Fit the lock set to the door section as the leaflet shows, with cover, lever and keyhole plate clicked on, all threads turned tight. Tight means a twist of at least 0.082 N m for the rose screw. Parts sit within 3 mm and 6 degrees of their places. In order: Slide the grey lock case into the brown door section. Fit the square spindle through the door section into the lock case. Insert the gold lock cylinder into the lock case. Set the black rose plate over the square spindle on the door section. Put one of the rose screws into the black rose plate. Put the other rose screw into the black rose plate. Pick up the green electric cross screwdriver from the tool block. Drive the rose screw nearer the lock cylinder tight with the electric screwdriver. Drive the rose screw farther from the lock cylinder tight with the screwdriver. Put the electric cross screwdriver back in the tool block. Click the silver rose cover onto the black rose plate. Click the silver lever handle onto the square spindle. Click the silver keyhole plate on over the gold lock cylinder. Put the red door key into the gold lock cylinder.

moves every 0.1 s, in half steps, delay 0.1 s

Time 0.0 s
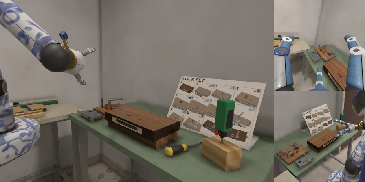C510 R440505427490506599595529508142t500418647i571541647m429541647e381454376

hold
B500499500
B498495500
B496490500
B495485500
B493481500
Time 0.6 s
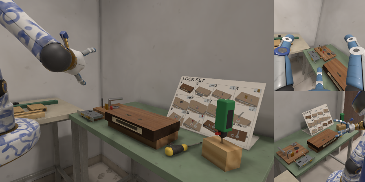C510 R441505425490506599595529508142t500418647i571541647m429541647e383454372

B492476500
B490472500
B489468500
B487465500
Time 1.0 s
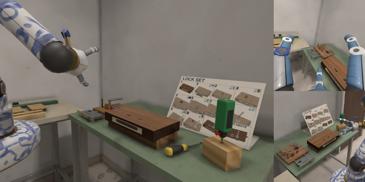C510 R447505415490506599595529508142t500418647i571541647m429541647e389454362

B486462501
B486459501
B485457500
B485456500
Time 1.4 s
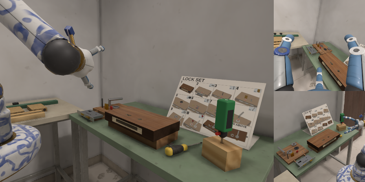C510 R456505400490506599595529508142t500418647i571541647m429541647e398454346

B484455500
B484455500
B484455500
B484456500
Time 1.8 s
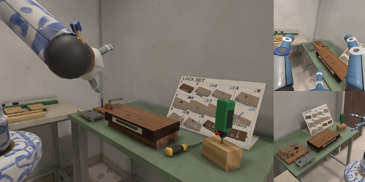C510 R466505383490506599595529508142t500418647i571541647m429541647e409454329

B484456500
B485458501
B487461501
B488464500
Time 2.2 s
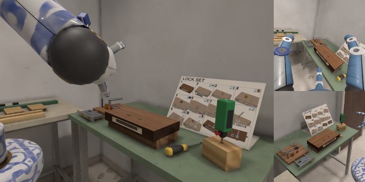C510 R476505366489506599595529508142t500418647i571541647m429541647e418454312

B488467500
B489471500
B491475500
B493479500
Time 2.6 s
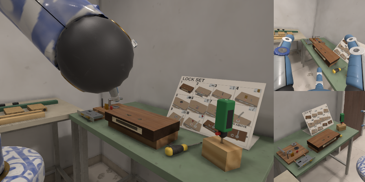C510 R483505354489506599595529508142t500418647i571541647m429541647e425454301

B494484500
B496489500
B498493500
hold
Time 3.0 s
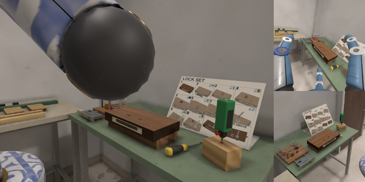C510 R487505348489506599595529508142t500418647i571541647m429541647e428454296

hold
hold
hold
hold
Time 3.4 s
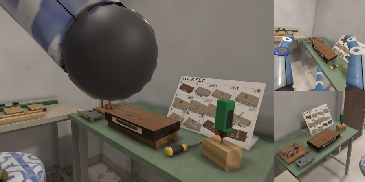C510 R487505348489506599595529508142t500418647i571541647m429541647e428454296

Rt500499499i501501499m499501499
Rt500493496i507504496m493504496
Rt500483490i515509491m485509491
Rt500478484i521512485m479512485
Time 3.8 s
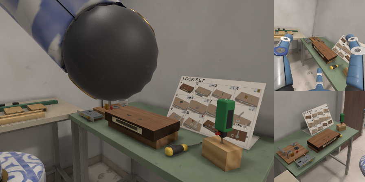C510 R487505348489506599595529508142t500410642i578545643m422545643e428454296

Rt500481485i518510486m482510486
Ri511506490m489506490
hold
hold
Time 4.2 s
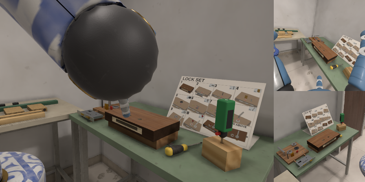C510 R487505348489506599595529508142t500391628i595555629m405555629e428454296

hold
hold
R500502504
R500504511497498499500
R501506517495496498500
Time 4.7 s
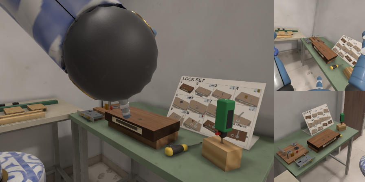C510 R487506349489507599595529509142t500391627i595555629m405555629e428454296

R502510525492494497500
R501514532490492496500
R502518540489490494500e515496520
R499520548486486493500e517494525
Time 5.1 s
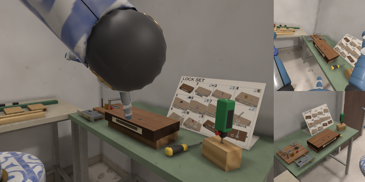C510 R487509356484514598596526512142t500391627i595555629m405555629e431453299

R498524555483486490500e517494530
R496526562482484488500e516494532
R492528569481482486500e518494536
R490528574481480482500e515492539
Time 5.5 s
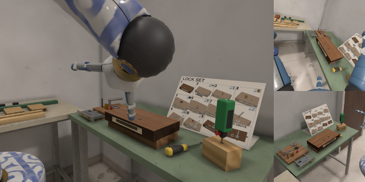C510 R486515369473528592595521521142t500391627i595555629m405555629e435452305

R485530578480478478500e512492543
R481532582479476476500e510492548
R477532588480474474500e507492551
R471532591481474471500e501492554
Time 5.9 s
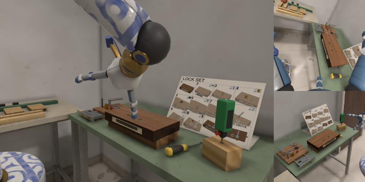C510 R482522386464545581593509536142t500391627i595555629m405555629e438451315

R464530594481472467500e495490554
R457526599484468463500e491490556
R452524601487466460500e487490556
R446520603490464456500e478490555
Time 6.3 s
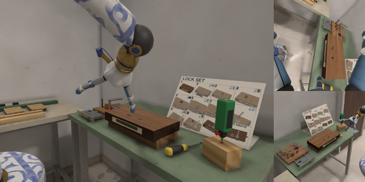C510 R473529406461564566582491557142t500391627i595555629m405555629e437449326

R436512605493464453500e472490551
R426506606498462451500e466490547
R438512598500464448500e469494544
R498538581495478437500e489502541
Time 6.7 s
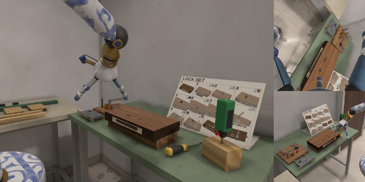C510 R459532428470578554555468577142t500391627i595555629m405555629e431448337

R569558570494494424500
R601548579504500418500
R593522602519494418500
R569500616531486426500
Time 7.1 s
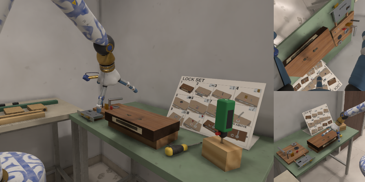C510 R476542446513581556525442578142t500391627i595555629m405555629e435451347

R541492622541478437500
R505488628544464444500e520530568
R468478629538448442500e498530577
R427470625531436439500e474526581
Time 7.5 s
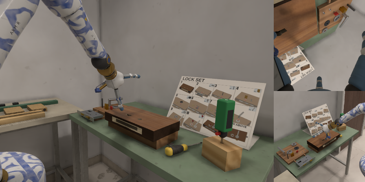C510 R478538474524553582477422557142t500391627i595555629m405555629e439457362

R399466610525432437500e457522577
R371472596522426440500e447522575
R344484577519418442500e438524570
R323496554516414445500e429524563
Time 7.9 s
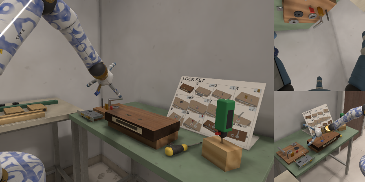C510 R451532495493533594423438516142t500391627i595555629m405555629e428462377

R307506528511412450500e422524553
R307514502506412454500e416522542
R377502476499432461500e427512522
R508466464492474475500e455494495
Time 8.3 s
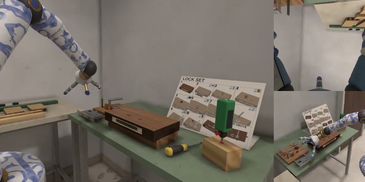C510 R414533496452538579413468463142t500391627i595555629m405555629e411466386

R617428459489512489500e482480477
R656414453488530497500e495476472
R629448456483528490500e486490487
R571522474470514471500e458520524
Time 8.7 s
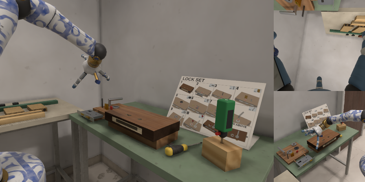C510 R439520487466550580407472477142t500391627i595555629m405555629e408462381

R517582495463498453500e431550553
R492596506460488441500e413564557
R484576503463486438500e407568546
R480548500467488438500e405568532
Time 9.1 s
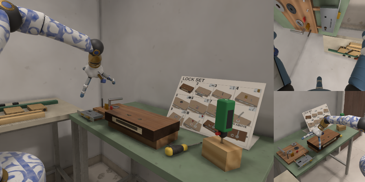C510 R440537486486579560403503474142t500391627i595555629m405555629e391474391

R476526504474488439500e406568520
R472508505479486441500e411564512
R468494507483486444500e418560502
R464482507487488449500e427556496
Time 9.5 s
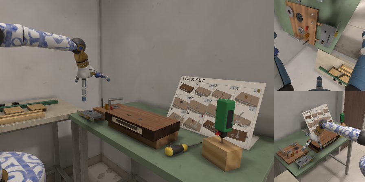C510 R433539486520586546418541460142t500391627i595555629m405555629e373487394

R460474508491488454500e433552491
R460470508493490459500e443546489
R459470507496490465500e451540488
R463474505496492471500
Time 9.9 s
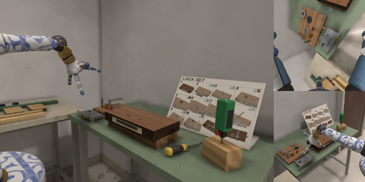C510 R425533488541580545436560452142t500391627i595555629m405555629e360496391

R467476503498494475500
R475482502498494481500
R481488502499496487500
R492492501
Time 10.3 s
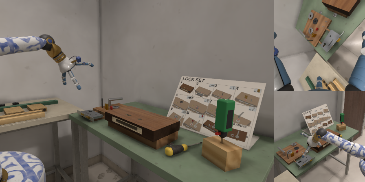C510 R421529488548575545445566449142t500391627i595555629m405555629e355500389

R498498501501500497500
hold
hold
R510518509t500502501i498499501m502499501
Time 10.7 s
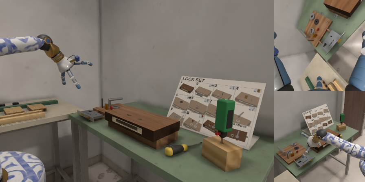C510 R420529488549574546446567449142t500391627i595555629m405555629e354501388

R521538519t500501500i499500501m501500501
R533558532t500508506i489494509m511494509
R542570538t500503503i497499502m503499502
R549580542t500507505i492495506m508495506
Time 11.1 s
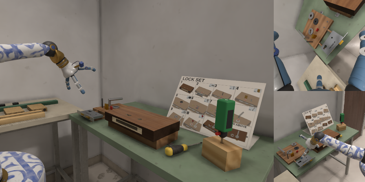C510 R427540494549574545446567449142t500397631i588551635m412551635e359506394

R547584543t500518509i478487512m522487512
R543580540t500499500i503501498m497501498
R539570536t500493496
R531550526
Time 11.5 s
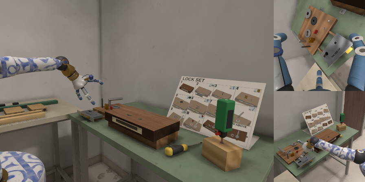C510 R436557503549574545446567449142t500400634i586549637m414549637e367515402

R520534517
R510516509
hold
hold
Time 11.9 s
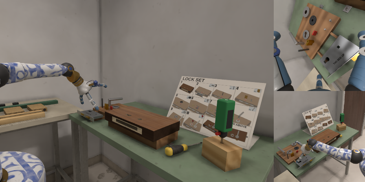C510 R439562505549574546446567449142t500396631i591552633m409552633e370517404

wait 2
R500516504
R498532510
R498540512e508528508
R499538507e505528507
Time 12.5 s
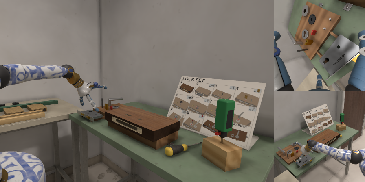C510 R438566507549574546446567449142t500396631i591552633m409552633e371521405

R499540503e502524506
R498538501e499524503
R500534500e497520499
R500526500
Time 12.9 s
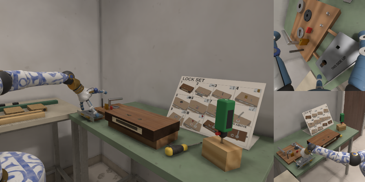C510 R438574507549574546446567449142t500396631i591552633m409552633e371526406

R502514499
hold
R499500498
Rt500503503i499500500m501500500
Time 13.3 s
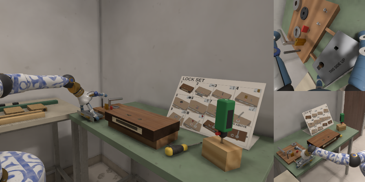C510 R438577507549574546446567449142t500396631i591552633m409552633e371527406

Rt500505504i497499501m503499501
Rt500505504i497498501m503498501
Rt500505504i496498502m504498502
Rt500504503i496498503m504498503
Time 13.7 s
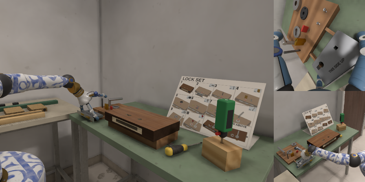C510 R438577507549574546446567449142t500401635i587550634m413550634e371527406

Rt500504503i495497504m505497504
Rt500504503i501500500
Rt500504503i501501499m500500499
Rt500504503m499501499
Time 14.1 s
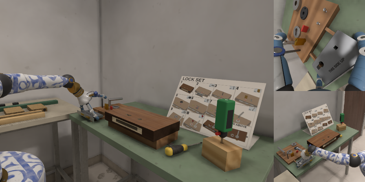C510 R438577507549574546446567449142t500406639i586549636m415549636e371527406

Rt500504503
Rt500504502
Rt500504502
hold
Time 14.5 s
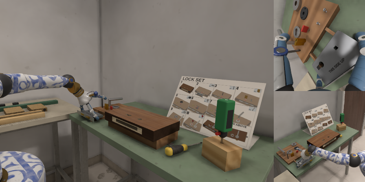C510 R438577507549574546446567449142t500412643i586550635m413549635e371527406

hold
Rt500501501
hold
hold
Rt500501500
hold
Rt500501500
Rt500499500
Rt500499500
hold
Rt500501500
Rt500501501
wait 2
Rt500501500
Rt500502500
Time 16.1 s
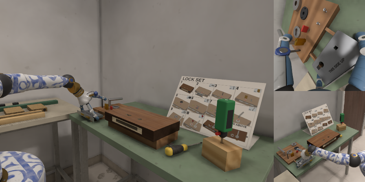C510 R438577507549574546446567449142t500415645i586550635m414549635e371527406

Rt500501500
Rt500499500
hold
hold
Rt500501500
hold
hold
Rt500499500
hold
hold
Rt500501500
hold
hold
Rt500499500
hold
hold
Rt500501500
hold
hold
Rt500499500
hold
hold
Rt500501500
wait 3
Rt500499500
hold
Rt500498498i495497503m505498503
Rt500511503i481489510m519490510
Rt500526506i464479514m536480514
Rt500536505i452473511m548473511
Rt500528502i452477509m548477509
Rm547480508
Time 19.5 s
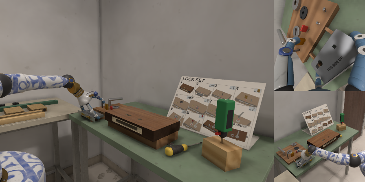C510 R437578507549574546446567449139t500446651i581538639m420538640e371527405

Rt500505501i452482509
hold
Rm547484508
hold
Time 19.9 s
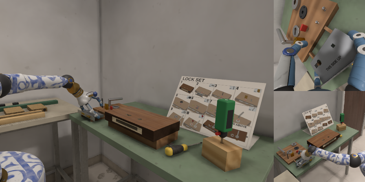C510 R437578507549575545446567449131t500455651i580535640m420535640e371527405

hold
Rt500501499
Ri453486507
hold
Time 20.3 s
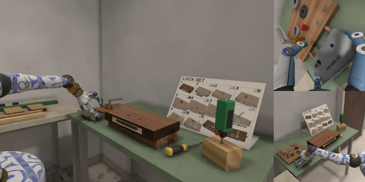C510 R437578507548575546446567449129t500456651i580532641m419535639e371526405

Rt500499500
hold
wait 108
R506486499503504497500
R504478498506504493500
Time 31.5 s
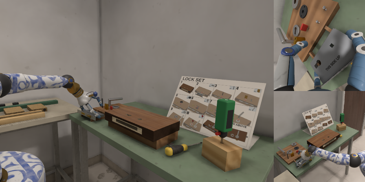C510 R438577507549574546446568450129t500455651i580531641m419533640e370527405

R498474496506504493500i452488507
R495474493507504495500
R495476493507502495500
R496478495507502495500
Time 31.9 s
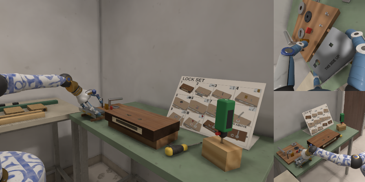C510 R437572506553569549448572454129t500455651i580530641m419531640e367527403

R498486496
hold
hold
hold
R499496498
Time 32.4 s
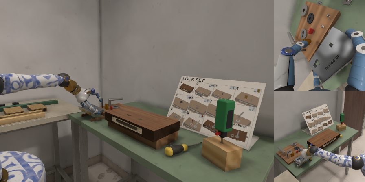C510 R437571506555568549449574456129t500455651i580530641m419531640e366527403

hold
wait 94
R488494477496500502500
R475492456493500505500
R463488440492498508500
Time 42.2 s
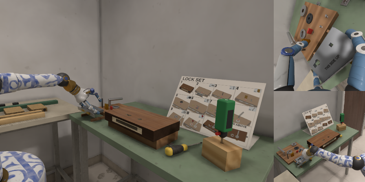C510 R434570500553570548448572454129t500455651i580530641m419531640e362525400

R463490433491498510500
R470490426491500508500
R482490423491500508500
R506492417492500508500
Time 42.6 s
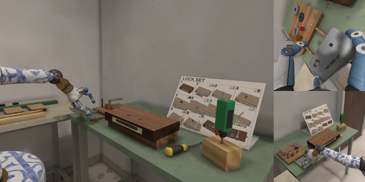C510 R429569487549575545445567450129t500455651i580530641m419531640e352516392

R532494412493500505500e485456474
R553496414e495460483
R564498421e508458492
R569498423e517456499
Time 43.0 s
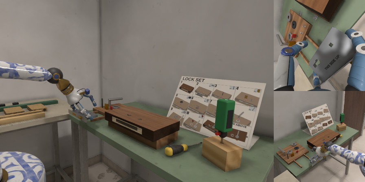C510 R439569470547576544444564448129t500455651i580530641m419531640e350507387

R569496423e520460502
R569496423e527460506
R570498424e531466511
R570498429498500501500e535474516
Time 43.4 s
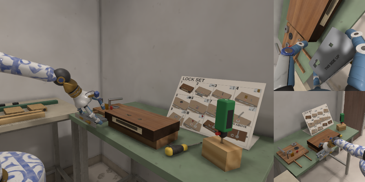C510 R454568454548577543444564448129t500455651i580530641m419531640e355498388

R569498432e537482521
R568500434e541486524
R570498435e545492529
R567498439e547498530
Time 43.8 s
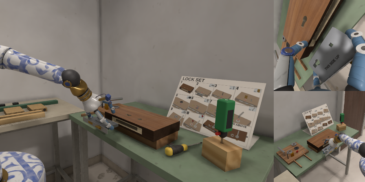C510 R469569440547577543444564448129t500455651i580530641m419531640e364496394

R564498442e552498530
R552500454e545498524
R536500467e533498516
R516498482e517500508
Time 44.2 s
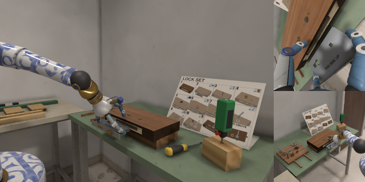C510 R480569430547577543444564448128t500455651i580530641m419531640e373496399

R506496493e505500502
hold
hold
hold
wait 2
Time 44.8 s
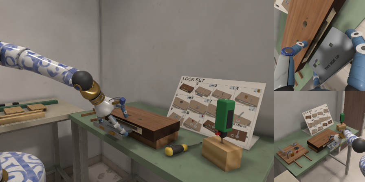C510 R481569429548577543444564448128t500455651i580530641m419531640e374496399

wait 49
R509498505503500497500
R518498512508500492500
R520498511508500492500
R515498509
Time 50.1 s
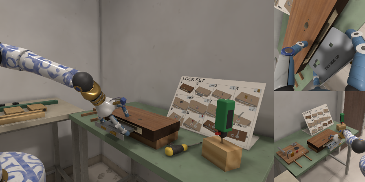C510 R484569431550574545446568450128t500455651i580530641m419531640e374499401

R509498507
R508496508
R507496506
R507498506
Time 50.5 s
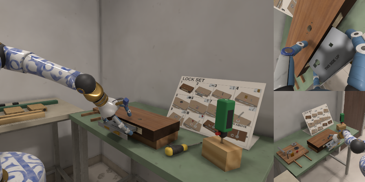C510 R486569433551573546447569451129t500455651i580530641m419531640e376499402

hold
hold
R499496498
hold
hold
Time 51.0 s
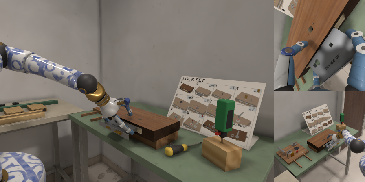C510 R487569434551573546447569451129t500455651i580530641m419531640e377499402

R506496504
R510496509
R513498510
R513498510
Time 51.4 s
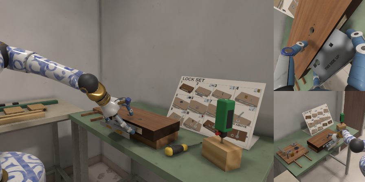C510 R488569435551573546446569451129t500455651i580530641m419531640e379499403

R512498512
R511496511e507508506
R507496506e504506505
hold
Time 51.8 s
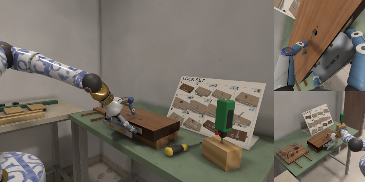C510 R491569437551573546446569451129t500455651i580530641m419531640e381501404

hold
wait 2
Ri454486507m547486507
R500496500t500493500i459489508m542489508
R503494501t500472496i480502507m520501507
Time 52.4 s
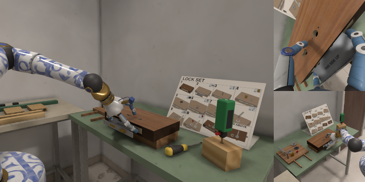C510 R491569438551573546446569451129t500453651i580529641m419530640e381501404

R503492503t500452487i503516498m498515498
R503494503t500453482i511520492m490519492
R503496503t500470485i511518490m489517490
R503496503t500487491i509514490m491514490
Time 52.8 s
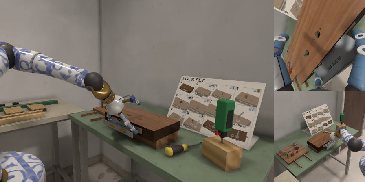C510 R492568439551573546447569451142t500398633i591550633m410550633e382500405

R506494504i502506497m497506497
R506494504i498500501m499502499
R505496502m500499500
R503496503
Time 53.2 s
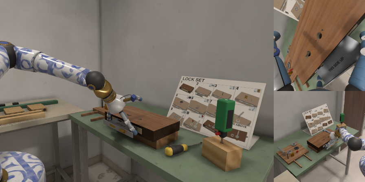C510 R493567439551573546446569451142t500396631i591553632m409553632e383499405

R503494503
R503494503
hold
hold
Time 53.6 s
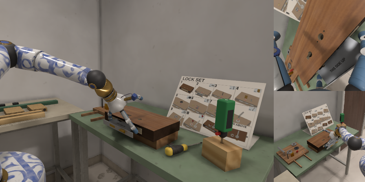C510 R493566440551573546446569451142t500396631i590552632m410552633e383499405

hold
R500478500499500503500
R496460495497500503500
R478464479
R458484463499500503500e464480476
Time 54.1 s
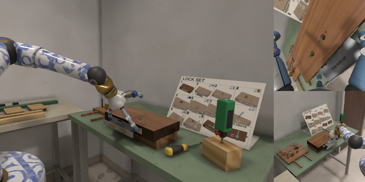C510 R492561439550574545445567450142t500396631i590552632m410552633e382494402

R457504460e459494481
R467520468
R483532486
R497536499
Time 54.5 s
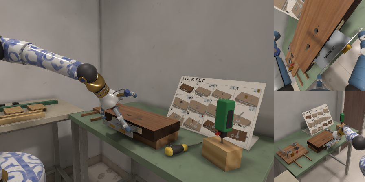C510 R485563432549574545445567450142t500396631i590552632m410552633e376494399

R510524509
R516510513
R518500516
R521500519
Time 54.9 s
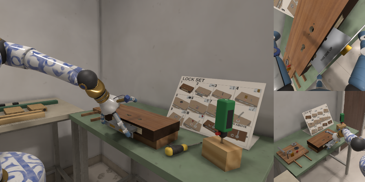C510 R486567433549575545445566450142t500396631i591553632m410553632e379496402

R525500524
R528500525i500498501m499498500
R531502526501500497500i500497501e522516515
R525500522e521516513
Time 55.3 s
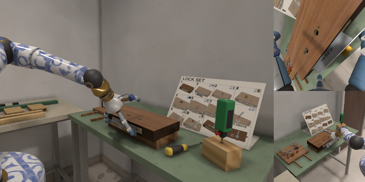C510 R492567439549575545445566449142t500396631i591553632m410552632e384497404

R520498517i499497501e517510510
R517500514
R514500512
R508498509
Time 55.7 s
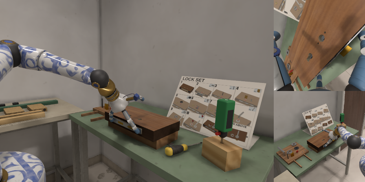C510 R495567442549575545445566449142t500396631i590551633m409552632e387498406

R507498506i500499500
Rm500498500
R504500505
R503500503
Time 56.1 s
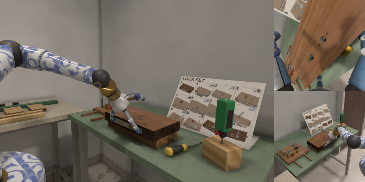C510 R496567442549575545445566449142t500396631i590553632m410553632e387498406

R494496496
R486490487m499497500
R477486477i501498500
R472486475i501501499m499501499
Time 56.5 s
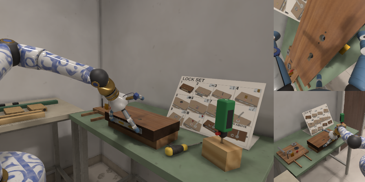C510 R493565439549574545445567450142t500396631i590550633m410550633e384496404

R475488478i501502499m499502499
R482492484
hold
Rm500501500
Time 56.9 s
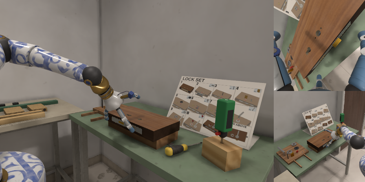C510 R489563436549574545445567450142t500396631i590552632m409552632e380494402

hold
hold
R499498498
Rt500503503i497499502m503498502e498506501
Rt500510508i491495507m509495507
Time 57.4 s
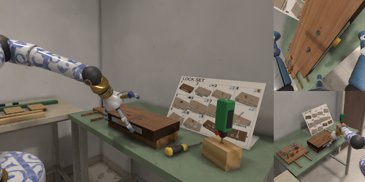C510 R489563436549574545445567450142t500397632i590552633m410552633e380494402

Rt500517513i485491512m515491512
Rt500518512i484491512m516491512
Ri488493508m512493508
hold
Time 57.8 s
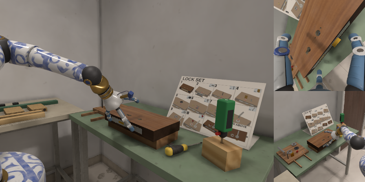C510 R489563436549574545445567450142t500416646i574543645m426543645e380495402

hold
hold
R490484507497500503500t500503500i497498500m503498500
R475470513494500507500t500508500i492496500m508496500
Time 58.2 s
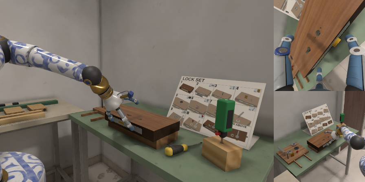C510 R488562436549575545445566449142t500419647i570540647m430540647e380494401

R452468525489500511500t500511500i490494500m510494500
R432478535485500515500t500510500i490494500m510494500e467488479
R419486545482500519500t500508500i490494500m510494500e463504485
R414494548483500520500t500506500i490494500m510495500e467512490
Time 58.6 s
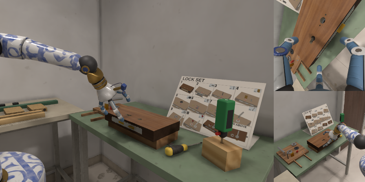C510 R475557443540584537439555443117t500432647i557533647m443533647e373491396

R412498548483500520500t500505500i490494500m510495500
R412500548483500520500t500506500i490494500m510494500
R412502548483500520500t500507500i490494500m510494500
R412504548483500520500t500508500i490494500m510494500
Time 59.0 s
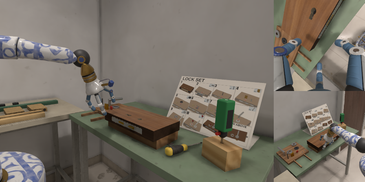C510 R453558454526593524431536437090t500441647i543525647m457525647e368493395

R414504548483500520500t500509500i490494495m510494496e502516510
R414506548483500520500t500509500i490494491m510494492e508518514
R412508548483500520500t500509499i489494487m510494487e515514515
R412508548483500520500t500509498i490494491m510494490e520512517
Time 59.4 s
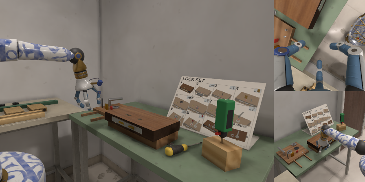C510 R436559463515598512428519434064t500451647i531518638m469518639e369497397

R419506545484500520500t500511493i490495495m509495494e526512519
R427508542486498519500t500512489i491495498m509495498e528514521
R442508533489498515500t500512488i495497499m505497499
R458504524492500512500t500510493i495497500m505497500
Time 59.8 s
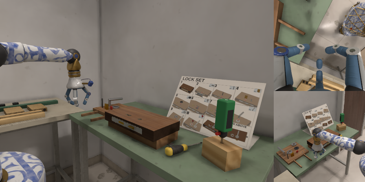C510 R420561471504600501427503432038t500467636i520512633m479512633e374500401

R478502514497500508500t500508497i497498500m504498500
Rt500506499
Rt500505500
Rt500504500
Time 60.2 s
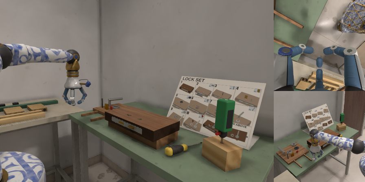C510 R417561473500600500427500432027t500476633i518510633m483510633e376500402

Rt500503499i497498498m503498498
Rt500502500i499500500m500499500 B503501500
Rt500503499i496498498m503498498 B509503500
Rt500502501i501501501m499501501 B516506500
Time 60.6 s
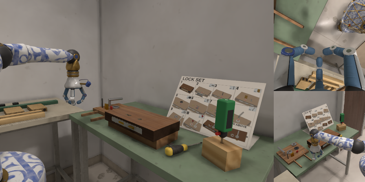C510 R418561474500600500427500432022t500479632i516509632m484509632e377500404

B522509500
B528511500
B533512500
B537514500
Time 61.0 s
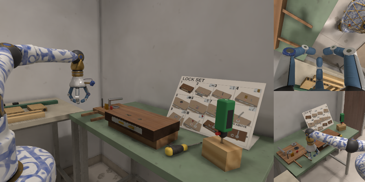C510 R422561487500600500427500432023t500480633i517510633m483510633e380500415

B541516500
B544517500
B545517500
B546517500
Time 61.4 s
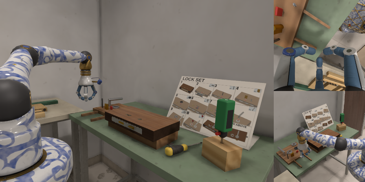C510 R428561504500600500427500432023t500480633i517510633m483510633e387500434

B546517500
B545517500
B543516500
B540515500
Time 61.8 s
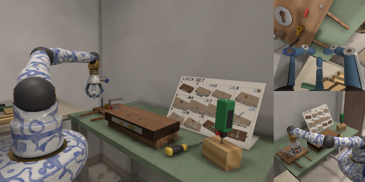C510 R435561525500600500427500432023t500480633i517510633m483510633e393500453

B536514500
B531512500
B526510500
B520507500
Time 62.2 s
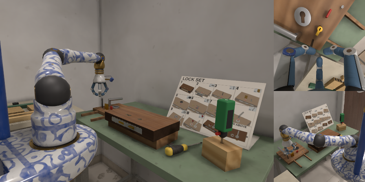C510 R439561537500600500427500432023t500480633i517510633m483510633e398500467

B514505500
hold
hold
hold
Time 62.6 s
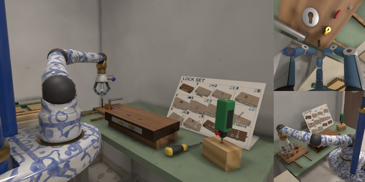C510 R441561541500600500427500432023t500480633i517510633m483510633e399500470

hold
hold
hold
R500502500
R503516501500502500500
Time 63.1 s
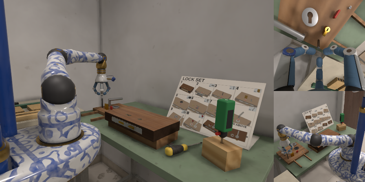C510 R440561540500600500427500432023t500480633i517510633m483510633e399500470

R504530500
R504536500500502500500
R502532499
R500528500
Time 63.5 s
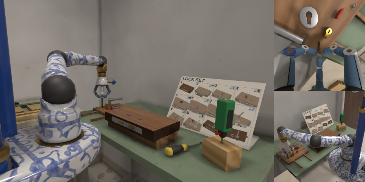C510 R441569541500600500426500433023t500480633i517510633m483510633e399503471

R500526500
R500516500
hold
hold
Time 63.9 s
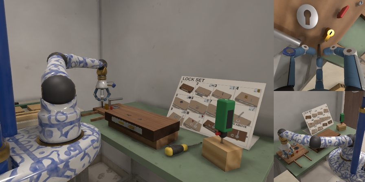C510 R441572541500600500426500433023t500480633i517510633m483510633e399505472

Rt500505500i496497500m504497500
hold
Rt500505500i495497500m505497500
Rt500505500i495497500m505497500
Rt500505500i495497500m505497500
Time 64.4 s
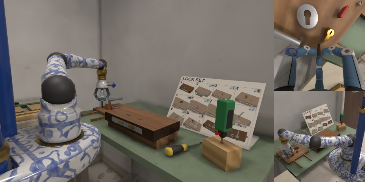C510 R441572541500600500426500433013t500486633i512507633m487507633e398505471

Rt500505500i495497500m505497500
Rt500501499i499500499m501500499
Rt500504496i495497495m506497495
Rt500507494i490494491m510494491
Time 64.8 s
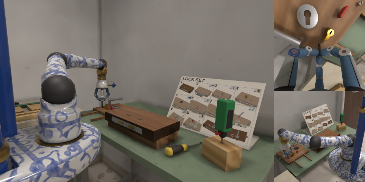C510 R441571541500600500426500433006t500489633i510506633m490506633e399505471

Rt500510493i487492489m513492489
Rt500509494i487493490
hold
hold
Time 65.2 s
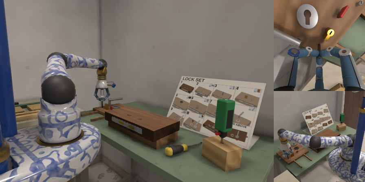C510 R441572541500600500426500433004t500490632i509505632m491505632e399505471

R500480500
R502460499
R504446494
R507440486
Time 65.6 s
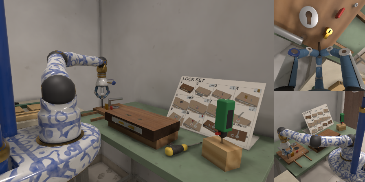C510 R441565540500600500426500433004t500491632i509504632m490504632e399501471

R518434466
R534436442t500507495m514495490
R546446424e486458471
R552458413i486494489m515495489e486462471
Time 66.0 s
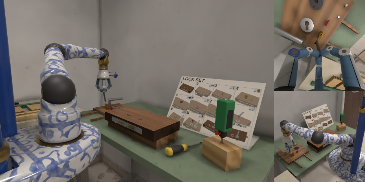C510 R448552530500600501426500433004t500492631i510504632m490504633e397492465

R556470407e488462472
R557478404498500501500e493464475
R559484403e499466477
R559488403e505470481
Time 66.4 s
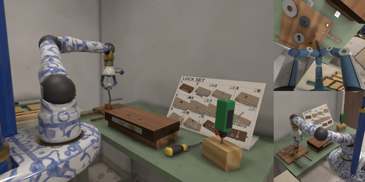C510 R460547510499600501426500433004t500492631i510504632m490504633e396484460

R559492403498498501500t500506496i485495488m516496488e510470483
R559496403e513472486
R561498402e519474488
R559498403e522474491
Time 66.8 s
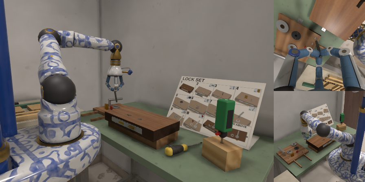C510 R472546490499600501426500432004t500492631i510504633m490504633e399477456

R559500403e527474493
R559502403e534474494
R561504402e541476493
R561504402e546476496
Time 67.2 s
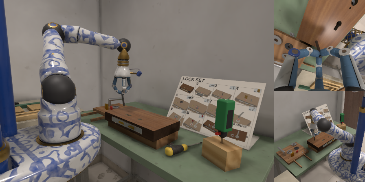C510 R485546469499600501426500432004t500492631i510504633m490504633e406471454

R559504403e552476495
R559506403t500505497i484495488e559476495
R556508407499498498500e562480493
R553508414m517496487
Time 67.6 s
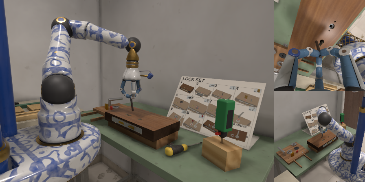C510 R498548447499600501427500432004t500492631i510504633m490504633e419466453

R543506432
R533504449497500499500
R517502473
hold
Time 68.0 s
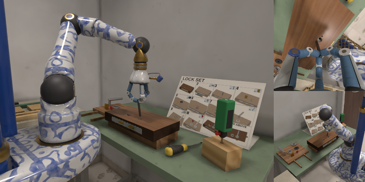C510 R504548438499600500427499432004t500492631i510504633m490504633e427463451

Rt500504498i484496488
R500500500
R502500499498500501500
R504500500492500508500m517497487
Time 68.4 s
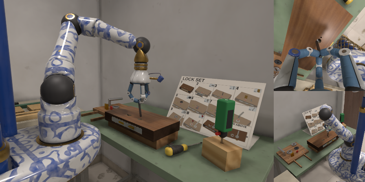C510 R504548438499600499427499432004t500492631i510504633m490504633e427464451

R508500503485502515500
R508504503481502521500t500503499
R508508503481500521500
R505518502488500512500i483496487
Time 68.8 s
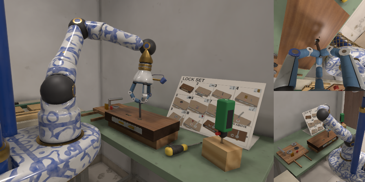C510 R505549438486598487428481433004t500492631i510505633m490505633e435469457

R503526501
R499524498
R500518500
R500514500
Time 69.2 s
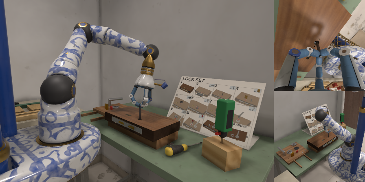C510 R505554439484598485428478434004t500492632i510505633m490505633e438471459

R500512500t500502499
hold
hold
Rm518497486
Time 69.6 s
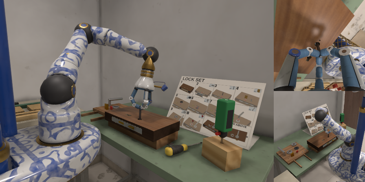C510 R505556439485598485428479434004t500492632i510505633m490505633e438471459

R500500500
R500502500t500502500
R500512500
R500522500
R502524499i483497487
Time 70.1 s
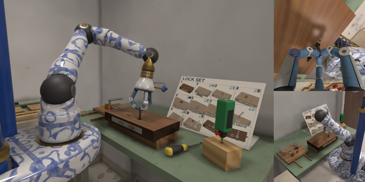C510 R505559439484598485428479434004t500492632i510505633m490505633e439472460

R500522500
R499514498
Rt500501499
hold
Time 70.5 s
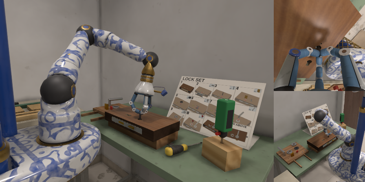C510 R505562438484598485428479434004t500492632i510505633m490505633e439473461

Ri482497486
Ri486497490m514497490
Rt500501500i495499497m505499497
Rt500499500i501500500m499500500
Ri501501500m499501500
Rt500497500i502501500m498501500
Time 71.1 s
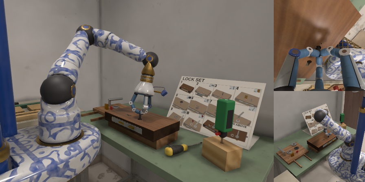C510 R505562438485598485428479434005t500491632i511505633m489505633e439473461

Rt500497500i502502500m498502500
Rt500493500i504503500m495503500
Rt500491500i506504500m494504500
Ri504503500m496503500
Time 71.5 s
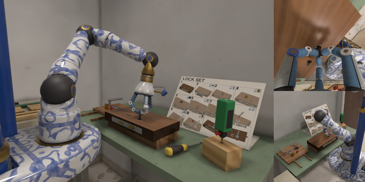C510 R505562438485598485428479434017t500484632i515508633m485508633e439473461

hold
hold
hold
hold
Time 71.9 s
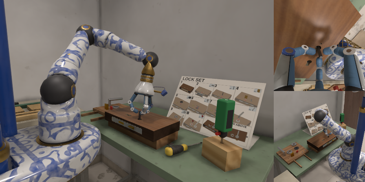C510 R505562438485598485428479434023t500480632i517509633m483510633e439473461

hold
R500480500e495498498
R499462503t500498501i502502500m498501500e488492492
R494454511504498494500e470480485
R485454522510496487500t500498500e449474478
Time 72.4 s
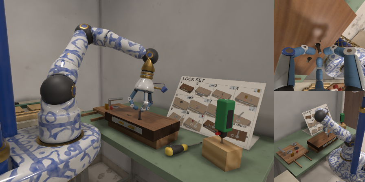C510 R505555439486598486428481433026t500479633i518511633m482510633e436471459

R471466543516494480500m499501500
R460480559520494476500
R457492566524494475500
R458500566527492476500
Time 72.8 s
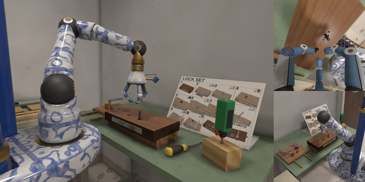C510 R498550451503600500430502429028t500478632i519511633m481511633e417466452

R458506566527492477500
R456510569529492481500
R455512573532492482500
R452514577533490486500
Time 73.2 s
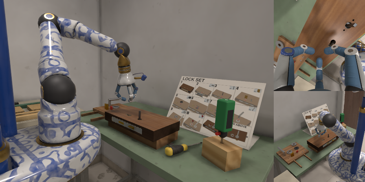C510 R489552467518596522436528428028t500478632i519511633m481511633e402465444

R449516580530488489500e460496467
R447518586525488493500
R449520589519490498500
R449522589512490503500
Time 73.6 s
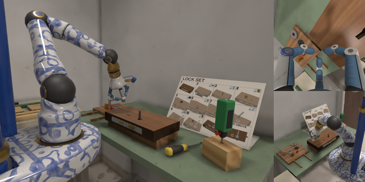C510 R478556485520590540443544430028t500478632i519511633m481511633e395465439

R450522591503488507500
R450522591496488510500
R450522593484490513500e495544550
R452522590475490513500e496558562
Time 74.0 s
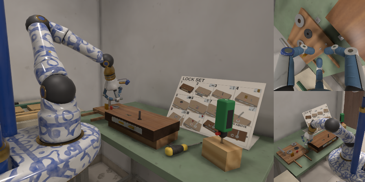C510 R467560504511592538446537425028t500478632i519511633m481511633e393471446

R454522587470492511500e504562566
R458520579467492510500e515560565
R460520576465492510500e524562566
R464520570466494508500
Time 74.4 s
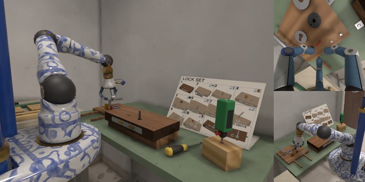C510 R456565522502599512450511414028t500478632i519511633m481511633e395484459

R472518557474496505500
R479514542482496503500
R488508523
hold
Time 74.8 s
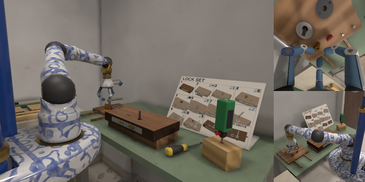C510 R451568530501600500451500413028t500478632i519511633m481511633e400493467

R500498500501500502500
hold
R500500500
R499504498
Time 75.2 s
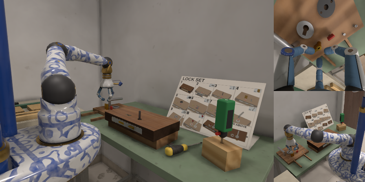C510 R451568530500600500451500413028t500478632i519511633m481511633e400493467

R499518498500496500500
R500534500500494500500
R503538501500494500500
R500532500
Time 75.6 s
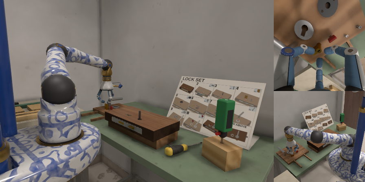C510 R451574530500600500454500411028t500478632i519511633m481511633e400495468

R500520500
hold
hold
Rt500503500i497498499m503498499
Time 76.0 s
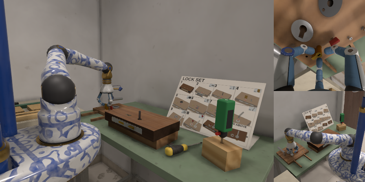C510 R451577530500600500455500411028t500478632i519511633m481511633e400496469

Rt500505500i495497499m505497499
Rt500505500m505497500
Rt500504500i496497500m504498500
Rt500503500i496498500m504498500
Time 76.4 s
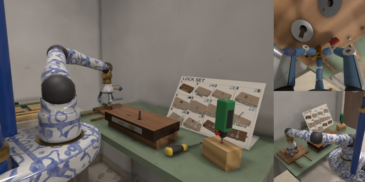C510 R451576530500600500455500411017t500483632i514508632m486508633e400496469

Rt500504500i496498500m504498500
Rt500499500i496498500m500499500
Rt500502498i496497497m504497497
Rt500506495i492495493m510495492
Rt500507495
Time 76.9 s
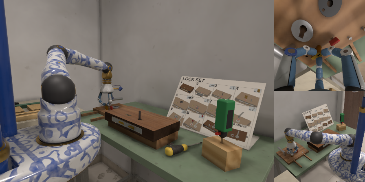C510 R451577530500600500455500411013t500484632i511506632m488507632e400496469

Rm509495494
Rt500506497i493496495
hold
hold
R500480500
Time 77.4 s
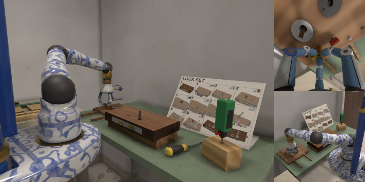C510 R451577530500600500455500411012t500485632i511506631m488507632e400496469

R500460500
R501444497
R504438494
R510426478500502500500t500506496m509494493e498468481
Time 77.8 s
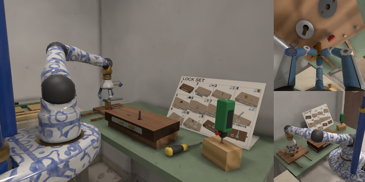C510 R452566529500600500455500411012t500485632i511506631m488507632e401491467

R520420461t500507496i491495494m510493492
R531426439t500508495i490494493m511492491
R539442423i489494492m512492490
R545458411
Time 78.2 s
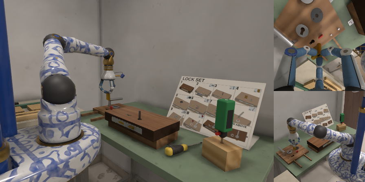C510 R459550515500600501454501411012t500485632i511506631m488507632e400481460

R548472408
R550482403498502501500
R549490401e506470473
R549498401
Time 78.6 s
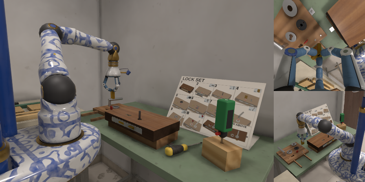C510 R468547497499600501453501412012t500485632i511506631m488507632e401472452

R550502403
R552506402
R551508400
R550512403497502499500
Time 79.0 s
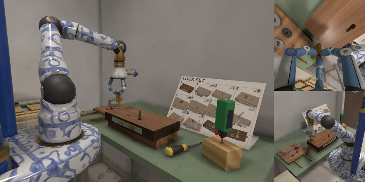C510 R479548477499600501453500412012t500485632i511506631m488507632e406466447

R550514403
R548516408e534484494
R544516414e536486498
R534516431e533490497
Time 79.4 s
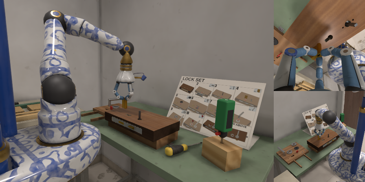C510 R489551458500600500452500412012t500485632i511506631m488507632e413462445

R524512450e527492497
R515506474e513498501
R505500491
hold
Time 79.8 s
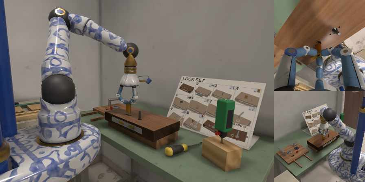C510 R492553451500600500452500412012t500485632i511506631m488507632e417460445

R500498500500502500500
hold
R500500500500498500500
R500508500502490499500
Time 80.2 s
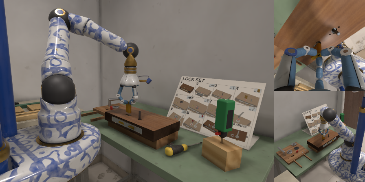C510 R492553451500600500453500412012t500485632i511506631m488507632e417460445

R503516501503486501500
R503518501503488501500
R502514499
R499512498500498500500
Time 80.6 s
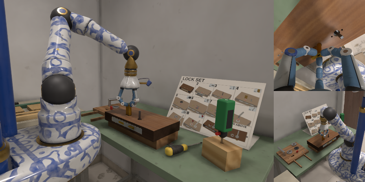C510 R492557451500600501459501409012t500485632i511506631m488507632e419459444

R500510500
R501506502
hold
hold
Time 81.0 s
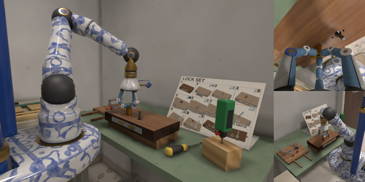C510 R492558451499600501459501409012t500485632i511506631m488507632e420460445

R500508500t500509495i490494493m512491490
R500518500
R499522498
R499520498
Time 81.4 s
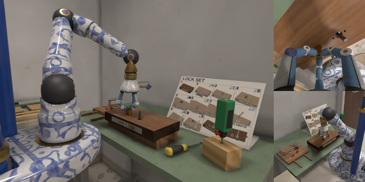C510 R492562451499600501459501409012t500485632i511506632m488507632e421460446

R500520500
R500522500
R500522500
R500518500
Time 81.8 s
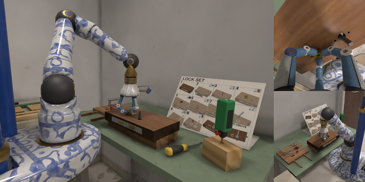C510 R492566451499600501459501409012t500485632i511506632m488507632e423461448

R500510500
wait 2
Rt500504497i495497496m506495495
Rt500500501i499500500m501500500
Rt500499500i501500500m499500500
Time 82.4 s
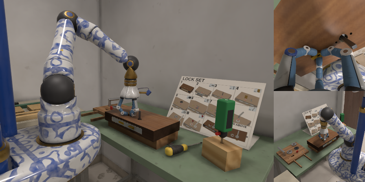C510 R492568451499600501459501409013t500484632i512507632m487507632e424462448

Rt500498500i501501500m499501500
Rt500498500i502501500m498501500
Rt500497500i502501500m498502500
Rt500496500i503502500m497502500
Rt500498500i504502500
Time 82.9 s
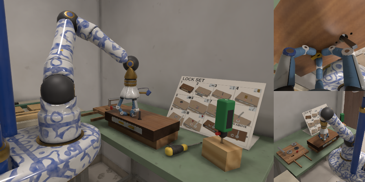C510 R492568451499600501459501409020t500480632i514508632m485509632e424462448

Rm498501500
hold
hold
hold
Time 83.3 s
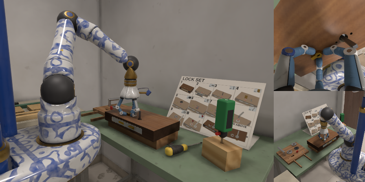C510 R492568451499600501459501409024t500480632i517510632m483510632e424462448

R500482500
R499464503502500499500t500498500i503502500m497502500
R495456519506494493500t500492500i508505500m493504500
R493460540512488488500t500487502i512507503m488507503
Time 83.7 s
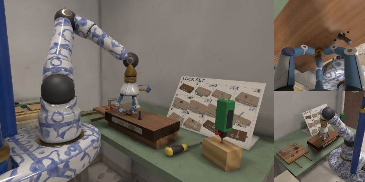C510 R492562453501600503461503408030t500477632i520512632m480511632e420459444

R489468557516484482500t500488504i511506505m489507505
R488478568520484481500
R485484576524482479500
R485490578526482478500i501501501e476486465
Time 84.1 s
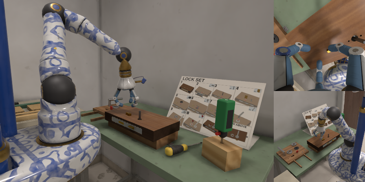C510 R490556467514597518474521406054t500465636i531517637m469518637e412456436

R485494582526480480500e490486467
R484496590525480483500
R484500596521478487500t500499501
R484502600513478490500
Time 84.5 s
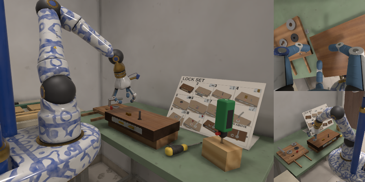C510 R486555486521591536491538408055t500465637i531518637m469518637e412454432

R486506604502478495500
R486510604492478501500
R487518597482478508500
R489524587476480510500
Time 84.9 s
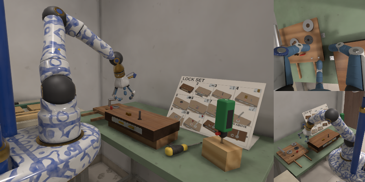C510 R483557508516593534506533406056t500464637i531518637m469518637e412463446

R491530576472484510500
R493534564470484511500
R494542553468484512500
R497546543470486511500
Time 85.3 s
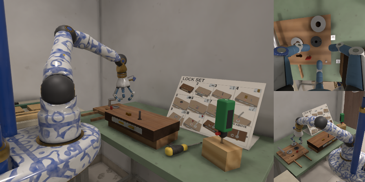C510 R480566522505599510517509402056t500464637i531518637m469518637e417478464

R498546527476490510500
R499538513483492507500
R502522504
R500508500498498501500
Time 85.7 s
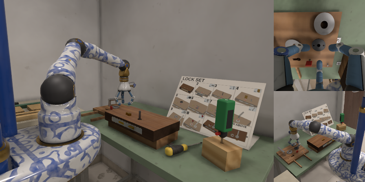C510 R480573525500600500522500402056t500464637i531518637m469518637e423488471

hold
R500498500
R501502502
R500516500
R500530500
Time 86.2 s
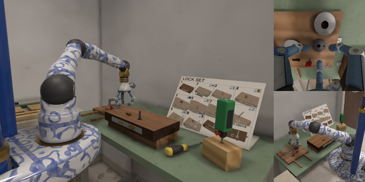C510 R480573525500600500522500402056t500464637i531518637m469518637e423489471

R500534500
R500532500
R500528500e497516508
R499526498e497516508
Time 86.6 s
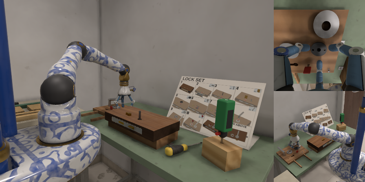C510 R480581525500600500522500402056t500464637i531518637m469518637e423492473

R499516498e497508503
Re501502502
R500506500
Rt500502499i498499497m502498497
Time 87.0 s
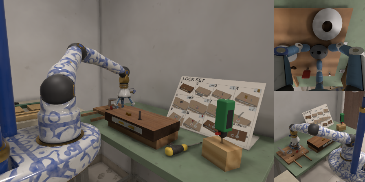C510 R480582525500600500522500402055t500464637i531518637m469518637e423493473

Rt500505496i496498496m504497496
Ri496498496m504497496
Ri496498498m504498498
Ri496498499m503498499
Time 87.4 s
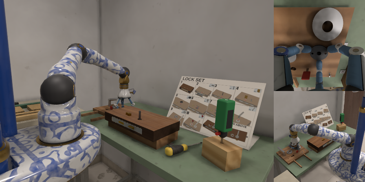C510 R480583525500600500522500402046t500469633i527515633m473515633e423493474

Rt500502500i496497500m505498500
Rt500503500i500499500m501500500
Rt500500501i499499499m502499499
Rt500502499i495498497m504497497
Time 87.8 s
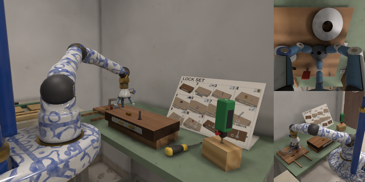C510 R480583525500600500522500402043t500469633i525514633m475515633e423493474

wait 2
Ri494497498m506497498
Rt500503499i494497497m506496497
hold
Rt500505499i493496497m508496497
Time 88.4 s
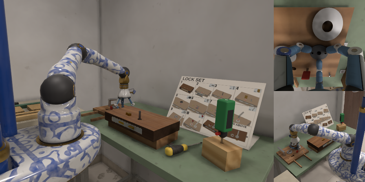C510 R480583525500600500522500402043t500469633i525514632m475514632e423493474

R500498500
R500490500
R500478500
R499472498
R500468496
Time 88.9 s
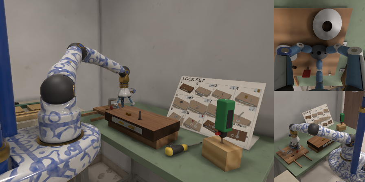C510 R480579525500600500522500402043t500469634i525514633m475514633e423491473

R500458485
R501446471
R501442445
R502446423
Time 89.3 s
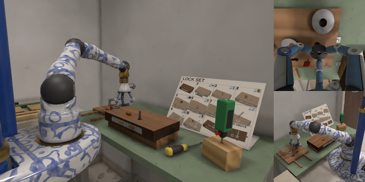C510 R480570521501600500522500402043t500469634i525514633m475514633e420483468

R504454407e480442452
R508462401e483446451
R509468398498500501500e490448450
R513474397e494450450
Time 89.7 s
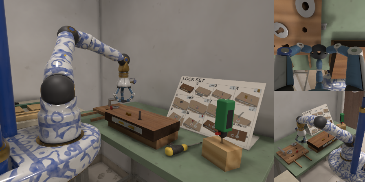C510 R481561501501600501522501402043t500469634i525514633m475514633e417470457

R514478396t500505497m507495496e498454451
R516482395498498501500e503458451
R520484394
R522488395
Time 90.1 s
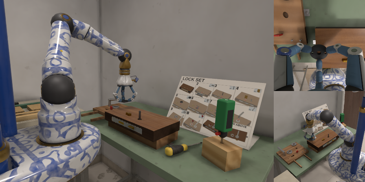C510 R484557479500600501523501403043t500469633i525514633m475514633e417460445

R525490396
R528490397
R532492397e516486476
R535494398e515496494
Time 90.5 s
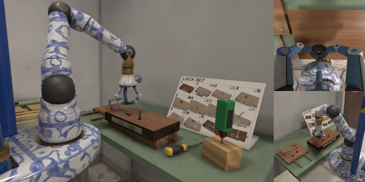C510 R490555458500600501523501403043t500469633i525514633m475514633e421454436

R536496406e518502507
R537496413e524504511
R532498432e527502506
R525500452
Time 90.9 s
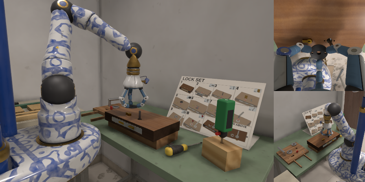C510 R498554437500600501523501403043t500469633i525514633m475514633e426454436

R513500475
R505500491
hold
hold
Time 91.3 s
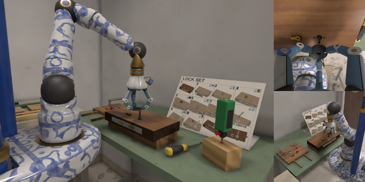C510 R500554434500600500523500403043t500469633i525514633m475514633e428454436

R511500511501504497500
R521502519505508496500
R522504517505508496500
R516506513503504497500
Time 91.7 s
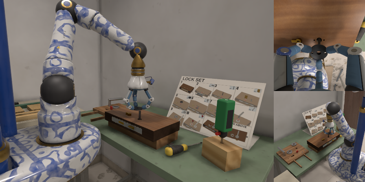C510 R503554436502600502519501402043t500469633i525514633m475514633e430454437

R508508508501502497500
R503510503
R500512500502500499500
R500514500
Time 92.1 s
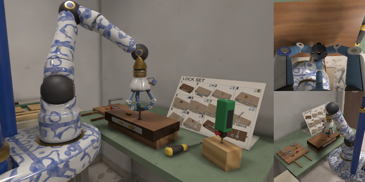C510 R505556438503600503518502402043t500469633i525514633m475514633e431455438

R500520500
R500528500
R500534500i494497498
R500532500
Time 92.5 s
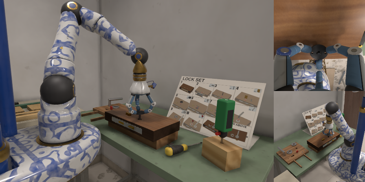C510 R505561438504600503518502402043t500469633i525514633m475514633e434456440

R500524500
R500518500
R500514500
R500510500
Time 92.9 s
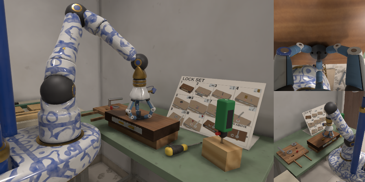C510 R505567438504600503518502402043t500469633i525514633m475514633e437457441

hold
hold
R500502500500492500500
R500502500500486500500
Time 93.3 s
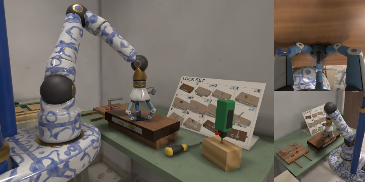C510 R505567438504600503519502402043t500469633i525514633m475513632e437456441

hold
R500500500500496500500t500505498i495498498m505497498
Rt500502499i498499499m502499499
Rt500499501i501500500m499500500
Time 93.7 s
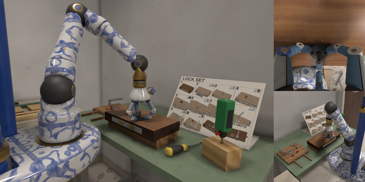C510 R505567438503600503524502403043t500469633i525514633m475513632e437456440

Ri501501500m499501500
Rt500498503i502501500m498501500
Rt500497504i503502500m497502501
Rt500498503
hold
Rt500498500
hold
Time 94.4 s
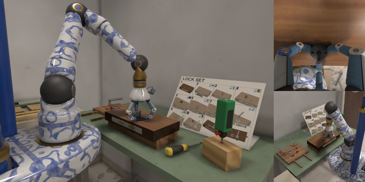C510 R505567438503600503525502403050t500466635i528516633m472515633e437456440

Rt500498499
R500498500t500499498
R500496500t500497499i501501501m499501502
Rt500497503i504502505m497502505
Rt500500502m497502504
Rt500501502m498502503
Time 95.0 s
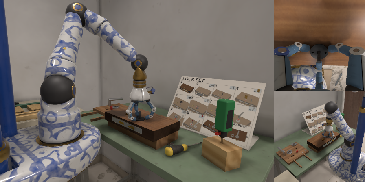C510 R505567438503600503525502403055t500463636i531518636m470516636e437456440

hold
Rm497503502
Rm497503502
Rt500499501m497503503
Rm496504503
hold
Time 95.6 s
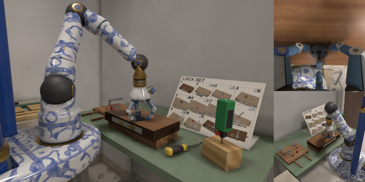C510 R505566438503600503525502403055t500464638i532518638m470517637e437456440

hold
R499484498m495505503
R499466498
R499456498m499501500
R500452500t500502498i497499497m503497497e475492487
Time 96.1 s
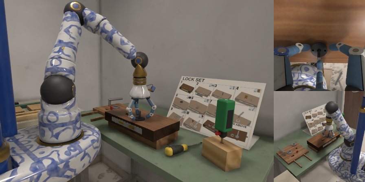C510 R505562438504600503525502403059t500464638i532518638m466521640e434454437

R500452504501498497500t500509494i492496494m509494493e470494487
R492456512502496495500t500511495i490494495m511493494
R477468534508494488500i491495498m510494497
R464480554515490478500i491495499m508495499
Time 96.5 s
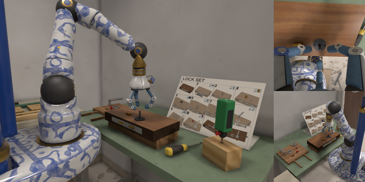C510 R503551441508599506527504404036t500474633i523513633m477514633e425452433

R455492567520486476500i495497500
R454500572522486475500t500502500i495497500m505497500
R455506573526486478500t500503500m504498500
R451508578526484480500t500502499i499500499m501499499
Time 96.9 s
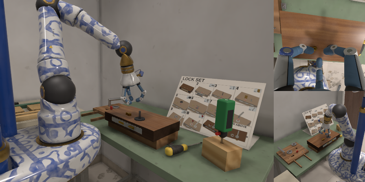C510 R495550454523595521536511408026t500476633i517510633m482510633e409453426

R449512578524484485500t500504498i497498497m503498497
R447518584522482491500t500502500i499500500m501499500
R448522587516482497500t500500501i499499500m501500500
R450522587508480503500t500502500i497498499m503498499
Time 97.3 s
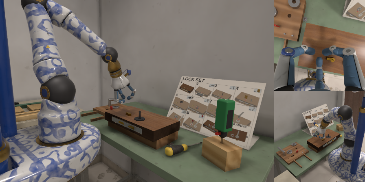C510 R484553472528588539549522415021t500480632i515509632m485509632e407451419

R449524589497480508500t500501500i501500500m500500501
R451524588488482512500t500503499i498499499m502499499
R454528585480484515500t500501500i502501501m498501501
R459532576474484515500i502501501
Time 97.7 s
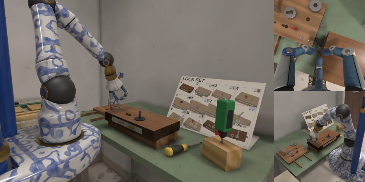C510 R473558490518591537558521421017t500482632i514508631m486508632e407455431

R465534565470486515500t500500501
R470536556467488514500
R474540550467490514500
R478546544468490512500
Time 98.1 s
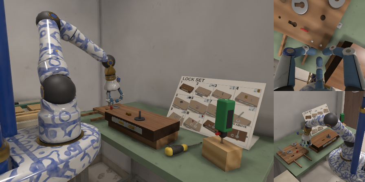C510 R465566503506598517564509423020t500482633i515509632m484509632e404469451

R487546530475490508500
R491542515483492507500e508544544
R497524503
hold
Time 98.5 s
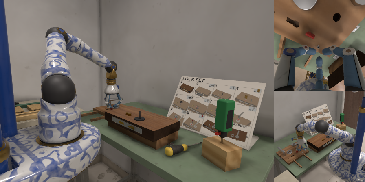C510 R462576508500600500568500427020t500482633i516509632m484509632e405479461

R500500500
R500500500500500500500
hold
R502502499
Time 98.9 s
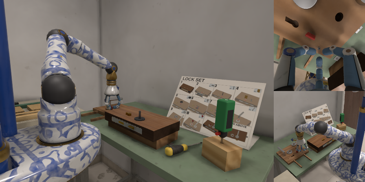C510 R462576508500600500568500427020t500482633i516509632m484509632e405479461

R500512500
R500522500
R500526500
R500522500
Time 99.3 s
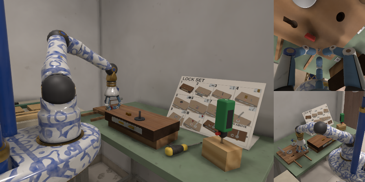C510 R462580508500600500568500427020t500482633i516509632m484509632e406480462

R500520500
R500518500
hold
hold
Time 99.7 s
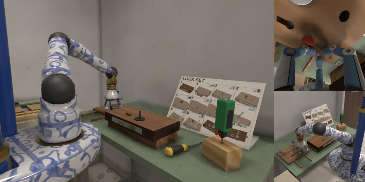C510 R462583508500600500568500427020t500482633i516509632m484509632e406482463

hold
Rt500503500i498499500m502499500
Rt500506500i496498500m504498500
Rm504498500
Rt500505500i496498500m504498500
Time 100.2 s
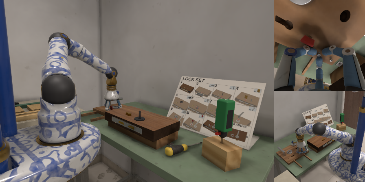C510 R462583508500600500568500427012t500487633i513507632m487507633e406482463

Rt500505500i496498500m504498500
Rt500505500i496498500m504497500
Rt500500499i496497500m502499500
Rt500501498i498499498m503498498
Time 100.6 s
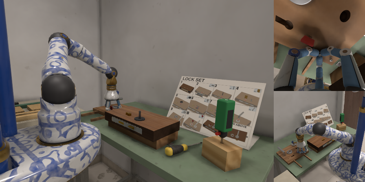C510 R462583508500600500568500427006t500491633i510506633m490506633e406482463

Rt500503497i496498496m505497496
hold
hold
Rm504498497
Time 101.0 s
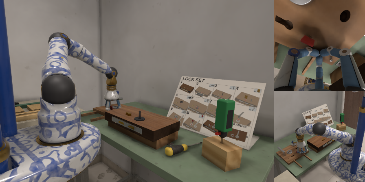C510 R462583508500600500568500427005t500490632i509505632m490505633e406482463

hold
hold
R500492500
R500486500
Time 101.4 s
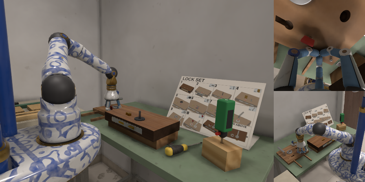C510 R462583508500600500568500427005t500490632i509505632m490505632e406482463

R502482499
R502480499
R500480500
R498480501
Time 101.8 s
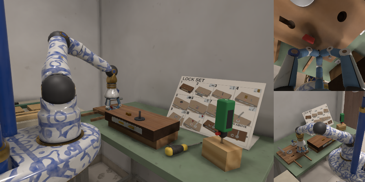C510 R462579508500600500568500427005t500490632i509505632m490505632e406480462

R500482500
R501480497
R504474494
R509466485
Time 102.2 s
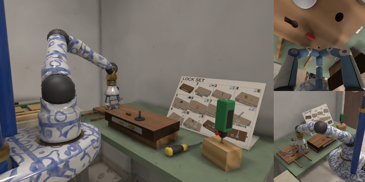C510 R462575508500600500568500427005t500490632i509505632m490505632e406477460

R520460465
R532454443e506466469
R544454425
R549458416
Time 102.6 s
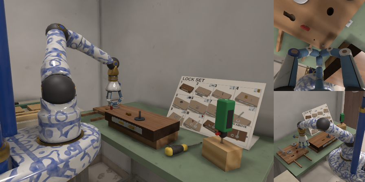C510 R467566499500600501568501427005t500490632i509505632m490505632e408470453

R555462409
R556466407e524462464
R556470407e525468467
R556474407e530470468
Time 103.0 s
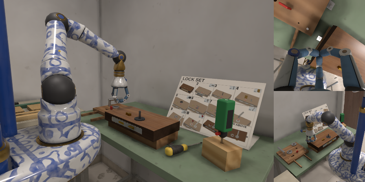C510 R479558480500600501568501427005t500490632i509505632m490505632e414461445

R555476405e532472469
R557480404
R557484404
R558488406e539484479
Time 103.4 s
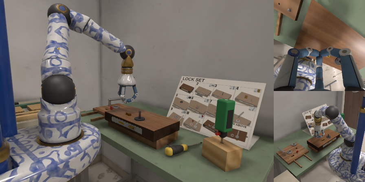C510 R490554460500600501568501427005t500490632i509505632m490505632e422455438

R554498412e535500505
R546508424e534506514
R530522453e531506513
R514534477e525506513
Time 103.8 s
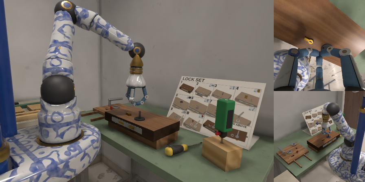C510 R501554443500600500568501427005t500490632i509505632m490505632e429455438

R505538491
R502532499
R500518500
hold
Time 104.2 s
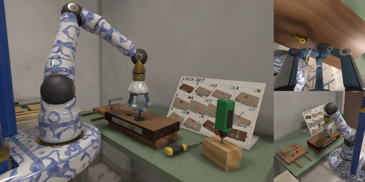C510 R502562441500600500568500427005t500490632i509505632m490505632e433456441

hold
R500500500
R500502500
R499510503
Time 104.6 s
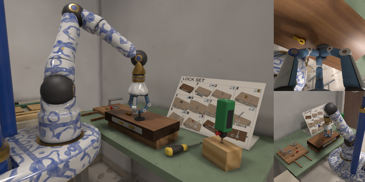C510 R502562441500600500568500427005t500490632i509505632m490505632e433456441

R498518505t500502499i497498498m504498496
R498514505
hold
hold
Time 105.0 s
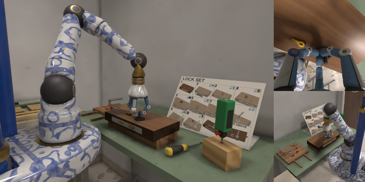C510 R502565442500600500568500427005t500490632i510505632m491505631e434457442

hold
R500502500503500501500
hold
R499502498
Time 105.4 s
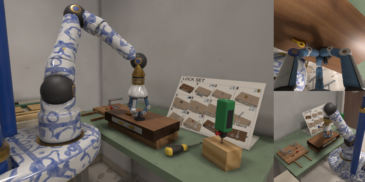C510 R502565442500600501568501427005t500490632i510505632m491505631e434457442

R498502496m503498498
R498504496
hold
R502502499
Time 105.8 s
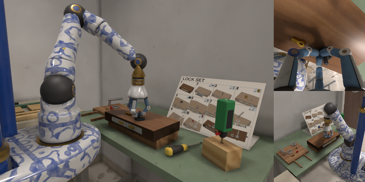C510 R501565442500600501568501427005t500490632i510505632m491505631e434457441

R502504499
R501504502
R501502502
hold
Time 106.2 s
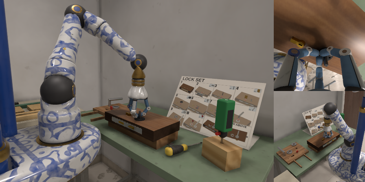C510 R502566442500600501568501427005t500490632i509505632m490505631e435457442

hold
R500500500i498499498m503499499
Rt500501500i499500500m501500500
Rt500499500i501500500m499500500
Rt500498500i501501500m499500500
Rt500498500i502501500m498501500
Rt500497500i502501500
Rm498501500
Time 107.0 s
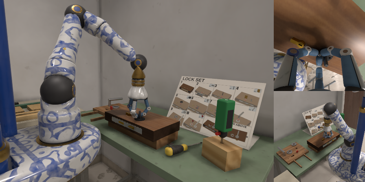C510 R502566442500600501568501427010t500487633i511506632m488506632e435457442

Rt500497500i502501500m499501500
hold
hold
hold
R500480500
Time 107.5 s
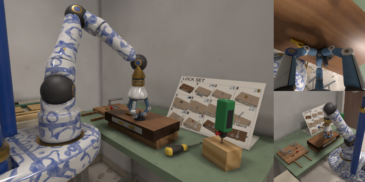C510 R502566442500600501568501427014t500484633i513507632m487507632e435457442

R500462500m499501501
R499452498
R499450503500502500500t500498500i502502501m497502501e474492485
R489456520504512494500
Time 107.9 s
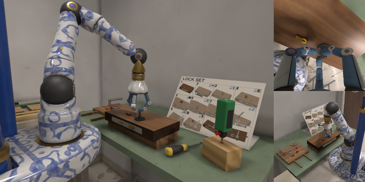C510 R502557442500600501568501426016t500484633i514507632m486508633e430455438

R477466538509522490500m498501500
R468480553513526486500i501501500
R464492559518528486500
R461500562523530488500
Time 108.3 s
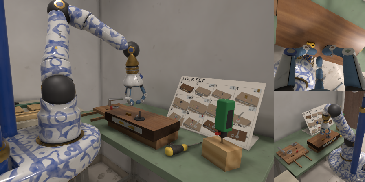C510 R496552452510599510554503416019t500483633i515509633m484509633e416455436

R462504564524530490500
R463508566524530494500
R460510569523530499500
R459514572522530506500
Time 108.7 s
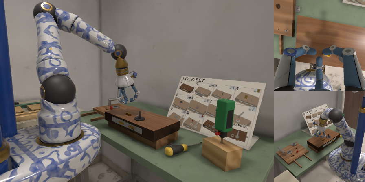C510 R488553467519596523534516407020t500482633i515509633m484509633e404459436

R458516575517530510500
R460520576509532516500
R460522576502532521500e482540549
R463524572496532521500
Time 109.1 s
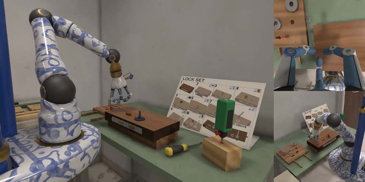C510 R478558483515596526509525404020t500482633i515509633m484509633e399465442

R465528567489530520500
R469530561484528520500
R472534556482528519500
R477542549478528516500
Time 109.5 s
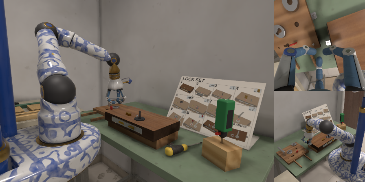C510 R471564496505599513485514402020t500482633i515509633m484509633e398476454

R482550538478526514500
R491550524486518508500
R495542509493510503500
R498522501498504501500
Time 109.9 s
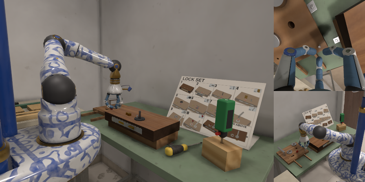C510 R468575501500600500471500404020t500482633i515509633m484509633e400486464

R500506500
hold
hold
R502512499e499512507
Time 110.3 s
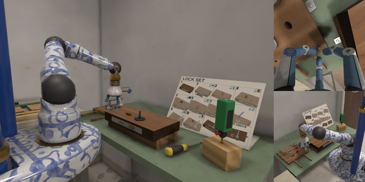C510 R468575501500600501471500404020t500482633i515509633m484509633e401487464

R502524499
R502528499
R501522497
R501520497
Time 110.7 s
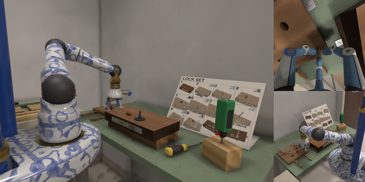C510 R468581501500600501471500404020t500482633i515509633m484509633e401489466

R500518500
R500512500
hold
hold
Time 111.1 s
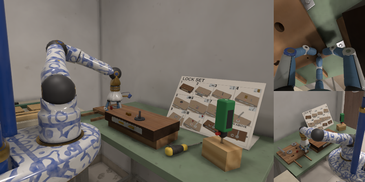C510 R468583501500600501471501404020t500482633i515509633m484509633e401491466

Rt500503500i498498500m503499500
Rt500505500i496497500m505497500
Rt500505500i496497500
Rt500505500i495497500m505497500
Rt500505500i495497500m505497500
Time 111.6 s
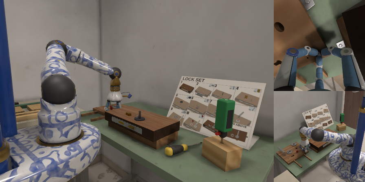C510 R468583501500600501471501404009t500488633i511506633m489506633e401490466

Rt500505500i495497500m505497500
Rt500501499i498499498m502499498
Rt500502497i495498495m505497495
hold
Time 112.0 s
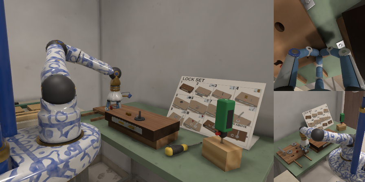C510 R468583501500600501471501404005t500490633i509505633m491505633e401490466

hold
Ri497498498m504498497
hold
hold
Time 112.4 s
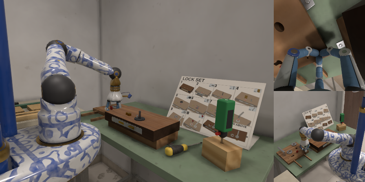C510 R468583501500600501471501404005t500490632i509505632m491505632e401490466

R500492500
R500484500
R500480500
R502480499
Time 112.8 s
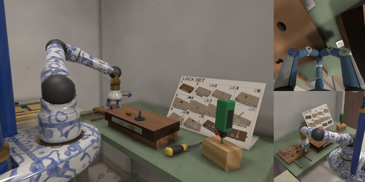C510 R468581501500600501471501404005t500490632i509505632m491505632e401489465

R502480499
R500482500
R500482500
R500482500
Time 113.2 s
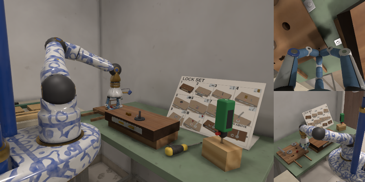C510 R469577501500600501471501404005t500490632i509505632m491505632e401487464

R500480500
R501478497
R505472491
R511464480e501486491
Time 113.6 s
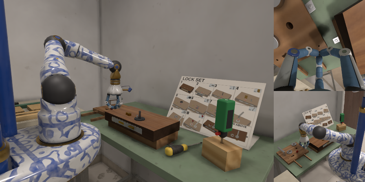C510 R469572500500600501471501404005t500490632i509505632m491505632e401485463

R522454460
R535448439498500501500
R544450425
R551454415
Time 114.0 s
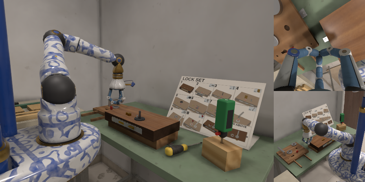C510 R476562489500600501471501404005t500490632i509505632m491505632e403477458

R551458411e528466479
R554462407e532468482
R554466407e537470484
R556470407e541470485
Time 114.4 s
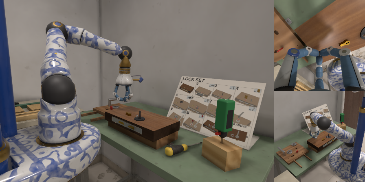C510 R487553469500600501471501404005t500490632i509505632m491505632e410470454

R556476407e546472485
R556480407e552474484
R557488404e559476486
R556498407e564480486
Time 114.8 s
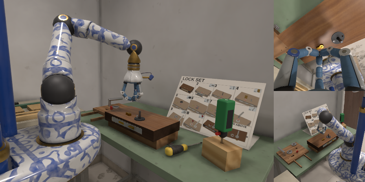C510 R499549450499600501471500404005t500490632i509505632m491505632e421464450

R549516416e563486490
R541532433e559496496
R524542459e545504503
R510544483500500500500e527508508
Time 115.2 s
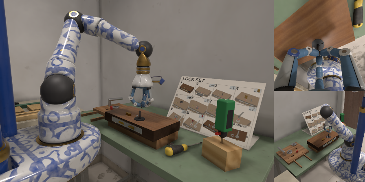C510 R508555435499600500471500404005t500490632i509505632m491505632e434462449

R501540497
R501534502
R500520500
hold
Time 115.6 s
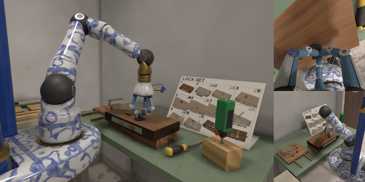C510 R508562435499600500471500404005t500490632i509505632m491505632e437463451

hold
hold
R503508501499500498500
R504516500
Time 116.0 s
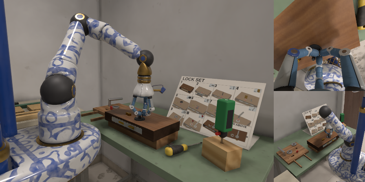C510 R508563435500600500471500404005t500490632i509505632m491505632e437464451

R504514500
hold
hold
hold
R497500499
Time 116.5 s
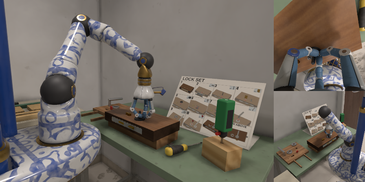C510 R509564435500600500471500404005t500490632i509505632m491505632e438464451

hold
R497500499
R497502499
R497504499
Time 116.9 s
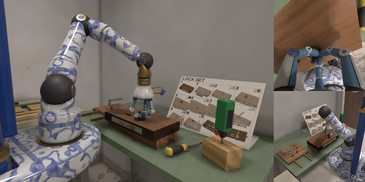C510 R508565435500600500471500404005t500490632i509505632m491505632e438464451

R497504499
R498502501
R500502500
R500504500
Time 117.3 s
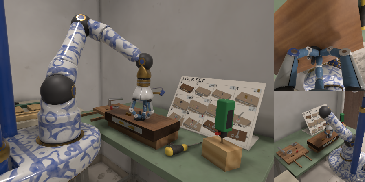C510 R508565435500600500471500404005t500490632i509505632m491505632e438464451

R501504502
hold
hold
hold
Rt500502499i498499499m502499499
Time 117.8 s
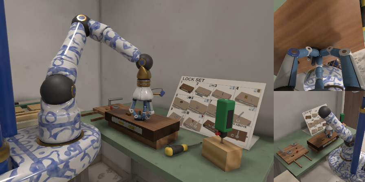C510 R508566435500600500471500404005t500490632i509505632m491505632e438464452

Rt500499500i499500500m501500500
Ri501500500m499500500
Rt500498500i501501500m499501500
Rt500498499i502501499m498501499
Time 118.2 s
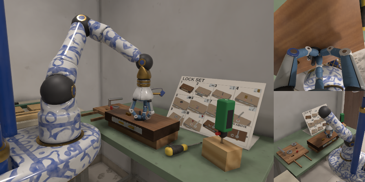C510 R508566435500600500471500404008t500488633i511505633m490505633e438464452

Rt500497500i503502500m497502500
hold
Rm498501500
Rt500499500m499501500
hold
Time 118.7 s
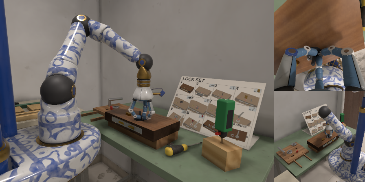C510 R508566435500600500471500404014t500485632i514507633m487507633e438464452

hold
R499482498
R499462498
R500454500
R502452499502502499500t500497500i502502500m498501500
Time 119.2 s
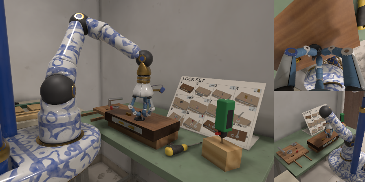C510 R508560435500600500471500404015t500485632i514507633m487508633e435462450

R506446493504510494500t500492500i507504500m493504500
R509442485506520489500t500487501i511507500m489507500e467490488
R514444477508524483500t500485502i514508503m486509503e467492490
R522448469510526478500t500486507i516509510m484509510e470494491
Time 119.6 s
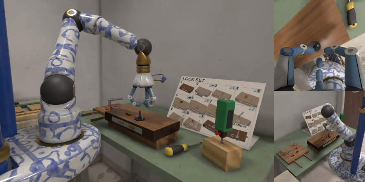C510 R510548432508600504460507409039t500472634i524514634m476514634e429460446

R526452463512528477500t500484513i516509513m484509513e476494491
R530456463510528478500t500483511i516509510m484509510
R534460462509526476500t500482505i515509504m485509504
R536462461509526476500t500487501i511506501m489506501
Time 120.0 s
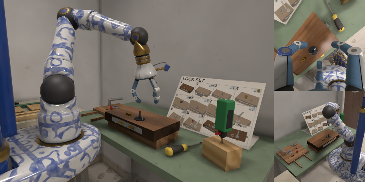C510 R517538425526596509445522419085t500450647i544525647m456525647e425459445

R537462460509528476500
R544462460510528478500t500496500
R547462458508528479500i501501500
R553462456509530481500
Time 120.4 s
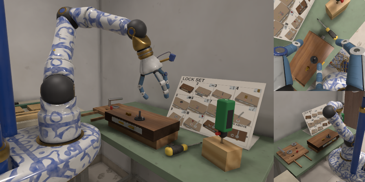C510 R526530416543590509435538434100t500442647i550529647m450529647e427458444

R558462453511532485500
R565464453511534489500
R569466453511534495500
R572468454510534502500
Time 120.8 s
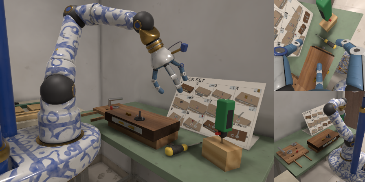C510 R540522406551586505424547455100t500442647i550529647m450529647e437457442

R573470456510532509500
R571476459511532515500
R568480465508530518500
R566486467507526521500
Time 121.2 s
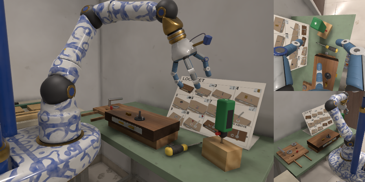C510 R555517397542591500412541477100t500442647i550529647m450529647e458459438

R563492469508524525500
R559498470508524525500
R557504476507524525500
R554512479505524526500
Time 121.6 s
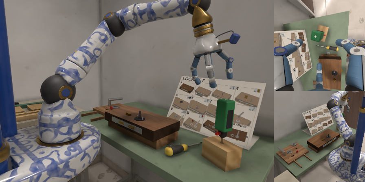C510 R567516392523597499403523496100t500442647i550529647m450529647e481469430

R550524481505522528500
R543534484507522525500
R528538488505520522500
R514534496503514516500
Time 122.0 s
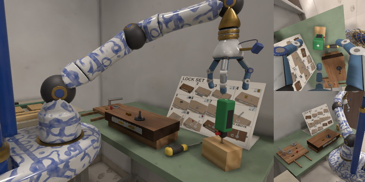C510 R575523389503600500401503512100t500442647i550529647m450529647e499482417

R506520499501508508500
hold
hold
hold
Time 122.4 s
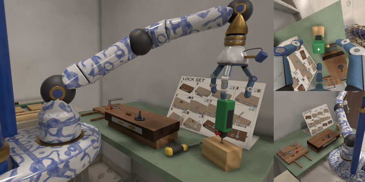C510 R575526388500600501401500516100t500442647i550529647m450529647e502484414

R500500500
hold
Rt500497501i503502501m497502501
Rt500489501i510506501m490506501
Rt500485501i516509500m484509500
Rt500481499i516509499m484509499
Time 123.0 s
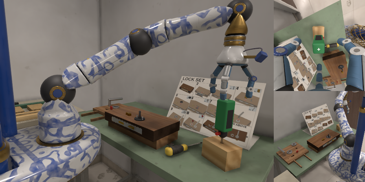C510 R576526388500600501401500516122t500431648i560535648m440535648e502484414

Ri511506499m489506499
Rt500492499m495503499
Rt500498500
hold
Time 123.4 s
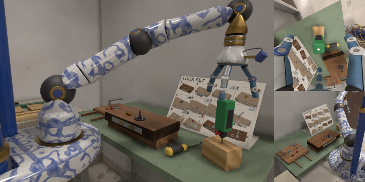C510 R576526388500600501401500516142t500417647i571541647m429541646e502484414

R500502500t500504500i498499500m503499500
R501518502499498498500t500510500i493496500m508496500
R504538505499496498500t500511500i490494500m510494500
R504552505t500510500i491495500m510494500
R503560501498498501500t500507500i491495500m510494500
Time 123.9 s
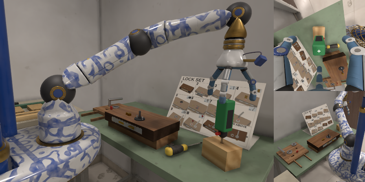C510 R576531389501600500401501514127t500428647i562536647m439535647e501486418

R500562500t500506500i491495500m510494500
R500560500t500505500i491495500m510494500
R500560500t500506500i491495500m510494500
R500558500t500507500i491495500m510494500
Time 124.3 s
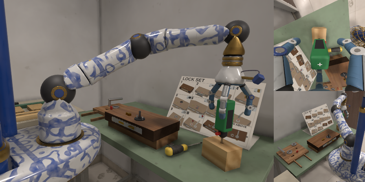C510 R576545389500600500401500514104t500437647i551530647m451528647e502489422

R498548501t500508500i491495500m510494500
R498536501t500508500i490495500m504498500
R500518500t500509500i492495500m504498500
Rt500508500i496497500m503498500
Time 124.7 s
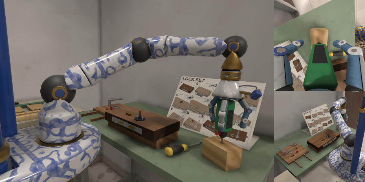C510 R576554389500600500401500514081t500446647i540524647m460523647e503492424

Rt500508500i497498500m503498500
Rt500503499i493496499m506497499
Rt500514497i478487493m521488494
Rt500504500i497498500m503498500
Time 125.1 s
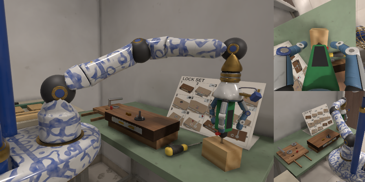C510 R576554389500600500401500514066t500455647i533519647m466520646e503492424

Rt500504500i498499501m502499501
Rt500503501i505503502m496503502
hold
Rt500505500
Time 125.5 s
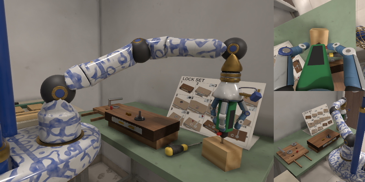C510 R576554389500600500401500514054t500463647i529516646m470517646e503492424

Rt500505500i501501500
Rt500505500
Rt500506498i491495498m508495498
Rt500518493i475486489m525485489
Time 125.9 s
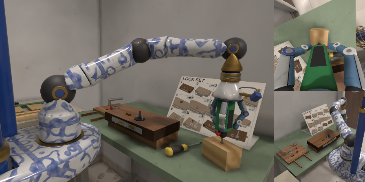C510 R576554389500600500401500514052t500468647i530517646m470518646e503492424

Rt500529485i463479477m537478477
Rt500532483i463479475m538478474
Ri465480476
Rm536477475
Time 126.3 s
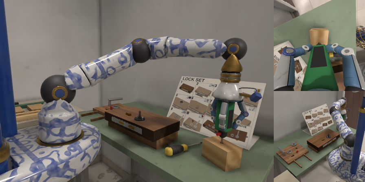C510 R576554389500600500401500514042t500471645i524514645m475516645e503492424

Rt500530485i465479476
Rm536476475
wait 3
R500496500
hold
Rm535475475
hold
hold
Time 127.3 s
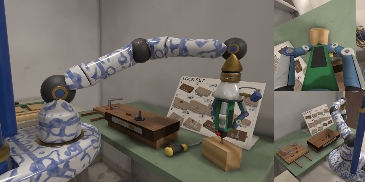C510 R576554389500600500401500514042t500471645i524514645m475516645e503492424

R497476499
R497456499
R497442499
R500440500
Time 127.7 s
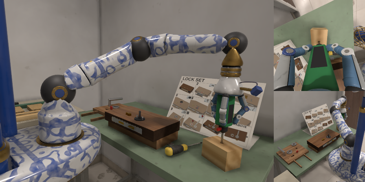C510 R576547389500600500401501514042t500471645i524514645m475516645e502489423

R500438500
R494438502
R478442514
R459446531
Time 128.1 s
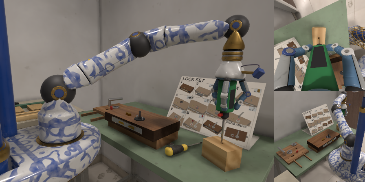C510 R573533391500600499401500514042t500471645i524514645m475516645e500484421

R435452547m535474474
R421460555e430456569
R414466558
R413472561
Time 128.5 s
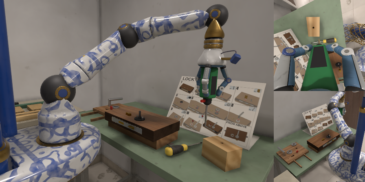C510 R557525402501600500401501514042t500471645i524514645m474515645e485475434

R413476561
R411478562
R411480562499500503500
R411482562e409482541
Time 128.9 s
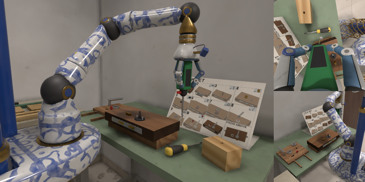C510 R541522413501600500401501514042t500471645i524514645m474515645e465467444

R411484562i467478476
R412486564
R411488562499500503500
R411492562
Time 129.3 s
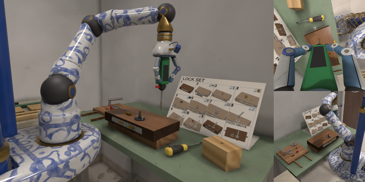C510 R522519426501600499401501514042t500470645i524514645m474515645e444465451

R411500562
R415506560e416524532
R432520549499500503500
R453534533
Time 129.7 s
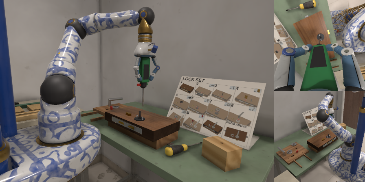C510 R504522439500600498401501514042t500470645i524514645m474515645e426469457

R477540517
R493534505
R501518502
hold
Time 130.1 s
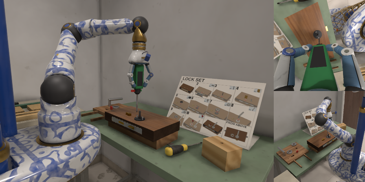C510 R502528440499600498401500514042t500470645i524514645m474515645e423472459

R500498500
hold
hold
Rt500531484i467479477m534474474
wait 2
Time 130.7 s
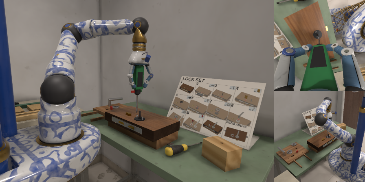C510 R502528440499600498401500514042t500470645i524514645m474515645e423472459

hold
R501504502
R502508504502500499500
R503510501
R500508500
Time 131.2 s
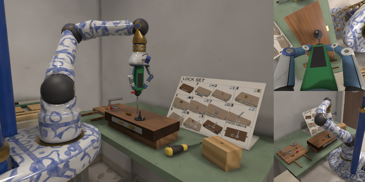C510 R502530441500600499401500514042t500470645i524514645m474515645e423472460

R500508500
R500510500i468478478
R500508500
R500508500
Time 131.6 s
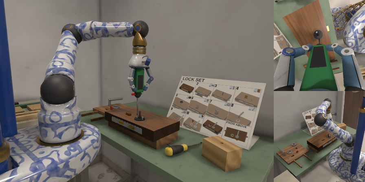C510 R502531441500600499401500514042t500470645i524513645m474515645e423473460

R500510500
hold
hold
hold
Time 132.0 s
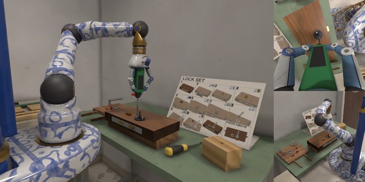C510 R502532441500600499401500514042t500470645i525512645m475514644e423473460

R501510502
hold
Ri468480479m533474476
hold
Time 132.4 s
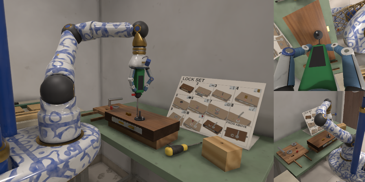C510 R502532441500600499401500514042t500470645i525512645m475514644e423473460

hold
R498508501
hold
R500508500
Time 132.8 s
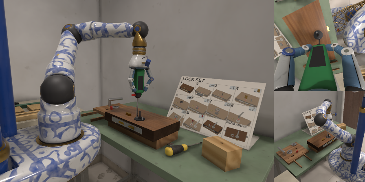C510 R502532441500600499401500514042t500470645i525512645m475514644e423473460

R501508502
hold
R498508501
Rm532473476
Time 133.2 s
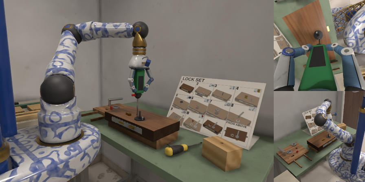C510 R502532441500600499401500514042t500470645i525512645m475514644e423473460

R500508500
R501508502
hold
R498508501
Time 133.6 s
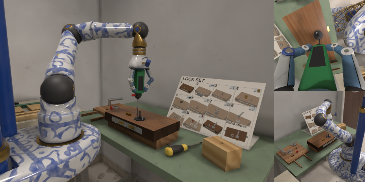C510 R502533441500600499401500514042t500469645i524512644m475514644e423473460

R498508501
hold
hold
R500508500
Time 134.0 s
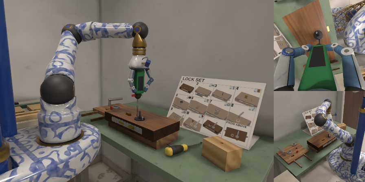C510 R502533441500600499401500514042t500469645i524512644m475514644e423473460

hold
hold
R498508501i469481480m532473476
hold
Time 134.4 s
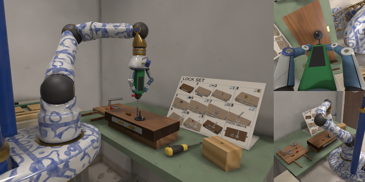C510 R502533441500600499401500514042t500469645i524512644m474514644e423473460

hold
R501508502
hold
hold
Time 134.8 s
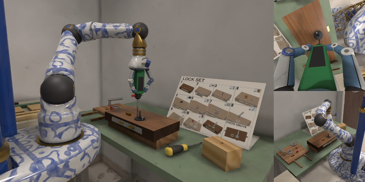C510 R502533441500600499401500514042t500469645i524512644m474514644e423473460

R498508501
hold
hold
R500508500
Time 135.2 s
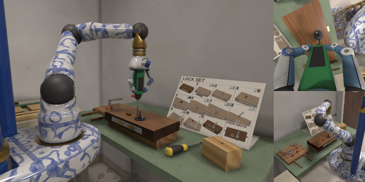C510 R502534441500600499401500514042t500469645i524512644m474514644e423473461

hold
hold
hold
hold
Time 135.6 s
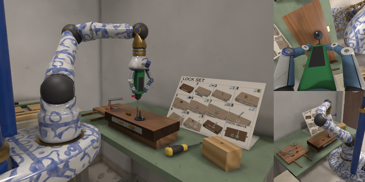C510 R502534441500600499401500513042t500469645i526510644m476515644e423473460

Ri468484481m529471476
R499508498
Ri464488481m524467477
hold
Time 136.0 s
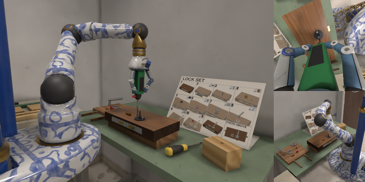C510 R502534441501600499401501512042t500469645i529507644m481517644e423473460

Ri463490481m522466477
hold
Ri462491481m522464477
hold
Ri462492481m521463477
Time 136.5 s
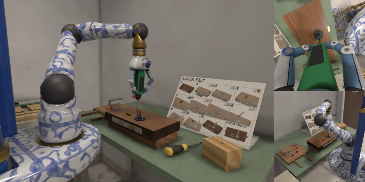C510 R502534441501600499401501511042t500469645i529508645m480517644e423473460

hold
hold
Rt500533483i461493480
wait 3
R499508498501504502500i460493479m521463476
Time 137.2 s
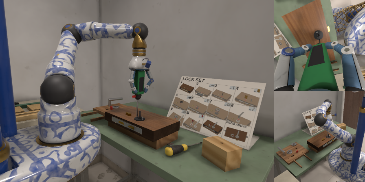C510 R502534441500600499401501511042t500469645i528509645m480516644e423473460

R500504500501500502500
R500498500498494501500
R500494500498492501500t501533483i459493478m521463476
R498490501500492500500
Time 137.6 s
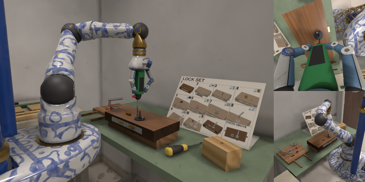C510 R502533441500600499400500504042t500469645i526511645m477515645e423472459

R500486500500492500500
R500484500500492500500
R501480502500494500500t500532484i465481475m535480475
R501476502500498500500
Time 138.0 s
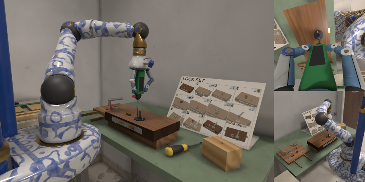C510 R502533441499600499400499497041t500469646i523513645m475514646e423470458

R500472500
R499484498
R500494500
R500496500500500500500
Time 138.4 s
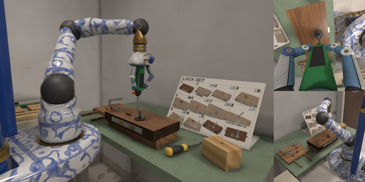C510 R502529441500600499400500497041t500469645i523513645m476515645e423469457

hold
hold
R516498506
R531498511m535477475
R538498497
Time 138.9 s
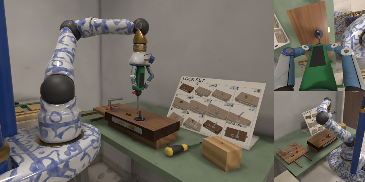C510 R504529442500600499400500497041t500469645i523513645m476515645e426469457

R531496476
R513498464
R496500465
R491506478
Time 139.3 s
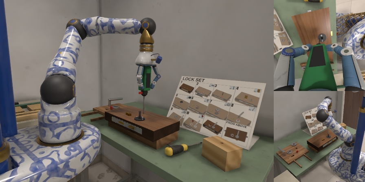C510 R509529437499600499400499497041t500469645i523513645m476515645e430467455

R493510490
R498512496
R500510500i465481476m534477475
R500508500
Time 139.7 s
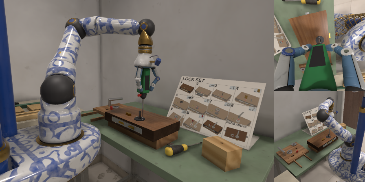C510 R508531435500600499400500497041t500469645i523513644m476515645e430467456

R500512500
hold
hold
hold
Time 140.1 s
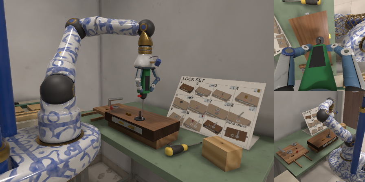C510 R508532434500600499400500497041t500469645i523513644m476515645e430467456

R499512503
hold
hold
hold
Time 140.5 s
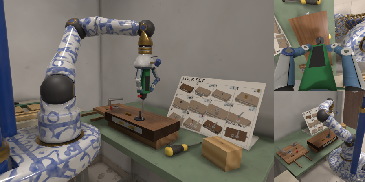C510 R508532435500600499400500497041t500469645i523513644m476515645e430468456

hold
hold
R500510500
hold
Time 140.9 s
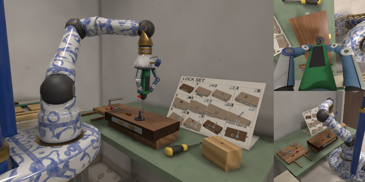C510 R508532435500600499400500497041t500469645i523513644m476515645e430468456

R499510503
R499510503
hold
hold
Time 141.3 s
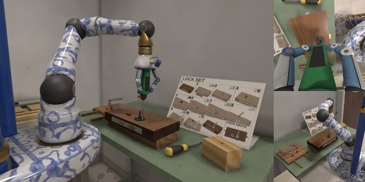C510 R508532435500600499400500497041t500469645i523513644m476515645e430468456

hold
R498510501
hold
Ri465482476m533476475
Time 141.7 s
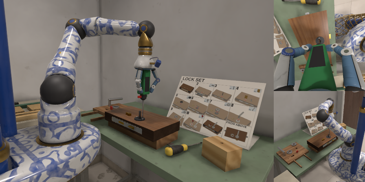C510 R508533435500600499400500497041t500469645i523513644m476515645e430468456

hold
hold
hold
R500508500
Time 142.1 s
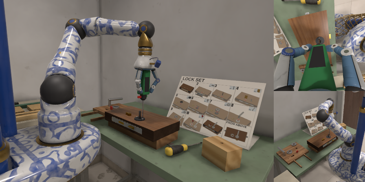C510 R508533435500600499400500497041t500469645i522514644m474514645e430468456

hold
R498508501
hold
R498508501t500532484i467480477m536477475
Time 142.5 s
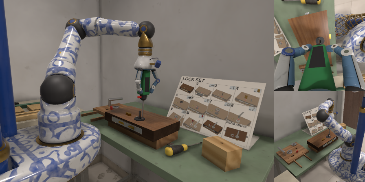C510 R508533435500600499400500497041t500469645i522514644m474514645e430468456

hold
R501508502
hold
R500508500
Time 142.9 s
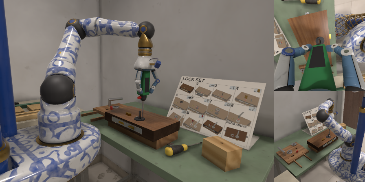C510 R508533435500600499400500497041t500469645i522514644m475515645e430468456

hold
hold
hold
Ri463484476m530474476
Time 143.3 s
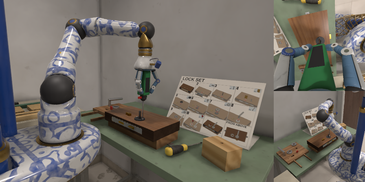C510 R508534435500600499400500496041t500469645i526511644m479517644e430468456

Ri459487475m526472478
R498508496i457489475m523469479
hold
R499510498i456490474m522468478
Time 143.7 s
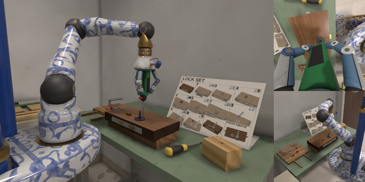C510 R508534435501600499400500494041t500470645i529509644m483519644e429468456

hold
Ri455491474m521466478
hold
Rt501532484i455492474m521465478
hold
Rt501532484i455493474m520464478
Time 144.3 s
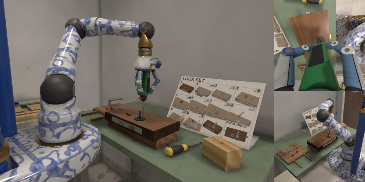C510 R508534435500600499400500494041t500470645i528509644m482518644e430467456

hold
Rt501532483i454494473m520463477
hold
hold
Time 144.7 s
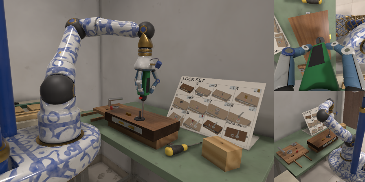C510 R508534435500600499400500494041t500470645i527510644m481518644e430467456

Rt501532484i454494473m520462476
hold
R498510501t501532484m520461476
R498508501500504500500t501531484i454494473
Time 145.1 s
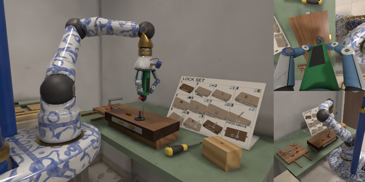C510 R508534435500600499400500494041t500470645i526511644m480517644e430467456

R498502501500500500500t501532484m520460476
R498498501500496500500t501531484
R499494503501494502500t501532484
R499490503500494500500t501532484
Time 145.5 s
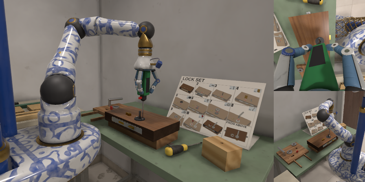C510 R508533434500600499401500488040t500469645i521516644m478516645e429466454

R501486502500496500500t501532483i461489474m523462474
R499484503500498500500t501533483i463488475
R501480502500498500500t500533484i471476477m536480475
R501476502
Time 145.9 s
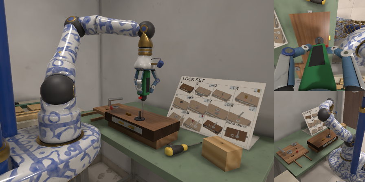C510 R508533435500600499402499481040t500469646i517518644m475513646e429465453

R500472500
R499484498
R500496500
hold
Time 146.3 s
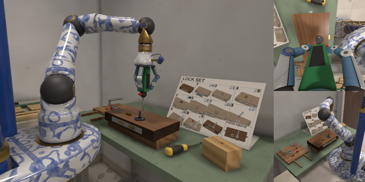C510 R508529435500600499402500482040t500469646i518517644m477515645e429465453

hold
hold
R522500486500504500500e525502502
R546500470500510500500m534478474e552500500
R570502455500516500500e577500493
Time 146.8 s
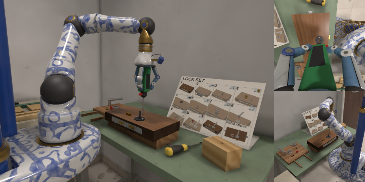C510 R511530433500600499401500484040t500469646i518517644m476515645e434465453

R581502446502518499500e592502487
R588502441501520497500
R591502437499520498500
R593504437499520498500
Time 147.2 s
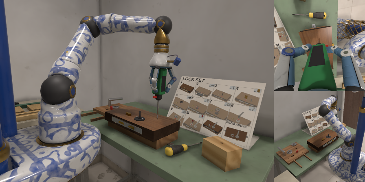C510 R529531422500600499400500498040t500469646i518517644m477514645e455467450

R594504436499520498500
R594502436501520497500
R593502438501522497500
R593504438499522498500
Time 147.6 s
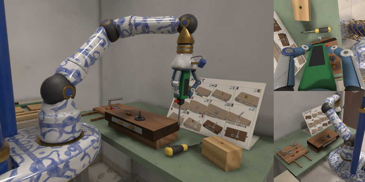C510 R548532408499600499401499513040t500469646i518517644m477514645e477473441

R593504438499520498500t500533483m533478475
R590502440500520496500
R581502446500518496500
R566502457499514498500
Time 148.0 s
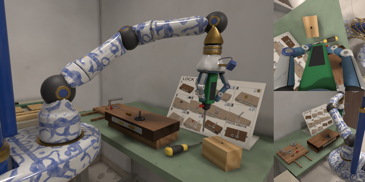C510 R568533396499600499404500527040t500469646i518517644m476514645e496482427

R548500469499510498500
R526498485501506497500
hold
Ri470478476m533477475
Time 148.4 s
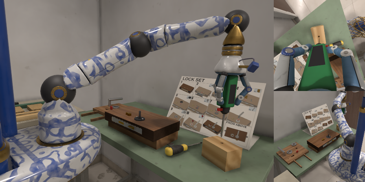C510 R576533390500600499406500533040t500469646i518517644m476514645e502486419

R498498501
hold
hold
R499512498497498499500
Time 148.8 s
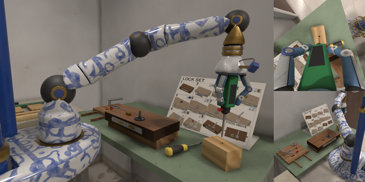C510 R576533390500600500406500533040t500469646i518517644m476514645e501486419

R498524496
R497526499
R500518500
R500516500
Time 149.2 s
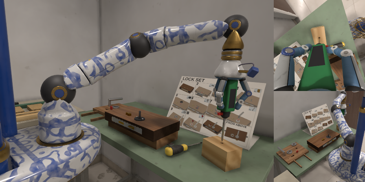C510 R576538390501600499405501533040t500469646i518517644m476514645e501487422

R500514500
R498508501
hold
hold
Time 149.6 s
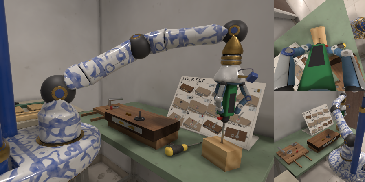C510 R576541390501600498405501533040t500469646i518517644m476514645e501488423

hold
R500514500
R500534500
R500546500
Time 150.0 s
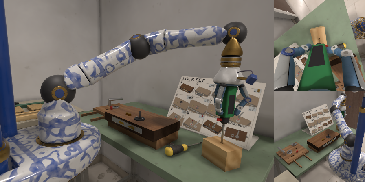C510 R576545390501600499405501533040t500468646i518517644m476514645e501489424

R500544500
R499538498e506520515
R500530500e505518513
R498518501e501506506
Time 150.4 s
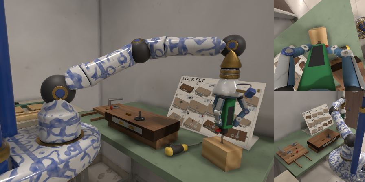C510 R576553390500600498406501533040t500468646i518517644m476514645e503493426

R498504501
hold
hold
R500498500t500528488i475481484m530480480
Rt500518494i483486491m524483488
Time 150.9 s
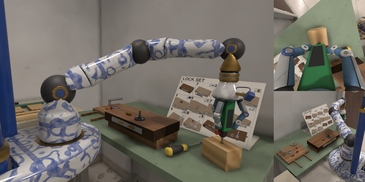C510 R576554390501600498405501533040t500468646i518517644m476514645e502493426

Rt500500503i503498504m501497503
Rt500469505i534516507m470516506
Rt500455501i543521504m463521503
Rt500459497i541520499m462523498
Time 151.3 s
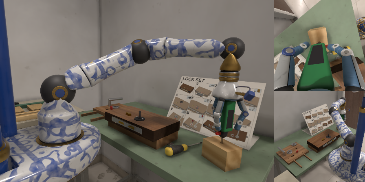C510 R576554390501600498405501533095t500440651i545529652m453526652e502493426

Ri526512495m476515495
Rm487508496
Rt500497499
hold
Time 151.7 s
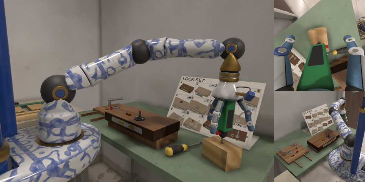C510 R576554390501600498406501533142t500419647i570541647m430540647e502493426

hold
R500482500
R500462500
R497452499
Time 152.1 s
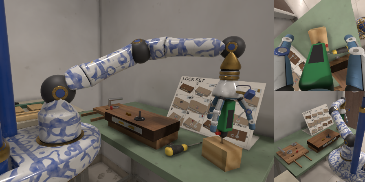C510 R576550390501600498405501533142t500418647i570541647m429541647e502491426

R500450500
R500448500
R500450500
R500450500
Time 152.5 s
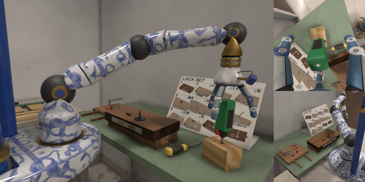C510 R576540390501600498405501533142t500418647i570541647m429541647e501488422

R500450500
R499450498
R498450501t500503500i498499500m502499500
R495448509500496496500t500509500i493496500m507496500
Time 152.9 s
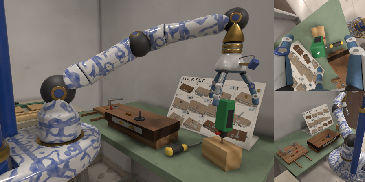C510 R576528390501600498405502532142t500420647i569540647m431540647e501485418

R490446522500492489500t500512500i491494500m510495500
R473454549500486478500t500510499i491495499m509495499
R457468573501484471500t500508500i492495499m508495499
R446486588501482467500t500506500i491495499m509495499e380442606
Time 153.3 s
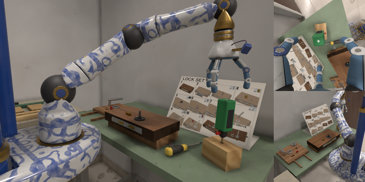C510 R571520399515599499404515524118t500432647i558534647m442533647e488475430

R444500589501482467500t500505500i490494500m510494500
R445510591502482469500t500506500i489494500m511494500
R443516592505480470500t500507500i489494500m511494500
R443522592505480472500t500508500i490494500m510494500
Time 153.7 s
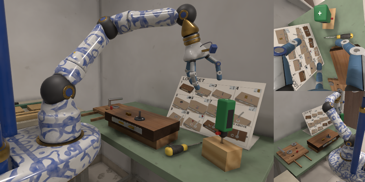C510 R560521418538592505408538512094t500440647i545526646m455526647e461465445

R444526593507480475500t500508500i490494496m511494496
R446526593508480479500t500508500i491495494m509495494e400486516
R448528592509480481500t500509500i495497496m504497496
R448530592510480483500t500509498i498499497m502499497
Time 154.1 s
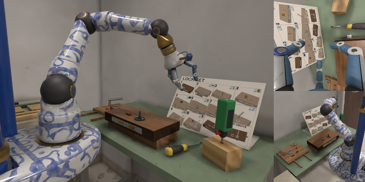C510 R549526438552584517415553502069t500451647i534520642m466520642e438462449

R448530592510480487500t500511494
R450530591509480492500t500508499i490494496m510494496
R450532591507478495500t500502499i500500499m500500499
R451534588506478498500t500503499i497498499m503498499
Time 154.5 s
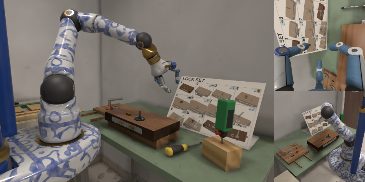C510 R538532458555578530420559493055t500461644i529517639m471517639e426460447

R451534588505480502500t500512496i490494497m510494497
R451534588502480506500t500501497i502501501m498501501
R451534588497480508500t500496498i506503502m494504502e484518520
R453536588494480511500e488524529
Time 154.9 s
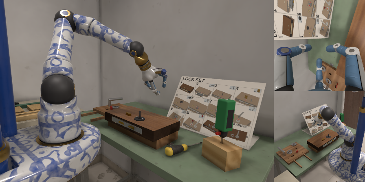C510 R527540477548579538420557482053t500464640i529517639m471517639e421462448

R453536589493480514500e494528531
R454536587489480515500e498532536
R453538588486480517500i501501500e502538540
R453540589482480519500e506544545
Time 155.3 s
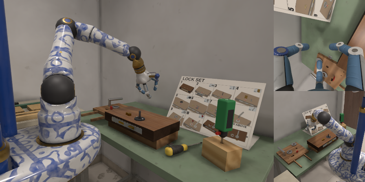C510 R516548496534587536418546466061t500461640i533519640m467519640e419469456

R455540589480480519500e513550547
R457540588476480519500
R458540585474482520500
R459542583473484518500
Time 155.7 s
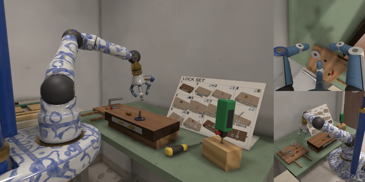C510 R506557514516596523419526448061t500461640i533519640m467519640e423481467

R459542578473484518500
R462544575475484517500
R468544568478484514500
R476542550482486510500
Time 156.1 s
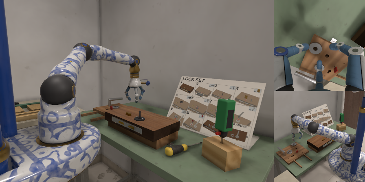C510 R497567530503600504424505435061t500461640i533519640m467519640e433496475

R485534530490490507500
R494518516
R498506505
hold
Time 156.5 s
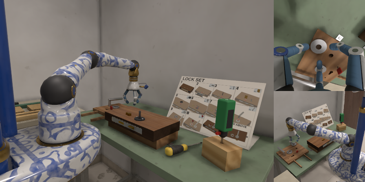C510 R495572534500600499427500432061t500461640i533519640m467519640e437502477

R500498500
R500498500500500500500
hold
R502508499
R501524502
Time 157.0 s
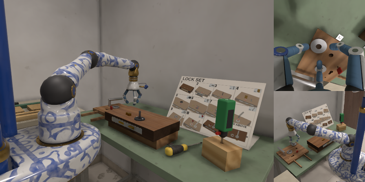C510 R495572534500600500427500432061t500461640i533519640m467519640e437502477

R501532502
R500532500
R499530498
R500528500
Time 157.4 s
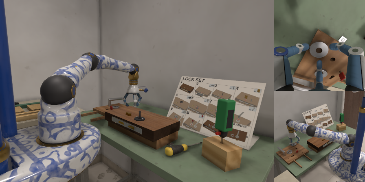C510 R495579534500600500427500432061t500461640i533519640m467519640e437505478

R500520500
R500510500
hold
hold
Rt500504496i495497494m504497494
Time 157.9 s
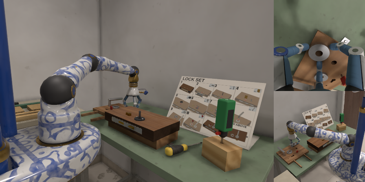C510 R495582534500600500427500432061t500461640i533519640m467519640e437506479

Rt500506494
Ri496498494m504498494
Rt500502500i499500501m501500501
Rt500501504i496497501m504498501
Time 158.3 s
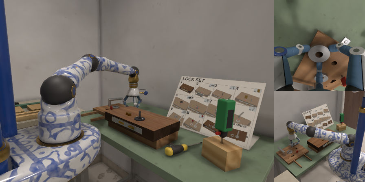C510 R495582534500600500427500432054t500465636i530518635m470518634e437506479

Rt500504502i492495499m507495499
Rt500505500i491495497m508495497
Rt500506498i492496497
Rm507497498
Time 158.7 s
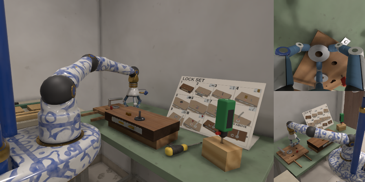C510 R495582534500600500427500432052t500465639i529516636m471516636e437506479

hold
hold
R501486497i493496498m507496498
R500468496
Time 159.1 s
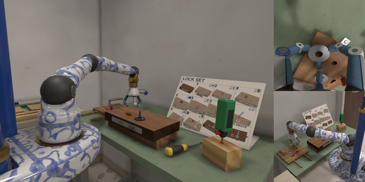C510 R495582534500600500427500432052t500465639i529517636m471517636e437505479

R501452482
R502444464
R506440437
R508442416e466442477
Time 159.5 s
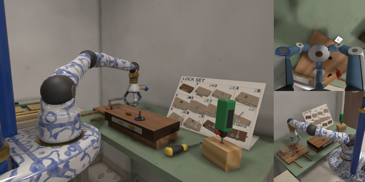C510 R496572528500600500427500432052t500465639i529517636m471516636e433496475

R507448405e467442473
R508454401e472444471
R510460396498500501500e478446468
R511464393e481448467
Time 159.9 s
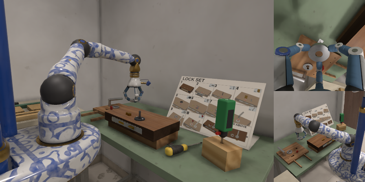C510 R498560506500600501427501432052t500465639i529517636m471516636e426484469

R510470391e487452464
R508472392498500501500e490456465
R510474391
R511476393
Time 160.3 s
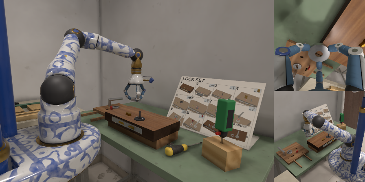C510 R500555486500600501427501432052t500465639i529517636m471516636e424473461

R510480391t500506497i494495497
R510484391
R511486389
R512490391
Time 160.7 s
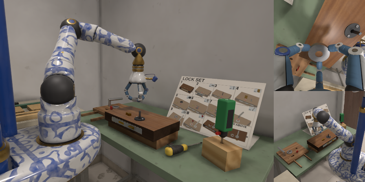C510 R502551463500600501427501432052t500465638i529516636m471516636e425465452

R510498396
R509506405
R509516429498500501500
R506522454e520500500
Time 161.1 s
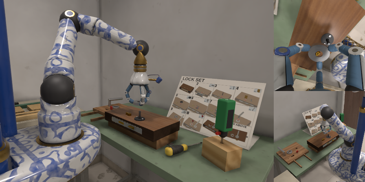C510 R504551442500600501427500432052t500465638i529516636m472517636e429460446

R502516480
hold
hold
hold
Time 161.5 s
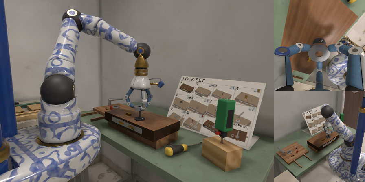C510 R504554438500600500427500432052t500465638i529516636m472517636e430461447

R502514499
R500528500499500498500
R500536500497500499500
R498536501
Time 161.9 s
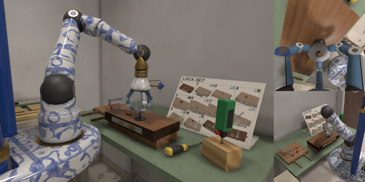C510 R505558438500600499427500432052t500465638i529516636m472517636e432462449

R500530500
R500522500
R499516498
R500512500t500507498i493496498m505496499
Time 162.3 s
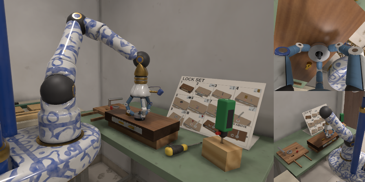C510 R505564438500600498427499432052t500465638i529516636m472517636e434463450

R500508500
R500506500
R500504500499500498500
Rt500506498m507496497
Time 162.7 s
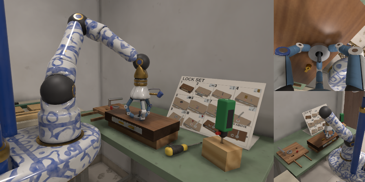C510 R505566438500600499427499432052t500466638i529517636m471517637e434463451

hold
hold
hold
R500498500t500506497i495496498m505497498
R500494500t500502500i498499500m502499500
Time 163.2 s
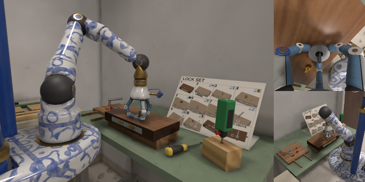C510 R505566438501600498427500432052t500466638i529517637m471517636e434463451

R500490500t500499501i500500501m500500501
R500488500
Ri500500501m499500501
Rt500499501i501501502m499500502
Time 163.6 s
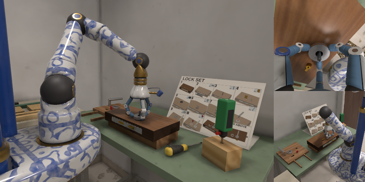C510 R505564438501600498427500432054t500464639i530518638m470518638e433463450

Rt500496505i504502506m496502506
Rm497502505
Ri502501503m497502503
Rt500499500i501501500
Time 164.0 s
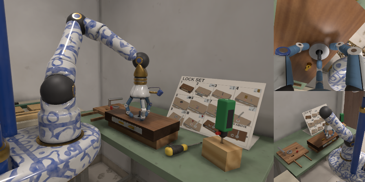C510 R504564438501600498427499432063t500460644i534520643m466520643e433463450

Rt500500499
Rt500499499
Rm499500500
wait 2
R502492499503500501500
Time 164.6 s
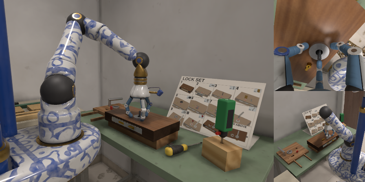C510 R504564438501600498427499432065t500459643i535521643m465520643e433463450

R502486499
R501486497503500501500
R500490500
R500494500
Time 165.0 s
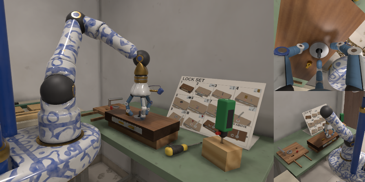C510 R505561438500600500427500432065t500459643i535521643m465520643e433462449

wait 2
Rt500502498i498498497m502499497
Rt500506493i496497494m507496490
Rm504498494
Ri496498494m503498494
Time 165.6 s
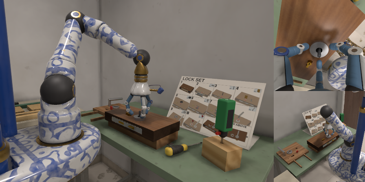C510 R505561438500600500427500432054t500464637i531518638m471517636e433462449

Rt500501498i496498495m503499497
hold
Rt500502498
Rt500503497
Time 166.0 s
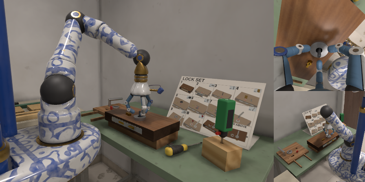C510 R505561438500600500427500432049t500465635i527516633m473516633e433462449

Rt500503499i497498498m503498498
Rt500507499i489494495m510494495
R500500500t500501500i499500500m500499500
R500502500t500499499i503502501m496502501
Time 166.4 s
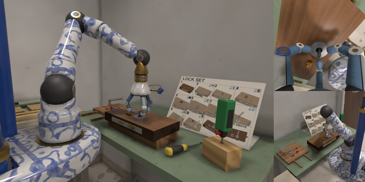C510 R505561438500600500427500432036t500471633i521512630m479512630e433462449

Ri506503502
R500504500m497502501
R500506500
R500508500
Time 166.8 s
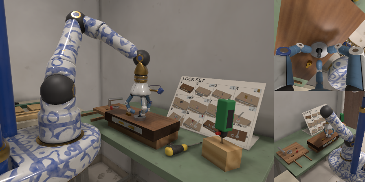C510 R505562438500600500427500432046t500469632i527515632m473515632e433462449

R500508500
R500510500
R500510500
R500510500
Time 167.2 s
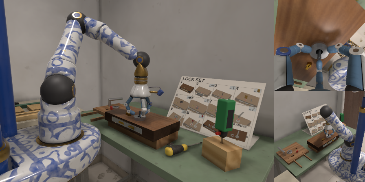C510 R505564438500600500427500432046t500469632i527515632m473516632e434462449

R500512500
R500514500
R500516500t500501501i497499499m502498500
R499518498t500503501i495497499m504497500
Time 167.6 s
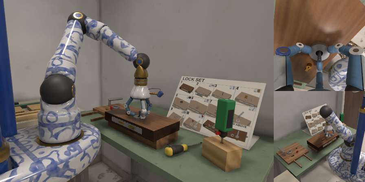C510 R505565438500600500427500432046t500469631i527515632m473516631e435462450

R499520498
R499520498i495497499
R499522498
hold
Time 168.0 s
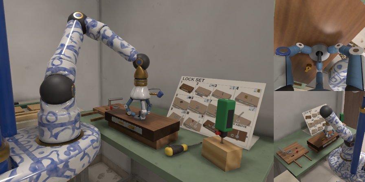C510 R505566438501600501427501432044t500470630i526516631m475514629e435462450

hold
R499514498
R499506498
R499494498
R497486499
R498482501t500503500i494496498m504498500
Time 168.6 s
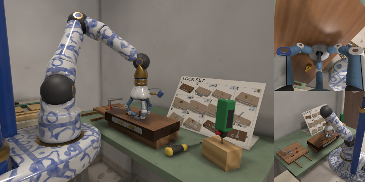C510 R505565438500600500427501432040t500471632i525514632m477513631e434462449

R501484502t500497501i503502501m496502502
Rm496503502
hold
Rt500499500
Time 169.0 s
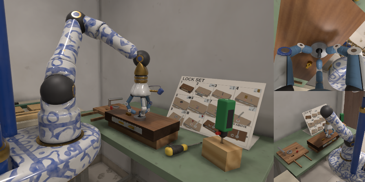C510 R505562438500600500427500432044t500469633i525515632m474515633e433462448

hold
R500488500
R500470500t500499500m501499500
R496458506501502497500
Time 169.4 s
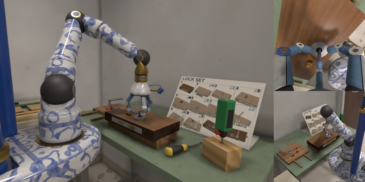C510 R505559438500600500427500432045t500469633i526515632m474515633e432461448

R490454517504508494500t500506498i491495496m509495496
R481462541511514489500t500502500i498499500m501499500
R468478564516518482500t500504498i495497498m506497497
R461492577520520481500t500500501i503501502m497502502
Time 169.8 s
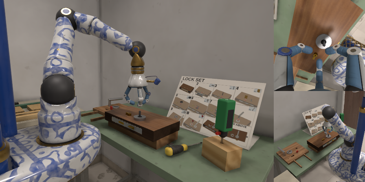C510 R501552446509599507421511439037t500472632i522513631m478513631e419460445

R460498580525520483500
R461502577529520486500
R462506575532518488500
R461508577534518492500
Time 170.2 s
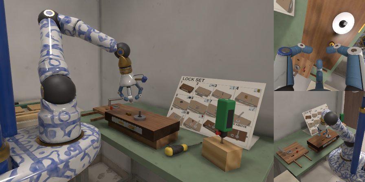C510 R493552464522595524416531455040t500472633i524514632m476514633e403463442

R464508578534518494500
R463510581534518498500
R460512585535516505500e479504487
R458514590533516510500e488504497
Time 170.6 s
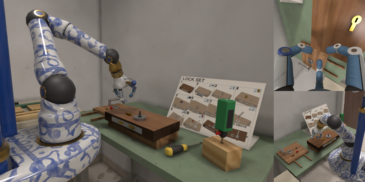C510 R485554481527586542412540476040t500472633i524514633m476514633e396464438

R458514594530516513500e493506505
R457516599523516518500e497510514
R455516599517518523500e501516523
R456516601507518527500e503522533
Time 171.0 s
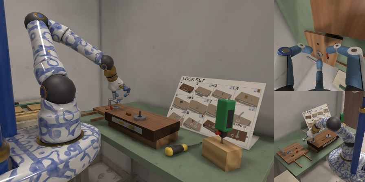C510 R475557502523582553405531494040t500472633i524514633m476514633e394467441

R457516599497518528500e505530543
R460514595488518527500e504540550
R460514591483516527500e507550558
R464514585478516525500
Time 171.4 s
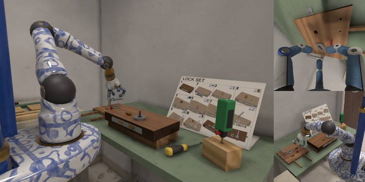C510 R466560522513589544401512505040t500472633i524514633m476514633e394476452

R468512579474518520500
R472512573470518517500
R473512568470516515500
R474512567469516513500
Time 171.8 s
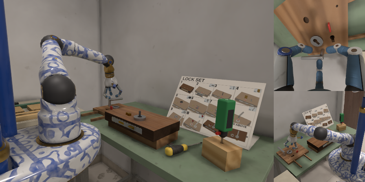C510 R459563537506597523401502517040t500472633i524514633m476514633e400489465

R474512567468518512500
R477512562473516509500
R480510554481514506500
R486506534489508505500
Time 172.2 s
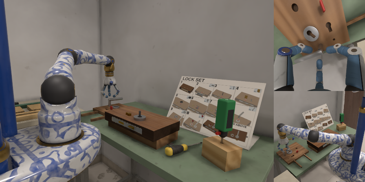C510 R453566550501600502404501528040t500472633i524514633m476514633e415503476

hold
R499498503501500502500
hold
hold
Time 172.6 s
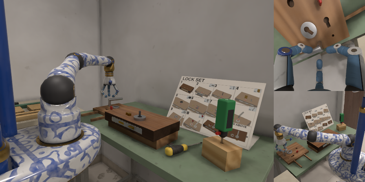C510 R452566551500600500404500529040t500472633i524514633m476514633e418505477

R501510502
R498526501
R498536501501502502500
R500538500
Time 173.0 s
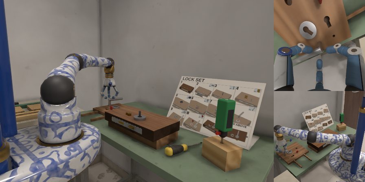C510 R452571552500600500404500530040t500472633i524514633m476514633e418506478

R500534500
R500532500
R500522500
hold
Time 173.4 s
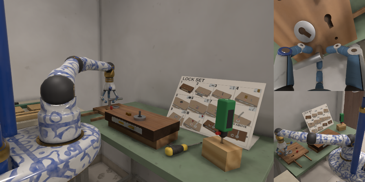C510 R452577552499600500405499530040t500472633i524514633m476514633e417509478

hold
Rt500502500i499500500m501499500
Rt500506500i496498500m504497500
hold
Rt500504500i496498500m505497500
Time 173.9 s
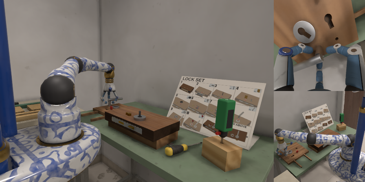C510 R452578552499600500405499530035t500476633i522513633m478513633e417509478

Rt500503500i496498500m505497500
Ri496498500m505497500
Rt500503500i496497500m505497500
Rt500503500i496497500m505497500
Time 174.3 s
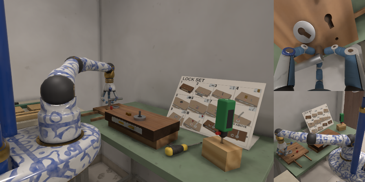C510 R452578552499600500405499530024t500479633i518510633m483509633e417509478

Rt500504500i496498500m505497500
Rt500504500i496498500m505497500
Rt500504500i496498500m505497500
R500500500t500500499i499499499m502499498
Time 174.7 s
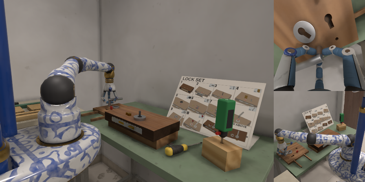C510 R452577552499600500405499530015t500483633i514508633m488507634e417509478

Rt500508494i488493491m512493490
Rt500516487i479488481m521488479
Rt500520484i475486475m525486473
Rt500518487i477487478m523487477
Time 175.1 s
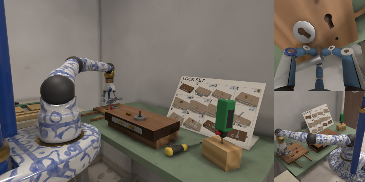C510 R452578552499600500405499530013t500484632i513507632m490506632e417509478

Rt500514490i481489483m519489482
Rt500513491i481490484m519489483
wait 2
R500488500
R500472500
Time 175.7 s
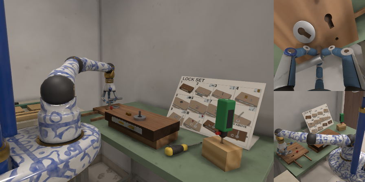C510 R452577552499600500405499530013t500484632i513507632m490506632e417509478

R502460499
R502456499
R504458490
R511458474
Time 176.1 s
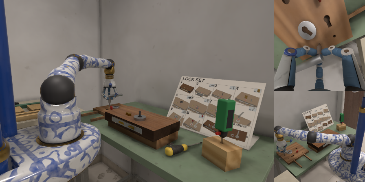C510 R452569551499600500405499530013t500484632i513507632m490506633e417505477

R522460449
R533462425501500497500t500514490i480489482m520488481
R541466408t500516488i478488479m522486478
R543470401t500518486i476487476m524485475e464450466
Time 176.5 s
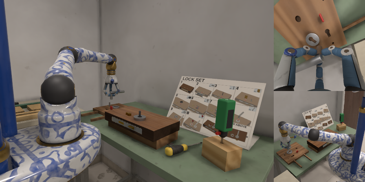C510 R459561537500600502405500530012t500484632i513507632m490506632e410494471

R545476401t500519486i475486475m524485474e471456467
R546478398499500498500e478458468
R547480397
R546482398
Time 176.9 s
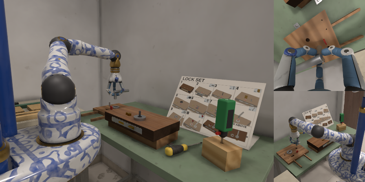C510 R469556516501600502405500530012t500484632i513507632m490506632e405484464

R545482401499500498500
R546482398
R546484398
R548484399499500498500
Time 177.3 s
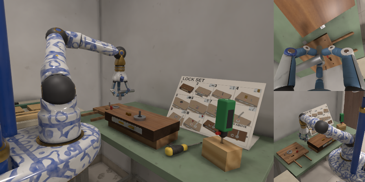C510 R479553492501600503405500530012t500484632i513507632m490506632e406475458

R547484397
R547484397499500498500
R546486398e522474480
R546486400499500498500e527476482
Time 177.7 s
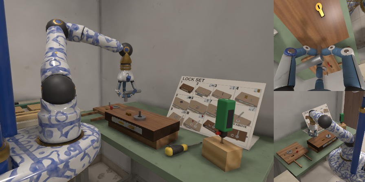C510 R488550473501600503405500530012t500484632i513507632m490506632e411468452

R548486399
R549486396499500498500
R545488401
R543488408501500497500
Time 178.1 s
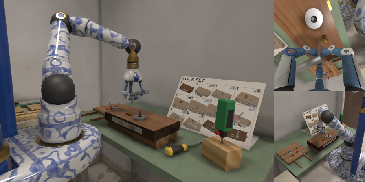C510 R498548452502600504404501530012t500484632i513507632m490506632e419462447

R538490421
R530492437
R518494462
hold
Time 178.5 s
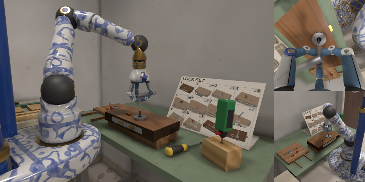C510 R504546439502600505405501530012t500484632i513507632m490506632e426458443

Ri474487475
R501500502499500498500
R500500500
hold
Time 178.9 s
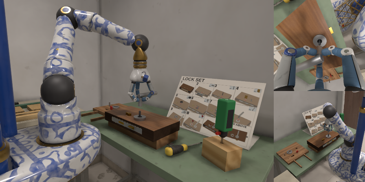C510 R504546438503600504405502530012t500484632i513507632m490506633e425459444

R500508500500502500500
R501524502500506500500
R503530501500506500500
R500522500500504500500
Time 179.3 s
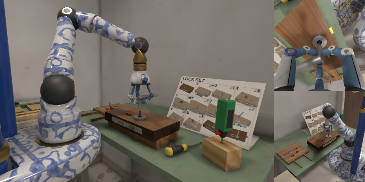C510 R505550439503600504405502532012t500484632i513507632m490506633e427459445

R499514498
R500512500
R500508500
hold
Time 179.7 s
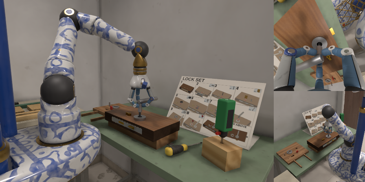C510 R504553439503600504406501533012t500484632i513507632m490506633e428460446

R500500500i474487474m524484473
hold
hold
R500506500
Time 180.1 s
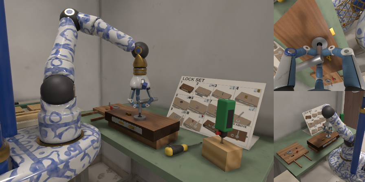C510 R504554439503600504406502533012t500484632i513507632m489506633e428460446

R500516500
R500522500
R500520500
R500516500
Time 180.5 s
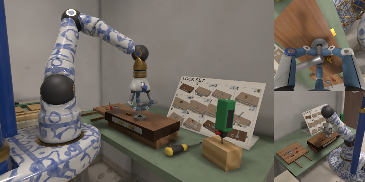C510 R504558439503600504406502533012t500484632i513507632m489506633e430461447

R500512500
R500506500
hold
hold
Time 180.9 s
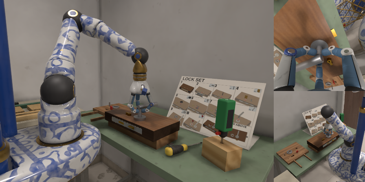C510 R504559439503600504406502533012t500484632i513507632m489506633e430461447

R500504500
R500508500
R500512500500498500500
R500518500
R500522500500498500500t500519485i476486476m525486474
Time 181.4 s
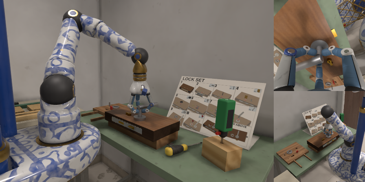C510 R505560439503600504405502532013t500484631i513508631m489506632e431461447

R500524500
R499528498
R497530499
R498530501
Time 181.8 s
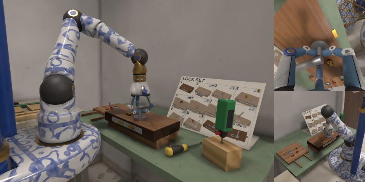C510 R505561439504600504405502532014t500484630i513509629m488507630e431461447

R498528501t500519489i476485480m526485478
R498522501
R498516501
R500510500
R500502500
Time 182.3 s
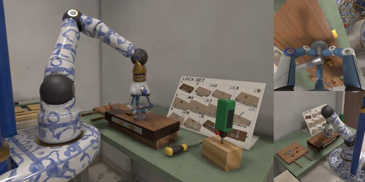C510 R505560439504600504405502532013t500485630i513508630m489507631e431461447

R500498500
R500494500500498500500t500519485i476485476m526485474
R500494500
R500494500
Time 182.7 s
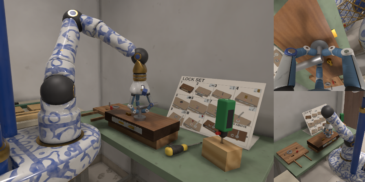C510 R504560439503600504405502531012t500485632i512508632m489506633e430461447

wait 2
R500496500
R500500500t500515489i480488482m521488481
Rt500505497i492495495m508495495
Rt500499500i500500501m500500501
Rt500498500i501501500m499501500
Rt500498500i502501500m498501500
R500502500t500498499i502501499m498501499
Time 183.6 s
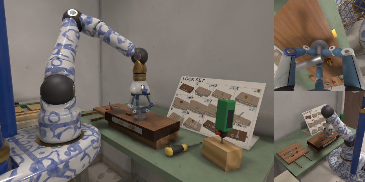C510 R504560439504600504405502531016t500482633i514509633m487507633e430460447

Rt500495499i505503499m494503499
Rt500490500i510505500m489506499
Rt500493501i508504501
Rm494504500
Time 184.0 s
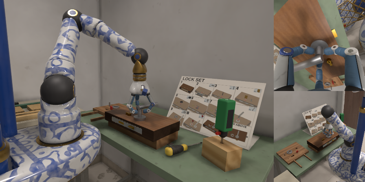C510 R504560439504600504405502531035t500474632i521513632m479512632e430460447

Rt500499500
Ri501500500
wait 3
R500482500
R500462500
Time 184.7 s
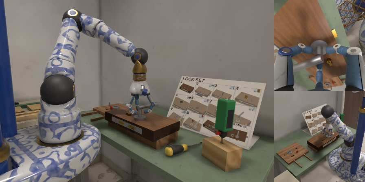C510 R504560439503600504405502531038t500473632i523514633m476514632e430460446

R500452500
R498452501t500497500i503501500m498501500
R496450510503492497500t500493503i507504504m493504504
R491448524506482489500t500490508i509505508m491505508
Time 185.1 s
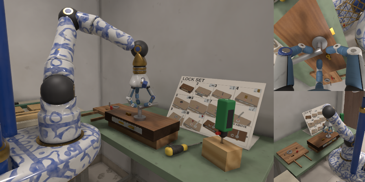C510 R504550439504600504405502531041t500471633i525514633m475514633e425459444

R481458541508476483500t500492507i507504506
R474474557512474482500
R473488564516474480500t500498502
R473496564517474478500t500499500e441498469
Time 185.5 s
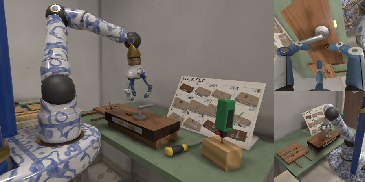C510 R500542451516598515402514512060t500462641i533519640m467519640e411458439

R472502566517474478500e449498467
R472506566517474480500e459496465
R472508566518474481500
R473510568518474481500
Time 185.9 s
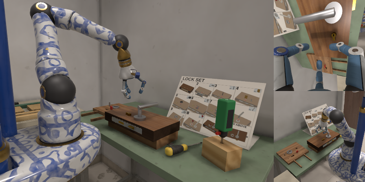C510 R494542463526592528404527498061t500461640i533519640m467519640e402457432

R472514573518472481500
R469516576516470482500
R467520580515470485500
R466522584512468486500e551470467
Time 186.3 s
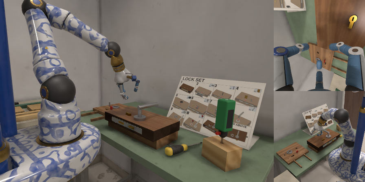C510 R487545482530584546411542481061t500461640i533519640m467519640e403454425

R467526590505466487500
R466526593500466489500
R465524596494466492500
R466524593487466495500
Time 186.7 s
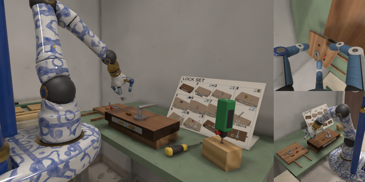C510 R481550499525581552421548463061t500461640i533519640m467519640e411453428

R469526585482468499500
R472528577477472501500
R475526569475474502500
R478526566473476503500e490564578
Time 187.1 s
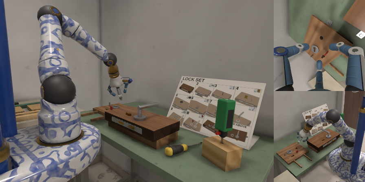C510 R474556516516588544432542440061t500461640i533519640m467519640e407464446

R480524561471478504500
R481524558471478504500
R482526555471478504500
R483526553472478505500
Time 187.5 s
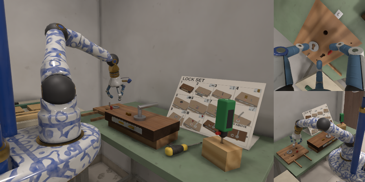C510 R469562529508596526443526422061t500461640i533519640m467519640e408478461

R483528551470480506500
R484530548472480505500
R487534540477480503500
R491532530484484504500
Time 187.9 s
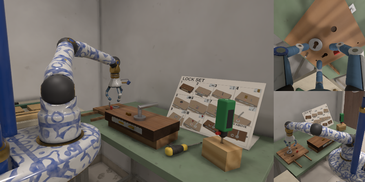C510 R465568538502600505455505411061t500461640i533519640m467519640e416492472

R496518515493492503500
hold
hold
hold
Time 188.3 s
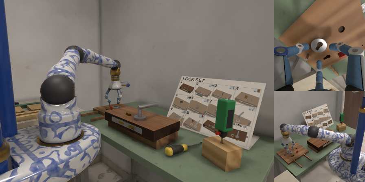C510 R464572541500600500460500408061t500461640i533519640m467519640e419496474

R500518500
R500534500
R502538499
R502532499
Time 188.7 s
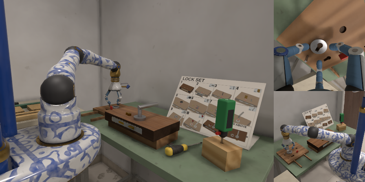C510 R464577541500600500460500408061t500461640i533519640m467519640e419498475

R500530500
R500526500
R500516500
hold
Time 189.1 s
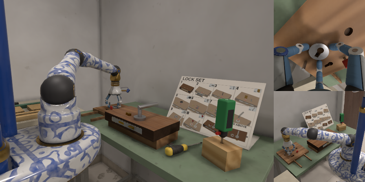C510 R464582541500600501460501408061t500461640i533519640m467519640e419500476

hold
Rt500502499i498499497m503498497
Rt500506494i496498494m505497494
Ri496498494
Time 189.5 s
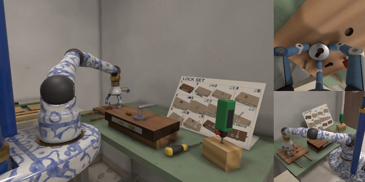C510 R464582541500600501460501408055t500463637i531518637m470517637e419500476

Rt500504497i496498496m501499498
Rt500501503i497498501m502499501
Rt500502503i495496500m506497499
Rt500505502i492495499m509495498
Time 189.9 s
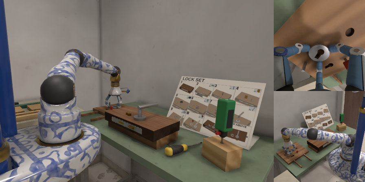C510 R464582541500600501460501408053t500464637i529517636m470517636e419500476

Rt500506500
hold
hold
R501490497
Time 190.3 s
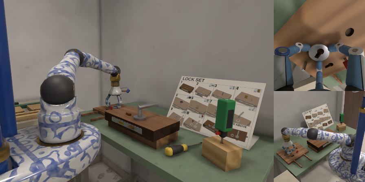C510 R464582541501600501460501408052t500465638i529517636m471517636e419500476

R502474495
R504454485498504501500
R509444466498508501500t500506498
R516440441500510500500
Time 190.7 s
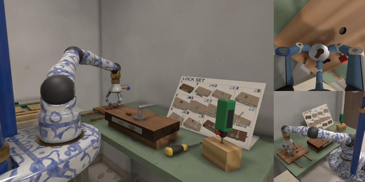C510 R465574538500600500458500409052t500465639i529517636m471516636e418494473

R523440421500512500500
R528448408498512501500
R530456402498512501500e482444458
R530462398498512501500e482448458
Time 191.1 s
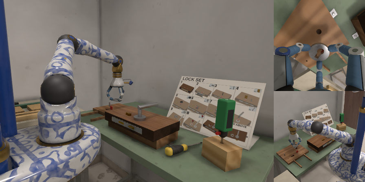C510 R471563520500600501450501414052t500465639i529517636m471517636e414481464

R530466396497514499500
R531470395497514499500
R531474395498512501500
R531478393498512501500
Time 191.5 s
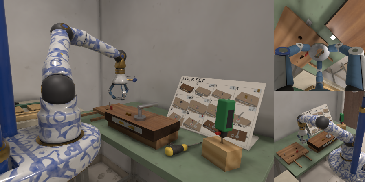C510 R478556495500600501441501419052t500465639i529517636m471517636e412470455

R531482393497514499500
R532484393497514499500
R533486394498512501500
R532492393498512501500
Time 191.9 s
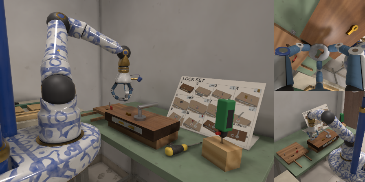C510 R484553475500600501434501425052t500465639i529517636m471517636e414461445

R531498393497512499500e513482475
R528510403497512499500t500507497m506496498
R525520420497510499500
R516530452497508499500
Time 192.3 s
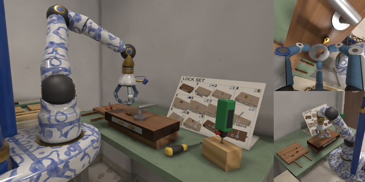C510 R490555455500600501428500431052t500465638i529517636m471517636e418458441

R507532480
R501522497
hold
R500500500
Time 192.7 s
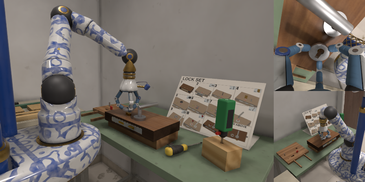C510 R491560453500600500427500432052t500465638i529517636m471517636e420458443

hold
R500502500
R501512502
R501522502501498497500
R501522502
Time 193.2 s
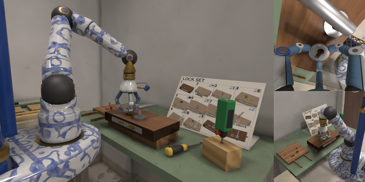C510 R491562453501600500427501432052t500465638i529517636m471517636e421459443

R500516500
R500510500
R500510500
R500510500
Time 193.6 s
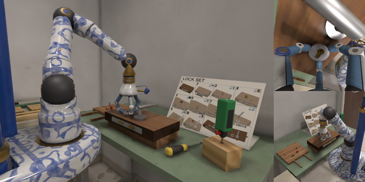C510 R491566453501600500427501431052t500466638i529517636m471517636e422459445

R500508500
R500504500
hold
Ri494495498m507496498
hold
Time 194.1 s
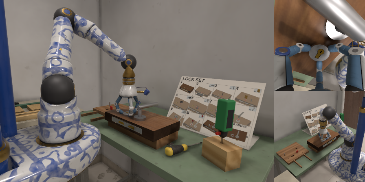C510 R491566453501600500427501431052t500466638i529518636m471517636e422460445

Ri495496499m505497499
R500500500t500502500i498499500m502499500
R500496500t500499501i500500501m500500501
R500492500t500499502i501501502m499500502
R500490500t500500501i499500500m500499500
Rt500500501i500500501m500500501
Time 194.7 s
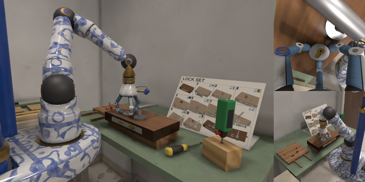C510 R491565453501600500427501431055t500464640i530519638m469518638e422459444

Rt500497503i503501505m497502505
Rt500495504i505502506m495503506
Ri504502504
hold
Ri501500501
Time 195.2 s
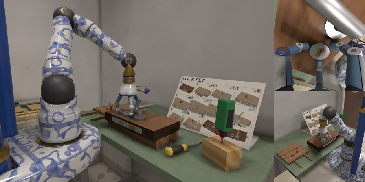C510 R491565453501600500427501431064t500460644i535521643m465520643e422459444

Rt500499500i501500500m498501500
Rm498501501
Ri501500500
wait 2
R499494498
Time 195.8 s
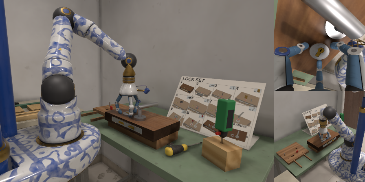C510 R491565453501600500427501431066t500459644i536521644m464521644e422459444

R499488498499500503500m498501500
R499486498m499500500
R500490500m500500499
Rm501500500
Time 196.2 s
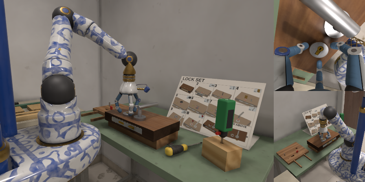C510 R491562453500600500427500431067t500459644i536521644m464521644e421459443

hold
Rt500502498i498499497m503498497
Rt500506493i493496490m508495490
Rt500510489i494496492m508495489
Rt500512495i491495498m509495498
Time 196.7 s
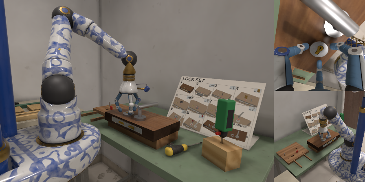C510 R491562453500600500427500431052t500466637i530517636m471517635e421459443

Rt500497502i499499498m500500498
Rt500497501i499499497m500500498
Rt500498497
Rt500506495i497498498m503498498
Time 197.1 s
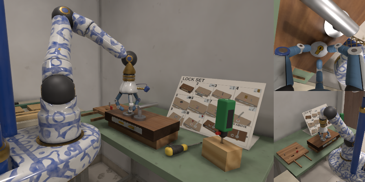C510 R491562453500600500427500431048t500466637i527515634m473515633e421459443

Rt500514492i484491490m516491490
R500502500t500501499i500501500m499500500
Rt500496501i505503502
R502504499
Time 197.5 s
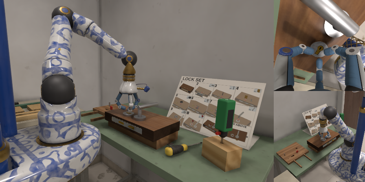C510 R491563453500600500427500431034t500473631i521512630m479512630e421459443

R502506499
R500508500
R500508500
R500510500
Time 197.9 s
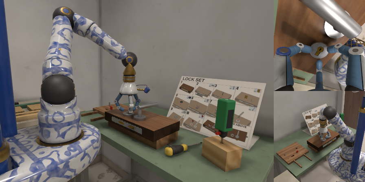C510 R491564453500600500427500431046t500469633i527515633m473515633e422459444

R500510500
R500510500
R500512500
R500516500
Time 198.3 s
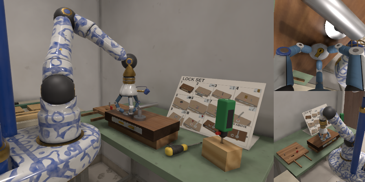C510 R491565453500600500427500431046t500469632i527516632m473515632e423459445

R500520500t500499501i499500500m501500500
R500522500t500502500i495497499m505498499
R499522498t500506500i491494498m509495498
R499522498t500507499i490493497m511494497
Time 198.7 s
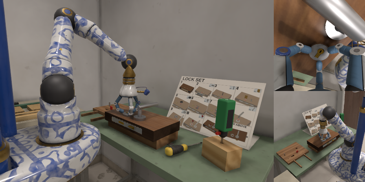C510 R491566453500600500427501431044t500470630i525515630m474515630e423459445

R497522499i493495498m508495498
Rt500504501i499499501m502499501
R496518495t500503503i500500503m500500503
R496512495t500502503i502501503m498500503
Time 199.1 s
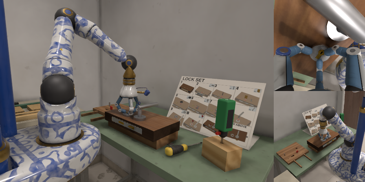C510 R491567453501600501427501431033t500472628i519511628m481512628e423460445

R496504495i502501504m498501504
R496494495t500502503
R496484495t500499503i506503503m495503503
R497482497m495502501
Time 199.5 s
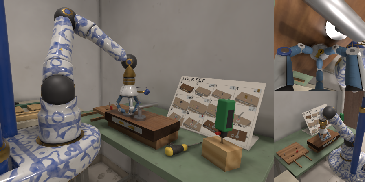C510 R491565453500600500427500431036t500473632i521513631m479513631e422459444

R500484500t500496501i505503501m495503501
hold
Ri502501501
hold
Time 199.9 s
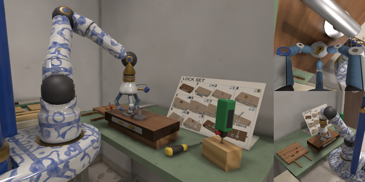C510 R491563453500600500427500431045t500469633i526515633m474515632e421459443

hold
R500486500
R500468500i499499500m500499501
R495458504503496497500t500506500i496497500m504497501
R493454514506488493500t500509500i495497500
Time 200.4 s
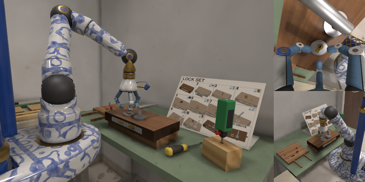C510 R491558453501600501428501431043t500470633i525514633m474515633e419457440

R485464530511482489500t500506500i495498500m505497500
R478478546515478485500t500504500i496498500m505498500
R473494555519476483500t500502498i495497497m506497497
R472502557521474482500t500498500i499500500m501499500
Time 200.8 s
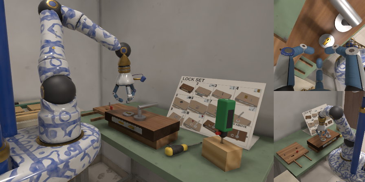C510 R486552462510599512440516421029t500477632i520511632m481511633e411454432

R475506559521474482500t500500499i497498499m503498498
R474510561521474482500t500507496i489494494m511493493
R471514565520474485500t500502501i500500501m499500501
R470518567518472486500
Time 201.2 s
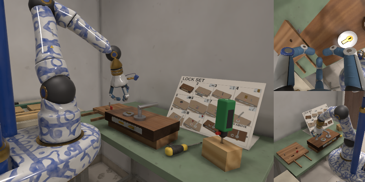C510 R481554476518594528459534415017t500481630i513508629m487507629e409452424

R469520574512468488500m494504504
R465522580507466491500
R466522584499466494500
R467522581491466499500
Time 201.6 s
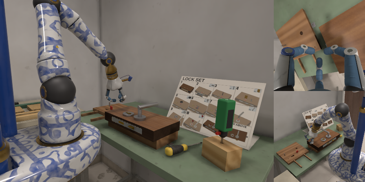C510 R474559492517591537483540410027t500478633i518511633m481511633e414452427

R471522575484470503500
R474520567478472505500
R476520560475474507500
R479520557475476507500
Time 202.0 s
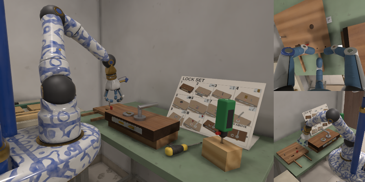C510 R467563507508597525502525403027t500478633i518511633m481511633e410462444

R480520554472478505500
R479518552472478505500
R480516550476480506500
R484516544481482506500
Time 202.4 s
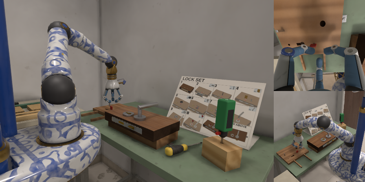C510 R462567518502600506517505402027t500478633i518511633m481511633e411474458

R490510528489488505500
hold
R500500500500498500500
hold
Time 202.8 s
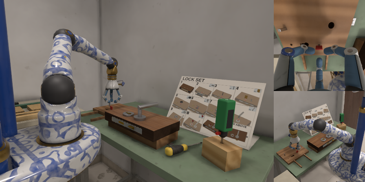C510 R461569521500600500522500403027t500478633i518511633m481511633e412478462

R500500500500500500500
R500512500
R500530500
R500540500500502500500
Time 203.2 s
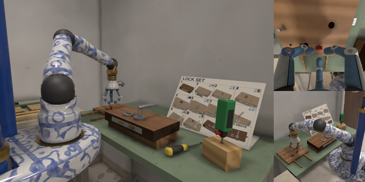C510 R461572521500600500523500403027t500478633i518511633m481511633e412479463

R500534500
R500530500
R500528500
R502518499
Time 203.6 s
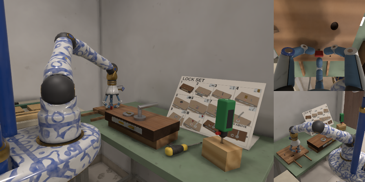C510 R461579521500600500522500402027t500478633i518511633m481511633e413482465

hold
R499502498
Rt500502500i499499500m501499500
Rt500506500i496497500m504497500
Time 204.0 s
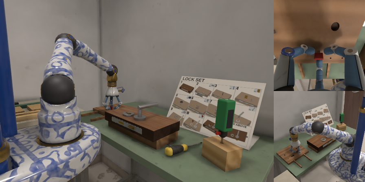C510 R461580521500600500522500402026t500479633i518510633m482510633e413482465

hold
Rt500505500i495498500m505498500
Rt500504500i495498500m505498500
Rt500504500i495498500m505498500
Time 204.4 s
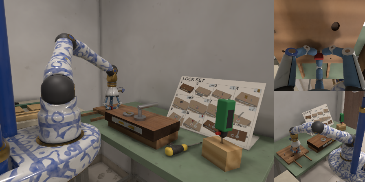C510 R461580521500600500522500402014t500485633i513508633m487508633e413482465

Rt500504500i496497500m504497500
Rt500505500i498498500m500499500
Rt500502498i497498497m504498497
Rt500504495i492496493m509495493
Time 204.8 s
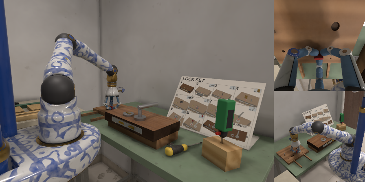C510 R461580521500600500522500402007t500489633i510505632m489507633e413482465

Rt500507493i488494490m514492489
Rt500508494
Rt500508495i490499495m514491489
Ri490497494
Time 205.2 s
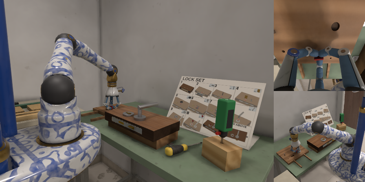C510 R461580521500600500522500402004t500490631i507501630m489507632e413482466

Ri490497493
hold
R500488500
R500474500
R499462498
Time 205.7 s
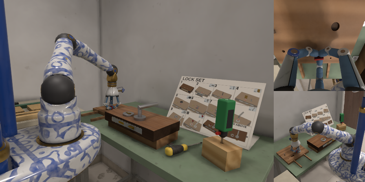C510 R461578521500600500522500402004t500490631i507501630m489507632e413481465

R501460497
R506454489
R513444475t500507496
R523440451498500501500e501460467
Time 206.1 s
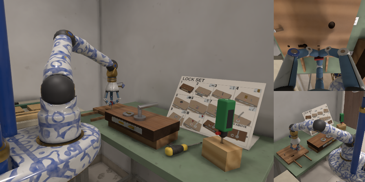C510 R462568519500600500522500402004t500491631i507501630m489507632e413476460

R532444428e503454457
R541454413e510450452
R544464405e516452450
R545472402498500501500e518456451
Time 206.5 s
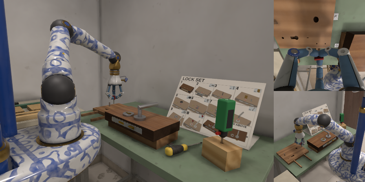C510 R469558504500600500522500402004t500491631i507501630m489507632e415465450

R545478401
R545482402
R546486400
R548490399496500502500e513480470
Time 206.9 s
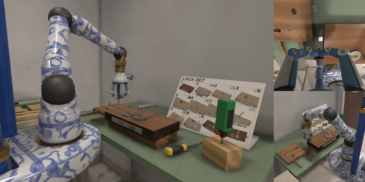C510 R479554484499600500522500402004t500491631i507501630m489507632e419456439

R546492400e499496494
R544494405t500506496m515491488e499498498
R541494408e503500503
R537496423e507502506
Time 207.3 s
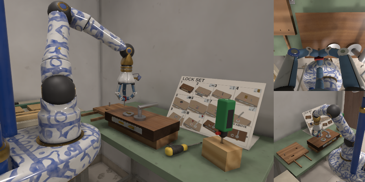C510 R490552460499600499522500402004t500491631i507501630m489507632e421455437

R526498443e509500501
R516500467
R507500486
R501500497
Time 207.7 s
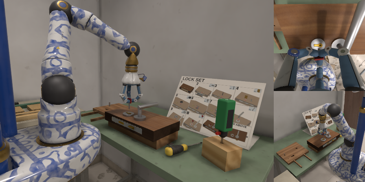C510 R493552452499600499521499402004t500491631i507501630m489507632e422455437

hold
hold
R502508499500506500500
R503520501499516498500
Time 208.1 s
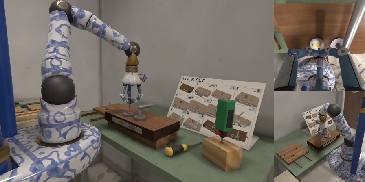C510 R493552452499600499521499402004t500491631i507501630m489507632e422455437

R503522501501518497500
R502516499501514497500
R499510498
R498508501
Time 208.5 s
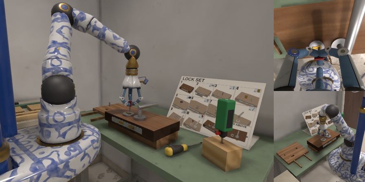C510 R494556452500600499510499401004t500491631i507501630m489507632e422457440

R498504501
R499504498
R499504498t500506497m516491487
R499504498
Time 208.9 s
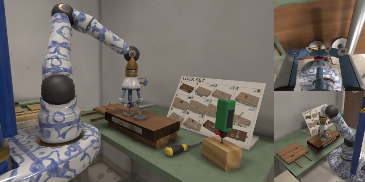C510 R493557452500600499510499401004t500491631i507501630m489507632e422457440

R500504500
R500506500
R502506499
hold
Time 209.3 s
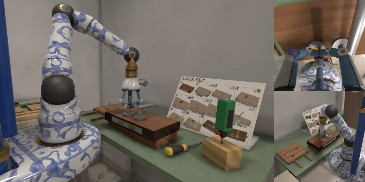C510 R494559452500600499510499401004t500491631i507501630m489507632e423457441

R500500500
hold
hold
R500506500
R500514500
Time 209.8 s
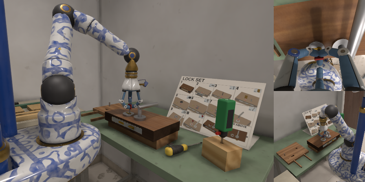C510 R494559452500600499510499401004t500491632i507501630m489507632e423457441

R500520500
R500520500
R500514500
hold
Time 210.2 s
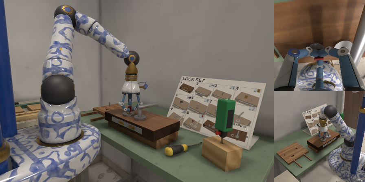C510 R493563452500600499510499401004t500491632i507501630m489507632e425458443

hold
Rt500504498i491497494m515492488
Rt500502499i496499497m507496495
Rt500499500i500501500m500500501
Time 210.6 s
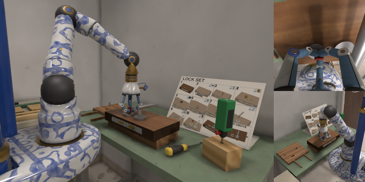C510 R494563452500600499510499401004t500490632i507501630m489508632e425458443

Ri501501500m499500500
Rt500498500i502501500m498501500
Rt500498500i502501500m498501500
Rt500496500i503502500m497502500
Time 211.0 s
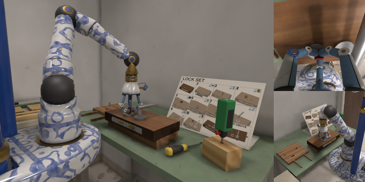C510 R494563452500600499510499401009t500488632i509502630m487509633e425458443

Rt500491500i508507501m493504500
Ri508507502m494502500
Ri506506502m497501500
Rt500498501
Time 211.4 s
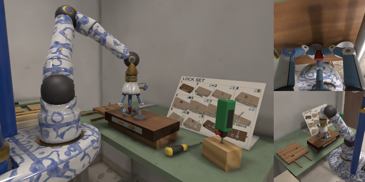C510 R494563452500600499510499401024t500480632i517509632m482511633e425458443

hold
Ri502502501
hold
hold
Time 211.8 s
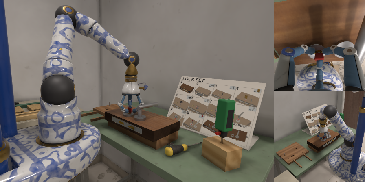C510 R493563452500600499510499401026t500479633i518510633m482511633e425458443

hold
hold
Ri502502500
hold
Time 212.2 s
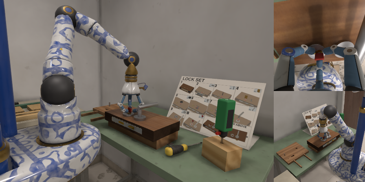C510 R493563452500600499510499401026t500479633i518510633m482511633e425458443

R502492499
R502474499
R500458500
R496448502i499500500
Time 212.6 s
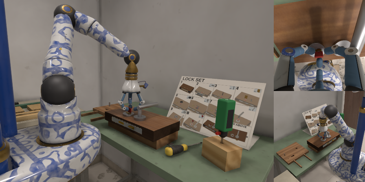C510 R494557452500600499510499401027t500479633i520512633m482511633e423457440

R496444506504500498500t500496500i502501500m497501500
R491446519508502499500t500490500i507504500m492504500
R482448534513504499500t500487503i512507505m487507505
R471452554518508497500t500487508i515508511m485509511
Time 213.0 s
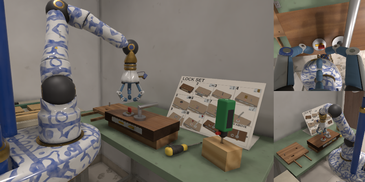C510 R492547456502600505509504400043t500470634i525515634m475515634e417454434

R462454568524510494500t500483513i514508512m485509512
R457456577528510495500t500482510i515509508m485509508
R457456582530510494500t500484505i515508504m486508504
R457456582530512494500
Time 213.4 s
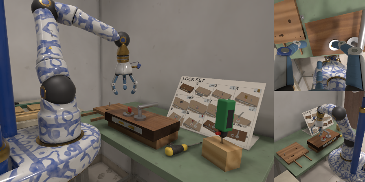C510 R483537473507597523502523403087t500448647i545526647m455526647e405455429

R457456582530512494500t500495499m494503500
R457456582532510493500t500497499
R458456579532510493500
R461460571528510495500
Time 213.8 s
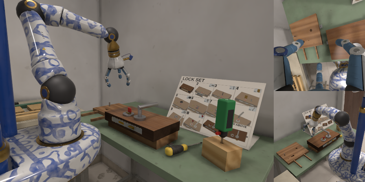C510 R474527490515589543496544410099t500443646i550529647m450529647e393459426

R468466562523508497500
R478476544518504497500
R486484528512502497500
R492492512506502499500
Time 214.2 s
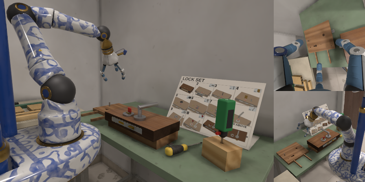C510 R468521501519582553494555417100t500443646i550529647m449529647e387462425

hold
hold
hold
hold
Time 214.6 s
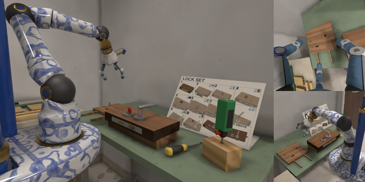C510 R468521501519582554493556417100t500443646i550529647m449529647e387462424

hold
hold
hold
hold
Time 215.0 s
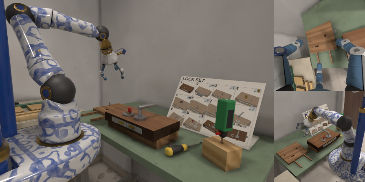C510 R468521501519582554493556417100t500443646i550529647m449529647e387462424

hold
hold
hold
hold
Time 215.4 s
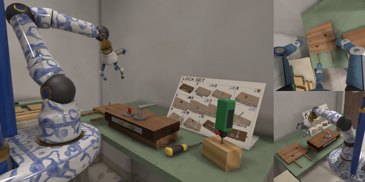C510 R468521501519582554493556417100t500443646i550529647m449529647e387462424

done
